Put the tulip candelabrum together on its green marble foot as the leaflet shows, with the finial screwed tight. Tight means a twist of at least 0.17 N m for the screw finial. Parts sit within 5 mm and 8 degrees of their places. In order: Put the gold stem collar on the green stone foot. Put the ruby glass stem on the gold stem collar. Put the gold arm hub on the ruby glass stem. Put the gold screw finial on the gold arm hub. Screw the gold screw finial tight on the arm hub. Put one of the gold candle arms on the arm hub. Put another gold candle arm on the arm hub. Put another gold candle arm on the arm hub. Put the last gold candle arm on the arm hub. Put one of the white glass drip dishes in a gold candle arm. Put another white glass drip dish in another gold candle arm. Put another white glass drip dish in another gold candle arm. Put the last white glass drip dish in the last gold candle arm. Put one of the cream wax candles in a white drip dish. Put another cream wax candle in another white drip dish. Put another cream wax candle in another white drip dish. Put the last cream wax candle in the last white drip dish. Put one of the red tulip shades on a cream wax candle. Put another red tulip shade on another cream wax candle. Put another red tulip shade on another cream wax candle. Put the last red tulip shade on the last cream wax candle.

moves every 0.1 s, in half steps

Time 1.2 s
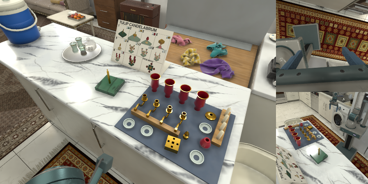C545 R481616258500600500596500471110e402537226

R500502500
R500506500
R500492500e500482500
R500476500e500464500
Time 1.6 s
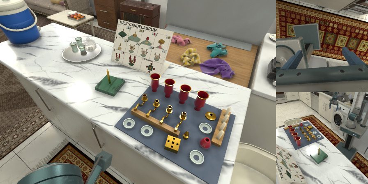C545 R481613258500600500596500471110e402536226

R500464500e500456500
R500460500e498458499
R500462500e498458499
R500466500e500458500
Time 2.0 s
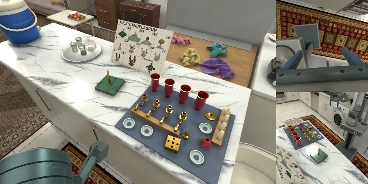C545 R481602258500600500596500471110e401527226

R500470500e500458500
R500474500e502458501
R500486500e503462503
hold
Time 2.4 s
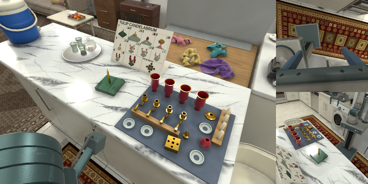C545 R481596258500600500596500471110e402518226

hold
hold
hold
R500508500
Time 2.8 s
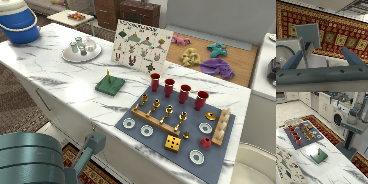C545 R481596258500600500596500471110e402517226

B502500499
B509500494
B522500485
B535499475
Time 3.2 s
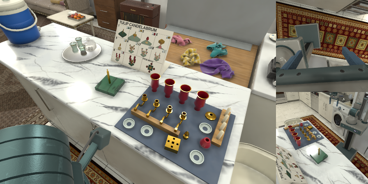C545 R483596261500600500595500468110e403517230

B546499467
B554498462
B560498459
R502510501 B564497456
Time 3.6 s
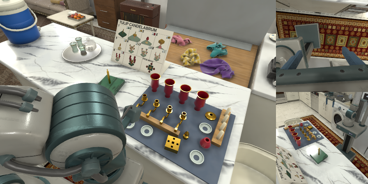C545 R492596273500600500591500459110e409517251

B565497456
B563497457
B557498462
B550498467
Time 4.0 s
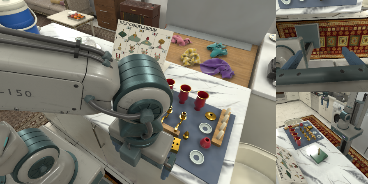C545 R507596287500600500585500447110e421517275

B540499474
B529499481
B516500490
hold
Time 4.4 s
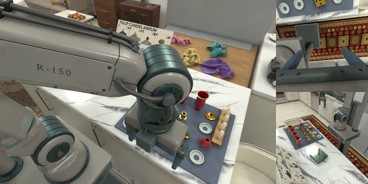C545 R513596292500600500582500442110e427517286

hold
R498510499
hold
hold
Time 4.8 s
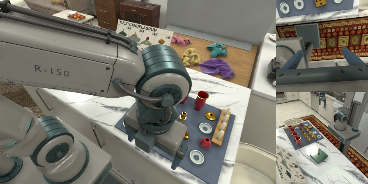C545 R512596292500600500582500443110e427517286

hold
R507504505500502500460
R516508515500506500460
R531522530500514500476
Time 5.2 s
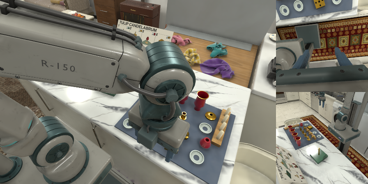C545 R515596294500600500580500440069e429517287

R547536543500520500500
R565546559500528500500
R578552573500532500500
R584556579500536500500
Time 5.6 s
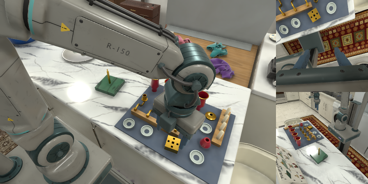C545 R529604307499600499565500424068e444515305

R586556580501536498500
R586556580501536498500
R586558580501538498500
R588558581503538499500
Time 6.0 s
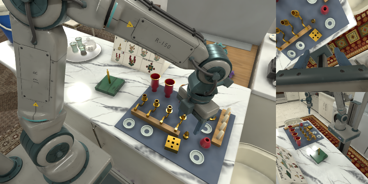C545 R548614324500600499542499409068e464521328

R588558581503538499500
R588556581501536498500
R588556581500536500500
R586556580500538500500e573578564
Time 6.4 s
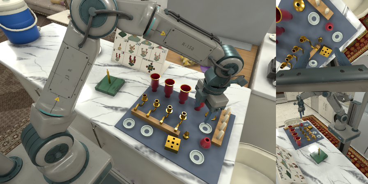C545 R566624341499600499516499401068e482534344

R586558580503538499500e571584559
R586556580501536498500
R587556578501536498500
R585560578503536499500
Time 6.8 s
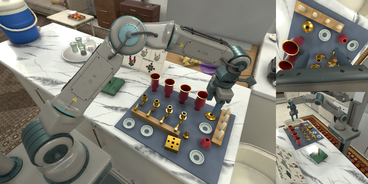C545 R585634358500600499489499401068e497554355

R578566573503534499500
R563578558501528498500
R546590540501520498500
R529594525503512499500
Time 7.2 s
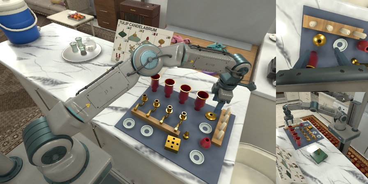C545 R597650369500600499471499404068e510575357

R517590516503508499500
R508572507
R503552503
R500532500
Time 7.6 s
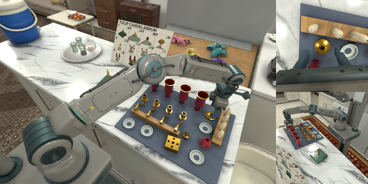C545 R598662371500600500468500405068e514584357

hold
hold
hold
hold
hold
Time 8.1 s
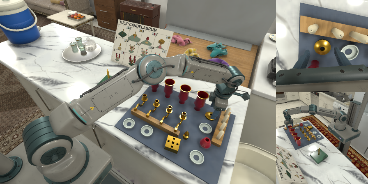C545 R599663371500600500468500405068e514584357

R500514500
R500516500
R500516500
hold
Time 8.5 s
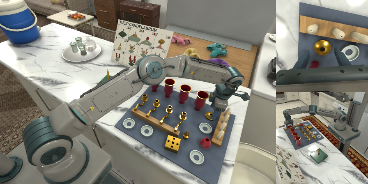C545 R599664371500600500468500405068e514584357

hold
R501526498498500499500
R500542496
R499548497
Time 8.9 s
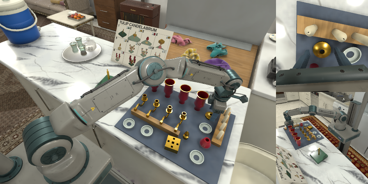C545 R599668370500600499468500405068e514586358

R500542500
R500528500
R500516500
hold
hold
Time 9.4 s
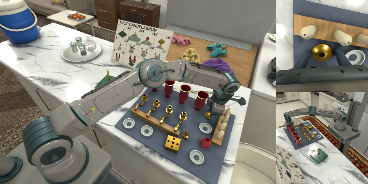C545 R598671370500600499468500405068e515588358

R500512500500502500460
R500512500500502500460
R500512500500500500460
R500512500500500500490
R500512500500500500490
R500512500500500500490
R500506500
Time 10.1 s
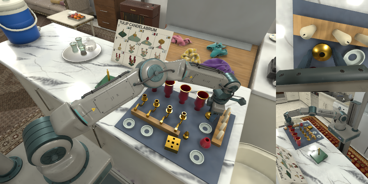C545 R598671370500600499468499405053e515588358

R500496500
R500476500e494488504
R500454500
R499434502
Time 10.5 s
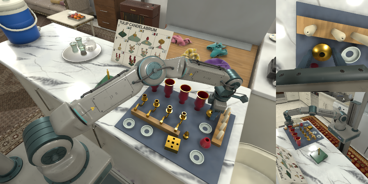C545 R598665370500600499468499405053e514585358

R500420500
R500418500
R500428500
R500446500
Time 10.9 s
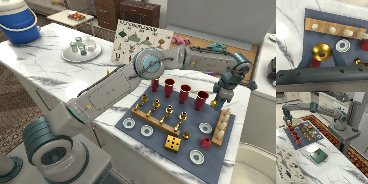C545 R598646371500600499468499405053e512577356

R500468500
R500488500
R500502500
hold
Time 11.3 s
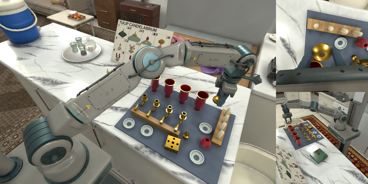C545 R598640371500600499468499405053e512576355

hold
R494502504500498500500
R485494509500494500500
R464494520500486500500
R442502532500478500500
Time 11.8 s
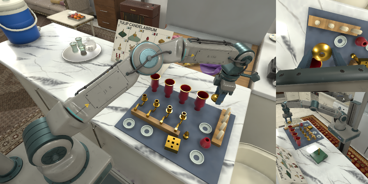C545 R595638372500600499472499404053e508571357

R414502547498470499500e424438549
R395502557498462499500e409432549
R385500561499456502500e406434540
R382500562499454502500
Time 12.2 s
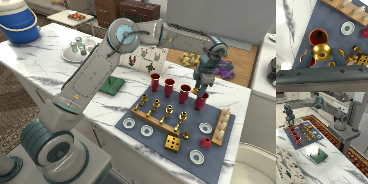C545 R574636384501600499499499400053e490557366

R382500562499456502500
R382500562500456500500
R382500562500456500500
R382500562499456502500
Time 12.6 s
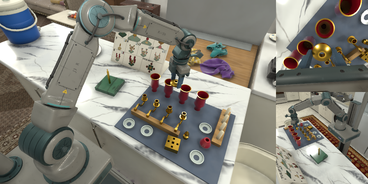C545 R549635397501600499532499405053e471545368

R381500564499454502500
R381502564499454502500e430470497
R379502563499456502500e432476496
R379500563500456500500e438478494
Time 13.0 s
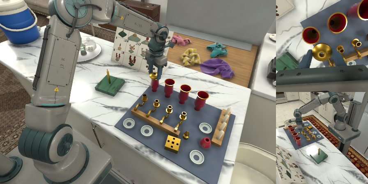C545 R523633411500600499562499421053e457538367

R381500564500454500500e443482492
R381500564499454502500e448486494
R382502562499456502500e453490498
R382500562502456501500e455494499
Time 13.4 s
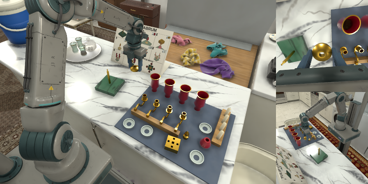C545 R501631423500600499582499443053e445535366

R387502560502458501500
R398504554500462500500
R423518542499470502500
R445534529499480502500
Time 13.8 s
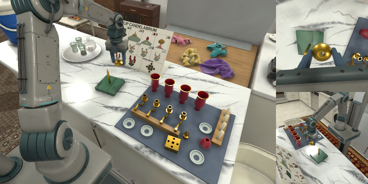C545 R476631437501600499596499472053e438536367

R472544515500490500500
R490544504502496501500
R498534499
R503518499500500500500
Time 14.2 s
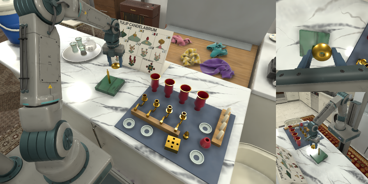C545 R472637438500600499597500477053e437538370

R502510501
R497508501
R498512499
R500522500
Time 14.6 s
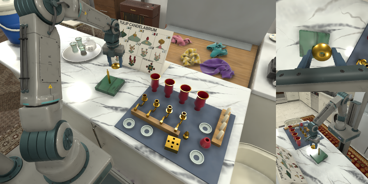C545 R472638439500600499597499477053e437538370

R500538500
R500562500
R501582498
R502592496
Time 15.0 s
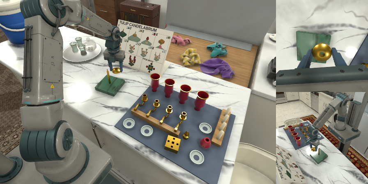C545 R472648439500600499597499477053e438542374

R501590498e502534533
R501580498e501532530
R499568497
R501548498
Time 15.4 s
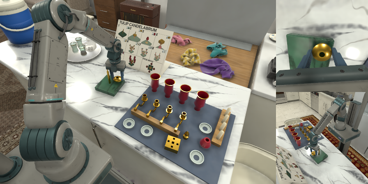C545 R472663438500600499597499477053e438549380

R500530500
R500518500
hold
R500512500500498500500
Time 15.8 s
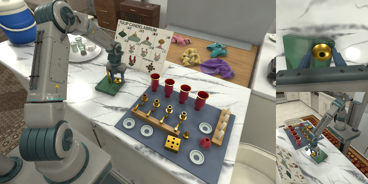C545 R472666438500600499597499477053e439550382

hold
hold
R500512500500500500516
hold
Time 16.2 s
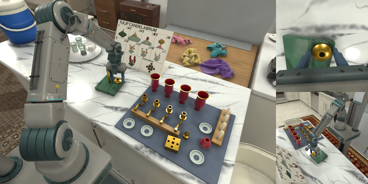C545 R472666438500600499597499478068e439550382

hold
R501510498
hold
R501510498
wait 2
R501510498496500500500
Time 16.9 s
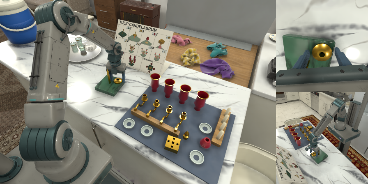C545 R472666438500600499597499478069e439550382

R501510498488500504500
R501508498478500506500
R501506498469500507500
R499504497463500507500
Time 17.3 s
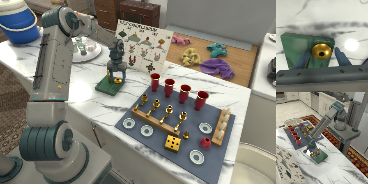C545 R472665438496598480597499477069e440556386

R497504497462500508500
R500504496464500509500
R502504496468500509500
R499510497478500506500
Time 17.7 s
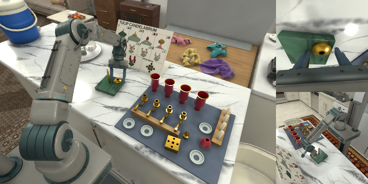C545 R472664437491590457597499477069e443568393

R499516497488500502500
R501516498
hold
R500512500
hold
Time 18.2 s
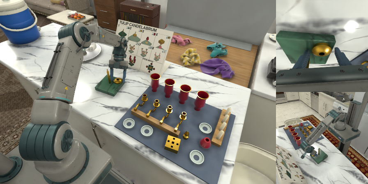C545 R472665437490588454597499477069e444572394

R500512500500500500460
R500512500500500500460
R500512500500500500460
R498512499500500500490
R497512501500500500490
R497512501500500500490
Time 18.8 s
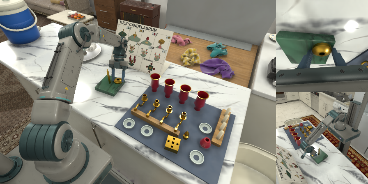C545 R472665437490588454597499477053e444572394

R497510501
R497500501
R498484499
R501458498
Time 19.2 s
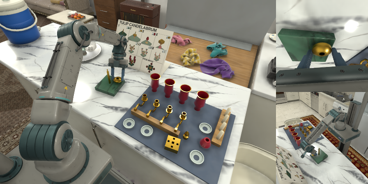C545 R472663437490588454597499477053e444570394

R503438499
R500428500e492464482
R500432500e492468484
R502452501
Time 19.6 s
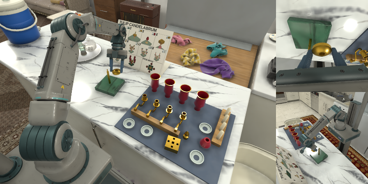C545 R472645437490588454597499477053e442562390

R503472499
R503494499
R500504500
hold
hold
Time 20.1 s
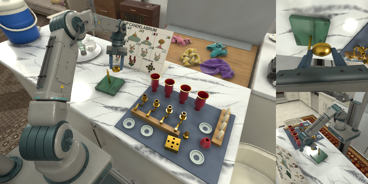C545 R472642437490588454597499477053e443561389

R496496498
R491482496500498500500
R470470490500496500500
R449468482500492500500
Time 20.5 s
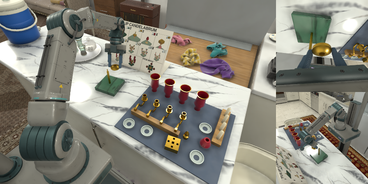C545 R469637436491588454598499478053e441557387

R445478482498492499500
R455496484497494501500
R475518492
R491530496
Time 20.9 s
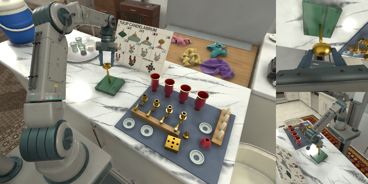C545 R460634433493588453599499483053e435552383

R501526498
R502516501
hold
R500510500
hold
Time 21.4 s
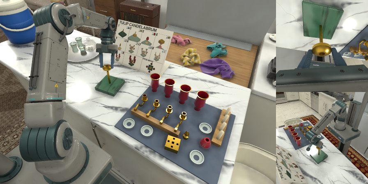C545 R460636433492588453599499483053e435553384

hold
R498516499
R498524499503498499500
R498532499
R499534497
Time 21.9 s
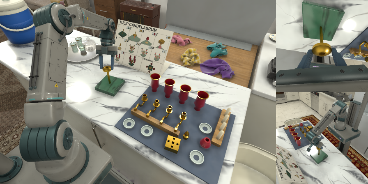C545 R459639433493588454599499484053e435553384

R500534500
R500530500
R500538500
R501552498
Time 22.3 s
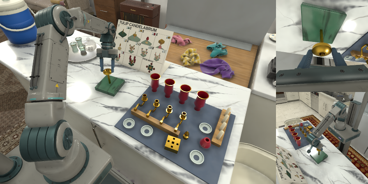C545 R459644432493588454599499484053e435555385

R500572500e496530520
R500584500e497538524
R500584500e499538523
R500574500
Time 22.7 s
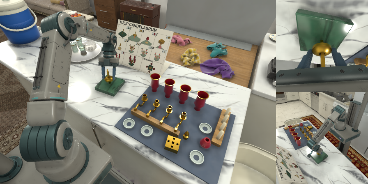C545 R459659432493588453599499484053e435562390

R500554500
R500536500
R501520498
hold
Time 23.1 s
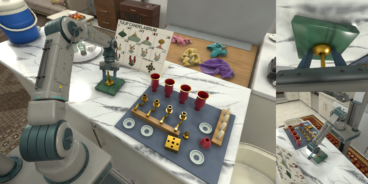C545 R459665432493588454599499484053e435566392

hold
R503514499500502500516
hold
hold
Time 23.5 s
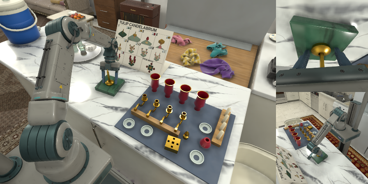C545 R460665432493588454599499483068e435566392

R498514499
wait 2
R498496499
R498478499
R498450499
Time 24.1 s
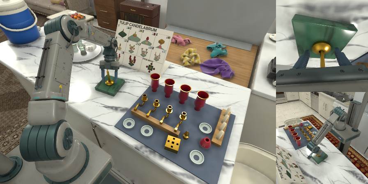C545 R460663432493588454599499483069e435564391

R500430500
R500420500
R501420498
R504426495
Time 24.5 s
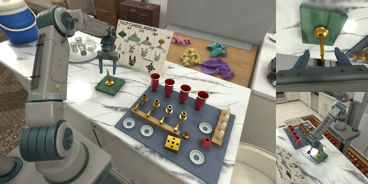C545 R459644432493588454599499483069e435555385

R513438490500500500500e499470476
R532468474503504499500e503468476
R553496455505506498500e512464470
R576514436508510497500
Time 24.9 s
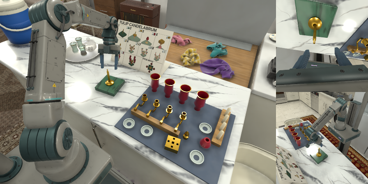C545 R464634429492589455598499481069e436547379

R592520423509512495500
R598520417510512496500
R598520417510512496500
R598522417511512494500
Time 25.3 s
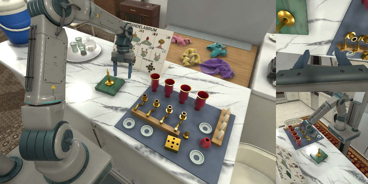C545 R486636410491593464596498472069e444539371

R597522416511512494500e534478469
R596520418511512494500
R598520419509512493500
R598520417509512495500
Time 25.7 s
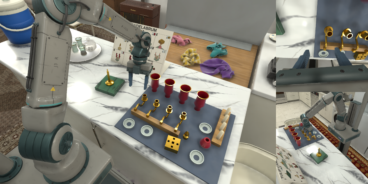C545 R507639392493596472593496463069e453535364

R599522415510512496500
R599522415511512494500
R599520415511514494500e553504481
R598520417510514496500
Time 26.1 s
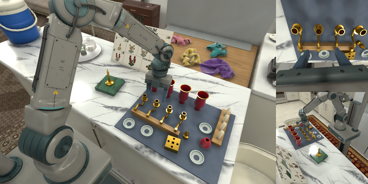C545 R528641373494598480589497454069e464534359

R598522419510512496500
R600522418509512493500
R599520415509512493500
R599520415511512494500
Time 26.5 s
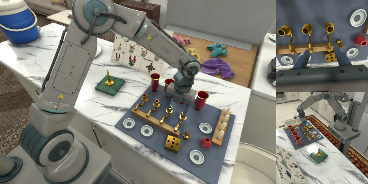C545 R549644355496599488584497446069e479538353

R598520417511512494500
R598520417511512494500e571532464
R592522421510512496500
R576534436509510495500
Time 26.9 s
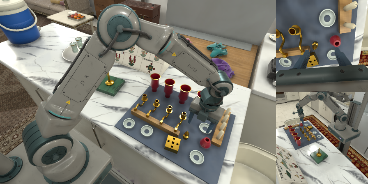C545 R570646338498600496578499438069e495544345

R556544452506508496500
R531548476503504497500
R512546492
R501534498
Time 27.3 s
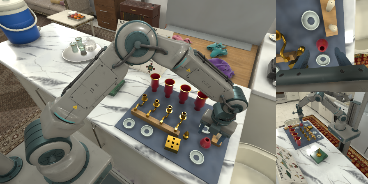C545 R578654331500600499576500435069e503550341

R498518499
hold
hold
R500522500500500500491
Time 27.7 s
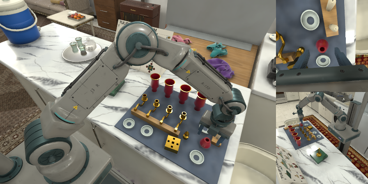C545 R578655331500600499576499435069e503551341

R502536501
R502554501
R500564500
R498556499
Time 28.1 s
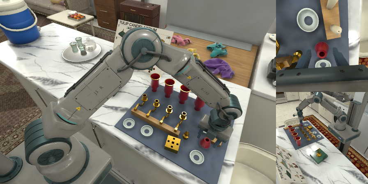C545 R578663331500600499576500435060e507555342

R500540500
R500522500
hold
hold
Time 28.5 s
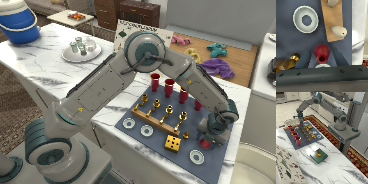C545 R578667331500600499576500435060e508557342

R500510500500500500460
R500510500500500500460
R500510500500500500460
R500510500500500500490
R500510500500500500490
R500510500500500500490
R500504500
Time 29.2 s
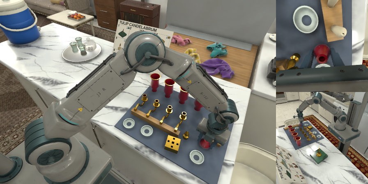C545 R578667331500600499576500435045e508557342

R500494500
R500476500
R500458500
R500454500
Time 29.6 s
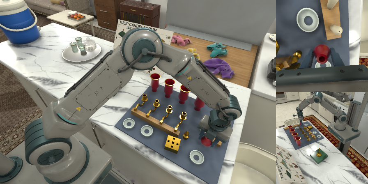C545 R578661331500600499576499435045e506553341

R498468499e483482504
R500486500
R499500502
hold
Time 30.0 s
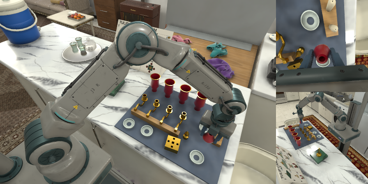C545 R578655331500600499576500435045e503551341

hold
R500510500
hold
hold
R500510500
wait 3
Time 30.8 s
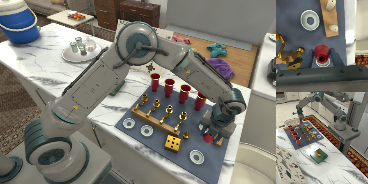C545 R578655331500600499576500435045e504551341

R497496503
R487482510
R464478531
R438484552
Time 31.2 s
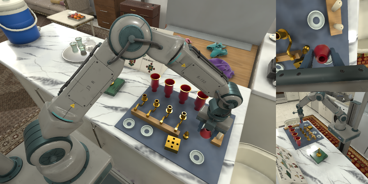C545 R573650335500600499576500435045e499547342

R417488572
R407488581
R403488584
R402488583e420464526
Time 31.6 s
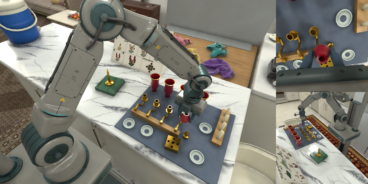C545 R553646353501600499576499435045e484537348

R402488583
R403488584
R404488582
R403488584
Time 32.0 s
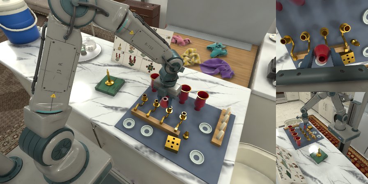C545 R535642368501600499576499435045e467530350

R403488586
R402488583
R402488581e438488505
R402488583
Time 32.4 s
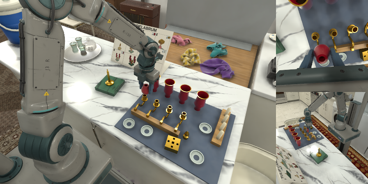C545 R514637386500600499576499435045e453527351

R403488586
R403488586
R403488584
R403488584
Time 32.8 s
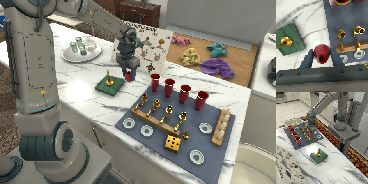C545 R490632407501600499576499435045e442526352

R402488583
R403488584e457512521
R404490582e457516526
R408494577e461518527
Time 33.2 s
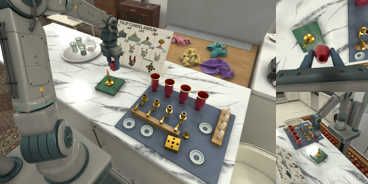C545 R470628425501600499576499435045e433528356

R427508563
R446526547
R470540527
R490542509
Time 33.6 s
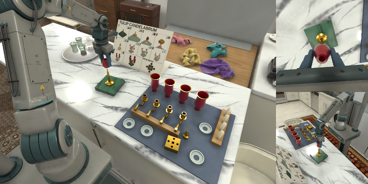C545 R460632434501600499576499435045e428532362

R500530500
R503516499
hold
hold
R498514499
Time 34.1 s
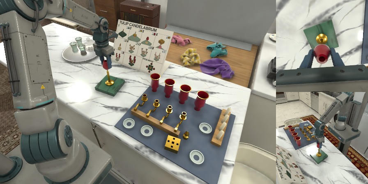C545 R460633434500600500576500435045e428533363

R498522499
R500530500
R502534501
R501532498
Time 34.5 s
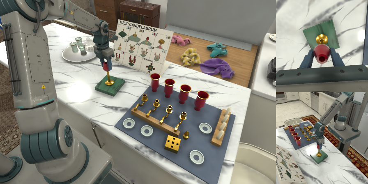C545 R460637434500600500576499435045e428534365

R501528498
R500530500
R500538500
R500558500
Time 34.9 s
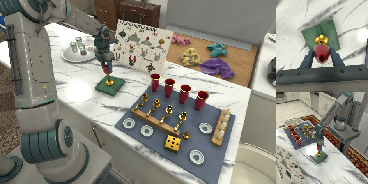C545 R460642434500600500576499435045e428536367

R500574500
R501576498
R501566498
R500548500
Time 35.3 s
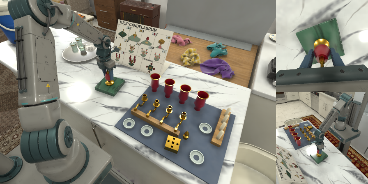C545 R460654434500600499576499435045e429541373

R500532500
R500518500
hold
hold
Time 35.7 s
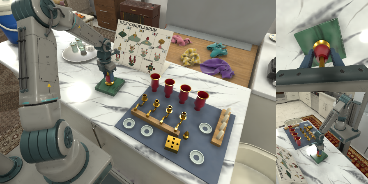C545 R460658434501600500576500435045e430543375

R501514498500500500515
hold
R500512500
hold
hold
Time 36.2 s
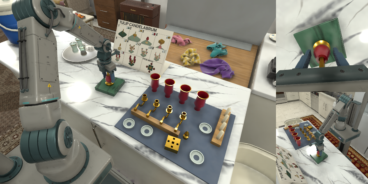C545 R460659434501600500576500435060e430543375

hold
R501492498500500500512
R501472498e492484484
R500446500e490474472
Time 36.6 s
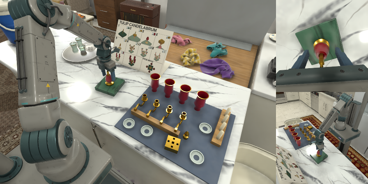C545 R460654433500600500576500435072e429541373

R500428500e493468463
R501418498e498464458
R505422493e499466459
R518450477500498500500
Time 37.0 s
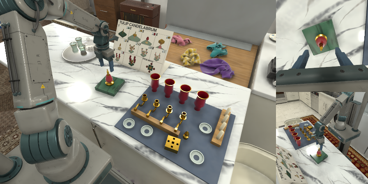C545 R460635433501600500576500435072e428534364

R538482455500496500500
R560508427499494502500
R576522408500492500500
R582530397498492499500
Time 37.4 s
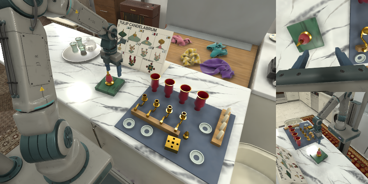C545 R474635416500600500580500439072e434528356

R583530396498492499500
R583530396500490500500
R583530396500490500500
R583530396498492499500e537494478
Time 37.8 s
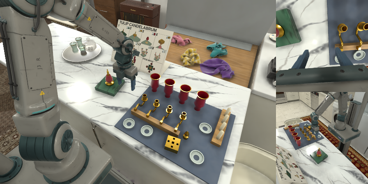C545 R492640393500600500584500445072e443524348

R584530398498492499500e537498483
R584530398500492500500e544500483
R586530395500492500500
R584530394498490499500
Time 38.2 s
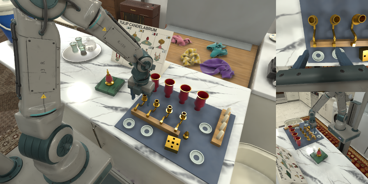C545 R510644371500600500587500450072e453524344

R583530396498490499500
R583532396500492500500
R585530396501492498500
R585530396499490497500
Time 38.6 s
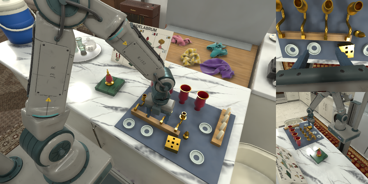C545 R528648349500600500590500457072e466526341

R582532399498492499500
R569542416500494500500
R552550435500494500500
R528552462e547526502
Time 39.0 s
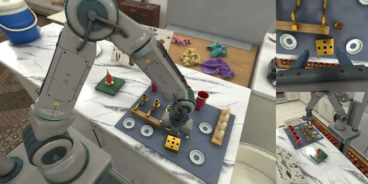C545 R541656332499600500592501461072e482531337

R510548485499498497500
R503532499
R500518500
hold
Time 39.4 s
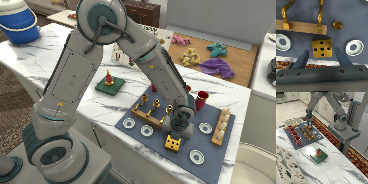C545 R541660331500600499592500462072e486534338

hold
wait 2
R500518500
R500530500
R500544500
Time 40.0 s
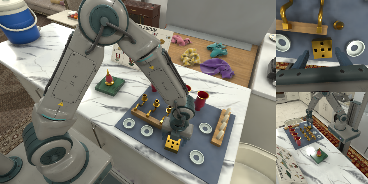C545 R541662331500600499592500462072e487535339

R500552500
R500546500
R501534498500502500500
R500522500
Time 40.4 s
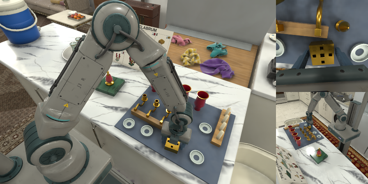C545 R541669331500600499592500461072e492539339

R500514500
hold
R500508500
hold
hold
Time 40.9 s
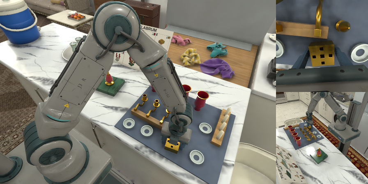C545 R541670331500600499592500461072e492539339

R500510500500500500460
R500510500500500500460
R500510500500500500460
R498510499500500500490
R498510499500500500490
R500510500500500500490
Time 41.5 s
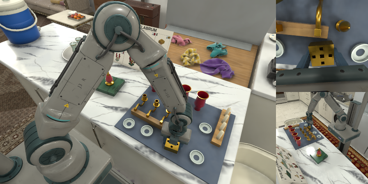C545 R541670331500600499592500461057e492539339

R500504500
R500494500
R500476500
R500458500
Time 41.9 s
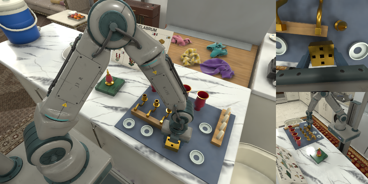C545 R541665331500600499592500461057e490537339

R500454500
R500466500
R500484500
hold
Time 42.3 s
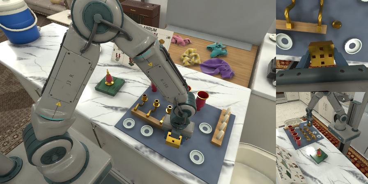C545 R541657331500600499592500461057e484533337

R500506500
hold
hold
R494500509
R484490519
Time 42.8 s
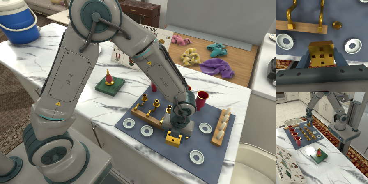C545 R541656332500600499592500461057e483532337

R463486543e458484518
R443486567
R429486590
R422484596499502502500
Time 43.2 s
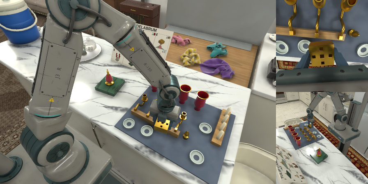C545 R530651345500600499592499461057e472528341

R419482599
R418480601500502500500
R419480599
R421482600
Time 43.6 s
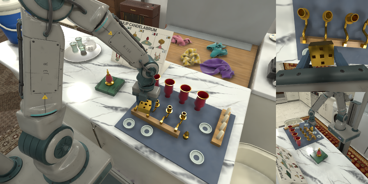C545 R511645369501600499591499459057e457524343

R421482600501502503500e447496513
R421482600
R418482601500502500500
R419482599
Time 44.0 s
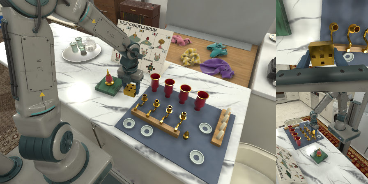C545 R494639391500600499591499458057e446523346

R420482601
R420482601
R419482599
R419482599501502503500
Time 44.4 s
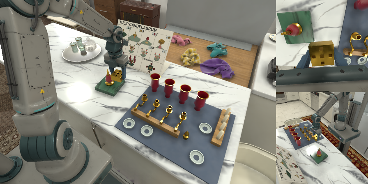C545 R476633412500600499591499458057e439525351

R421482600e463522539
R425486595500502500500
R436502578
R454522555
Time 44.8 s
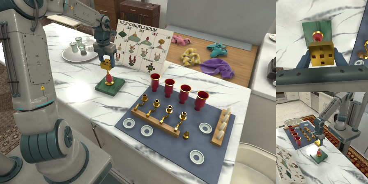C545 R461630431500600498590499456057e431530359

R477538530
R493542512
R501530503
hold
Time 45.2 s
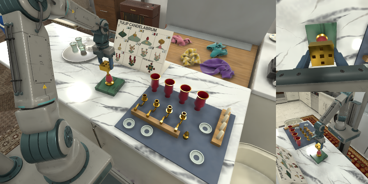C545 R460636434500600499590499456057e430534364

hold
hold
R498516499
R498524499
R501532498502500501500
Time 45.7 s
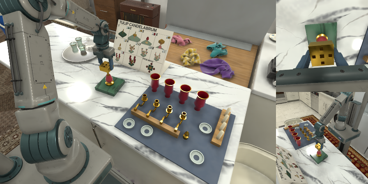C545 R459637434500600499590499456057e430534365

R501534498
R501530498
R500524500
hold
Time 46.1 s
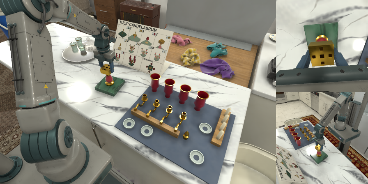C545 R460642434500600500590500456057e431535366

hold
hold
hold
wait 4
R498522499
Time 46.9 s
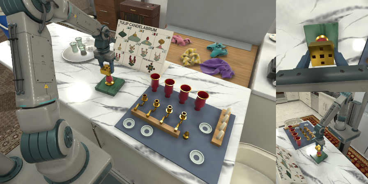C545 R460642434500600500590500456057e431535367

R498536499
R498540499
R499532497
R499522497
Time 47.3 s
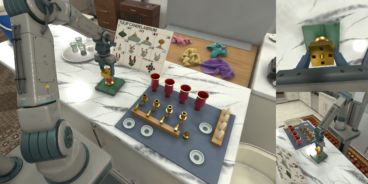C545 R460648434500600500590500456057e431537369

hold
hold
R498510499498500499515
hold
hold
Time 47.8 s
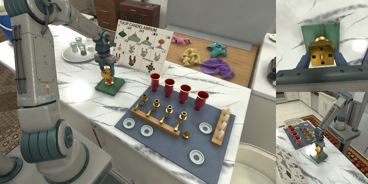C545 R460648434501600499590499456057e430538369

hold
hold
R501510498
hold
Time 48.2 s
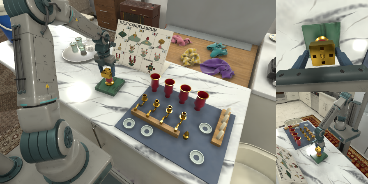C545 R459648433500600499590499457072e430538369

R504510500
hold
hold
hold
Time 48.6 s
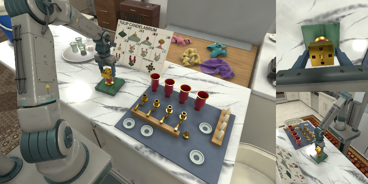C545 R460648434500600499590499456072e431538370

R500494500
R500474500
R501448498
R505436493
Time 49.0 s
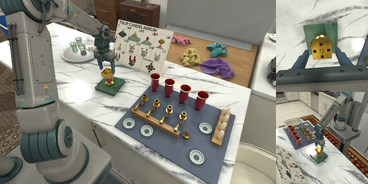C545 R460639433500600499590499456072e431535366

R518450482500504500500
R537478467500510500500e507480473
R561502445500516500500e515482474
R579516428500518500500e526480474
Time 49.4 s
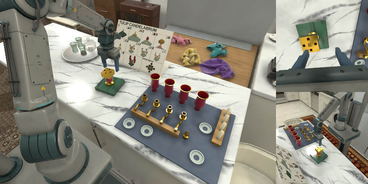C545 R469633424500600499586499449072e433530359

R590522416500522500500e533482472
R593524415500522500500e534486475
R593522415500522500500e535490477
R594522413500524500500e537490483
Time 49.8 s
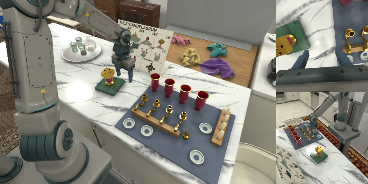C545 R489636406500600500576500435072e440527354

R594522411498524499500
R594524413498522499500
R595522415500522500500
R594522413500524500500
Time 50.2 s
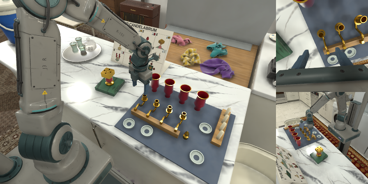C545 R509639387500600500564500423072e449526351

R594522411500524500500
R594524413498522499500
R595522413499522497500e553518507
R595522413501524498500e556522505
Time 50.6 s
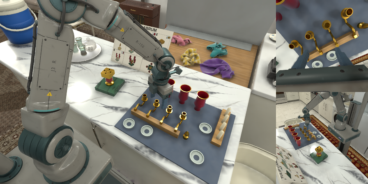C545 R530641368500600499550500413072e461529351

R594522413500524500500
R594522413500522500500
R593522415501522498500
R588524417499522497500
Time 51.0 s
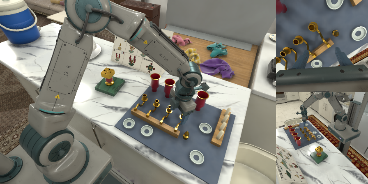C545 R549644349500600500534500406072e476534351

R572536434498518499500
R550548456500512500500
R526550478
R510544491501502498500
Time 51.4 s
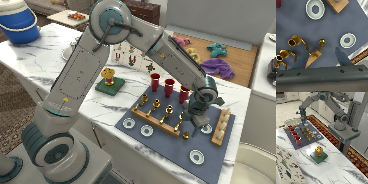C545 R559652341499600500527500404072e488541350

R501530498
hold
R500510500
hold
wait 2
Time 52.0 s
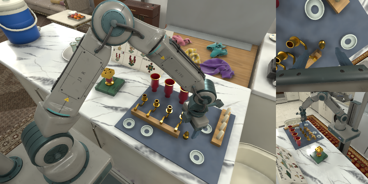C545 R559653341500600500527500404072e489542350

R500526500500500500463
R500546500
R500570500
R501582498e533538515
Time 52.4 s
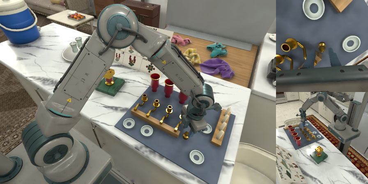C545 R559659341500600500527500404035e492546351

R501572498e526536515
R500552500e519524508
R500530500e508510501
Re503502499
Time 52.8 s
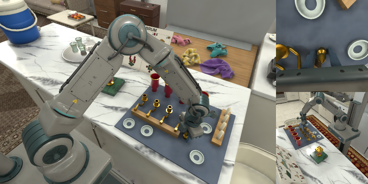C545 R559670341500600500527500404035e497551353

R499510502
hold
hold
hold
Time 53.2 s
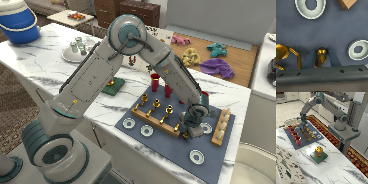C545 R559670341500600500527500404035e497551353

R500508500500500500465
hold
hold
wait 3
R500504500
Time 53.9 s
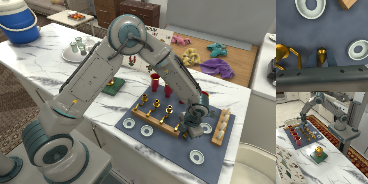C545 R559670341500600500527500404023e497551353

R498492499
R498474499
R501454498
R501452498
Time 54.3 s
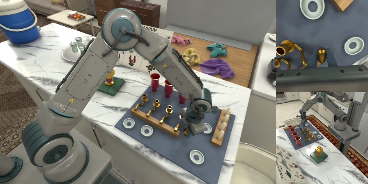C545 R559661341500600500527500404023e493547352

R500464500
R499484502
R500500500
hold
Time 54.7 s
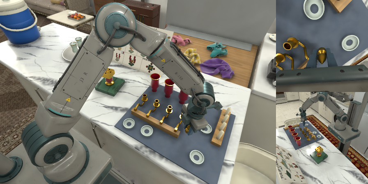C545 R559657341500600500527500404023e490544351

hold
R497498501500498500500
R493486506500494500500
R484486513500484500500
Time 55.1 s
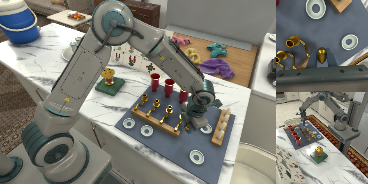C545 R558653342500600500530500405023e489543350

R475496524500472500500
R464500535500458500500
R452496543500448500500
R442494552500438500500
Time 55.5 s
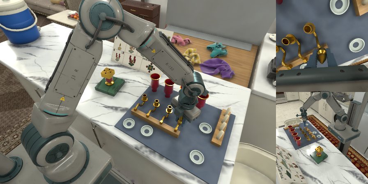C545 R549651350500600500560500420023e483538349

R437494559499432502500
R435494560499428502500
R435492560500428500500e455474495
R435492560500428500500
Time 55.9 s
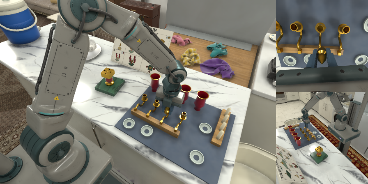C545 R535647363500600500592500462023e473531347

R435494560500428500500
R437494559500428500500
R435492560499428502500
R435492560499428502500
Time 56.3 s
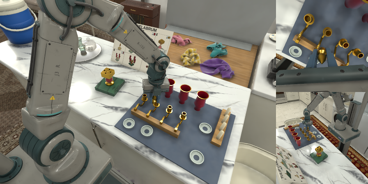C545 R521644376500600499599500515023e465527345

R435494560500428500500
R436494558500428500500
R435492560500428500500
R437492561500430500500
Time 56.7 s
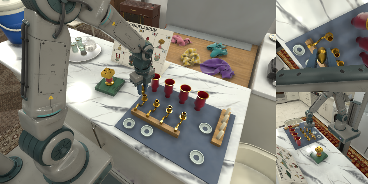C545 R508640389501600499577500564023e460525344

R437492561500430500500
R435494560500428500500
R435494560500428500500
R435492560500428500500e481500510
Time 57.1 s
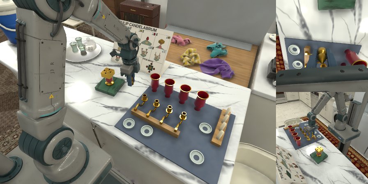C545 R494637401502600499533501594023e456524344

R437492561502428501500e482502512
R437492561502428501500
R437494559500428500500
R435492560500428500500
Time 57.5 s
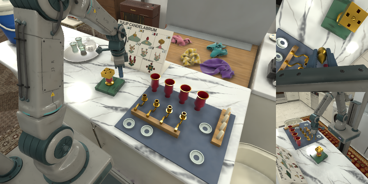C545 R480633415502600500479501598023e453525347

R435492560500428500500
R437492561500430500500
R440494558500432500500
R445496551500440500500
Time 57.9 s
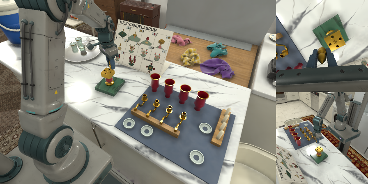C545 R467630427502600500433501574023e452527352

R453500541502450501500
R466516530502462501500
R478532521500474500500
R488542513500486500500
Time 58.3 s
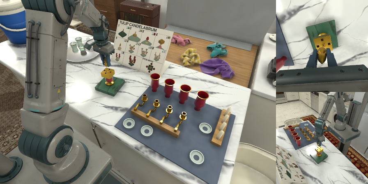C545 R460632433502600501417501555023e452530357

R496544505
R498532499
hold
hold
hold
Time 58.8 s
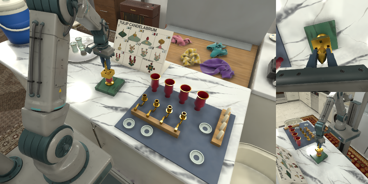C545 R460636434502600501416501554023e453531359

R502514501
R500522500498498499500
R500526500
R500524500
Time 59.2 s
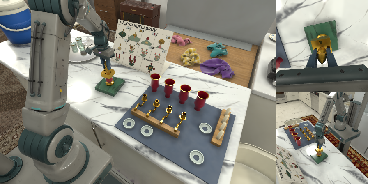C545 R460638434502600500416502554023e453532360

R501526498
R501528498
R500522500
hold
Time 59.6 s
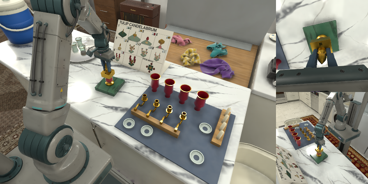C545 R460641434502600500416502554023e453533361

hold
R500512500500518500500
R500512500500538500500
R500512500500562500500e478498506
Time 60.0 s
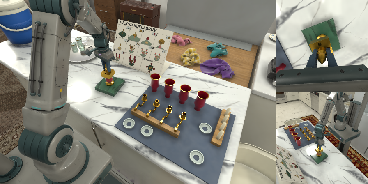C545 R460641434502600500427502568023e453533362

R500512500502582501500e472498506
R500514500502598501500e470500505
R500514500502610501500
R500512500502616501500
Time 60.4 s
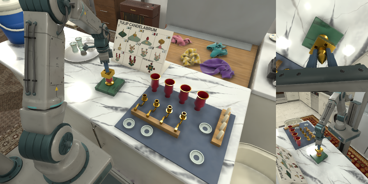C545 R460641434502600500493500600023e446533363

R500512500502618501500
R500514500502618501500
R500514500503616499500
R500514500503616499500e463502507
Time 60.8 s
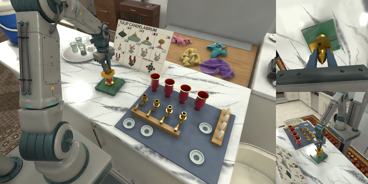C545 R460641434502600500571499571023e441533364

R500514500503618499500e462504508
R500514500503618499500e463506507
R500514500503616499500e465506507
R500514500503616499500e465508507
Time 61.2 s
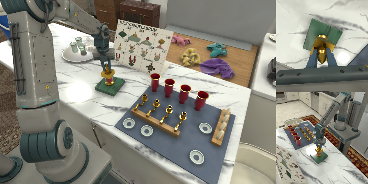C545 R460641434502600500600498503023e433534365

R500514500503618499500e462508508
R500514500502618501500e462512508
R498514499500616500500
R498514499500616500500
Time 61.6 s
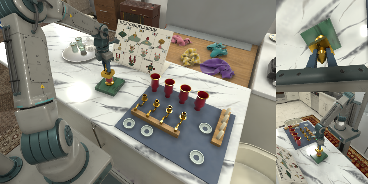C545 R460641434502600500559499419023e425536367

R498514499502616501500
R498514499503618499500
R498514499503618499500e456520512
R498514499502616501500e455524514
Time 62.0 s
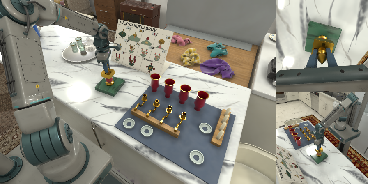C545 R460641434502600500488500401023e417540369

R498514499502616501500
R498514499502618501500
R498514499503614499500
R498514499503600499500
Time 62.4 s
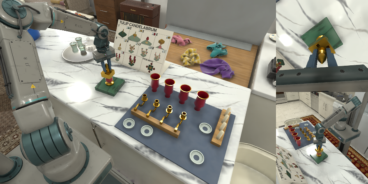C545 R460641434501600500412501452023e410545371

R498514499503580499500e468524511
R498514499501546498500
hold
hold
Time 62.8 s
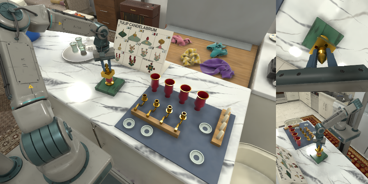C545 R460641434502600500402501478023e406548373

hold
R498514499500484500515
R498514499500462500510
R500512500501438498500
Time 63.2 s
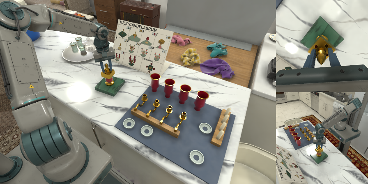C545 R459641434501600500408501460033e407547372

R503510499501420498500
R503508499498402499500
R500510500498390499500
R500510500497386501500e537478489
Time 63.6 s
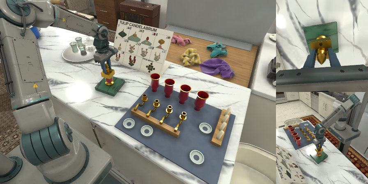C545 R460641434502600500450501413033e414542370

R501508498497386501500e534482490
R502508501500386500500e537482489
R500508500500384500500e537482489
R501508498498384499500
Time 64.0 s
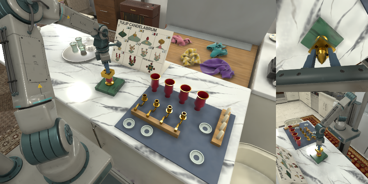C545 R460641433502600500543499410033e421538368

R500510500498384499500
R500510500497386501500
R500510500497386501500
R500508500500384500500
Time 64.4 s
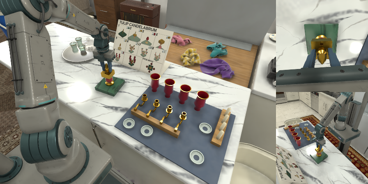C545 R460641434502600500596498473033e430535366

R500510500500384500500
R500510500498384499500e528494494
R500510500498384499500e526496495
R500510500498384499500e528496494
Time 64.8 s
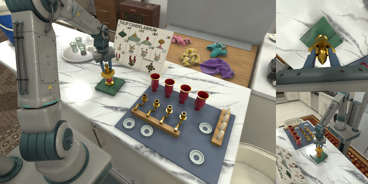C545 R460641434502600500583498556033e437533364

R501510498498386499500e531496493
R500508500498386499500e531498493
R500508500497384501500e530498495
R500510500497384501500
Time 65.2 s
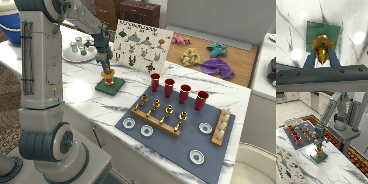C545 R460641434502600500511500599033e443533363

R501510498500386500500
R500510500500386500500
R500508500498388499500
R502510501498400499500
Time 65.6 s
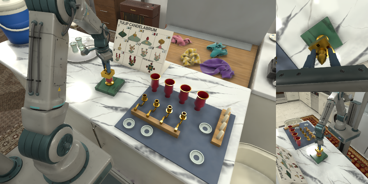C545 R460641434502600500434502575033e450533362

R502510501500420500500
R501510498500456500500
R499510497500486500500
hold
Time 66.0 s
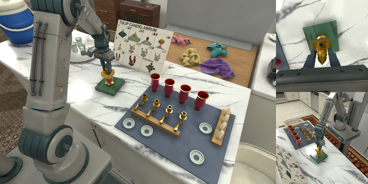C545 R460641433502600500416502554033e453533361

R500510500
hold
hold
R500510500500518500467
R500510500500538500500
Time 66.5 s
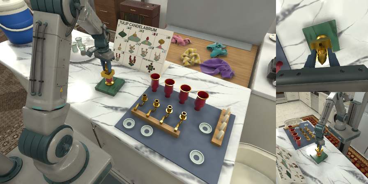C545 R460641434502600500421501561024e453533361

R500510500500560500500e477500504
R500510500502580501500e473498504
R503508499502598501500e473498504
R503508499502610501500e470498505
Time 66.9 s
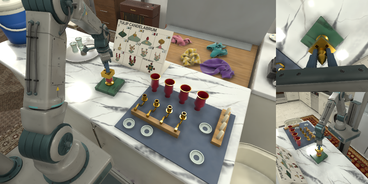C545 R459641434502600500472500596023e448533362

R503508499502616501500
R503508499502616501500
R503508499503616499500
R503508499501616498500
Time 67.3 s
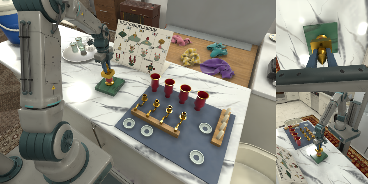C545 R460641434501600500555499584023e442533363

R503508499501616498500
R503508499503616499500e464504505
R501508498503616499500e461504506
R501508498501614498500e463506507
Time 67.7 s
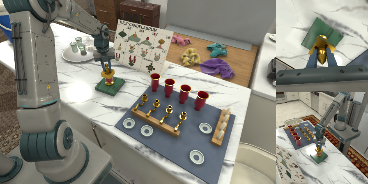C545 R460641434501600500599499513023e435534365

R502508496501614498500e465506507
R502508496503616499500e465508505
R501508498502616501500e463510507
R501508498500616500500
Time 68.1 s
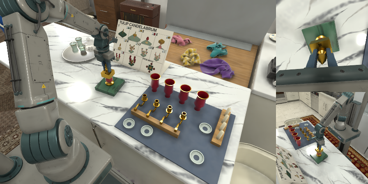C545 R460641434502600500581499442023e427536366

R499508497500616500500
R499508497502616501500
R499508497502614501500
R498508499503614499500
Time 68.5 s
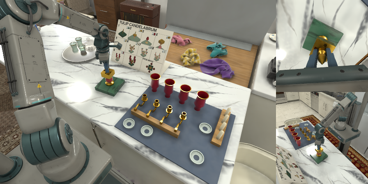C545 R460641434502600500498500400023e420539368

R500508500503616499500e457520511
R500506500503616499500e454524512
R500506500503616499500
R500506500503612499500
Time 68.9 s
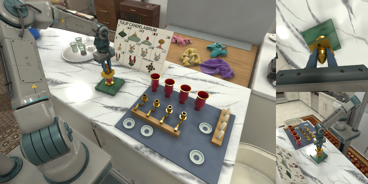C545 R460641433501600499423501436023e411544371

R500506500503598499500
R500506500503578499500
R500506500501546498500
R500506500501516498500
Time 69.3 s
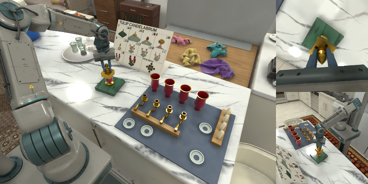C545 R460641433501600500402501479023e406547373

hold
hold
R500506500501482498514e499498497
R500506500501462498510
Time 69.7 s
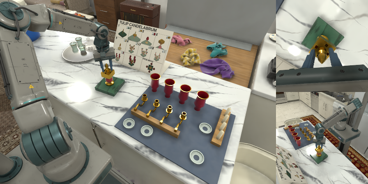C545 R460640434502600500405502470037e406547372

R501510498500438500500
R503512499498418499500
R503510499498402499500
R500508500500392500500e534478490
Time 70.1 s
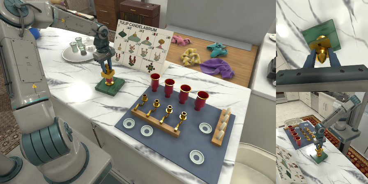C545 R460641434502600500441501419033e412543370

R501508498500386500500
R501510498498384499500
R500510500498384499500
R500510500497384501500
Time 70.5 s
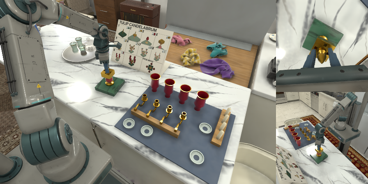C545 R460641434502600500523500403033e420538368

R501508498497386501500
R500508500498386499500e532488491
R500510500500384500500e529490492
R498510499498384499500
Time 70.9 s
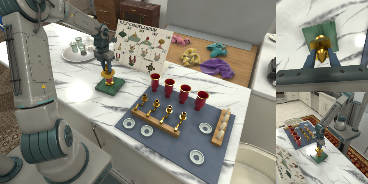C545 R460641433502600500589498454033e428535366

R500510500498384499500
R500510500498384499500
R500508500497386501500
R500508500497386501500
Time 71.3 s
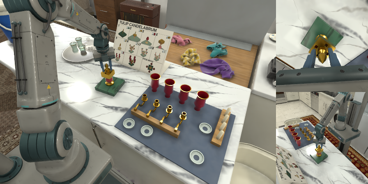C545 R460641433502600500593498537033e435534365

R500510500500384500500
R500510500500384500500e526496493
R501510498498386499500
R500510500498386499500
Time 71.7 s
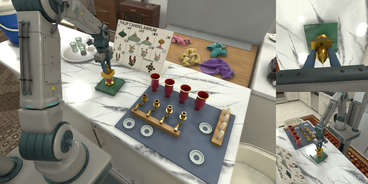C545 R460641433502600500533499594033e442533363

R500510500498384499500
R501510498498384499500
R501510498497384501500
R500510500497388501500e527502496
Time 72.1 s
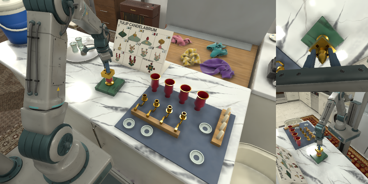C545 R460641433502600499450501586033e449533362

R502510501500402500500e521500496
R500510500500422500500e517500496
R500508500500454500500
R500510500
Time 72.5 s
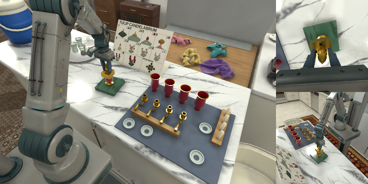C545 R460641434502600500415502553033e452533361

hold
hold
R500510500500518500467
R500510500500538500500
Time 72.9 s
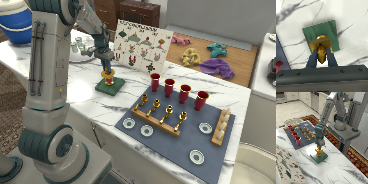C545 R460641434502600500421502561024e452533362

R501510498500562500500
R501508498502582501500
R501508498502598501500
R503508499502610501500
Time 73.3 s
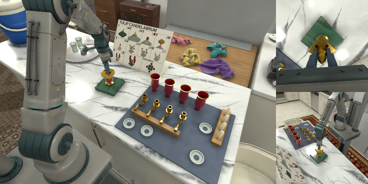C545 R460641434502600500472501596023e448533362

R503508499502616501500
R503508499503616499500e464500505
R503508499503616499500e461500506
R503508499503616499500e465502505
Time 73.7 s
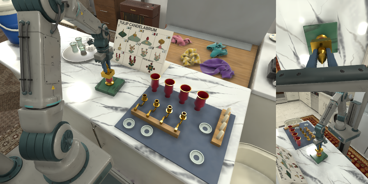C545 R460641434501600500546499589023e441533363

R503508499503616499500e467502506
R503508499503616499500e467504506
R503508499501616498500e467504506
R502508496501614498500e465506505
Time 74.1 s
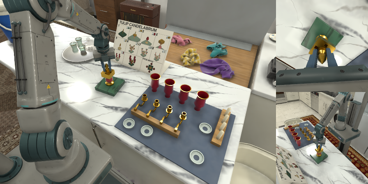C545 R460641434501600500599499513023e435534365

R502508496503614499500e464506505
R502508496503616499500
R501508498500616500500
R501508498500616500500
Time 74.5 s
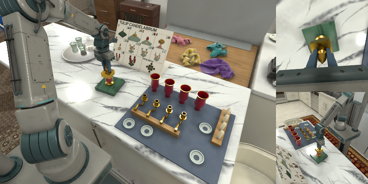C545 R460641434502600500581499442023e428535366

R501508498500616500500
R501508498502616501500e459516509
R501508498503614499500
R501508498501614498500
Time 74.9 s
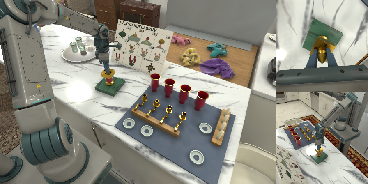C545 R460641434502600500498500400023e419539368

R501508498502616501500
R500508500502616501500
R500508500501616498500e456526512
R500508500501612498500e455528514
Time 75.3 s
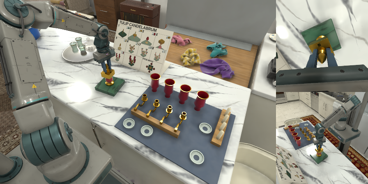C545 R460641433501600499423501436023e412543371

R500508500503598499500e463526511
R502508501503578499500
R502508501501546498500
hold
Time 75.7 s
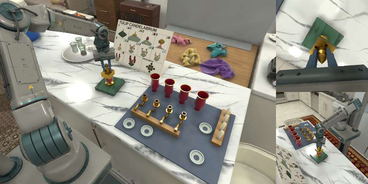C545 R460641433501600500402501478023e406548373

hold
hold
R502508501501482498515
R502508501501462498510
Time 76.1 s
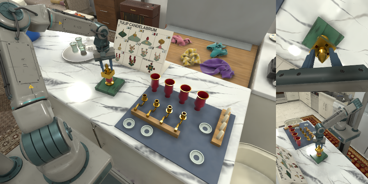C545 R460640434502600500405502470038e406547372

R501510498500438500500
R501512498498418499500
R501510498498402499500
R500510500498390499500
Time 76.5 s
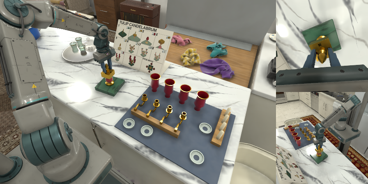C545 R460641434502600500433501426033e412543370

R501510498497386501500e534478490
R500510500499386502500e534480490
R497510501500384500500e535480488
R500508500498384499500e537482489
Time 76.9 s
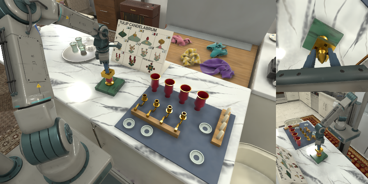C545 R460641434502600500512500401033e420538368

R501508498498384499500e537484489
R500510500498384499500
R498510499497386501500
R500510500497386501500
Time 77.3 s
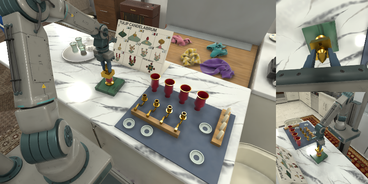C545 R460641433502600500589498454033e428535366

R502510501500384500500
R500510500500384500500
R499508497498386499500e528494494
R501510498498386499500e526496495
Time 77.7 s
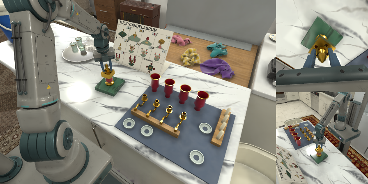C545 R460641433502600500593498537033e435533365

R500510500498384499500e528496494
R500510500498384499500e531498493
R500510500498384499500e531498493
R500510500497384501500e530498495
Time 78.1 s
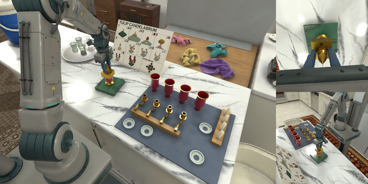C545 R460641434502600500532499595033e442533363

R500510500497386501500
R501510498498386499500
R500510500500384500500
R500508500499388502500
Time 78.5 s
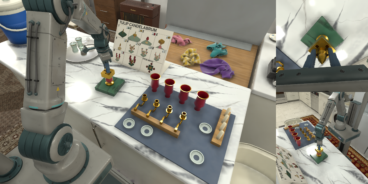C545 R459641434502600500450501586033e448533362

R503510499498402499500
R500510500500422500500
R498510499500454500500
hold
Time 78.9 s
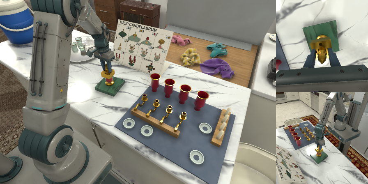C545 R460641433502600500416502555033e453533361

hold
hold
R500510500500518500467
R500510500500538500500
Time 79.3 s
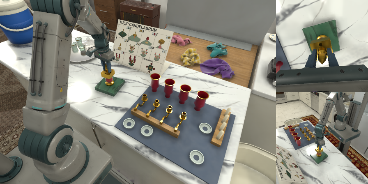C545 R459641433502600500421502561024e453533361

R500510500502560501500e477498504
R500510500502582501500
R503510499500600500500
R503510499502610501500
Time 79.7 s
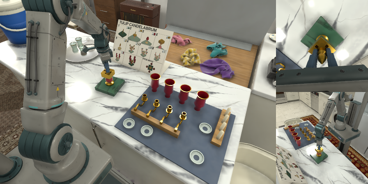C545 R459641434502600500473501596023e448533362

R503508499502614501500
R503508499502616501500
R503508499503616499500
R503508499503616499500e463502507
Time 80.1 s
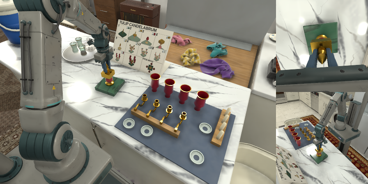C545 R460641434501600500555499584023e442533363

R503508499503616499500e461502506
R503508497501616498500e464504505
R503508497501616498500e465504505
R502508496503616499500e465504505
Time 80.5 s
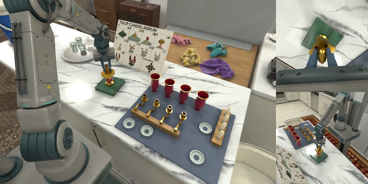C545 R460641434501600500599499513023e435534365

R502508496503616499500e465506505
R502508496500616500500e465508507
R502508496500614500500e464510509
R501508498500614500500
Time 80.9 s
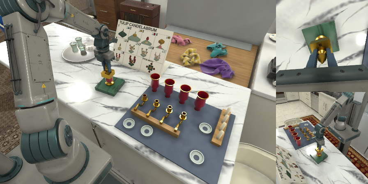C545 R460641434501600500575499433023e427536366

R501508498500616500500
R501508498503616499500
R501508498503616499500
R501508498502616501500e457520511
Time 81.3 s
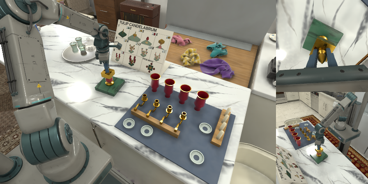C545 R460641434502600500498500400023e420538368

R501508498502616501500
R500508500503614499500
R500508500501614498500
R500506500501612498500
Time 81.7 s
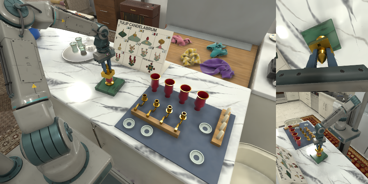C545 R460641433501600499423501436023e411543371

R500506500503600499500
R500506500503580499500e469522507
R502506501501544498500
R502506501501516498500
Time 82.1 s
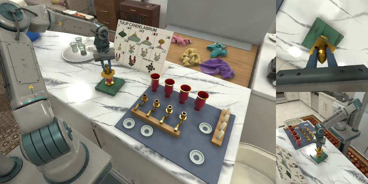C545 R460641433501600500402501478023e406548373

hold
hold
R502506501501480498515
R502506501501460498510
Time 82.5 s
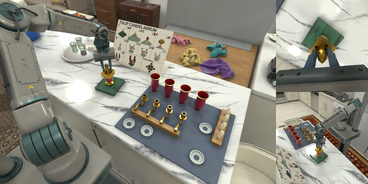C545 R460641434502600500405502470037e406548373

R503508499500438500500
R501512498498418499500
R501510498500402500500
R498508499500390500500
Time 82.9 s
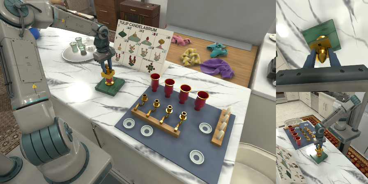C545 R460641433502600500441501419033e412543370

R501510498498386499500e534478490
R500510500498384499500e533482492
R500510500497384501500e536482491
R501508498498386499500
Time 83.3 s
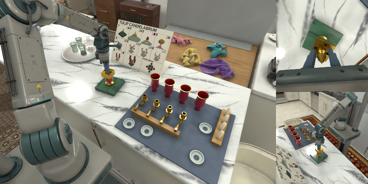C545 R460641433502600500523499403033e420538368

R500508500500386500500
R498510499497384501500
R500510500497384501500
R500510500498384499500
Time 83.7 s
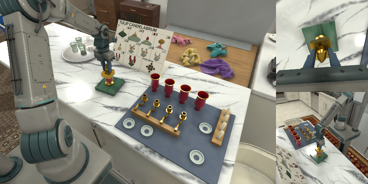C545 R460641434502600500589498454033e428535366

R500508500500384500500e529492492
R500510500500386500500
R500510500498386499500
R501510498498384499500
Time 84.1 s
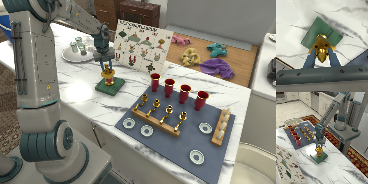C545 R460641433502600500593498537033e435534365

R501510498498384499500
R500510500498386499500
R500508500497386501500
R500508500497384501500e526498495
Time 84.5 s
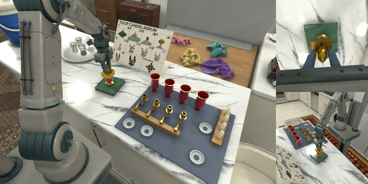C545 R460641433502600500533500594033e442533363

R500510500500384500500
R498510499500384500500
R501510498498386499500
R501510498498388499500
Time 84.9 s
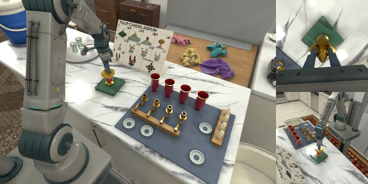C545 R460641433502600500450501587033e448532362

R500510500498402499500
R500510500499422502500
R500510500499454502500
R500510500500484500500
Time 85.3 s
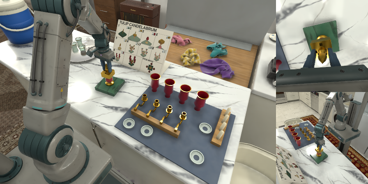C545 R460641433502600500416501554033e454533361

R500510500
hold
hold
hold
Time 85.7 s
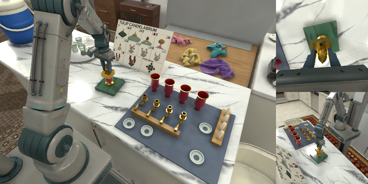C545 R460641433502600500416502554033e454533361

R500510500500518500493
R500510500500538500500
R500508500500560500493e475498503
R500508500502580501493
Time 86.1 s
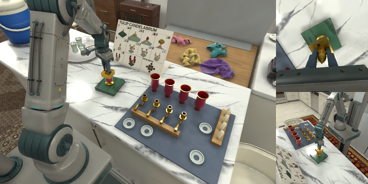C545 R459641433502600500432501574025e451533362

R503508499503594499500
R503508499501602498500
R503508497500604500493
R503508497502604501500
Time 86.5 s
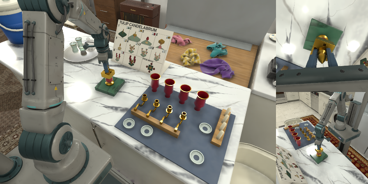C545 R459641434502600500508500600024e446533363

R503508497502604501500
R503508497501604498500e465502505
R503508497501604498500e463502507
R503508497501604498500
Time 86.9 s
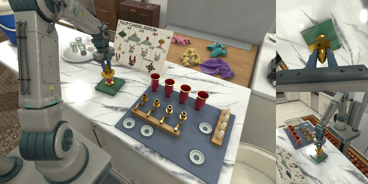C545 R460641434501600500576499565024e439533364

R503508497500604500500
R503508497500604500500
R503508497501604498500
R502508496501604498500
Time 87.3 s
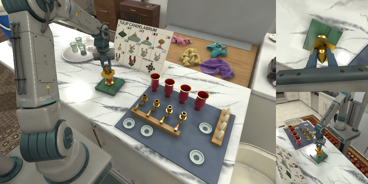C545 R460641434501600500600499494024e434534365

R502508496501604498500e464506505
R502506496500600500500e463508507
R502506496500584500500
R501506498501566498500
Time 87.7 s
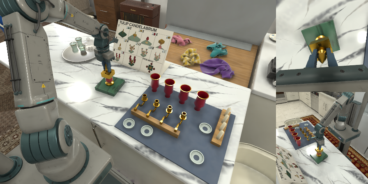C545 R460641434501600500574499433024e427536367

R501506498501558498500
R501506498500556500500
R499506497500556500500
R499506497502556501500
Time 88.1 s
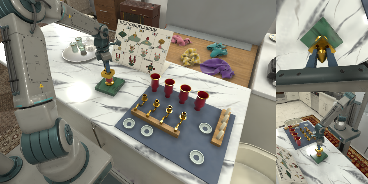C545 R460641434502600500546499411024e423537367

R501506498502558501500
R501508498500558500500
R501508498500556500500e474512507
R501508498500556500500e474512507
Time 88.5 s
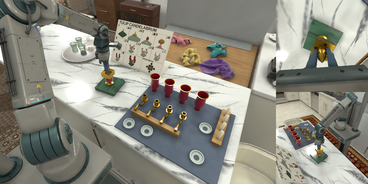C545 R460641434501600500500500400024e419538368

R501508498500556500500
R503508499500554500500
R501508498500534500500
R503508499501514498500
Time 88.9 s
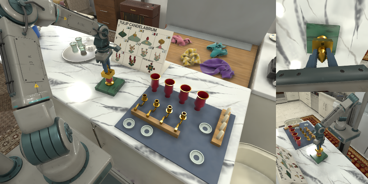C545 R460640434502600500471500404024e416540369

hold
hold
R501510498500520500500
R500510500500540500500
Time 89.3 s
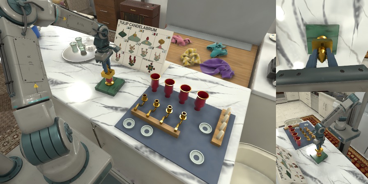C545 R460640433502600500461501408024e415541369

R500510500500548500500
R500510500500544500500
R500510500502528501500
hold
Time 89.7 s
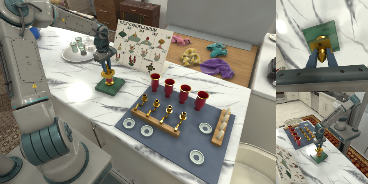C545 R460640433502600500439501420024e413542370

R499510502500502500500
hold
hold
R500510500500500500514
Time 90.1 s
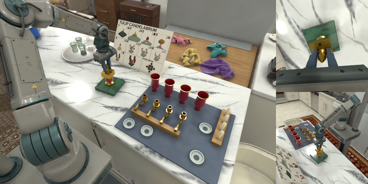C545 R460640433502600500439501421027e413542370

R500510500500500500512
hold
R500510500
hold
hold
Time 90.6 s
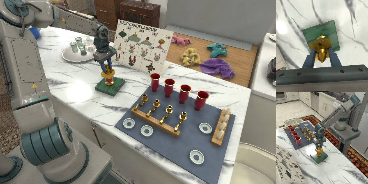C545 R460640434502600500439501421036e413542370

R500510500500500500464
hold
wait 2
R500510500500506500500
R500510500500516500500
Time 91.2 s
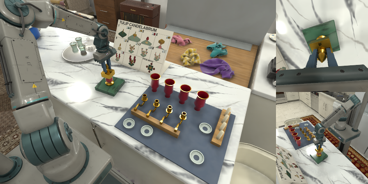C545 R460641434502600500439501421024e412542370

R500510500502526501500
R503510499502532501500
R503510499500536500500
R502510501500538500500
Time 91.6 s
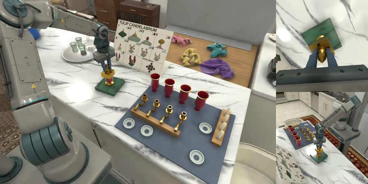C545 R460640433501600500423501437023e411544371

R500510500501534498500e481514505
R502510501501530498500
R502510501501522498500
R502510501500512500500
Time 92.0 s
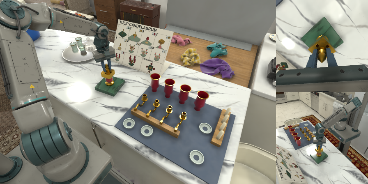C545 R460640434502600500412502453023e408546372

hold
hold
R502510501500502500514
R502510501500502500513
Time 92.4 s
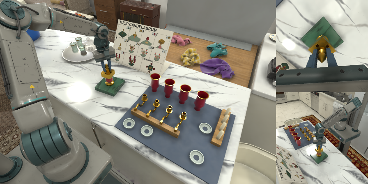C545 R460640434502600500411501455032e408546372

hold
hold
R498510499
R498510499
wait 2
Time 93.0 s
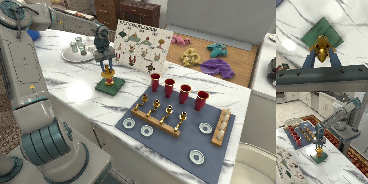C545 R460641434502600500410501455036e408546372

R500492500
R500472500
R501446498
R501432498
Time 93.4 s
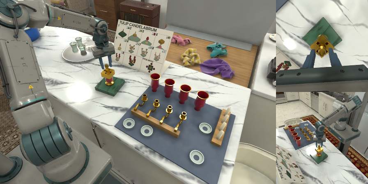C545 R460633434502600500411501455036e408543369

R504436495500496500500
R506456490500490500500
R515486480500480500500
R523512470500468500500
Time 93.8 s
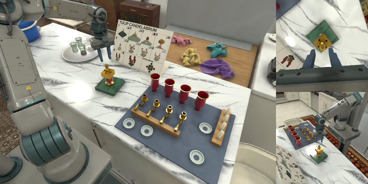C545 R461621431502600500414502448036e411537363

R532528457499454502500
R541534446499442502500e532474479
R547536437499434502500
R549538431499428502500
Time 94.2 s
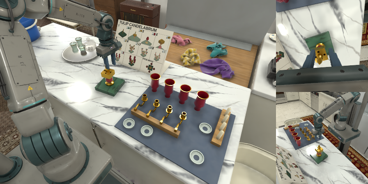C545 R470626420500600500442500419036e418532359

R552538430499426502500
R552538430500426500500
R549538431500426500500
R547538431499426502500
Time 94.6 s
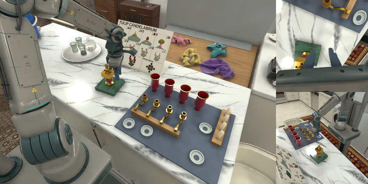C545 R480632405500600500493500400036e429526353

R549540431499426502500
R552540430499426502500
R549538431499426502500
R549538431499428502500
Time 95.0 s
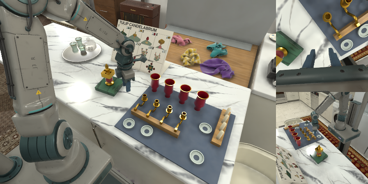C545 R490638392498600499540499408036e440524349

R544536438500434500500
R539534447500444500500
R529540460498458499500
R522550472498470499500e521514522
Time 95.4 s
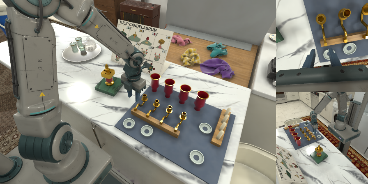C545 R499645379499600498578500438036e449524347

R510554487500484500500
R504548495500494500500
R501532498
hold
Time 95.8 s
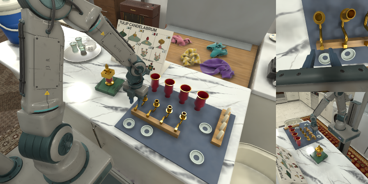C545 R501653377499600497583499444036e452527352

hold
hold
R502518501500500500488
R502530501
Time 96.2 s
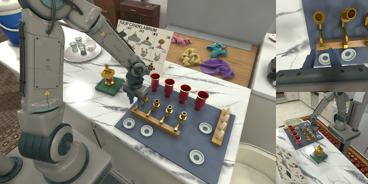C545 R501653377499600497583499444025e452527353

R502546501
R500554500
R500548500
R498534499
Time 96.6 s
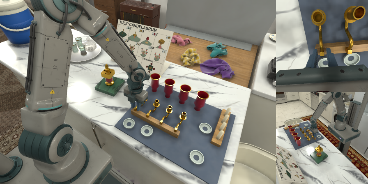C545 R501661377499600497583499444024e456531358

R500520500
hold
R500510500
hold
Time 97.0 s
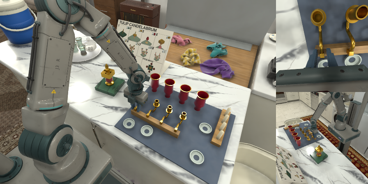C545 R501663377499600497583499444024e457532358

R500510500500500500476
hold
R500510500
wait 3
R500508500
R500498500
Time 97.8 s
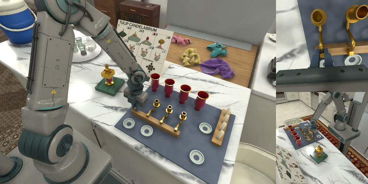C545 R501663377499600497583499444011e457532358

R500484500
R500466500
R500454500
R501460498
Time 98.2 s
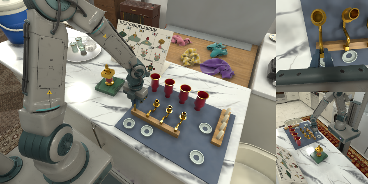C545 R501654377499600497583499444011e453528353

R501476498
R500494500
hold
R500508500
hold
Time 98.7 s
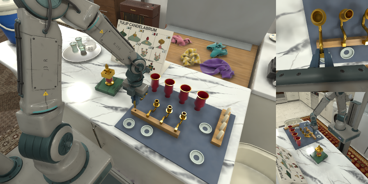C545 R501650377499600497583499444011e451526350

R499508502
R493504512
R486496524
R470482546500496500500
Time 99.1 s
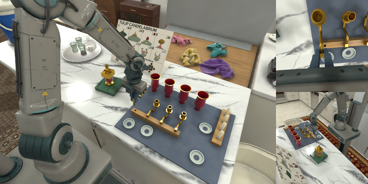C545 R499647381499600497583499444011e450526350

R458470567503494499500e462494498
R447460584503494499500
R442456591502494501500
R443454593502494501500
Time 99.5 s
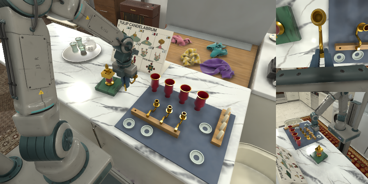C545 R489638396499600498585499448011e441524349

R443456593503494499500
R441456593503494499500
R441456593503494499500
R443456593503494499500
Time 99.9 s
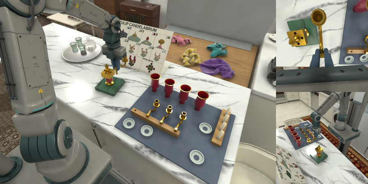C545 R475625419501600500588499452011e436525352

R444462592503494499500e473520534
R446484586502494501500
R453514574502494501500
R468550552
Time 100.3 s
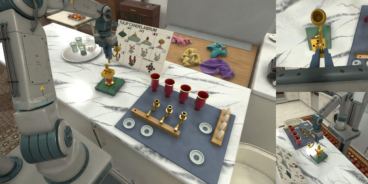C545 R464622436501600500590500456011e431531360

R483572532
R494568515
R498552504
R501530498
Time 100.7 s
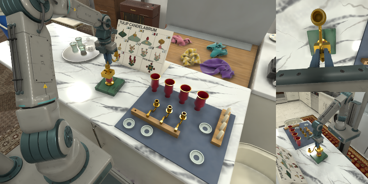C545 R463633439501600501590500456011e430535367

hold
hold
R498514499
R499518497
R501520498500498500500
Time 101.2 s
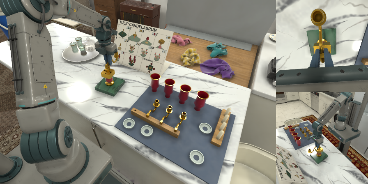C545 R462634439501600501590500456011e430536367

R500520500
R500520500
R500518500
R500514500
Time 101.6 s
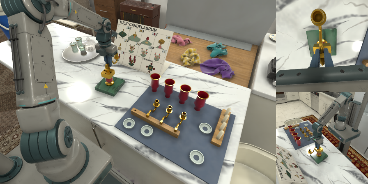C545 R462636439501600501590500457011e430536368

hold
hold
R500524500
R500536500
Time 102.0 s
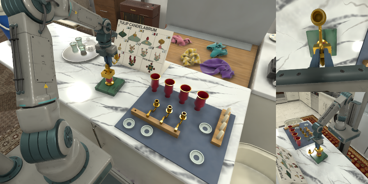C545 R462637439501600501590500457011e430537368

R500538500
R501532498
R501522498500500500500
hold
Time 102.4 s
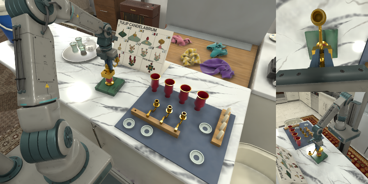C545 R462642439501600501590500457011e430538370

hold
R500514500498500499515
R500514500500500500513
R500510500500500500500
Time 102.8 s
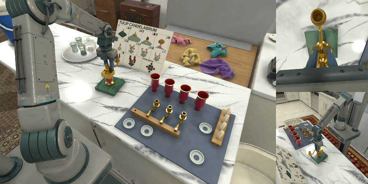C545 R462642439501600500590500457024e430539370

hold
R500510500
hold
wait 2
R500494500
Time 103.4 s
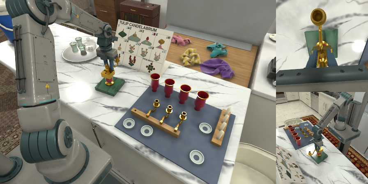C545 R462642439501600500590499457024e430539371

R500476500
R501448498
R503430497e495476470
R513438484
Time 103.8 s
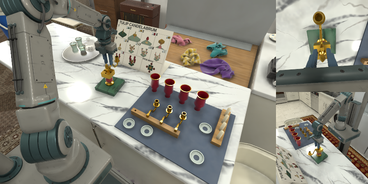C545 R463630439501600500590500456024e430535366

R524464467500502500500
R545496443499504502500
R562522422497506501500
R572536408497506501500
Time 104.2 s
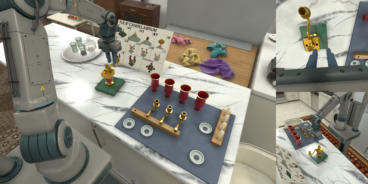C545 R471626427500600500589500454024e434529358

R573540404
R575540401500504500500
R572540402498506499500
R572540402498506499500e525492482
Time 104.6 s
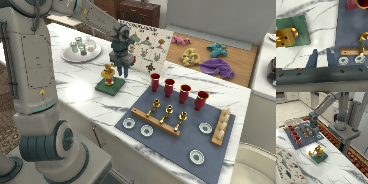C545 R487632406500600499587500451024e441525351

R574540403497506501500
R574540403497506501500
R574540403498506499500
R574540403498506499500
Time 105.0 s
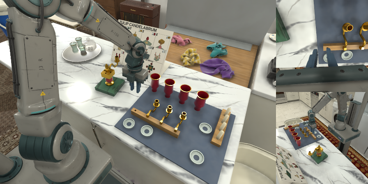C545 R503639385499600498585500447024e448524348

R572540406
R560550421500504500500
R543560442500504500500
R524558469498502499500
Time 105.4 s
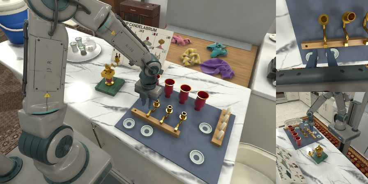C545 R515648368498600498583500445024e459527349

R511546489
R501530498
hold
R500510500
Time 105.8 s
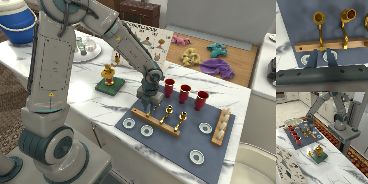C545 R516653367499600497583500444024e462529351

hold
hold
hold
R500518500
R500530500
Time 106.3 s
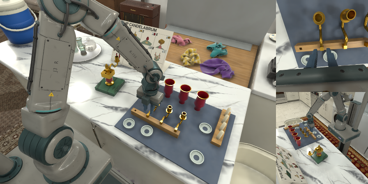C545 R517653367499600497583499445024e462529352

R500546500
R500554500
R501546498
R500532500
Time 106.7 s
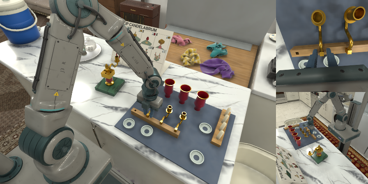C545 R517661367499600497583499444024e466533355

R500520500
Re497504507
hold
hold
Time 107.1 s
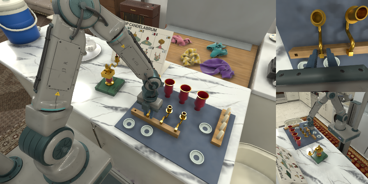C545 R517663367499600497583499444024e467534357

R500510500500500500476
R500510500
hold
hold
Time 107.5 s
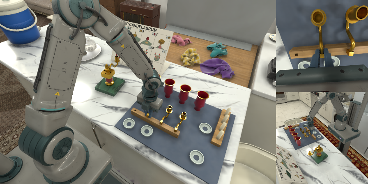C545 R517663367499600497583499444011e467534357

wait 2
R500508500
R500500500
R500490500
R500476500
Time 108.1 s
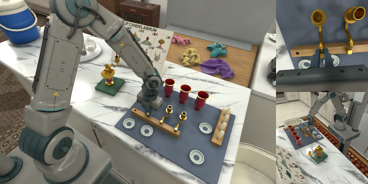C545 R517660367499600497583499444011e465533356

R500464500
R501456498
R500456500
R500468500
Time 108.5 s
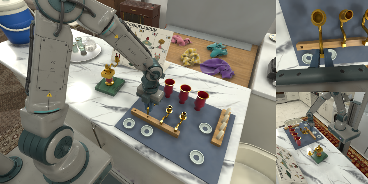C545 R517649367499600497583499445011e460528350

R500484500
R500498500
hold
hold
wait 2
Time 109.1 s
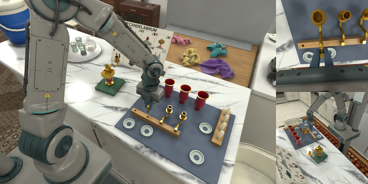C545 R516646367499600497583499444011e458527348

R499498502
R495484507500496500500
R484480517500486500500
R472484532500478500500
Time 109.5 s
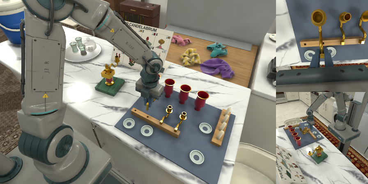C545 R515642369499600497586499448011e456525346

R457484547500466500500
R445478562500456500500
R432470572502448501500
R426466582502442501500
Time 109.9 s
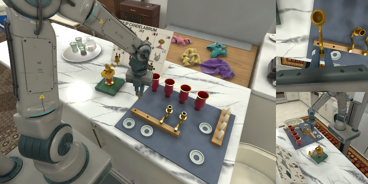C545 R504636381500600497597500477011e449522342

R422464585502440501500e467492491
R422466587502440501500
R422466587502438501500
R422464587502438501500
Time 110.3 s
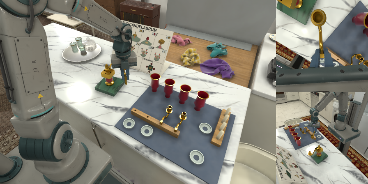C545 R487626400501600498597500522011e443521341

R422464587502440501500
R422464587502440501500
R422466585502438501500
R423468583501440503500
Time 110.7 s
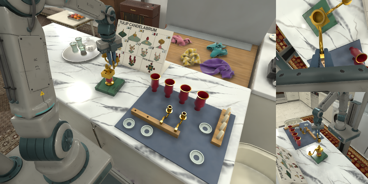C545 R470616419501600499577500563011e440522345

R430482577501446503500
R441502567502454501500e483520541
R454538550502464501500
R466568536500474500500
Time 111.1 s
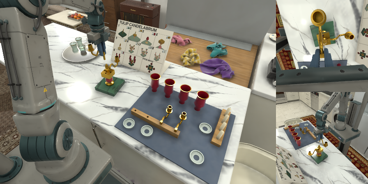C545 R457615433501600499551500586011e437526353

R482586523500484500500
R491588511502492501500
R497572503
R500552500
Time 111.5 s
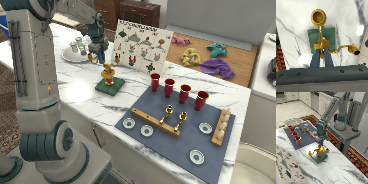C545 R454630436501600500544500590011e437531361

R500532500
hold
hold
hold
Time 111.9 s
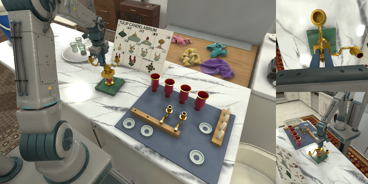C545 R454633436501600500544500590011e437532362

R500516500
R498522499
R499524497
R499522497
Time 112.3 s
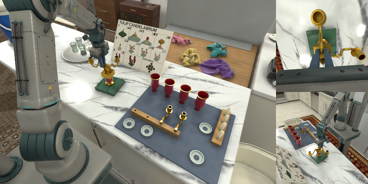C545 R454635436501600500544500590011e437532363

R501518498
hold
hold
hold
R503524499
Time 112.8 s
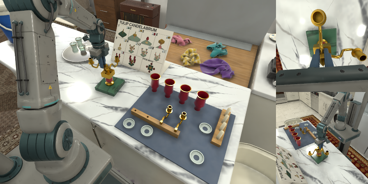C545 R454636436501600500544499590011e437532363

R503536499
R503538499
R503532499
R501522498
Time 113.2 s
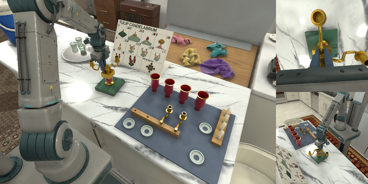C545 R454641436501600500544500590011e437534365

hold
hold
R503512499500498500514
hold
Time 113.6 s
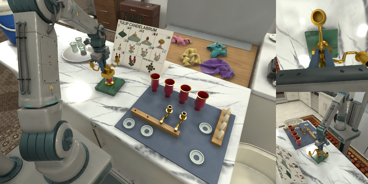C545 R454642436501600500543500590025e437534365

R500510500
hold
hold
hold
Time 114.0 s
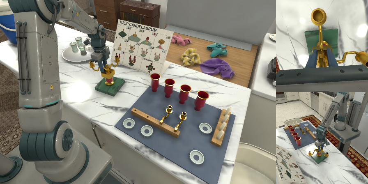C545 R454642436501600500543500590025e437534365

R500494500
R498472499
R498442499
R503424497500502500500
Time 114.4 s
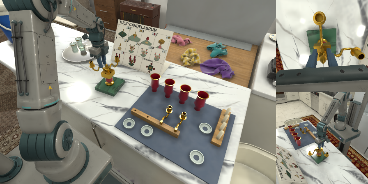C545 R454634436501600500543500590025e437532362

R511434489500508500500
R522460477500514500500e498480469
R540492460497524501500
R555516445497534501500
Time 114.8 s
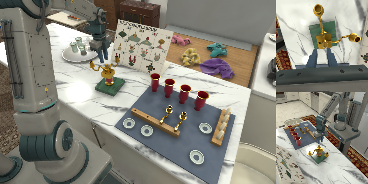C545 R460623430500600499555500583025e438527355

R574530429498546499500
R584534415500552500500
R589536409500556500500
R591536408498556499500
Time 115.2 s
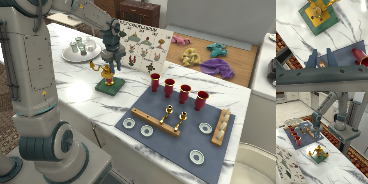C545 R478629412500600499583500556025e442524348

R591538408498556499500
R589538409498556499500e518496488
R589536409498556499500
R589536409498556499500
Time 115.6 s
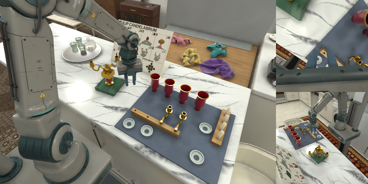C545 R497634392500600498599500517025e447522344

R591536408498556499500
R591536409498558499500
R591536409498558499500
R588536410498556499500
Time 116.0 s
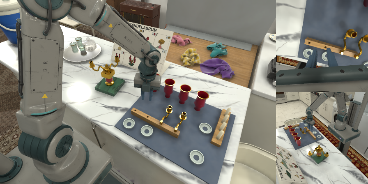C545 R517640372499600498597500474025e455524345

R581534416498550499500e546520519
R572534428498544499500e544522520
R554542446498534499500e542524519
R537550463498522499500e540524518
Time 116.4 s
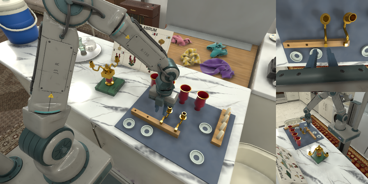C545 R530646358498600497585500447025e466529349

R519552480501512498500e532520517
R507546492e523516513
R501532498e511510509
Re503504503
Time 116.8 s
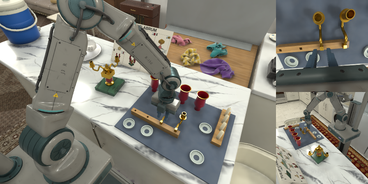C545 R532653356499600497583500444025e471533352

hold
hold
R500520500
R500532500
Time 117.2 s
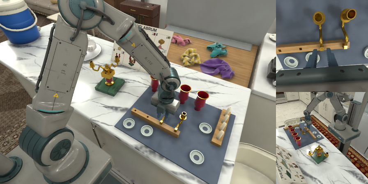C545 R532654356499600497583499444025e471533352

R500544500
R500552500
R500546500
R500534500
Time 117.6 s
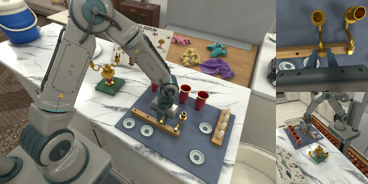C545 R532661356499600497583499444025e475537355

hold
R498514499
hold
R500510500
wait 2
R500508500499500502475
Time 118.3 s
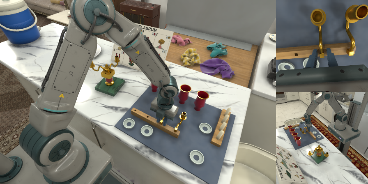C545 R532663356499600497583499444025e476537355

hold
R500510500
hold
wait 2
R500504500
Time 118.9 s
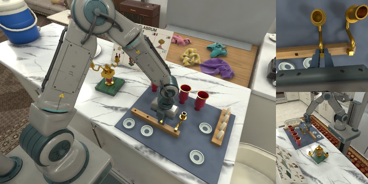C545 R532662356498600497583500444011e476537355

R500494500
R500476500
R500458500
R500454500
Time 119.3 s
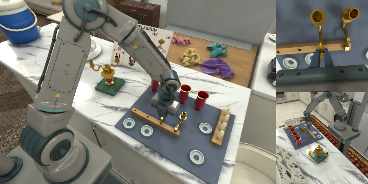C545 R532654356498600497583500444011e473534353

R500468500
R501486498
R500500500
hold
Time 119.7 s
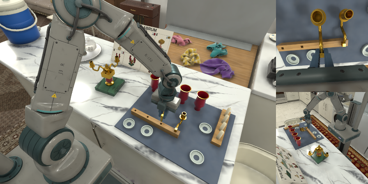C545 R532650356498600497583500444011e470531351

hold
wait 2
R494506509501504498500
R486504518501510498500
R472500532500518500500
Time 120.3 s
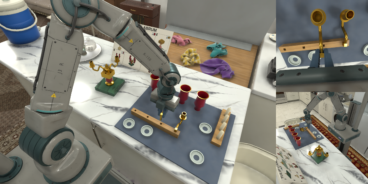C545 R531649358499600497581499441011e468531351

R459494544500524500500
R442488563500534500500e441492517
R430484577500542500500
R422482585499546502500
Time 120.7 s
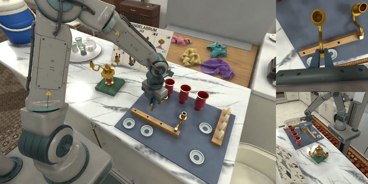C545 R519645371498600498564499424011e456529354

R419480588499548502500
R418480590502550501500
R418480590502550501500e432500513
R421480589500550500500
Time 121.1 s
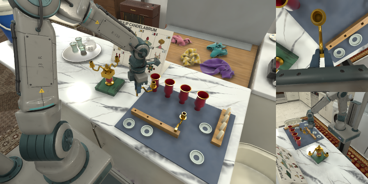C545 R502638390497600499533500406011e442528356

R420482591500550500500
R420482591500552500500
R418480590500550500500
R418480590502550501500
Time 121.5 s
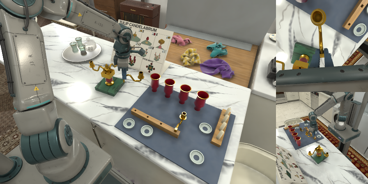C545 R485632409498600499496499400011e428530360

R422482587502548501500e443524522
R430486577500544500500
R441492565500536500500
R459510548502526501500
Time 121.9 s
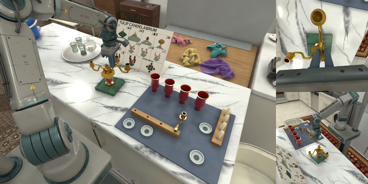C545 R469627426498600500464500407011e418535364

R473530530502518501500
R487542516500510500500
R495540507500504500500
R502528501
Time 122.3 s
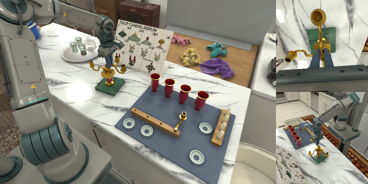C545 R465632431498600501456500410011e415539368

hold
hold
R498510499
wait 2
R498514499499500497500
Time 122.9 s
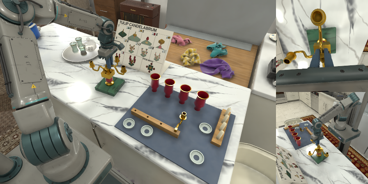C545 R465633431498600501456500410011e415539368

R497518501
R497522501499500497500
R500522500
R501520498
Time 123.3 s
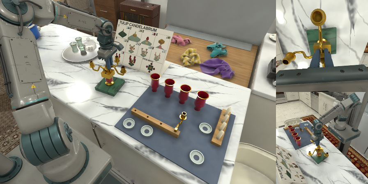C545 R465634431499600501456501410011e414540369

hold
hold
R501514498
R501508498
R501504498
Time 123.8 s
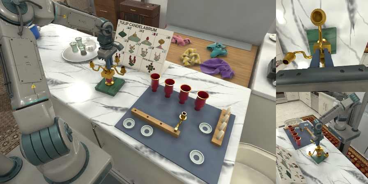C545 R465634431499600501456500410011e414540368

R503498499
R500500500
hold
hold
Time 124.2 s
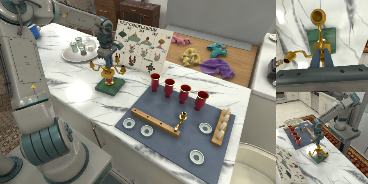C545 R465633431499600501456500410011e414540368

hold
R502516501499500497500
R502522501
R500524500
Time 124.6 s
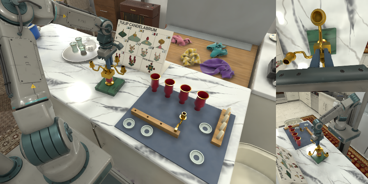C545 R465634431500600500456500410011e414540369

R501522498
hold
hold
hold
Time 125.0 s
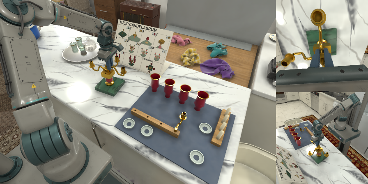C545 R465636431500600500456500410011e414541369

R500524500
R500538500e495516513
R500540500
R500530500
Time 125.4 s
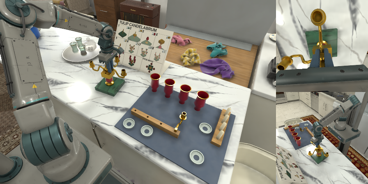C545 R465640431500600500456500410011e413543371

R500520500
hold
hold
R500512500500500500515
R500512500500500500513
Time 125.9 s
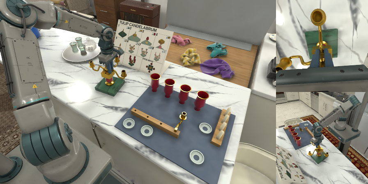C545 R465641431500600500456500410020e413544372

hold
hold
hold
hold
R502494501
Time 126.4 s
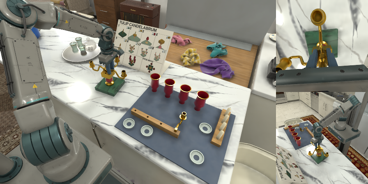C545 R465642431500600500456500410024e413544372

R502472501
R501444498
R502428494500498500500
R515444484500492500500
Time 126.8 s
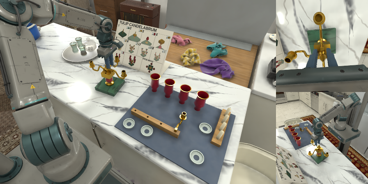C545 R465629431500600500457501410024e414539366

R529472471500486500500
R551502449497476501500
R566518432499468502500e538476481
R581528418500462500500
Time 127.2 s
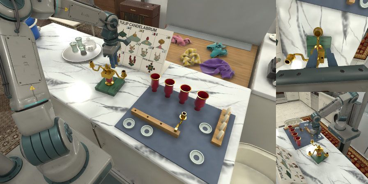C545 R475626421500600500472500404024e420533361

R588532410500456500500
R590534407499454502500
R591532408499454502500
R591532408500454500500
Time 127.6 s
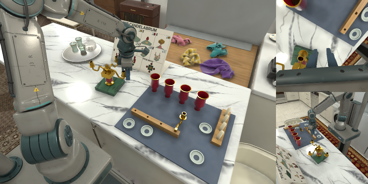C545 R494631401499600500505500400024e434528356

R590532407500454500500e560494490
R590532405498456499500
R591534408498456499500
R591534408500454500500
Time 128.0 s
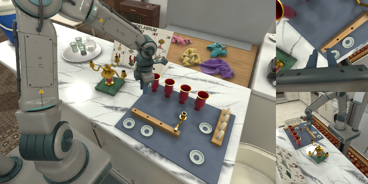C545 R514636381498600498538499407024e448527354

R592532406500454500500
R592532406500454500500
R591532408498454499500
R585532412498458499500e574520489
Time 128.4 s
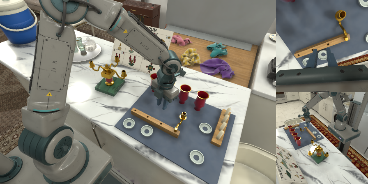C545 R533641361498600498567499425024e465530351

R578532419500462500500e569522489
R560540438500468500500
R541550456500478500500
R522554479500488500500
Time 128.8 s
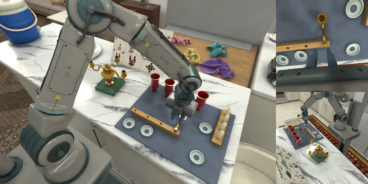C545 R546647347498600497582500443024e478535349

R507550492
R501532498
R500518500
hold
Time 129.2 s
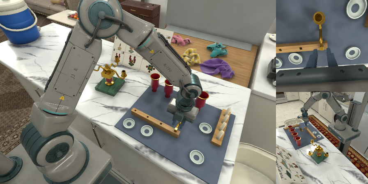C545 R548653346498600497583500444024e482537350

hold
R500508500
hold
R500514500
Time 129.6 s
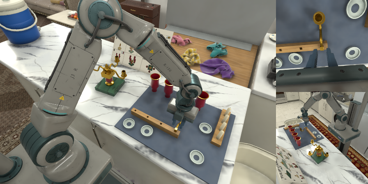C545 R548653346498600497583500444024e482537350

R500524500
R500538500
R500550500
R501552498
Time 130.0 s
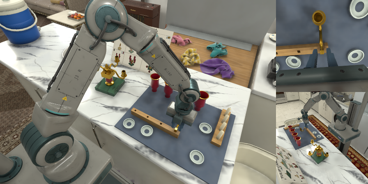C545 R547659346498600497583500444024e485540351

R501540498
R500526500
R499516502
hold
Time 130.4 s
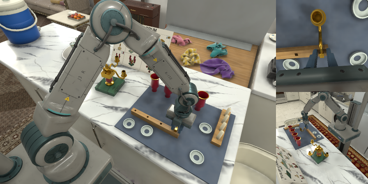C545 R548663346498600497583500444024e487542352

hold
hold
R500510500498500499476
hold
hold
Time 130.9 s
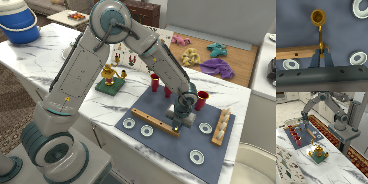C545 R547663346498600496583499444011e487542352

hold
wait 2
R501504498
R501492498
R501472498
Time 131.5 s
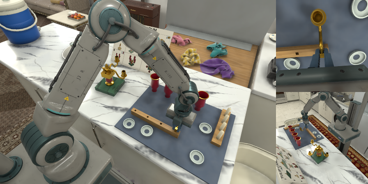C545 R547660346498600496583500444011e486541352

R501456498
R500456500
R500468500
R500484500
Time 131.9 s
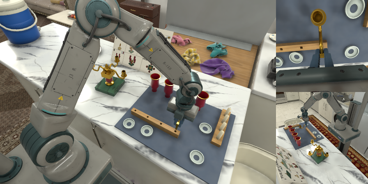C545 R548650346499600496583499444011e481536349

hold
R500508500e496502505
hold
hold
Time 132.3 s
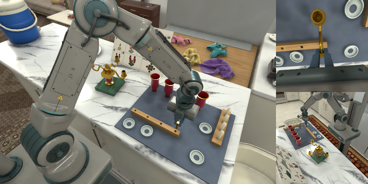C545 R548650346498600496583499444011e480536350

hold
R496508505502496501500
R489506511502488501500
R479504520501478498500
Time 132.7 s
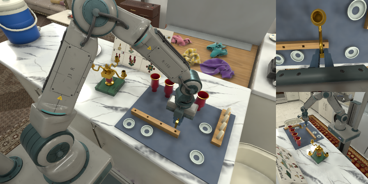C545 R546649347498600497586500449011e480536349

R469502528501468498500
R456498538500456500500
R446494547500446500500
R439492555500436500500
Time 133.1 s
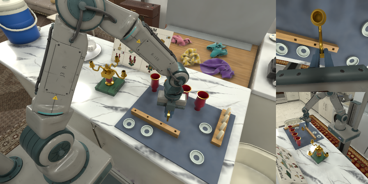C545 R536646356500600497598499482011e473531347

R435490560500432500500
R432492561500430500500
R432492561502430501500
R432490561501430503500e461484489
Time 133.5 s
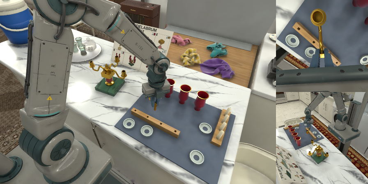C545 R522642369502600497594499534011e463526343

R435490560499430502500
R435492560500430500500
R432492561502430501500
R432490561502430501500
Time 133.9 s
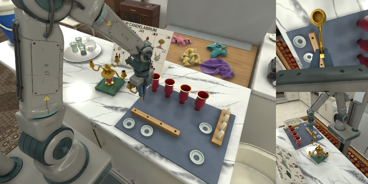C545 R507639382502600498564500577011e456523341

R432490561500430500500
R432490561500430500500
R431492563499430502500
R431492563501430503500
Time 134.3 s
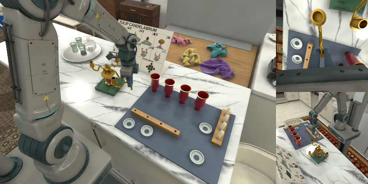C545 R493635396503600499516501599011e452522340

R431492563501430503500
R432490561500430500500
R432490561500430500500
R431490563499430502500
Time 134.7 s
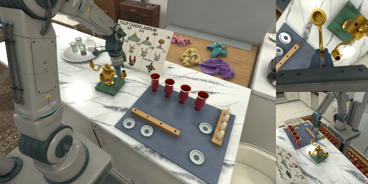C545 R478630409503600500464501593011e450522342

R432492561499432502500
R433492559499432502500e488508523
R434492555501434503500e488508525
R443494550501442503500
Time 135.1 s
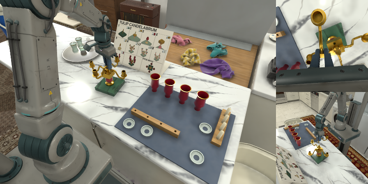C545 R464627422501600500423501564011e447524347

R455500542500452500500
R468516530500466500500
R477532521500478500500
R487542510500488500500
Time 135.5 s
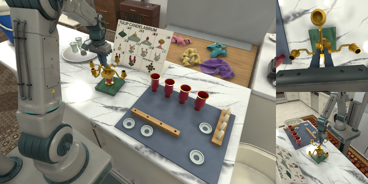C545 R457629428502600500411501545011e447526352

R497544503
R500530500502498501500
hold
hold
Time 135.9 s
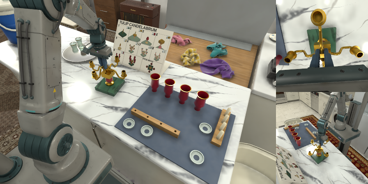C545 R457633428501600501410501543011e448527354

hold
R500516500497500501500
R501520498
R500522500
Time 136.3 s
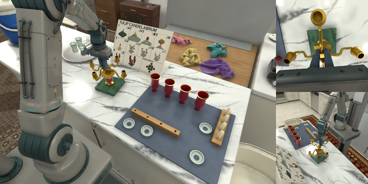C545 R457634428501600500410501543011e448528355

R498520499
R498520499
R501520498
hold
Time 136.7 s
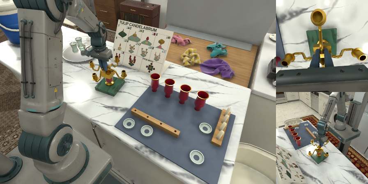C545 R457636428501600500410501543011e448528356

hold
hold
R503524499
R503536499
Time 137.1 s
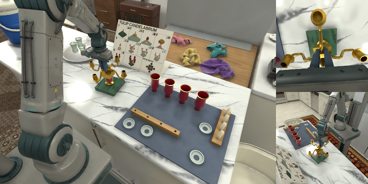C545 R457638428501600501410500543011e449529356

R501540498
R501532498
R501522498
hold
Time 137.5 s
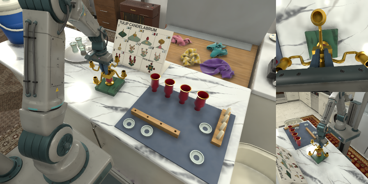C545 R457642428501600501410500543011e449530358

hold
R501512498500502500514
hold
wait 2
R499510502
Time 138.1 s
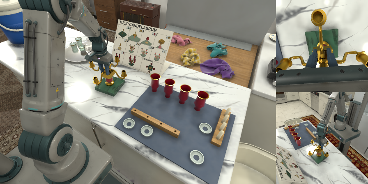C545 R457642428501600501410500544025e449530358

hold
hold
hold
R498492499500500500540
R500472500500500500540
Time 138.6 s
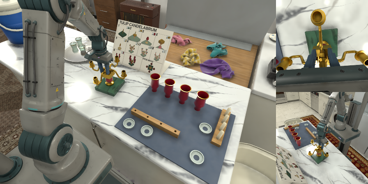C545 R457640428501600501410500544046e449530358

R501446498500500500540
R501430498
R503444493500508500500
R509472484498518499500
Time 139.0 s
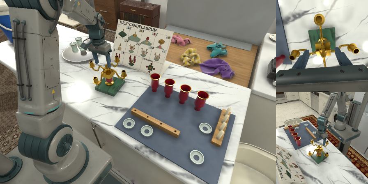C545 R457626427501600501412500548071e448526351

R514502476498532499500
R520520467500544500500
R524530456500556500500
R528534447500566500500
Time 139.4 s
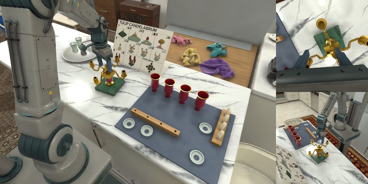C545 R462628419501600500434501576071e447523347

R530536443500570500500
R530538443500572500500e490492481
R531538444500572500500
R529536445500572500500
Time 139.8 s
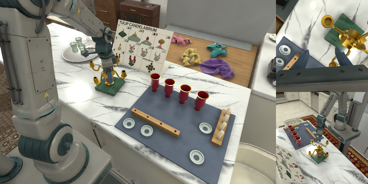C545 R468634406501600500483500598071e446522342

R530536443500572500500
R530536443500570500500
R530538443498570499500
R530538443498572499500
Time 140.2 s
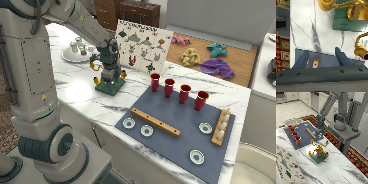C545 R475640394501600499535500594071e446520339

R530536443500572500500
R530536443500572500500
R530536443500572500500
R530538443500572500500
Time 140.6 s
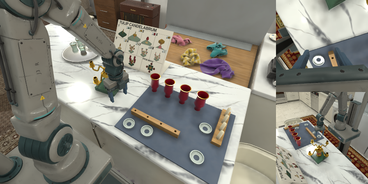C545 R481646382500600500579500562071e447520337

R530536443500572500500
R530536443500572500500e505502509
R530536443500570500500
R529536445498568499500
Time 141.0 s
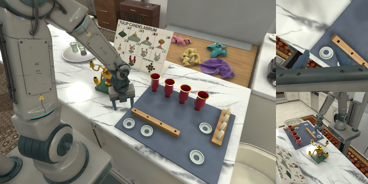C545 R487651370500600500599500513071e449520338

R527534448498564499500
R522534455500554500500
R517542468500540500500
R512552477500528500500
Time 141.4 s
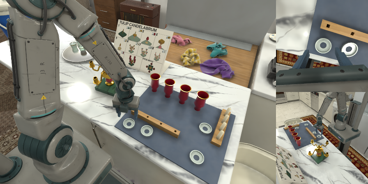C545 R491658361500600499597500476071e453522341

R506552490500514500500
R502546496500504500500
R501532498
R500518500
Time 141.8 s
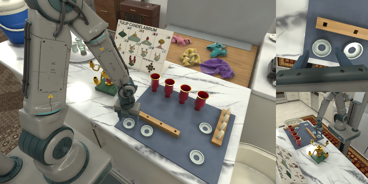C545 R492664360500600499596500472071e460526347

hold
hold
R500524500
R500536500
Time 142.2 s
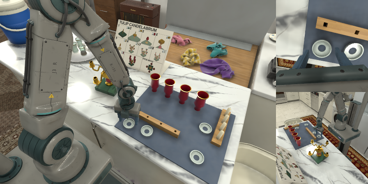C545 R492665360500600499596500473071e461526347

R500540500
R500536500
R500526500
hold
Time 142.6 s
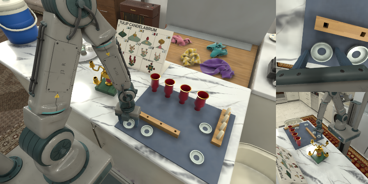C545 R492671360500600499596500473071e466530350

hold
hold
R500510500500502500460
R500510500500502500460
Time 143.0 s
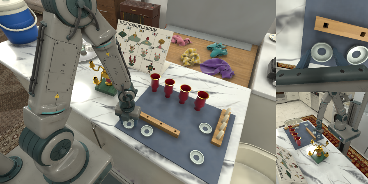C545 R492671360500600499596500472057e466530350

R500510500500500500460
R500510500500500500490
R500510500500500500490
R500510500500500500490
R500506500
R500498500
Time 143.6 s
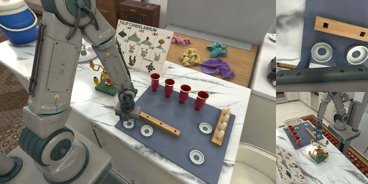C545 R492670360500600499596500472057e466529350

R500482500
R501466498
R499456497
R498452499
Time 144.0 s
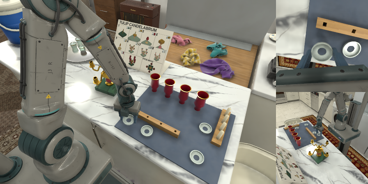C545 R492660360500600500596500472057e458525345

R500460500
R500476500
R500492500
hold
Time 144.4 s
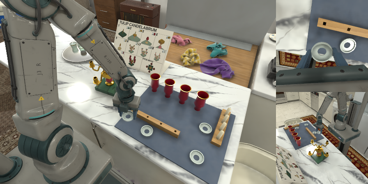C545 R492654360500600499596500472057e452521339

hold
R502510501
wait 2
R499494502
R499478508
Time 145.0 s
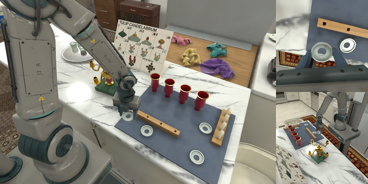C545 R492654360500600499596500472057e451520338

R494462532
R486456561e465492486
R480460591498498499500
R477466611
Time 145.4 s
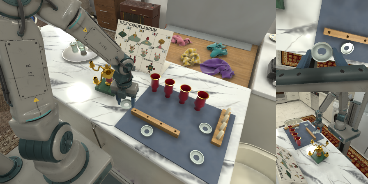C545 R489642372500600499596499472057e445519335

R476470618499498502500
R474470617499498502500
R474470617
R474470619500498500500
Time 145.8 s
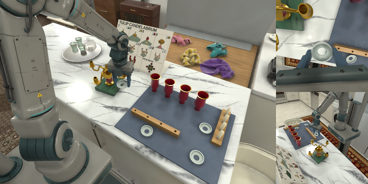C545 R484633398500600498596499473057e441522344

R476472618
R476472618502498501500
R476470618502496501500
R474470617
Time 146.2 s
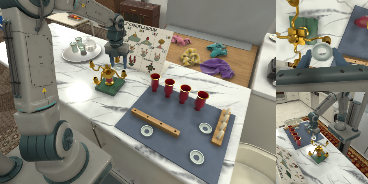C545 R479625423500600498597499475057e439528356

R476470618500498500500e491548570
R477474616499498502500e494556573
R477494609
R480518598
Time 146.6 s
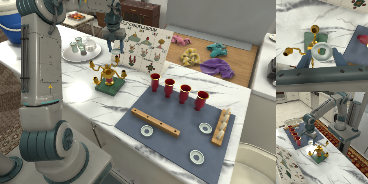C545 R474618448499600497597500477057e438540372

R487552570
R494574543502498501500
R499572519
R502554505
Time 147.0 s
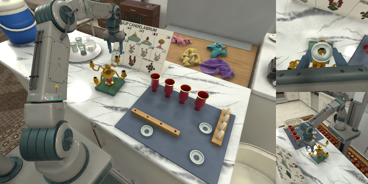C545 R472628459499600497597500478057e439550381

R503532499
R498518499
R498510499
hold
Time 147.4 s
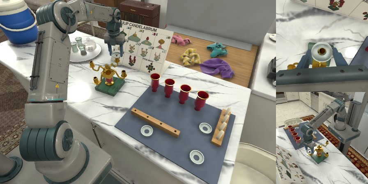C545 R472632459499600497597500478057e439551382

hold
R501514498
R499520497
R498524499
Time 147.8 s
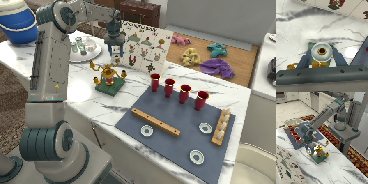C545 R471633458499600497597500478057e439551382

R500524500
R500534500
R501542498
R501540498
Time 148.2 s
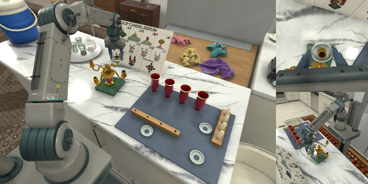C545 R471639458499600497597500478057e439552383

R500530500
hold
R500512500
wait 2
R500512500500500500515
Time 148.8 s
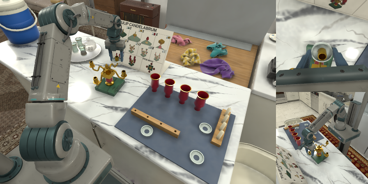C545 R471640458499600497597500478057e439553384

hold
hold
hold
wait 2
R501492498
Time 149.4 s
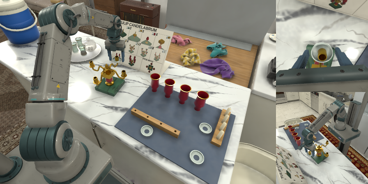C545 R471641458499600497597500478072e439553384

R501472498
R501438498
R502414496
R508416481
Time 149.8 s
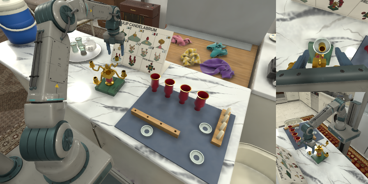C545 R471630458499600498597500478072e440548380

R516438461e495460464
R529480430
R536518405
R545540389
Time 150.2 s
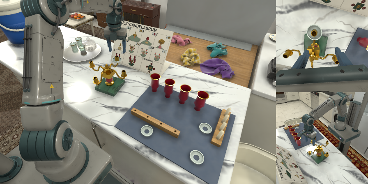C545 R477619444499600498597500478072e439538370

R547546383501498498500
R545550382
R545550382
R547548383
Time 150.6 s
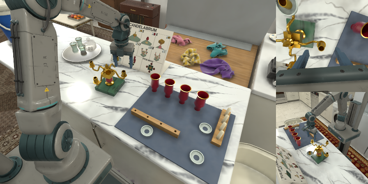C545 R487628419500600499598500479072e443528356

R545548384
R545548382500498500500e517480459
R547548383
R547550383
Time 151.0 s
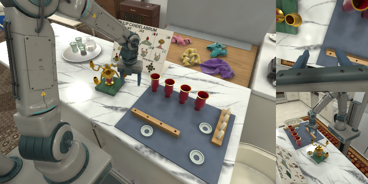C545 R497636394500600499598500480072e447524347

R545550382501500498500
R545548382
R545550382
R546554387
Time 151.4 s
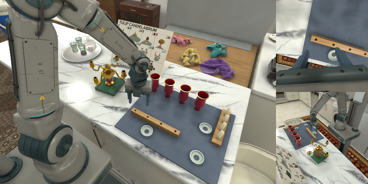C545 R505644372500600500598500480072e454522341

R543558394500498500500
R533572418
R523584444
R511576472
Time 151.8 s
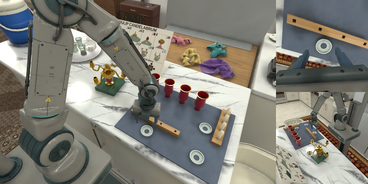C545 R513656352500600500598500481072e467526341

R505558489
R501534498
hold
hold
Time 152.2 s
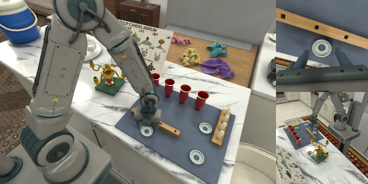C545 R514664349500600499598500481072e473529344

hold
R500522500
R500536500
R500540500
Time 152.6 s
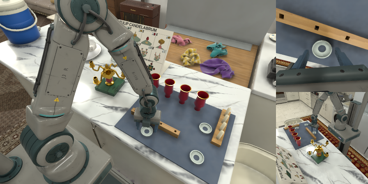C545 R514667349500600499598500481072e475531344

R500536500
R500526500
hold
hold
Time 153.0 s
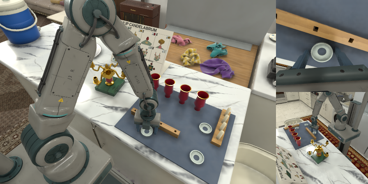C545 R514671349500600499598500481072e478533345

hold
R500508500500500500460
R500510500500500500460
R500510500500500500460
R500510500500500500490
R500510500500500500490
R500510500500500500490
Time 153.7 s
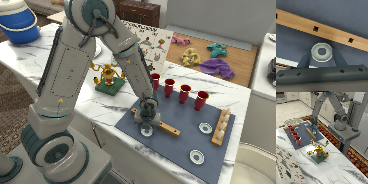C545 R514671349500600499598500481056e478533345

R500504500
R500494500e481492503
R500478500
R500462500
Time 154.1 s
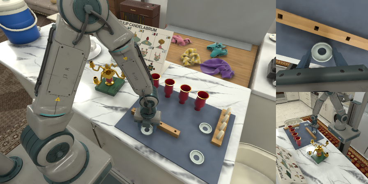C545 R514666349500600499598500481056e474531345

R500460500
R498472499
R500488500
hold
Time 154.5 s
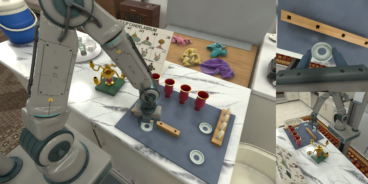C545 R514658349500600499598500481056e468526342

R500508500
hold
hold
R496498505
R488488514
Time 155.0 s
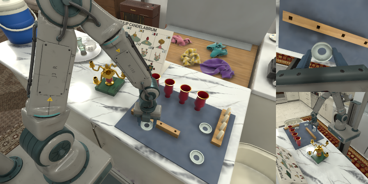C545 R513657350500600499598500480056e466526342

R466480540500498500500
R446478564498496499500
R429474584498494499500
R421472593500494500500
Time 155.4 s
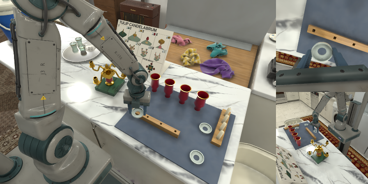C545 R503651362501600499599499483056e455522341

R420470597500494500500
R420468597500492500500
R420470597500492500500e452496500
R421470595502494501500e457498506
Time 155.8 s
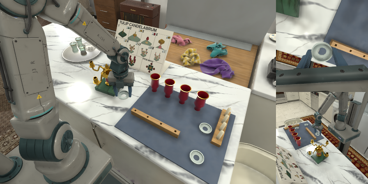C545 R484641386502600499599498489056e444521340

R421470595502494501500
R421470595500494500500
R420470597499494502500
R420470597500494500500
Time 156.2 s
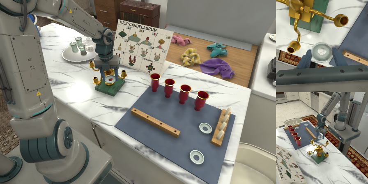C545 R467632407501600499600498493056e436521343

R420470597500494500500
R421470595500494500500
R421470595500494500500
R421470595502492501500
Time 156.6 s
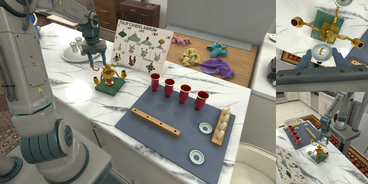C545 R450623427502600498600498498056e430525351

R423478594502494501500e465532550
R428494587500494500500
R445532566
R465562544502496501500
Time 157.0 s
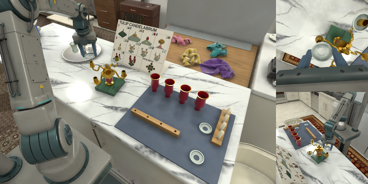C545 R436624444503600498600497502056e423533362

R485566522
R495552507502500501500
R501534498
hold
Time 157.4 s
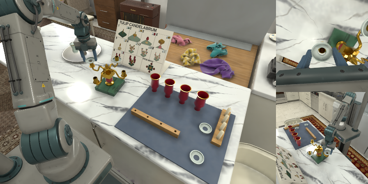C545 R435631446502600499600498502056e422537367

hold
hold
R499514502
R499520502
R500524500
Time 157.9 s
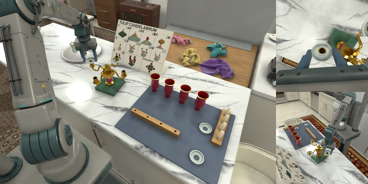C545 R435633446502600499600498502056e422537367

R501526498
R503534499
R502540501
R500538500
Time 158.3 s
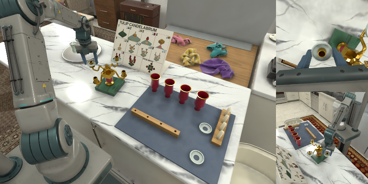C545 R435638446502600499600498502056e422539369

R501530498
R501520498
hold
hold
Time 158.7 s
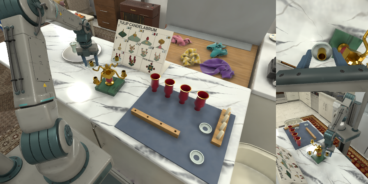C545 R435640446502600499600498502056e422539370

R500512500500500500515
hold
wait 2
R500508500
hold
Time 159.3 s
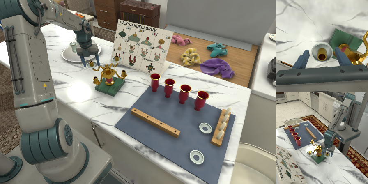C545 R435640446502600499600498502071e422540370

hold
hold
R500492500
R500472500
R501440498
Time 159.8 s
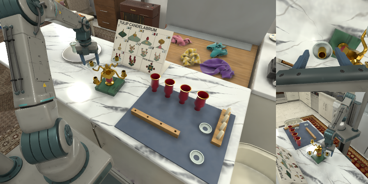C545 R435636446502600499600498502071e422538369

R507420494
R521430480500504500500
R540460460500510500500e510470459
R564496437500514500500
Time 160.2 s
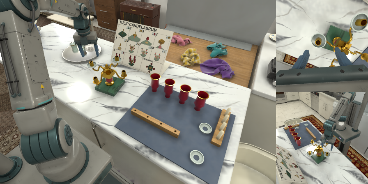C545 R439621441502600499600498499071e425532361

R582522421500518500500
R592534412500520500500
R595536409500520500500
R593536408500520500500
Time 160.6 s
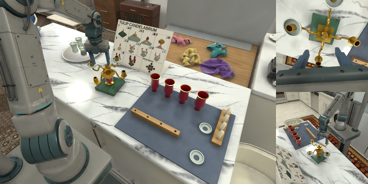C545 R458625423502600500599498485071e431525350

R593536408498520499500
R593536408498520499500
R592536410500520500500e526490478
R593536408500520500500
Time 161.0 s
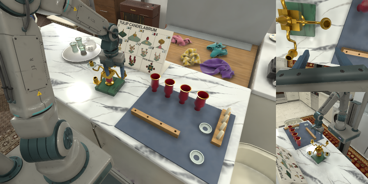C545 R478631403501600499595498470071e438522344

R593536408500520500500
R593536408500520500500
R593536408500522500500
R593536408498522499500
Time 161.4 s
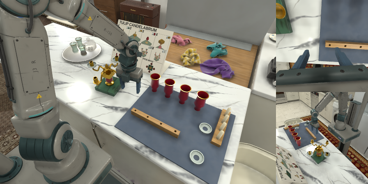C545 R495636386501600499591499458071e446521341

R595536409498520499500
R595538409500520500500
R593538408500520500500e554518515
R594536406500520500500e560522516
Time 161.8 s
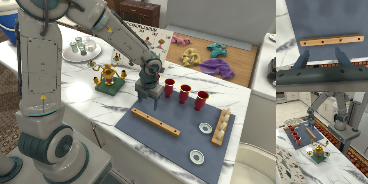C545 R518642364500600499582499443071e457524344

R593536408501520498500
R595536409501520498500
R593536408500520500500
R593536408500522500500
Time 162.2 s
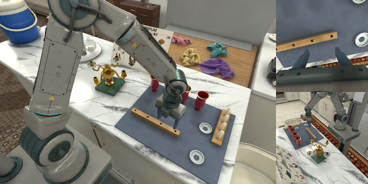C545 R538648344500600499572500431071e473530345

R593536408498522499500
R593536408499520497500
R589538413501518498500e582550484
R575546427500516500500
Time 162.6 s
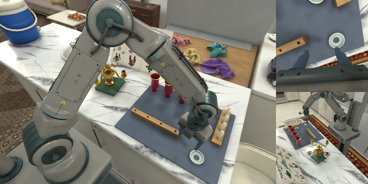C545 R558654324500600499561499421071e492540342

R556556447500512500500
R531556472
R511548489501502498500
R501532498
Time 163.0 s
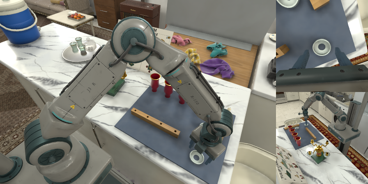C545 R565663317500600499557500418071e502548339

hold
hold
hold
hold
R500524500
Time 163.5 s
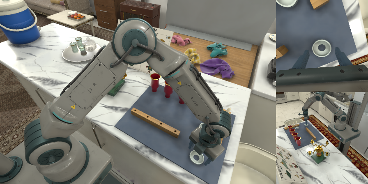C545 R565664317500600499556500417071e502548339

R500538500
R500542500
R500538500
R498526499
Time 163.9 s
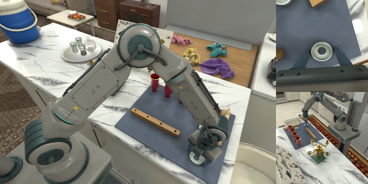C545 R565670317500600499556500417071e505552339

hold
R500510500
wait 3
R499510502
hold
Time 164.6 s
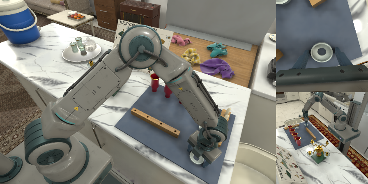C545 R565671317500600499556500417071e506552339

hold
hold
R500510500500500500460
R500510500500500500460
R500510500500500500460
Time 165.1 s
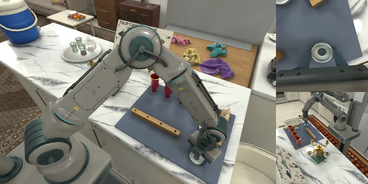C545 R565671317500600499556500417057e506552339

R500510500500500500490
R500510500500500500490
R500510500500500500490
R500504500
R500494500
R500478500
R500460500
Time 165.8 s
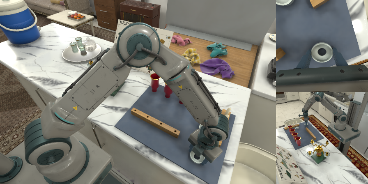C545 R565667317500600499556500417057e504550339

R500458500
R497470501
R500488500
R500502500
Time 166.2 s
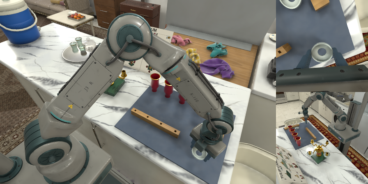C545 R565659317500600499556500417057e500546339

hold
hold
R490506513
R479500530
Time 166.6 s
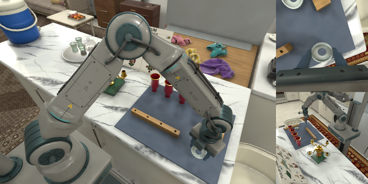C545 R564658319500600500556500417057e499545339

R459490554e457476532
R441484577
R428480594
R423476598499498502500
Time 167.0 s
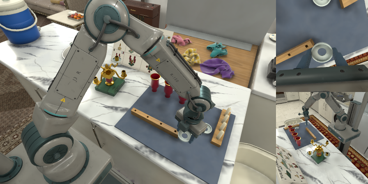C545 R553653333500600499556499417057e487538346

R422476598
R421476600
R423476600e420474522
R423476600499498502500e423480519
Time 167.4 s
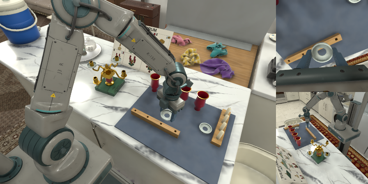C545 R534645357500600499557499418057e469531351

R423478600e428482512
R423478600e432484507
R423476600502498501500e438486505
R423476600
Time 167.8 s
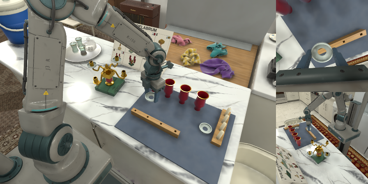C545 R518638379500600499558500419057e454528353

R423476600
R423478600499498502500
R422476602
R421476600
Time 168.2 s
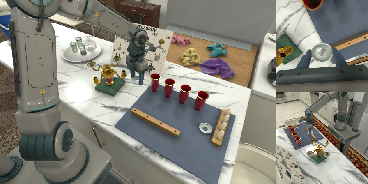C545 R501631401500600499559499419057e444527354

R422478598502498501500e458510520
R428482594
R440500579
R458520556
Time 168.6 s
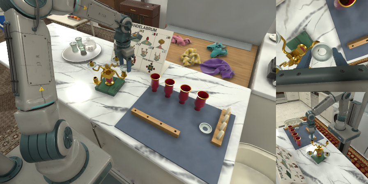C545 R487627419500600499560500420057e436530359

R477536530
R493540512
R499532502
hold
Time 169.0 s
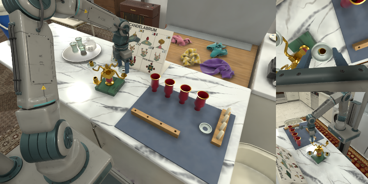C545 R485632422499600500560500420057e435532363

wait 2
R500510500
hold
R498512499
R499516497
R499520497
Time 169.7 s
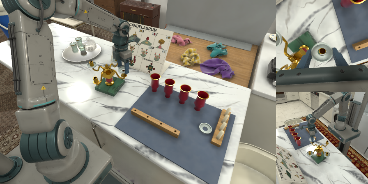C545 R485632422499600500560500420057e435532363

R501524498
R501530498
R500540500
R500542500
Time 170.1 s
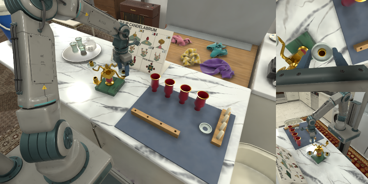C545 R485637422499600500560500420057e436534365

R500534500
R500524500
hold
hold
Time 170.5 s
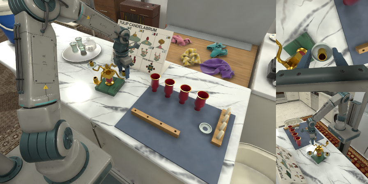C545 R485640422499600500560500420057e436535366

R500512500500498500514
hold
hold
hold
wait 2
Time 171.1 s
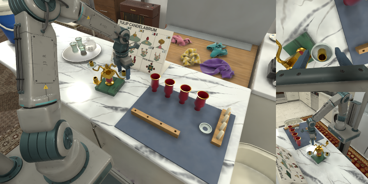C545 R485641422499600500560500420071e436535366

R500494500
R500474500
R502448496500502500500
R507436494e492478471
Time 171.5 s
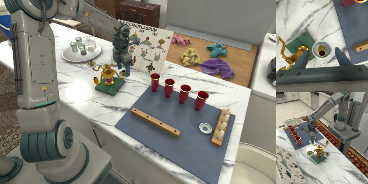C545 R485633422499600500560500420071e436532363

R526456483500504500500
R547488469500510500500
R576518451500516500500
R595534437500518500500
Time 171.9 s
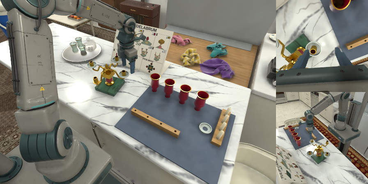C545 R494627415499600500554500416071e439530359

R602542429498520499500
R603544427498520499500
R604544430500520500500e555520518
R604544430500520500500e558524517
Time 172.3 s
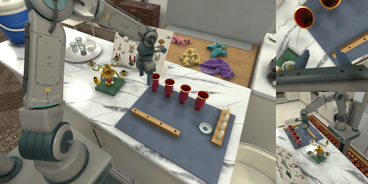C545 R516634400499600500541500409071e450533362

R604544430500522500500e565528515
R604542430501522498500
R605542428499520497500
R605542428499520497500
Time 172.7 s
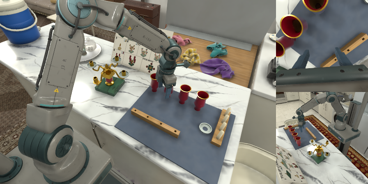C545 R539641384500600500527500404071e465539365

R604544430500520500500
R604544430500520500500
R603542427501522498500e582552494
R603542427501522498500
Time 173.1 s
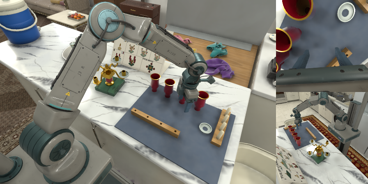C545 R561648369499600499511499401071e484549364

R602542429501520498500
R601544431499520497500
R583552445498516499500
R559560461500512500500
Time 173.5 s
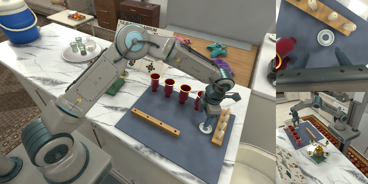C545 R582656355500600499497499400071e501562359

R531558478
R513548490
R500530500
R499516502
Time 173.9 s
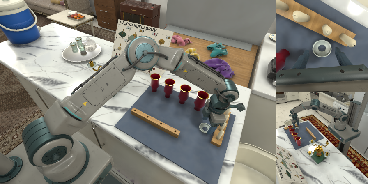C545 R586664352499600499494499400071e507568357

hold
hold
hold
R500524500
R500536500
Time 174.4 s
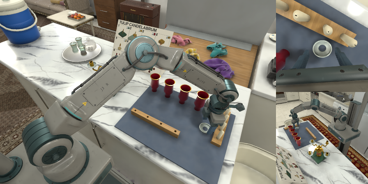C545 R586665352500600499495499400071e507569358

R501540498500502500500
R499536497
R499526497
hold
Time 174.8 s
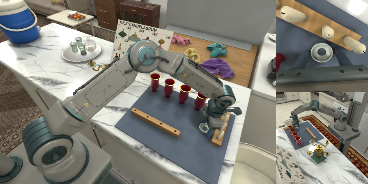C545 R586671352500600499494499400071e508571358

hold
hold
R499510502500500500460
R499510502500500500460
R499510502500500500460
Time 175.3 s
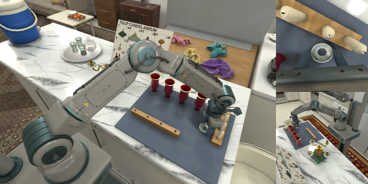C545 R586671352500600499494499400057e508572358

R500510500500500500490
R500508500500500500490
R500508500500500500490
R500504500e495500507
R500494500
R500480500
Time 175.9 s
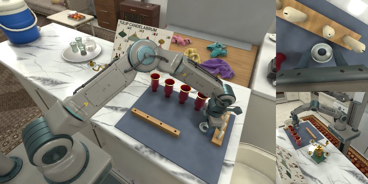C545 R586669352500600499494499400057e507571359

R500462500
R500458500
R498470499
R500486500
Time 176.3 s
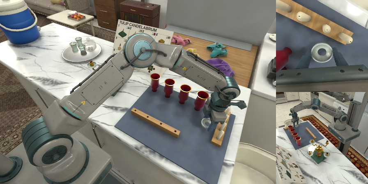C545 R586660352500600499494499400057e505566358

hold
hold
hold
hold
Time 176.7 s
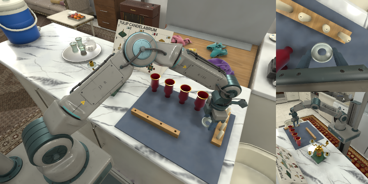C545 R586659352500600499494499400057e505566357

R485506505
R464502514500498500500
R435492528
R409486539500498500500e425442530
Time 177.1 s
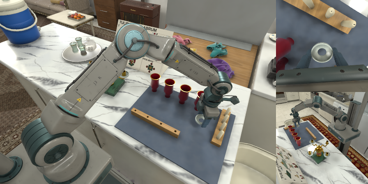C545 R576656356500600499495499400057e499560360

R389480546500496500500e408434530
R381480549e403434521
R381478549500498500500e402436512
R381480549499496502500e401440505
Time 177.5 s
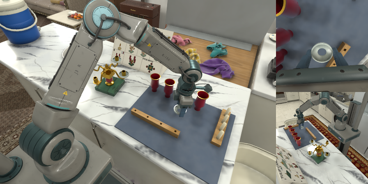C545 R554651365501600500497500400057e479546364

R380480546e402446497
R379480548499498502500e402450491
R381478549500498500500e403452484
R380478551500496500500e406456477
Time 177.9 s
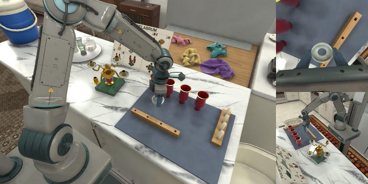C545 R528644376501600500499500400057e458535362

R381480549e411462470
R381480549499496502500e415466464
R381480549e421470460
R379480548502496501500e429472456
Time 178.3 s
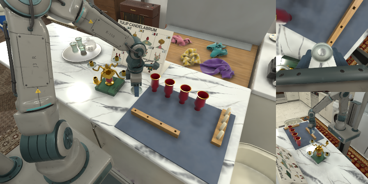C545 R499637388501600500502500400057e439527354

R378480550e434476454
R380480551500496500500
R381480549
R381480549499496502500
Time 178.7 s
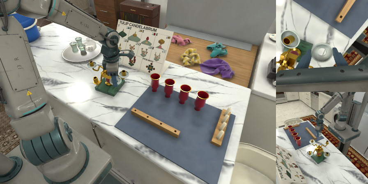C545 R473630398502600501504501400057e426523344

R382480547
R386484547502498501500
R406500540502498501500e464504492
R430520528e466512510
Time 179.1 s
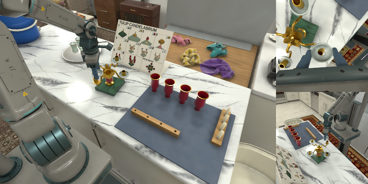C545 R451627407502600501506501400057e418522340

R463536517
R487544506
R500534500
hold
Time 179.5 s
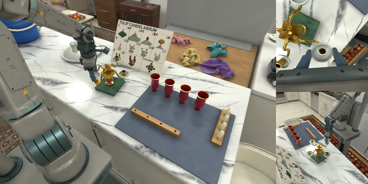C545 R448632409501600501506501400057e415524343

hold
R500508500500498500500
hold
hold
R501514498
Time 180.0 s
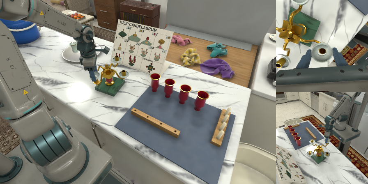C545 R448632409501600501507501400057e415524343

R499520497
R499524497
R500526500
R502534501
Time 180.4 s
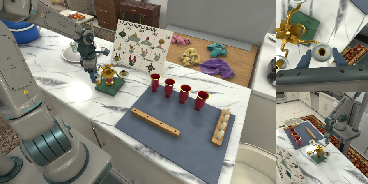C545 R448635409501600501507501400057e415525345

R502540501
R500538500
R500530500
hold
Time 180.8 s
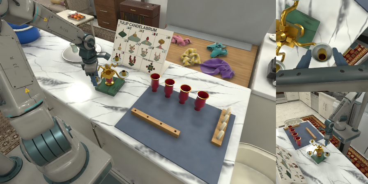C545 R448640409501600501507501400057e414527349

R501512498
hold
hold
R500512500500500500514
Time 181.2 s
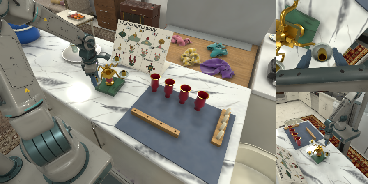C545 R448640409501600502507501400060e414527349

hold
hold
hold
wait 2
R501494498
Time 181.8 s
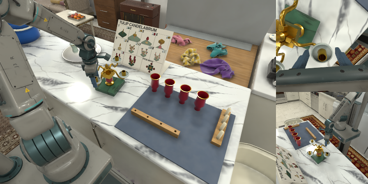C545 R448640409501600501507501400071e414527349

R503474499
R506458496
R516454492
R546472478498498499500
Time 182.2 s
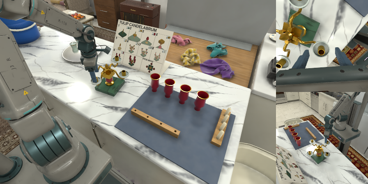C545 R451630407501600502507502400071e417523342

R575498464
R601514453e537494500
R615516445500498500500e541496506
R619516440500496500500e543498511
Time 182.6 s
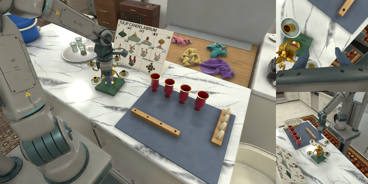C545 R473630397501600501509501400071e425521341

R620516443
R618518444498498499500
R618518442498498499500
R618516442500496500500
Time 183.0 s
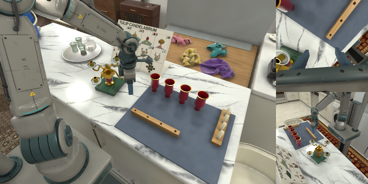C545 R498632384500600500511500401071e435522346

R620516443
R620518443
R620518443499498497500e568526534
R618516442e573530532
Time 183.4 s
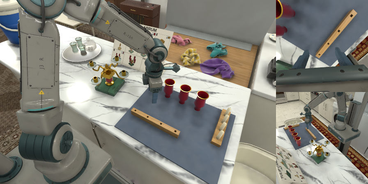C545 R524633372501600500513500401071e450527352

R618516442500498500500e581534524
R618518442500496500500e588536516
R620518438e591540511
R619516440
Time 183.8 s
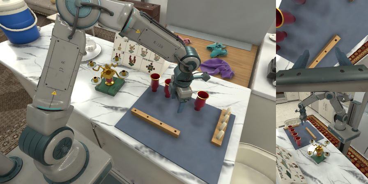C545 R549635359500600500515500401071e469535357

R619516440500498500500
R618518442
R618518442499498497500
R618516442499496497500
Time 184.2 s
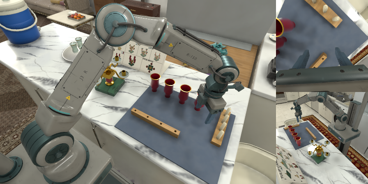C545 R575636346500600499517499401071e490546354

R612518446e593568468
R597532453501498498500e581568470
R572544466
R540548482
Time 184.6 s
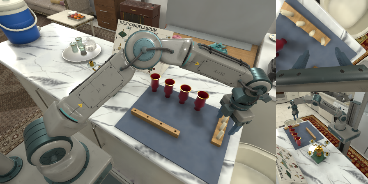C545 R593642337500600499518499402071e507560347

R515544495
R502532501
hold
R500510500500500500500
hold
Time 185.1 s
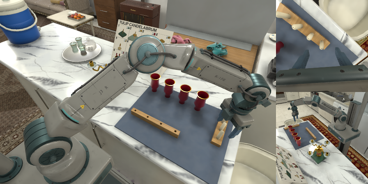C545 R594646337500600499518499402071e510563347

hold
R500522500500500500460
R500538500500500500460
R500560500500500500460
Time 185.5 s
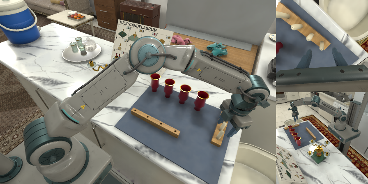C545 R594648337500600499518499402041e511564347

R500570500500500500487
R499560497
R500542500
R500524500
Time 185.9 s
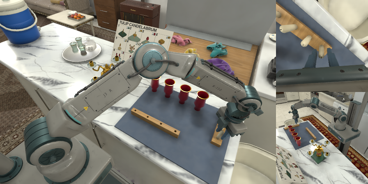C545 R594659337500600499518499402028e513569348

hold
hold
hold
R499510502500500500472
hold
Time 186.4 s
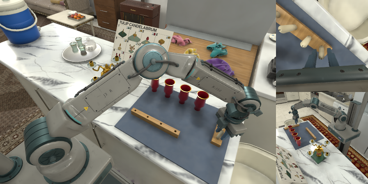C545 R594659337500600499518499402022e513569348

hold
hold
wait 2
R500504500
R500494500
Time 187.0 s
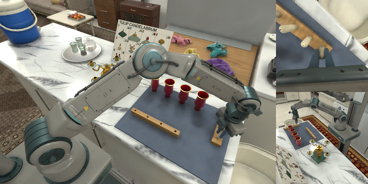C545 R594659337500600499518499402014e513569348

R500478500
R500462500
R500458500e488482502
R500470500
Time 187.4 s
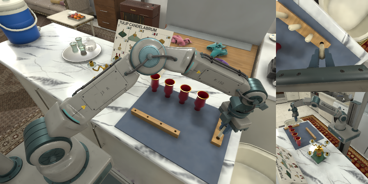C545 R594649337500600499518499402014e511565347

R499488502
R500502500
hold
hold
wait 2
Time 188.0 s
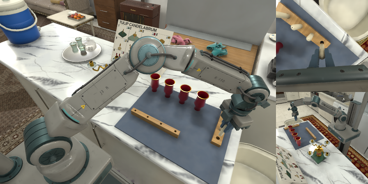C545 R594647337500600499518499402014e510564347

R487506510
R472502526500498500500
R452494550
R433490570
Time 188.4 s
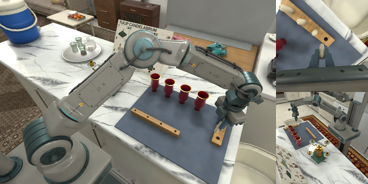C545 R589646342500600500519499402014e505560351

R417486583499498502500
R411484587e421454546
R410484589499498502500e418458542
R410484589e419462536
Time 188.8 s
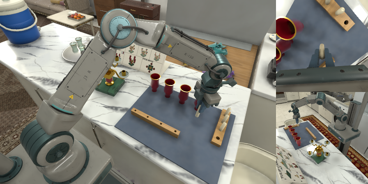C545 R570641361500600499520499402014e489549360

R411484587499498502500
R411484587
R410484589500496500500
R409484591
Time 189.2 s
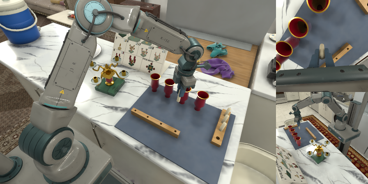C545 R554636377500600499521499402014e472542365

R409484591499498502500e428484518
R410484589499498502500
R409484591
R408484588499498502500
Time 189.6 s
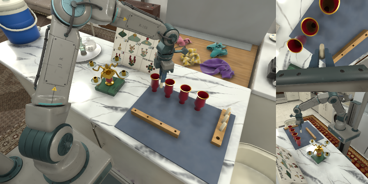C545 R532629399500600499523499403014e457539368

R410484589499496502500
R409486591e445502514
R409484591500498500500e446506517
R410484589500498500500e452510517
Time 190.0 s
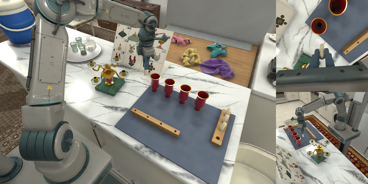C545 R515625416500600498525498403014e445539370

R413484588500498500500
R410486589500498500500
R410486589499496502500
R410484589
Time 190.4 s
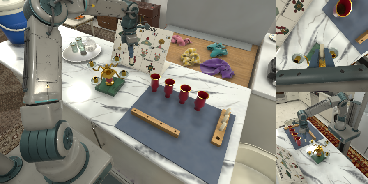C545 R493618438500600498527498404014e437542374

R413484588
R414488584500498500500e474536533
R429506568e478538532
R449526551502498501500
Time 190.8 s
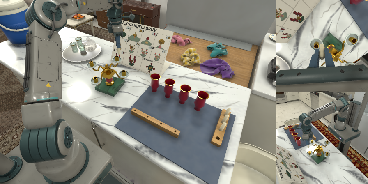C545 R475614456500600497528497404014e432549381

R474540526
R494542509
R500530500
hold
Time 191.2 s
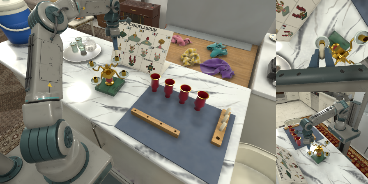C545 R472620459500600498529498404014e431552383

R500510500
hold
R500512500
R499514497
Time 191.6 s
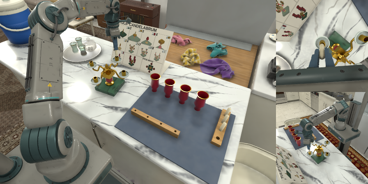C545 R472621459500600498529498404014e431552383

R499518497
R499522497
R500526500
R500534500
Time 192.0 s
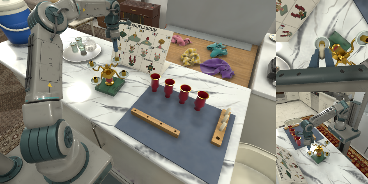C545 R472623459500600498529498404014e430553383

R501542498
R501540498
R500530500
hold
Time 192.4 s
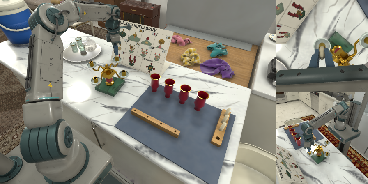C545 R472629459500600498529498404014e430554384

hold
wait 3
R501512498500500500515
R501512498500500500514
hold
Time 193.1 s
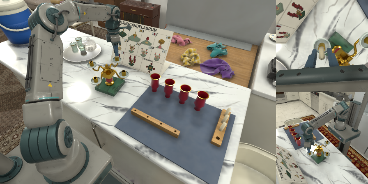C545 R472629459500600498529498404028e430554384

hold
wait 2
R500492500
R500472500
R500446500
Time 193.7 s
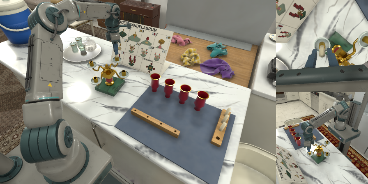C545 R472625459500600498529498404028e430553383

R503432499
R516444487
R533470472e506482485
R559500450500502500500
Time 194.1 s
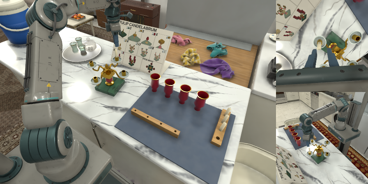C545 R475612456500600498529498404028e432549380

R582520430
R598528417
R602530414
R602532414500502500500
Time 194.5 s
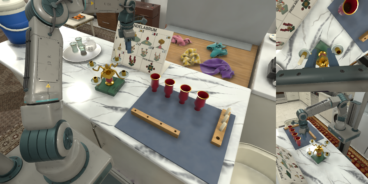C545 R494615439500600498528499404028e438542374

R600530413e537486483
R600530413
R600530413
R602532414499502497500
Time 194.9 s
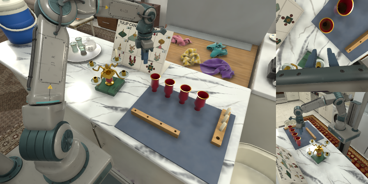C545 R516620421499600499527499404028e448540371

R602532414
R602530414500502500500e559508492
R602530414e563514493
R602532412e568516491
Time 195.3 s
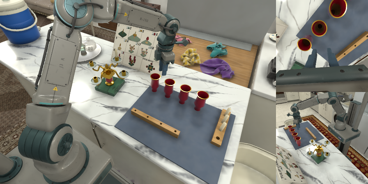C545 R538624402500600498526499403028e461541369

R602532414e572518486
R602530414501502498500e575524485
R602530414e577528481
R601530411e581532477
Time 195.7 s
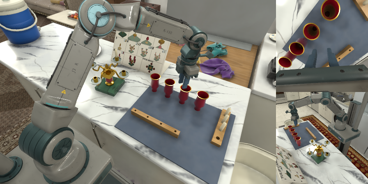C545 R560629383500600499525499403028e477546366

R602530412e585538472
R602532412500502500500e587544466
R602532412e587550460
R602530412501502498500e588554454
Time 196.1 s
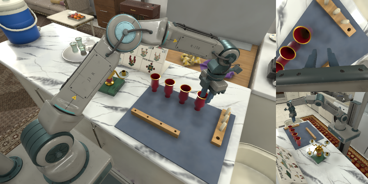C545 R582634364499600498524498403028e496556359

R597532416e584558448
R582542430e573560452
R563552446e560558459
R536554469e535542477
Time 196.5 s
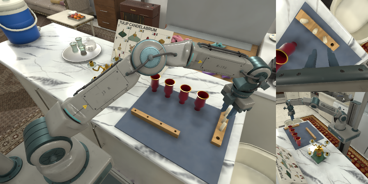C545 R599640349499600499524499403028e512569348

R513548488e516522493
R503532499501502498500e504508502
Re501504503
hold
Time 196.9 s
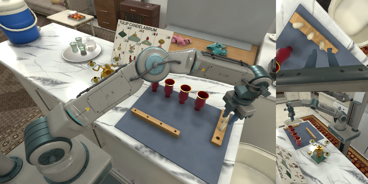C545 R601646347500600499523499403028e515572348

hold
R499522502
R500538500
R500558500
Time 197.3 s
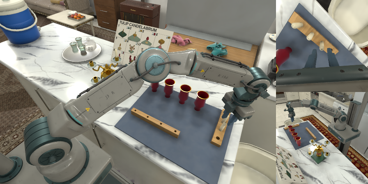C545 R601649347500600499523499403028e515573348

R501568498
R499560497
R498544499
R500524500
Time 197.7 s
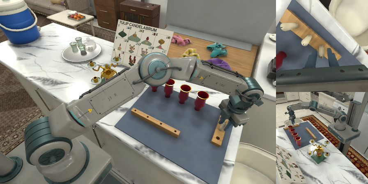C545 R601659347500600499523499403028e516577349

R500514500
hold
hold
R500510500500500500472
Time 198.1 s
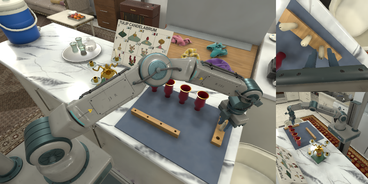C545 R601659347500600499523499403028e516577349

hold
R499510502
hold
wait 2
R500508500
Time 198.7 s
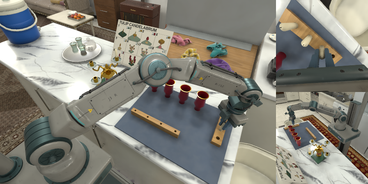C545 R601659347500600499523499403014e516577349

R500498500
R500486500
R500470500
R500458500
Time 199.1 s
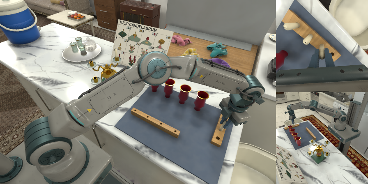C545 R601655347500600499523499403014e516575348

R500464500
R498478499
R501494498
hold
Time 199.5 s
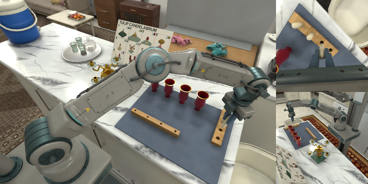C545 R601647347500600499523499403014e515572347

hold
hold
R491502505
R480492511
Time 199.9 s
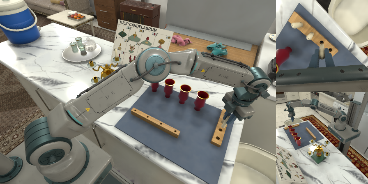C545 R601647347500600499523499403014e514571348

R453486526500498500500e459456533
R426486544e436440547
R406484557498498499500e419430551
R395484563e410430546
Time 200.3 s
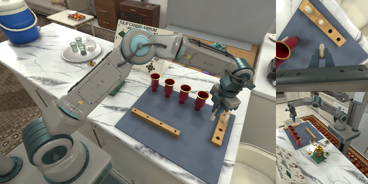C545 R587642356501600499524499403014e502559356

R390482563500498500500e405432537
R390482563499496502500
R390482563
R392482564499498502500
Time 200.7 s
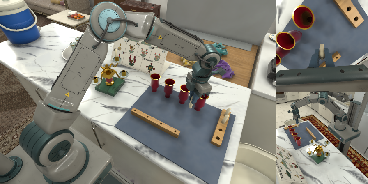C545 R566637368501600499526499403014e481546362

R390482563500498500500
R390482563500498500500e408458504
R390482563e411464501
R391482566499496502500e416468494
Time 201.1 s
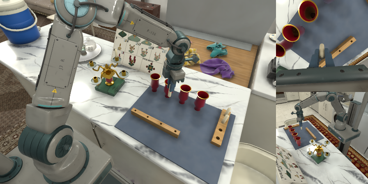C545 R540630383501600499527499404014e461536362

R392482564e421470487
R389482565e424474484
R389482565500498500500e430478482
R389482565500496500500
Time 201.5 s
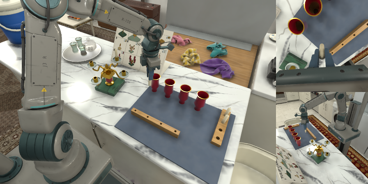C545 R516624397501600499529499404014e445530359

R390482563
R392482564499498502500
R392484564499496502500
R390482563e449498492
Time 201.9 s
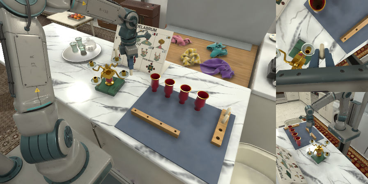C545 R495619410501600499531498405014e433527355

R390482563500498500500
R390484563500498500500
R390484563500496500500
R392482564
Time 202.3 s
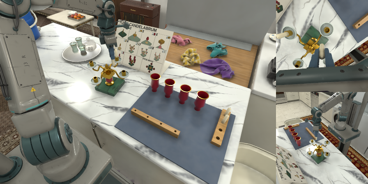C545 R472613424502600499533498406014e423528354

R390482563500498500500
R390486563500498500500e457522521
R395496561500496500500e457528526
R404514556e462530530
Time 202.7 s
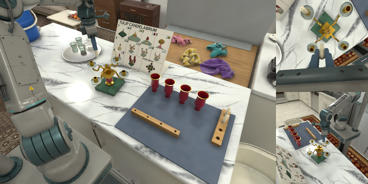C545 R446607439503600499535498406014e415532358

R429546542e470530531
R456570528e476528527
R480570511
R494554504
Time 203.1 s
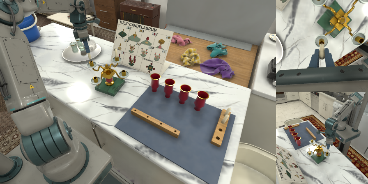C545 R434617446502600499536498407014e409538364

R500532500
hold
hold
hold
R500510500
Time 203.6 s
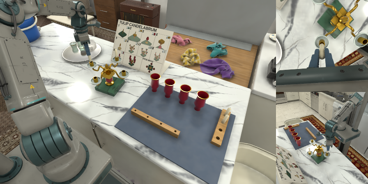C545 R434620446502600499536498407014e409539365

hold
R500514500
R503520499
R503524499
R500526500
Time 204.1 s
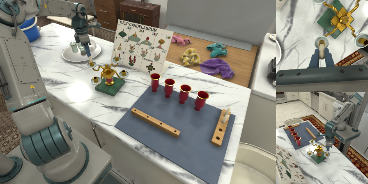C545 R435622446502600499536498407014e409539365

R500534500
R501542498
R503538499
R501528498
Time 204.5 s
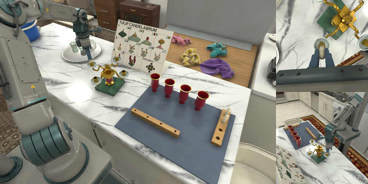C545 R435628445502600499536498407014e408541367

R500518500
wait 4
R501510498
hold
hold
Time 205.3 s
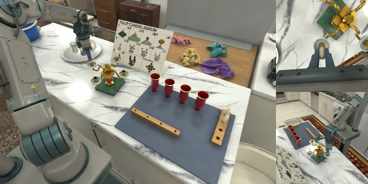C545 R435629445502600499536498407014e408541367

hold
R501512498500500500515
R501512498500500500514
R500510500
hold
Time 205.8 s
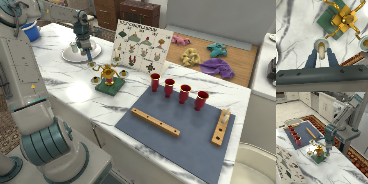C545 R435629445502600499536498407028e408541367

hold
hold
R500492500
R500472500
R503448499
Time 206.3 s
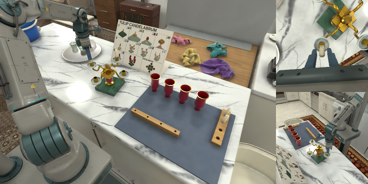C545 R435625445502600499536498407028e409540366

R503434497
R515444491e508482480
R533468483501500498500e509484482
R564496470e518480482
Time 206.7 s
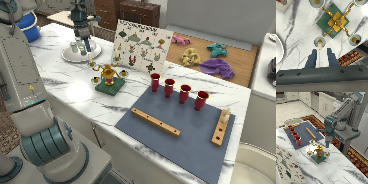C545 R438612444503600500536499407028e411536361

R593516456502500496500
R613526444502500496500
R616528441502500496500
R618528442502502494500
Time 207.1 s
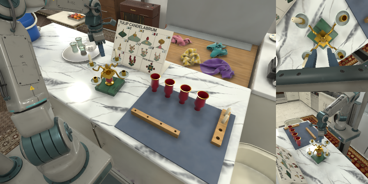C545 R460615433505600501536499407028e419531357

R616526441502500494500
R616526441502500494500e536492495
R618528442
R618528442500502494500
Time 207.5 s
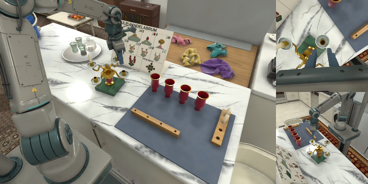C545 R485618420508600502535499406028e428528356

R618528442
R616528441502500494500
R618528442502500494500
R618526442502500494500e555510514
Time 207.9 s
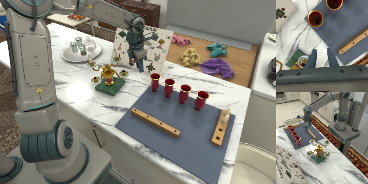C545 R511622407512599503535499406028e439529358

R616526441502500494500e558514517
R616526441502502494500
R618528442502502494500
R619528440502500494500
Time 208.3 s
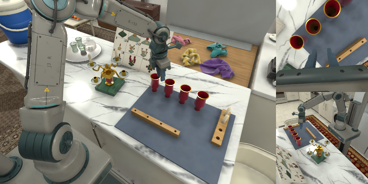C545 R536626395515599504534499406028e453532361

R619528440502500494500
R619526440502502494500
R618526442502502494500e582538501
R616528441502500494500e583542497
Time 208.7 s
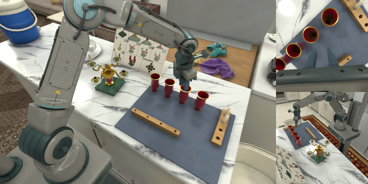C545 R561630382518598505534499406028e471539361

R616528441502500494500e586544490
R616526441502500494500e589546482
R616526441502500494500e590550476
R616526441502502494500e590556470
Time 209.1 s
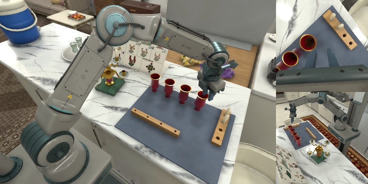C545 R587634369521597507534499406028e491550358

R613528444502502494500e590564465
R597540453e576564466
R573550465502500496500e561558473
R540552482502500496500e536540486
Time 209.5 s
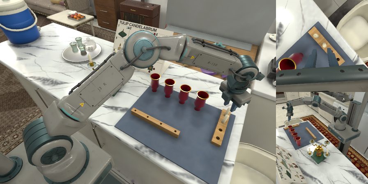C545 R607640359523597507533499406028e508563351

R515546495e514522497
R501530503e503508503
hold
hold
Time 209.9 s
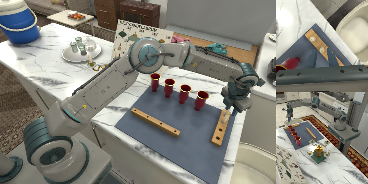C545 R609645358525597508533499406028e510566351

hold
R500524500
R500540500
R498562499
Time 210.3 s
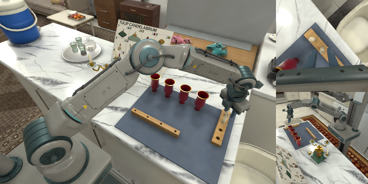C545 R609649358525597508533499406028e510567351

R500572500
R501562498
R501544498
R500524500
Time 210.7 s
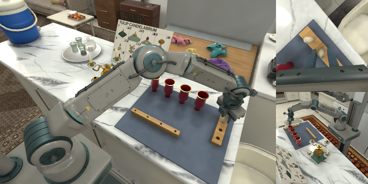C545 R609659358525597508533499406028e512572352

R497514501
hold
R500510500
R500510500500500500472
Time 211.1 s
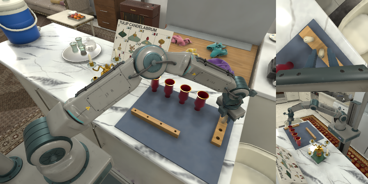C545 R609659358525597508533499406028e512572352

R499510502
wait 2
R501510498
R500510500
R500508500
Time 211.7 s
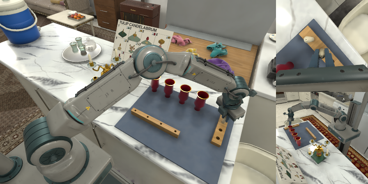C545 R609659358525597508533499406014e512572352

R500498500
R500484500
R500462500
R500444500
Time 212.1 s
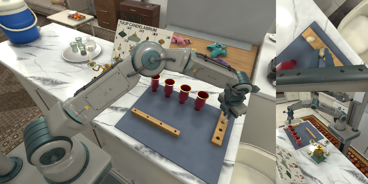C545 R609654358525597508533499406014e511569351

R498434499
R498434499
R500452500
R500474500e496492500
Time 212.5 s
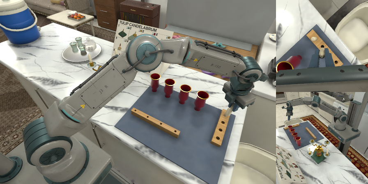C545 R609638358525597508533499406014e508563350

R501494498e497498503
R500504500
hold
hold
R495502502500498500500
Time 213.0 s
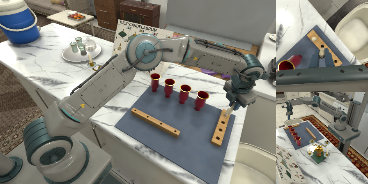C545 R609637358525597508533499406014e508563350

R484492508
R459490522500492500500
R434492536500488500500
R410492548500484500500
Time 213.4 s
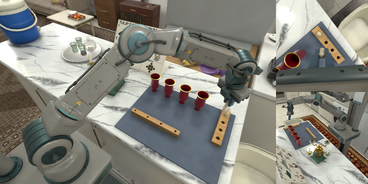C545 R601633362524597509538499407014e501555352

R394490554500482500500
R386488557500480500500e412434516
R386488557499480502500e414442510
R388488558499480502500e418446501
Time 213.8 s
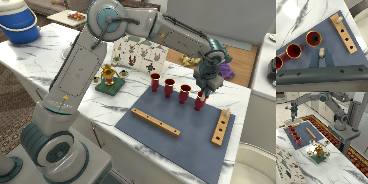C545 R577629374523596513551499414014e482541355

R389488556499480502500e421450494
R387488556499480502500e423454488
R388490558499480502500e424460484
R388490558502480501500e428464482
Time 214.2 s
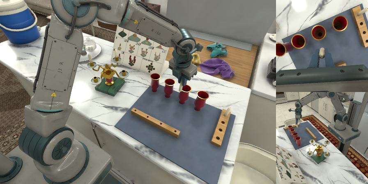C545 R553624387521597516563499422014e465531352

R388490558502480501500
R386488557499480502500
R386488557499478502500
R385490559500478500500
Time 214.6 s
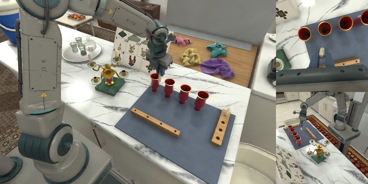C545 R529620399518596519574500433014e451524347

R386490557500480500500
R386490557499480502500
R388488558499480502500
R391490555500480500500
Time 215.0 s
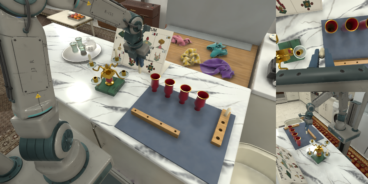C545 R504615412514597522584500445014e442521341

R397494551502482501500
R419512541501486503500
R442530531499488502500e481506516
R469542518
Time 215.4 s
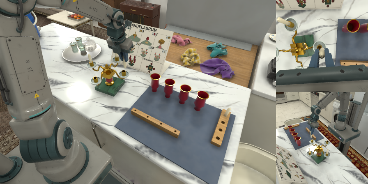C545 R487616421511597523589500455014e438521341

R489544506
R500530500
hold
R500510500
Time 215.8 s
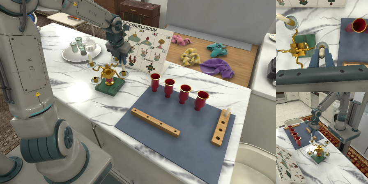C545 R485620422511597523590500456014e437522343

hold
hold
R500516500
R500520500
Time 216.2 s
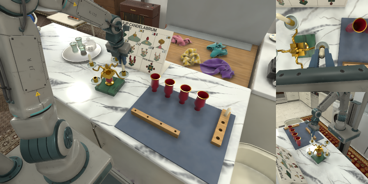C545 R485621422511597523590500455014e437522344

R500524500
R500526500
R500534500
R500542500
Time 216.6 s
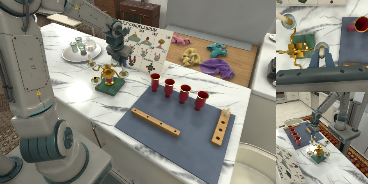C545 R485625422511597523590500456014e437523346

R500540500
R500530500
R500520500
hold
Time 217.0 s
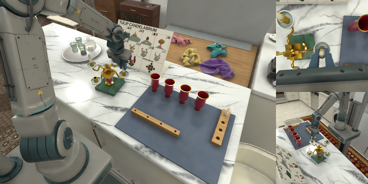C545 R485629422511597523590500456014e438524348

R500510500
hold
R500510500500500500515
R500510500500500500514
hold
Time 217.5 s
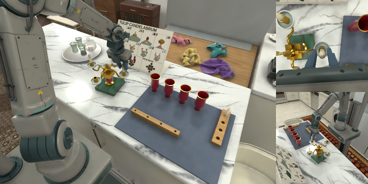C545 R485629422511597523590500456028e438524348

hold
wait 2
R500494500
R500476500
R501452498
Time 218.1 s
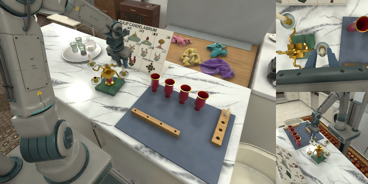C545 R485624422511597523590500456028e437523346

R503436499
R510440496
R522460489500504500500
R549490479500508500500
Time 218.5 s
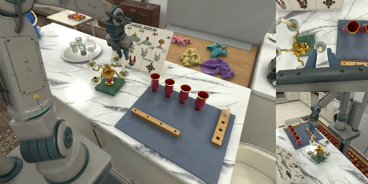C545 R488611420512596524589500454028e438520339

R577516471500512500500
R602530461500516500500
R613534455500518500500e530514532
R618534453500518500500
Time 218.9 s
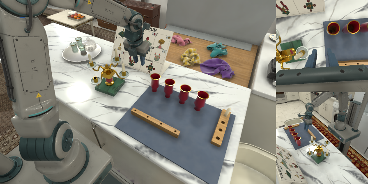C545 R510616412514597522583501444028e443522343

R618534453500520500500
R618534453500520500500
R616534452500518500500
R616534452499518497500
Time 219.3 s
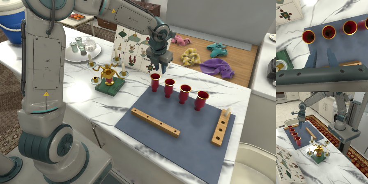C545 R532620403516597520575501434028e454527350

R616534452499520497500
R616534454501520498500
R616532452500518500500e571544527
R616532452500518500500
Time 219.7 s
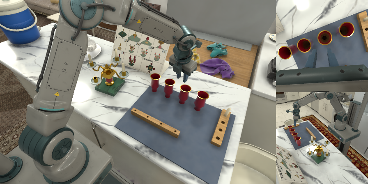C545 R560626391519597516564500423028e469535356

R618534453501520498500
R618534453501520498500
R616534452501520498500
R616534452500518500500
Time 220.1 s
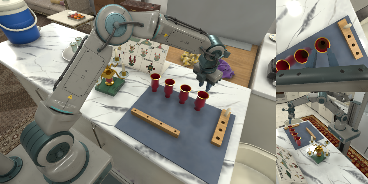C545 R586631381522597513552500414028e487547358

R616534452500518500500
R616534452501518498500
R609534454499518497500
R589544462499516497500
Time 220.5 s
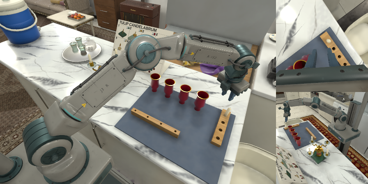C545 R607635372523597510541499409028e507565353

R564554474501510498500
R535554488501506498500
R512544496
R502530501
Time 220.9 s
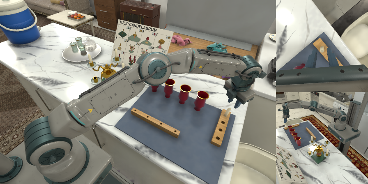C545 R616644368524597508536499407028e516577350

hold
hold
hold
hold
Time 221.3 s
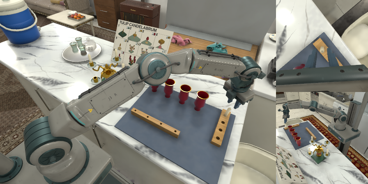C545 R616645369525597509536499407028e516577350

hold
R498522499e501506507
R498538499e500512511
R500560500
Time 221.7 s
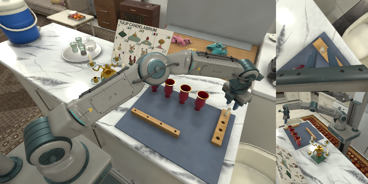C545 R616649369525597509537499407028e515578351

R501574498
R501564498
R498544499
R500524500
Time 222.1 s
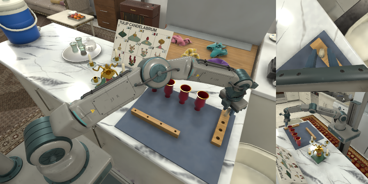C545 R616659368525597509536499407028e517582352

hold
hold
hold
R497510501500500500472
hold
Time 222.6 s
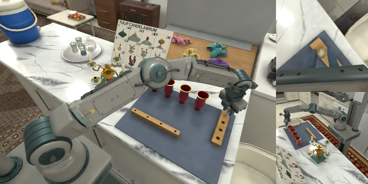C545 R616659368525597509536499407025e517583352

hold
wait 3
R500508500
R500500500
R500490500
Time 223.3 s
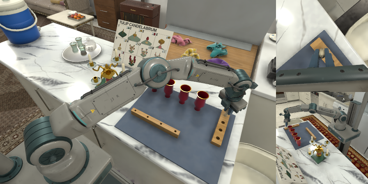C545 R616659369525597509536499407014e516582352

R500472500
R500456500
R500438500
R500428500
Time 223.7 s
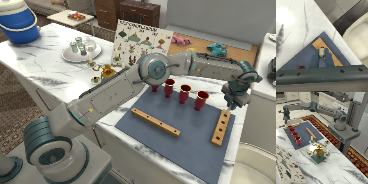C545 R616648369525597509536499407014e515578351

R498432499
R498444499
R500464500
R502482501
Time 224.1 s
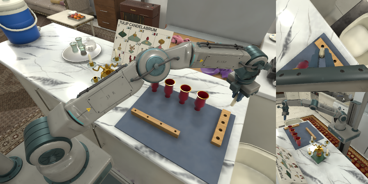C545 R616634369525597509536499407014e515573349

R500498500
hold
hold
R500510500
R500508500
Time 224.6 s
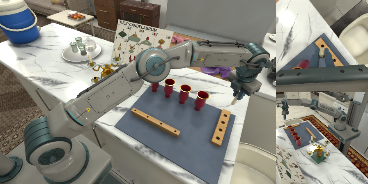C545 R616632369525597509536499407014e515573348

R493500501500498500500
R481494505500496500500
R454494514500492500500e455446527
R425496519500486500500e429424536
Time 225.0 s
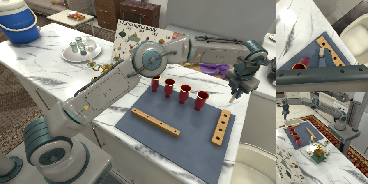C545 R613630369524597509538499408014e510567351

R397496525500482500500
R378496528500480500500
R371496530500478500500
R371496532499476502500
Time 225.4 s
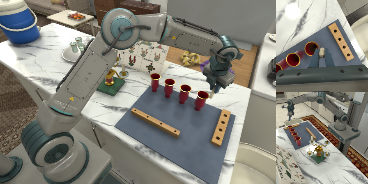C545 R587627376524596514553499415014e489546355

R371496530499476502500
R374498529499478502500
R372496528499478502500e411444479
R373496531497478501500
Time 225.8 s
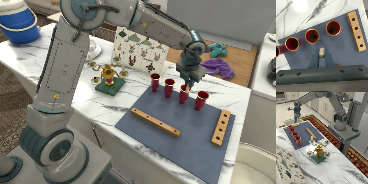C545 R560624382521596518566499425014e470532351

R373496531498478499500
R373496531500476500500
R372496528501476503500
R373496531499478502500
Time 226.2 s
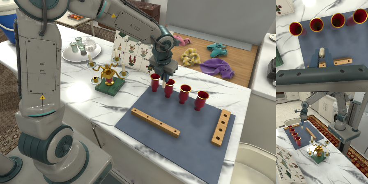C545 R532621389518596521578499438014e454522341

R373496531499478502500
R371496532500476500500
R371496530500476500500
R371496530499478502500
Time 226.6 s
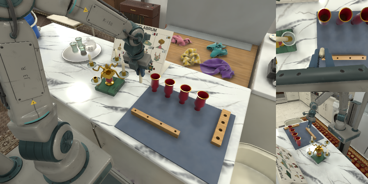C545 R508619395515596523587499450014e444517328

R371496530499478502500
R374496529500476500500
R374496529500476500500
R374498529499478502500
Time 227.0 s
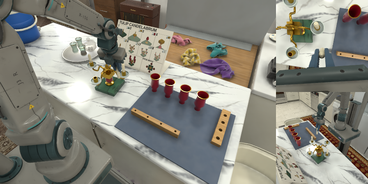C545 R477615402510596525595499468014e440515318

R376498530499478502500
R381500527500478500500
R405514522502482501500
R431532515501488503500
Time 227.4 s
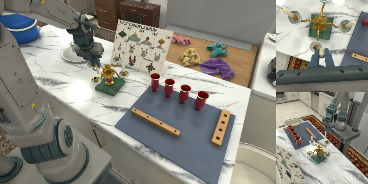C545 R453614407506596527598498483014e438515316

R464544509499494502500
R486544503
R498532499
hold
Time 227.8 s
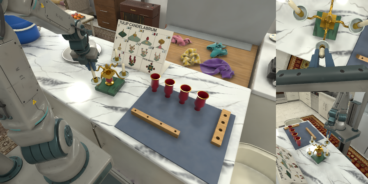C545 R448620409505596526599499485014e437515321

R502510501
hold
hold
R502514501
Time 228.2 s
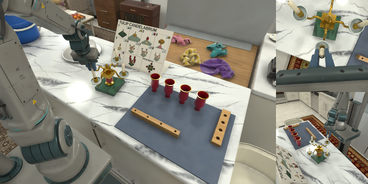C545 R448620409505596526599499485014e437515321

R501518503
R501522503
R499526502
R500534500
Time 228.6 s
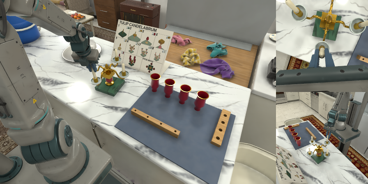C545 R448622409505596526599499485014e436516323

R500542500
R502540501
R500530500
R500520500
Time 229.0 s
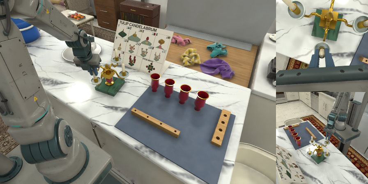C545 R448628409505596526599499485014e435517327

hold
hold
R500510500500500500514
hold
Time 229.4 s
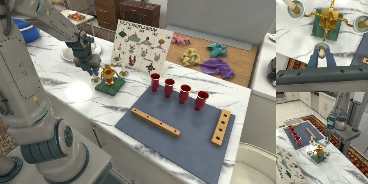C545 R448629409505596526599499485028e435517327

hold
hold
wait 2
R500494500500500500540
R500474500500500500540
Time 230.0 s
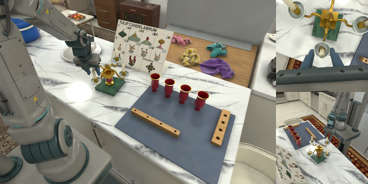C545 R448628409505596526599499485043e435516326

R501446498502500501530
R503426499
R510424502498500499500
R522438505
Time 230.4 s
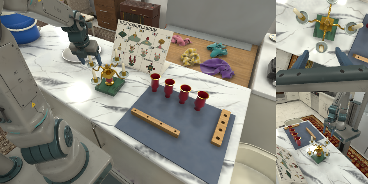C545 R449610410505596527599499485073e438515317

R552472510495504502500
R585506513492506503500
R611528519488506502500
R624534520488508502500e500516586
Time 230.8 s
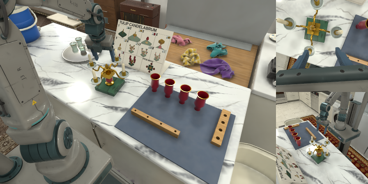C545 R468609413504598520598500481073e439516323

R628536519488510504500
R626536519488508502500
R630538520488508502500
R628536519488508502500
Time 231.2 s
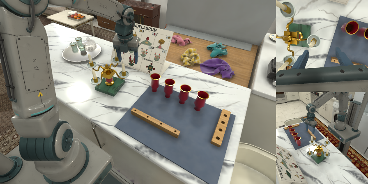C545 R496615417503599511597500475073e442522344

R626536519488508502500
R624538520490508503500
R614552518490508503500
R598568514491506501500
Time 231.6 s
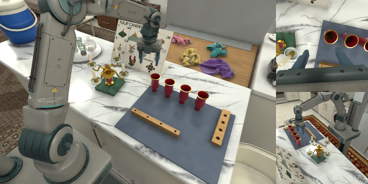C545 R521623420501600502595500469073e456535363

R567584510494504500500
R541590506497504501500
R518578503500502500500
R506558502
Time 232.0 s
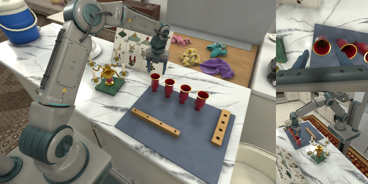C545 R529638422500600500595500468073e465545371

R498534499
R498516499
hold
hold
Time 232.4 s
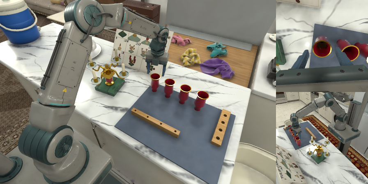C545 R529640422501600500595500468073e465546372

R500518500
R500528500e498510510
R500540500
R500546500
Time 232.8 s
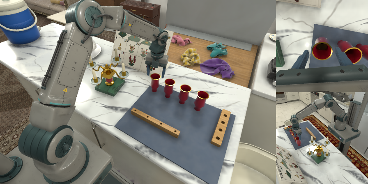C545 R529644422501600500595499468073e465548374

R501542498
R503530497
R501520498
hold
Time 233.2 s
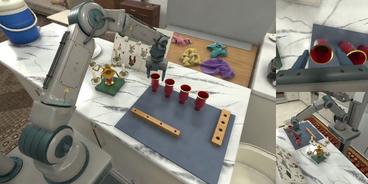C545 R529648421501600500595499468073e466549375

hold
R499508502
R499508502500500500460
R500510500500500500460
R500510500500500500460
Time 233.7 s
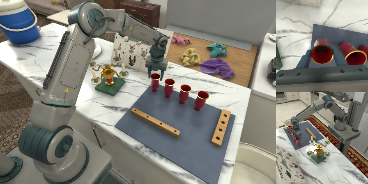C545 R529648422501600500595499468057e466549375

R500510500500500500490
R500510500500500500490
R500510500500500500490
hold
R500500500
R500486500
R500468500
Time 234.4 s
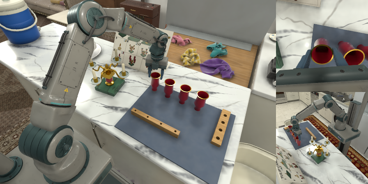C545 R529645422501600500595499468057e466549374

R501456498
R501464498
R498478499
R500494500
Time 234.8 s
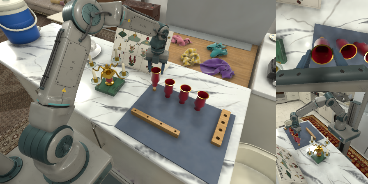C545 R529636422501600500595499468057e465545371

R500504500
hold
hold
R491502507
R477490514
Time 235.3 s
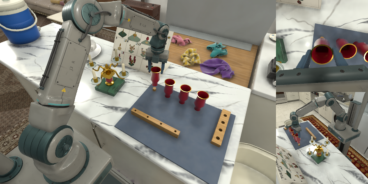C545 R529636422501600500595499468057e464545371

R456472528498498499500
R439456540498496499500
R426444550500496500500e453484498
R418440553499496502500e452486500
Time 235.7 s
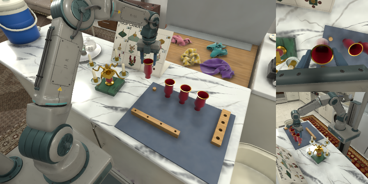C545 R517625430501600500595499470057e456542371

R416438552499496502500
R417438555500496500500
R417438555500496500500
R418436553499496502500
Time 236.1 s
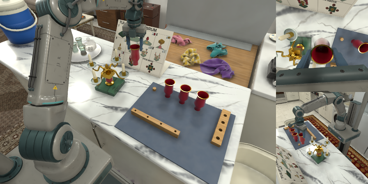C545 R499610442501600499596499473057e448540371

R418438553499496502500
R420438554500496500500
R421442552500496500500
R427452546500496500500
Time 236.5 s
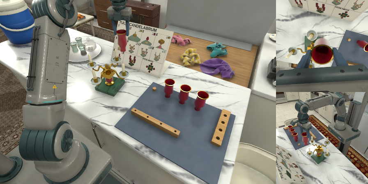C545 R483596452501600499597499475057e444542374

R442478537499496502500
R459506527
R481528514
R496536505
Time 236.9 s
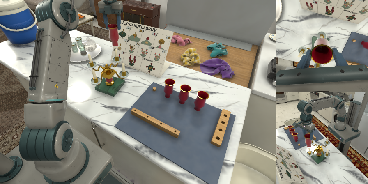C545 R472592460500600498597499477057e442546378

R501528498
hold
R498510499
hold
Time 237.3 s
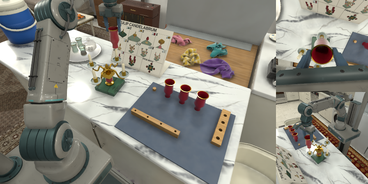C545 R472594460500600498597500477057e442546378

R500510500
R500516500
R500526500
R498548499e484500498
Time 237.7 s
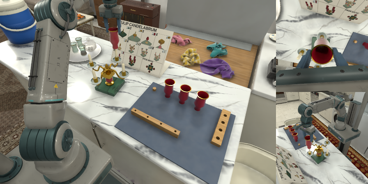C545 R472595460500600498597500477057e442546378

R499568497
R501572498
R501562498
R501546498
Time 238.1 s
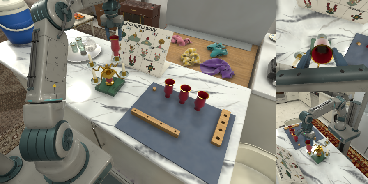C545 R472608459500600498597500477057e439546379

R500532500
R500532500
R501538498
R499538497
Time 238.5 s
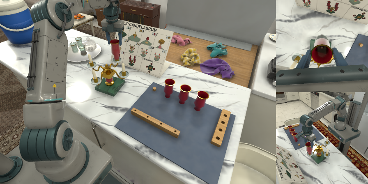C545 R472614459500600498597499477057e438547379

R499530497
R501520498
R500512500
R500510500
hold
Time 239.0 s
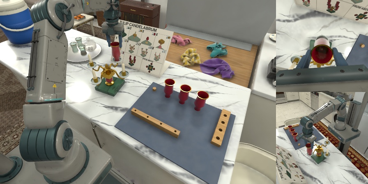C545 R472617459500600498597499477057e438547379

R500510500500500500516
hold
hold
hold
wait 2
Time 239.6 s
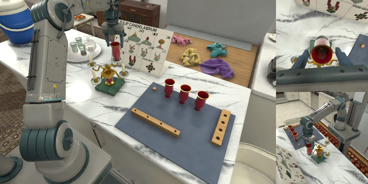C545 R472617459500600498597499477073e438547379

R500494500
R501476498
R503454497
R507444494
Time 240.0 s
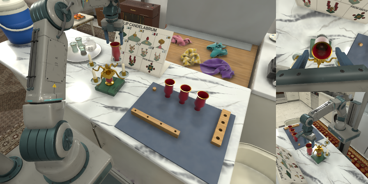C545 R472610459500600498597499477073e439546378

R523462486
R544492470
R570522455500502500500
R590538442e522478477
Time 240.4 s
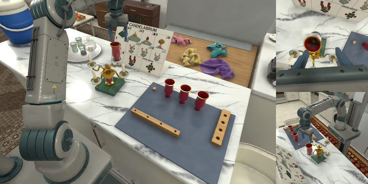C545 R481605453500600499597499477073e443542375

R599548437500502500500e526484478
R600548435501504498500e534488481
R600550435501504498500e537492483
R600548435e539496488
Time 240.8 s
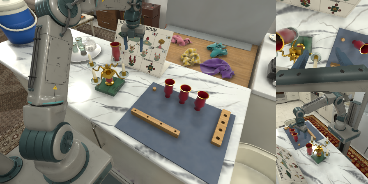C545 R502614439501600499597499474073e450540370

R602548435500502500500
R602548435500504500500
R600548435
R600548435501504498500
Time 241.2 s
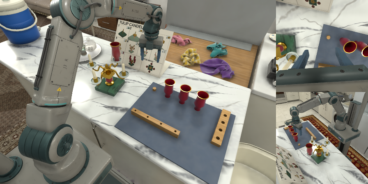C545 R524622425500600499596500473073e460541369

R600550435
R596552438500502500500e556524499
R582558447502502501500e550528503
R561566462e542528504
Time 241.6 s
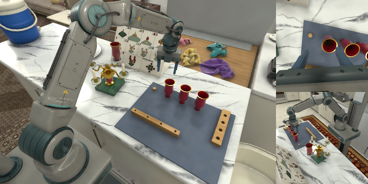C545 R544631412500600500596500471073e472546368

R532560479501502498500
R512548492
R501530498
hold
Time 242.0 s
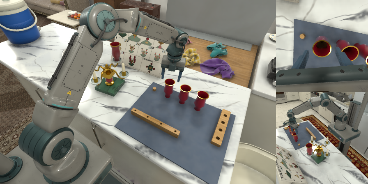C545 R548640409501600500595499470073e476549369

hold
R500518500
R500528500
R500540500
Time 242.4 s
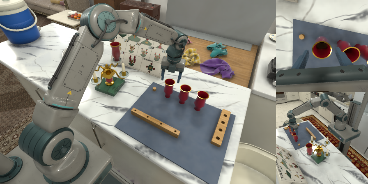C545 R548642409501600500595499470073e476550370

R500548500
R501544498
R501530498
R501518498
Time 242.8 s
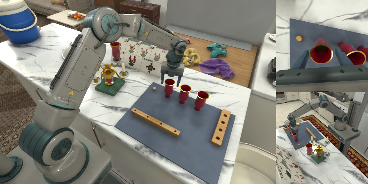C545 R548648409501600500595499470073e478552371

R500512500
hold
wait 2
R497510501
R497510501499500502460
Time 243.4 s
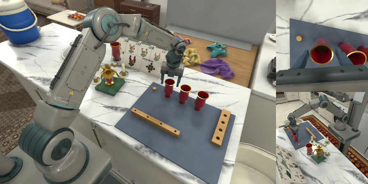C545 R548648409501600500595499470073e478552371

R500510500499500502460
R502510501500500500460
R500510500500500500490
R500510500500500500490
R500510500500500500490
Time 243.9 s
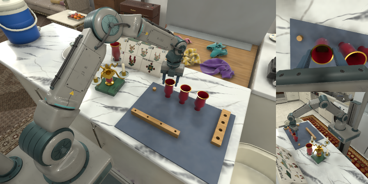C545 R548648409500600500595500470056e478552371

R500504500
R500490500
R500468500
R499446497
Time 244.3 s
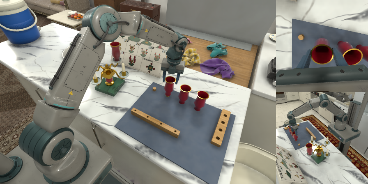C545 R548642409500600500595500470056e477551370

R501430498
R500420500
R500430500
R500454500
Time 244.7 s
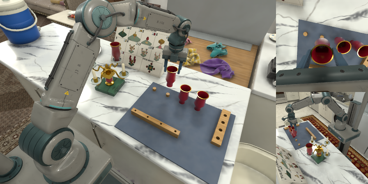C545 R548627409500600500595500470056e475545366

R500480500
hold
hold
hold
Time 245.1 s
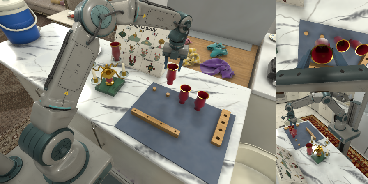C545 R548623409500600500595500470056e475544365

R498492499
R492474503e486492498
R468458511500498500500
R437452522
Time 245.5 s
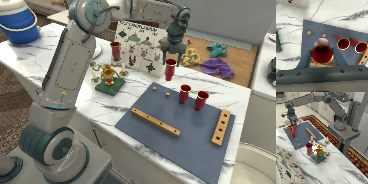C545 R543615411500600500596500471056e472542364

R407454532500496500500
R387462534501496498500
R379468537500496500500
R379468537498494499500
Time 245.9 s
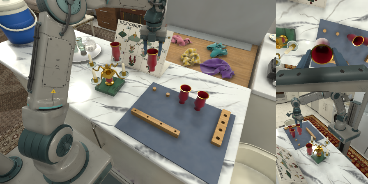C545 R519605418501600500596499473056e457533360

R381470538
R381470538500496500500e443478481
R382470536499496502500e447484483
R381468538500494500500e452486485
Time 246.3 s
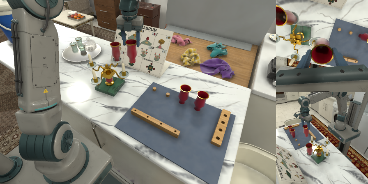C545 R494596427501600500597499477056e445528355

R381468538500494500500
R379468537
R381470538500496500500
R381470538500494500500
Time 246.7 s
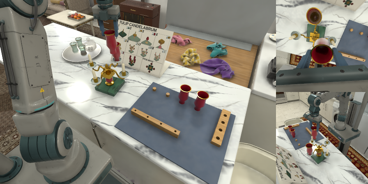C545 R468587435502600500598498480056e436526353

R379470537500494500500
R381472538500496500500
R385488538500496500500
R398512534500496500500e461518523
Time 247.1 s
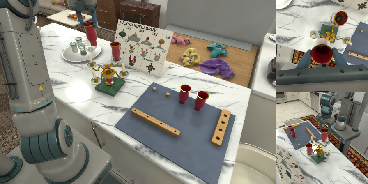C545 R443581443503600500599497483056e429528356

R426546524
R453572515499498502500
R478572506
R496556500
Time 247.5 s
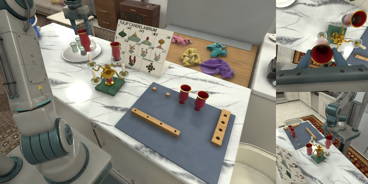C545 R434593446502600499599498485056e424531359

R501532498
hold
R500510500
hold
hold
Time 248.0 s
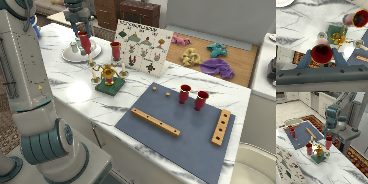C545 R434595446502600499599498485056e424531359

R500516500
R500526500
R500550500502500501500
R501568498
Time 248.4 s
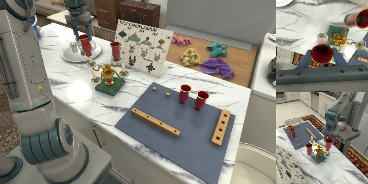C545 R434601446502600500599498485056e423531359

R503570499
R503560499
R501546498
R501534498
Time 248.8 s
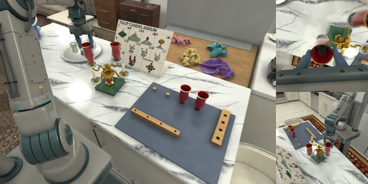C545 R434611446502600500599498485056e423532361

R500534500
R503538499
R503536499
R501530498
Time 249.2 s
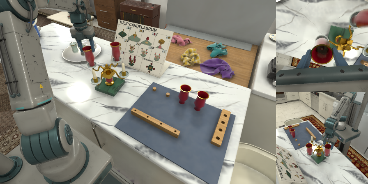C545 R435616446502600500599498485056e423533362

R500520500
hold
hold
hold
R501512498500500500516
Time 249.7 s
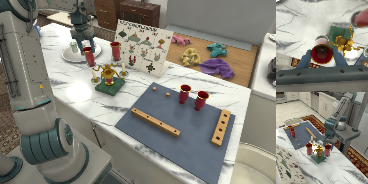C545 R435617446502600500599498485056e423533362

hold
R500510500
hold
hold
hold
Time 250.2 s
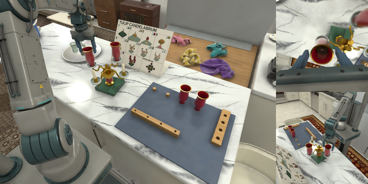C545 R435617446502600500599498485072e423533362

R500494500
R500474500
R505452498e497492486
R513444494e500490483
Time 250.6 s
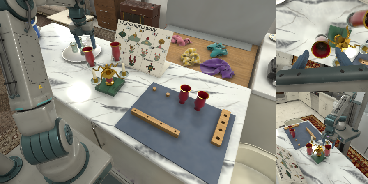C545 R435608446502600500599498485072e423532361

R533466488500502500500e513486484
R563496478500504500500
R591520468500506500500
R612530459500508500500
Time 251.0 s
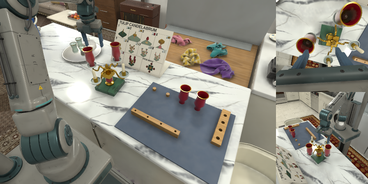C545 R450606440502600500598498481072e427529357

R620534454500508500500
R622536454500508500500
R621536456500508500500
R619534457500508500500
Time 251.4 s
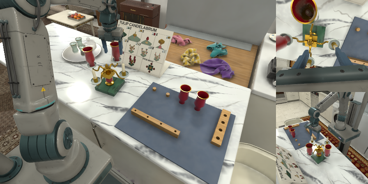C545 R476612430501600500597499475072e436527355

R619534456500506500500e537508511
R621534456500506500500
R621536456500508500500
R622536454498508499500
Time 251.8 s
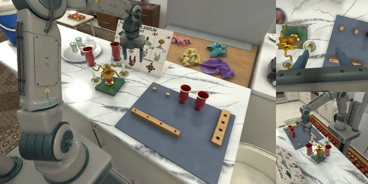C545 R502617421501600500595499470072e446529358

R620534454500508500500
R619534456500508500500
R621534456501508498500
R621536456501508498500
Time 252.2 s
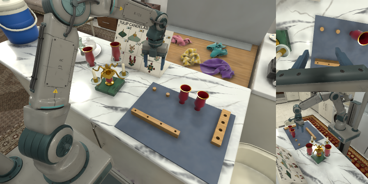C545 R528622411501600500594499465072e459534361

R619536456500508500500e570538520
R619536456500508500500e573544517
R621536456500508500500e581550509
R617538457500508500500e583554503
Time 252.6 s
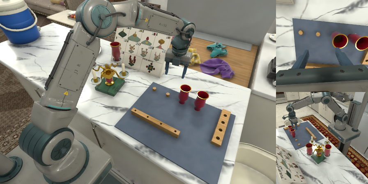C545 R554628402500600499591500459072e475544365

R597548462501506498500
R571560473501504498500
R538560487
R512550496
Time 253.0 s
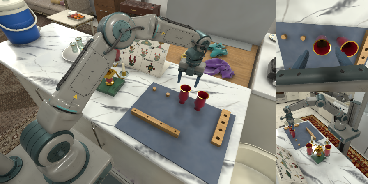C545 R567638397500600499590500457072e488554365

R500530500
hold
hold
R500518500
R500528500
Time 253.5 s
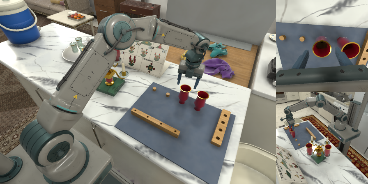C545 R567640397501600499590499457072e489555365

R500542500
R500548500
R501542498
R501530498
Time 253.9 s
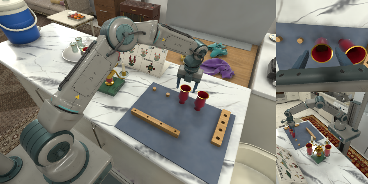C545 R567647397501600499590499457072e490557367

R500520500
hold
hold
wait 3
R498508499
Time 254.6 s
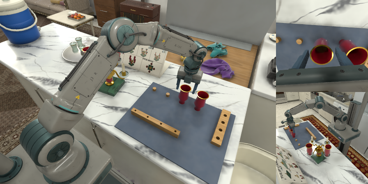C545 R567648397501600499590499457072e490558367

R497508501
hold
hold
hold
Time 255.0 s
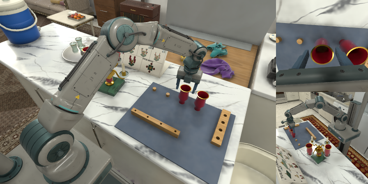C545 R566648397501600499590499457072e490557367

R500510500500500500460
R500510500500500500460
R500510500500500500460
R500510500500500500490
R500510500500500500490
R500510500500500500490
R500504500
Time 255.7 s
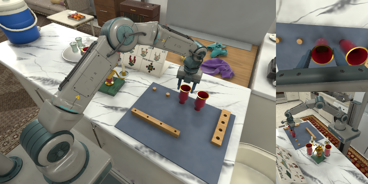C545 R566648397501600499590499457058e490558367

R500494500
R500478500
R498462499
R500458500
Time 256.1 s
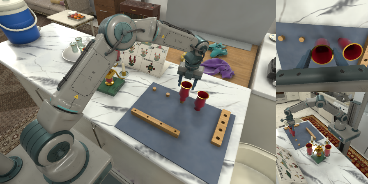C545 R566641397501600499590499457058e489555366

R500468500
R500486500
hold
hold
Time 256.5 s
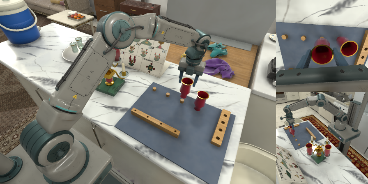C545 R566636397501600499590499457058e488553364

hold
hold
R488502504
R473492508e474484505
R448476516e455468504
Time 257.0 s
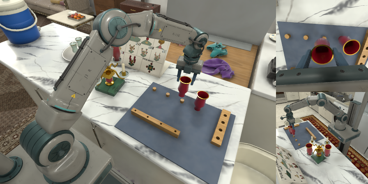C545 R563634398501600500590499457058e486551365

R426464522e441454498
R409452528500498500500e428446492
R399448530
R397448530499498502500
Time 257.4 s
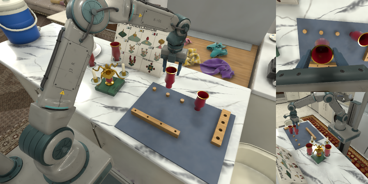C545 R543622404501600500591499458058e471540363

R399448530
R399446530
R399446530
R399446530501498503500
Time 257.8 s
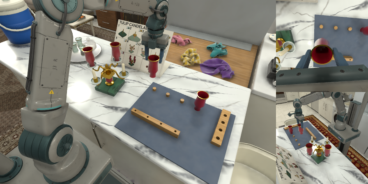C545 R521608411500600500591500459058e456531357

R399448530
R399448530
R399448530500498500500
R402450529e457484478
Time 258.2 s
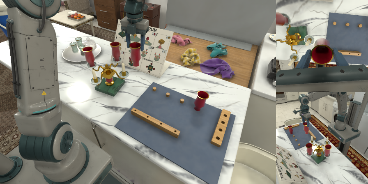C545 R500595418500600501592500460058e446525349

R409458528499498502500e463488485
R428482523
R450510517
R475530507
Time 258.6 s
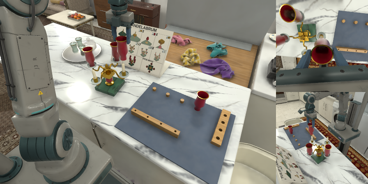C545 R486590422499600500592501460058e440523347

R493536501
R500530500
hold
R498510499
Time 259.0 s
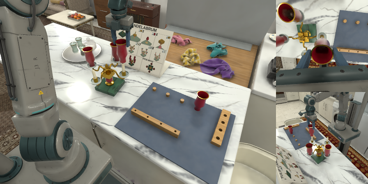C545 R485594422499600500592501460058e440523348

R498508499
hold
hold
R500516500
R499528497
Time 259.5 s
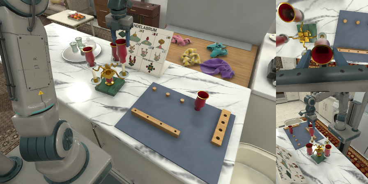C545 R485595422499600500592501460058e440523348

R498550499
R500568500
R500572500
R500562500
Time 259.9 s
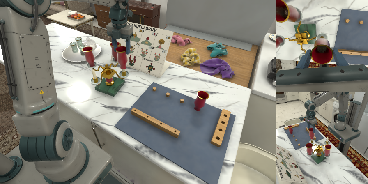C545 R485606422499600500592501460058e440524350

R500544500503498499500
R500534500
R500534500500500500500
R500538500
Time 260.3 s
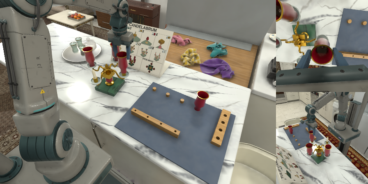C545 R485612422500600501592501461058e440525351

R500536500
R500530500
hold
R500512500
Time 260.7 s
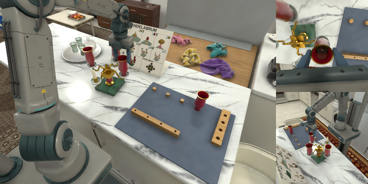C545 R485617422499600501592501461058e441526353

hold
hold
R500510500500500500515
hold
hold
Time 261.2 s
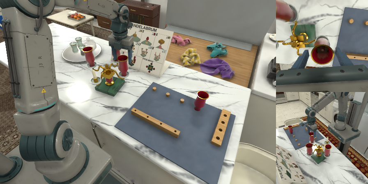C545 R485617422499600501592501461073e441526353

hold
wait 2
R500494500
R500476500
R502454496
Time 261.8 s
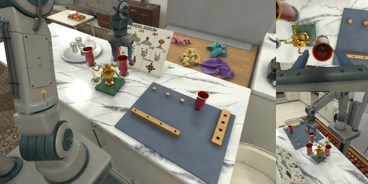C545 R485612422499600501592501461073e440526352

R509444495
R531464489
R555494481
R583522471e523510513
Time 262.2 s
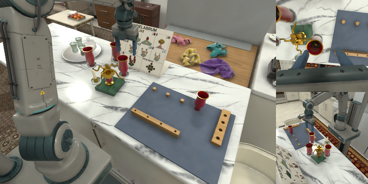C545 R493605419499600501592501461073e443524349

R604538462
R614544458
R617544457
R615544456
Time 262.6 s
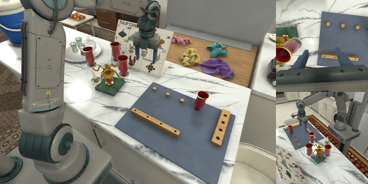C545 R517612410499600501592501461073e452528354

R615542456499500497500
R614544458
R614544458
R614544458e572542520
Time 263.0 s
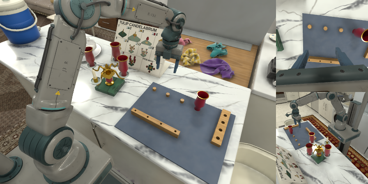C545 R539618402500600500592500461073e466535359

R615542456
R614544458
R616544459
R617544457
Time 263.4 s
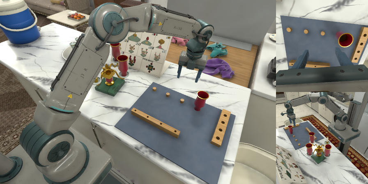C545 R567626391500600500592500461073e484547361

R612544457
R592554464
R569562474
R538558487
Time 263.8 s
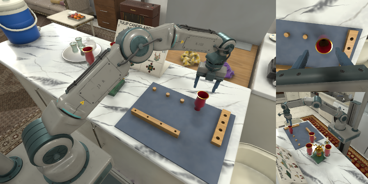C545 R585636384499600500592500461073e501561358

R512548496
R500530500
hold
hold
hold
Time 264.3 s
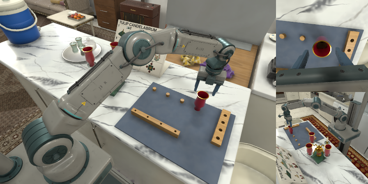C545 R585640384500600500592500461073e503564358

R500518500
R500528500
R500540500
R500548500500498500500e499516513
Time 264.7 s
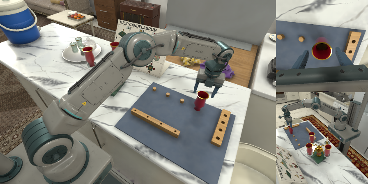C545 R585644384500600500592500461073e503565359

R501544498e500514511
R500532500
hold
hold
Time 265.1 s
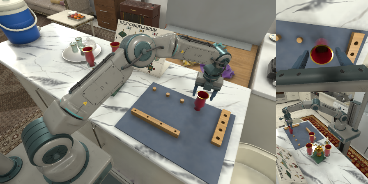C545 R585648384500600500592500462073e504567360

R500510500
hold
R500510500500500500460
R499510502500500500460
R499510502498500499460
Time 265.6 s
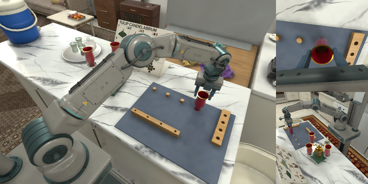C545 R585648384500600500592500462058e504567360

R500510500500500500490
R500510500500500500490
R500510500500500500490
R500508500
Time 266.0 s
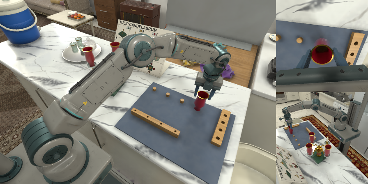C545 R585648384500600499592499462058e504567361

R500498500
R500486500
R499468497
R499458497
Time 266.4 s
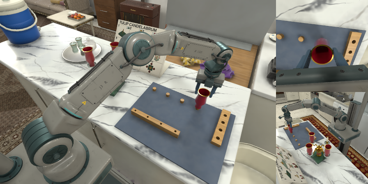C545 R585642384500600499592499462058e503565360

R500462500
R500478500
R500494500
hold
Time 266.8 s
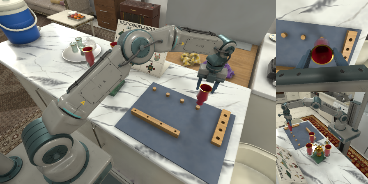C545 R585636384500600499592499462058e502563359

hold
hold
R486504503
R465496505
R435484512
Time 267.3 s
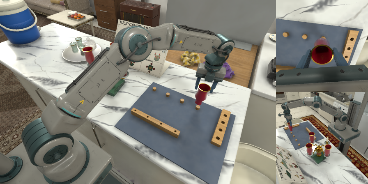C545 R582635385500600499592499462058e499559359

R407476516500498500500
R389468520500496500500
R381466521500496500500
R380466520e403430489
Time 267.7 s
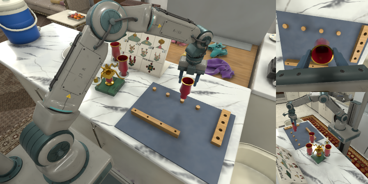C545 R563628388501600500593499463058e481542359

R380466520499498502500e404438481
R380464520500496500500e411442470
R380464520e416446462
R380464520499498502500e423452456
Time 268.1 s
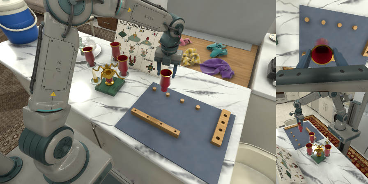C545 R534618393502600500594498465058e461529352

R380466520499498502500e430458450
R379466522499496502500e436462446
R379464522e444466441
R379464522500498500500e452472437
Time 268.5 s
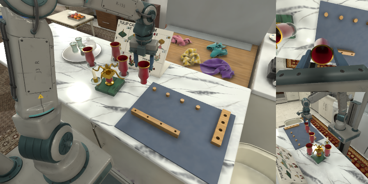C545 R508609398501600500595499467058e447521340

R380466520502498501500e460478439
R379466522502496501500
R379466522
R380464520500496500500
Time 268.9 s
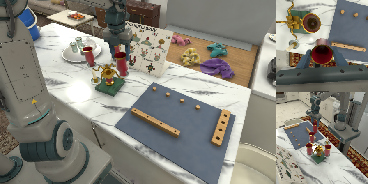C545 R482599402502600502595499469058e440517328

R380466520
R382466519499498502500
R389472520499498502500
R409492517500496500500
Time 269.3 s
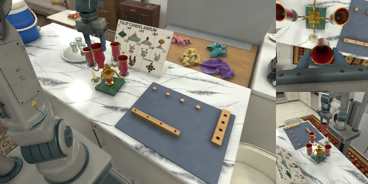C545 R460591406502600501596499471058e438516321

R435514512
R465532507
R487540501
R498532499
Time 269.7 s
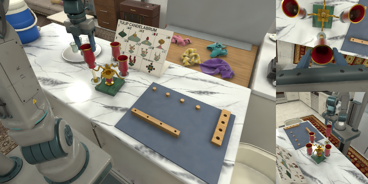C545 R448594408502600501596499472058e436516322

hold
hold
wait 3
R503510499
hold
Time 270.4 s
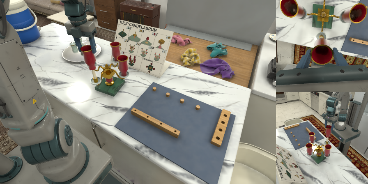C545 R448595408502600501596499472058e436516323

hold
hold
R498516499502500501500
R498528499
R500550500
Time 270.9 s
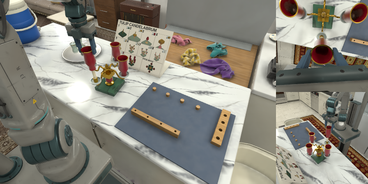C545 R448597408501600502596499472058e436516323

R501568503
R499570502
R500562500
R501546498
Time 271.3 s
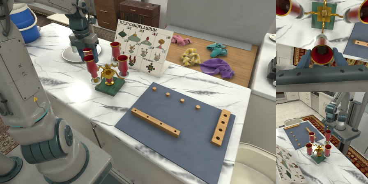C545 R448609408501600502596499472058e435517327

R500534500
R500532500
R502536501
R502536501
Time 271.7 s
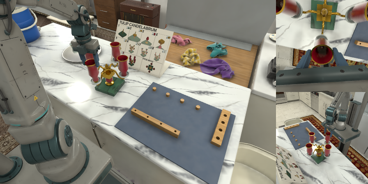C545 R448614409501600502596499473058e435517329

R500532500
hold
R500512500
hold
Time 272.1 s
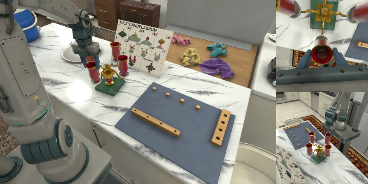C545 R448617409502600502596499473058e434518331

hold
R500512500500502500515
hold
hold
hold
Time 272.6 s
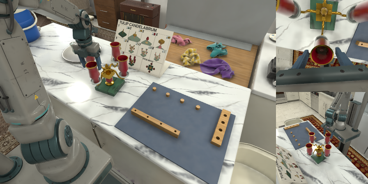C545 R448617409502600502596499472073e434518331

R500508500
hold
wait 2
R500496500500500500537
R500480500
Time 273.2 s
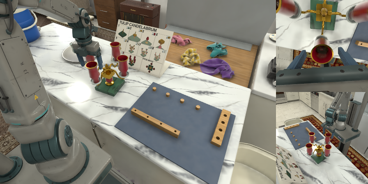C545 R448615409502600502596499472103e435517330

R499458497
R497442490
R492444467
R485454440
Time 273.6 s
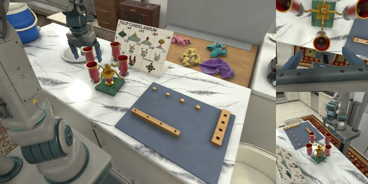C545 R447602404502600502596499472110e436516322

R479458418
R474458405
R473462403e538504390
R477468409
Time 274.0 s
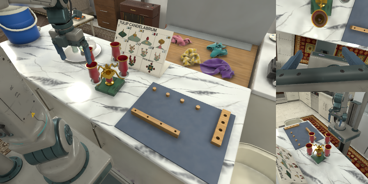C545 R441592384502600503596499472110e443515299

R484492429
R487518452
R493534475
R497538492
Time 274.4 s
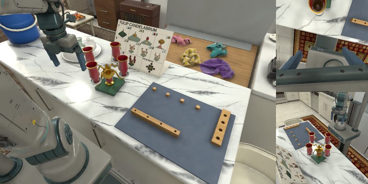C545 R439593375502600502596499472110e447517288

R501528498
hold
hold
R500510500
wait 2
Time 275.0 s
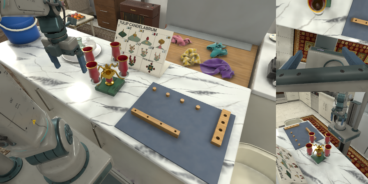C545 R439595375501600502596499472110e446517289

hold
R499510502
hold
hold
hold
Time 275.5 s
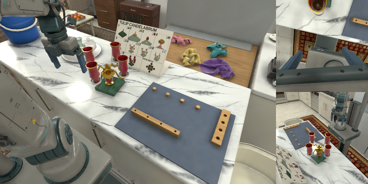C545 R439595376501600502596499472110e446517289

hold
hold
hold
hold
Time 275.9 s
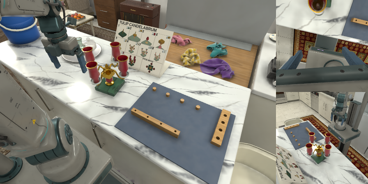C545 R439595376501600502596499472110e446517289

hold
hold
hold
hold
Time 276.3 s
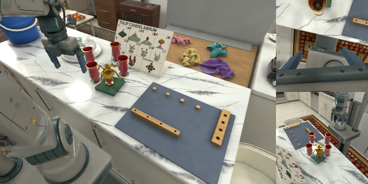C545 R439595376501600502596499472110e446517289

done
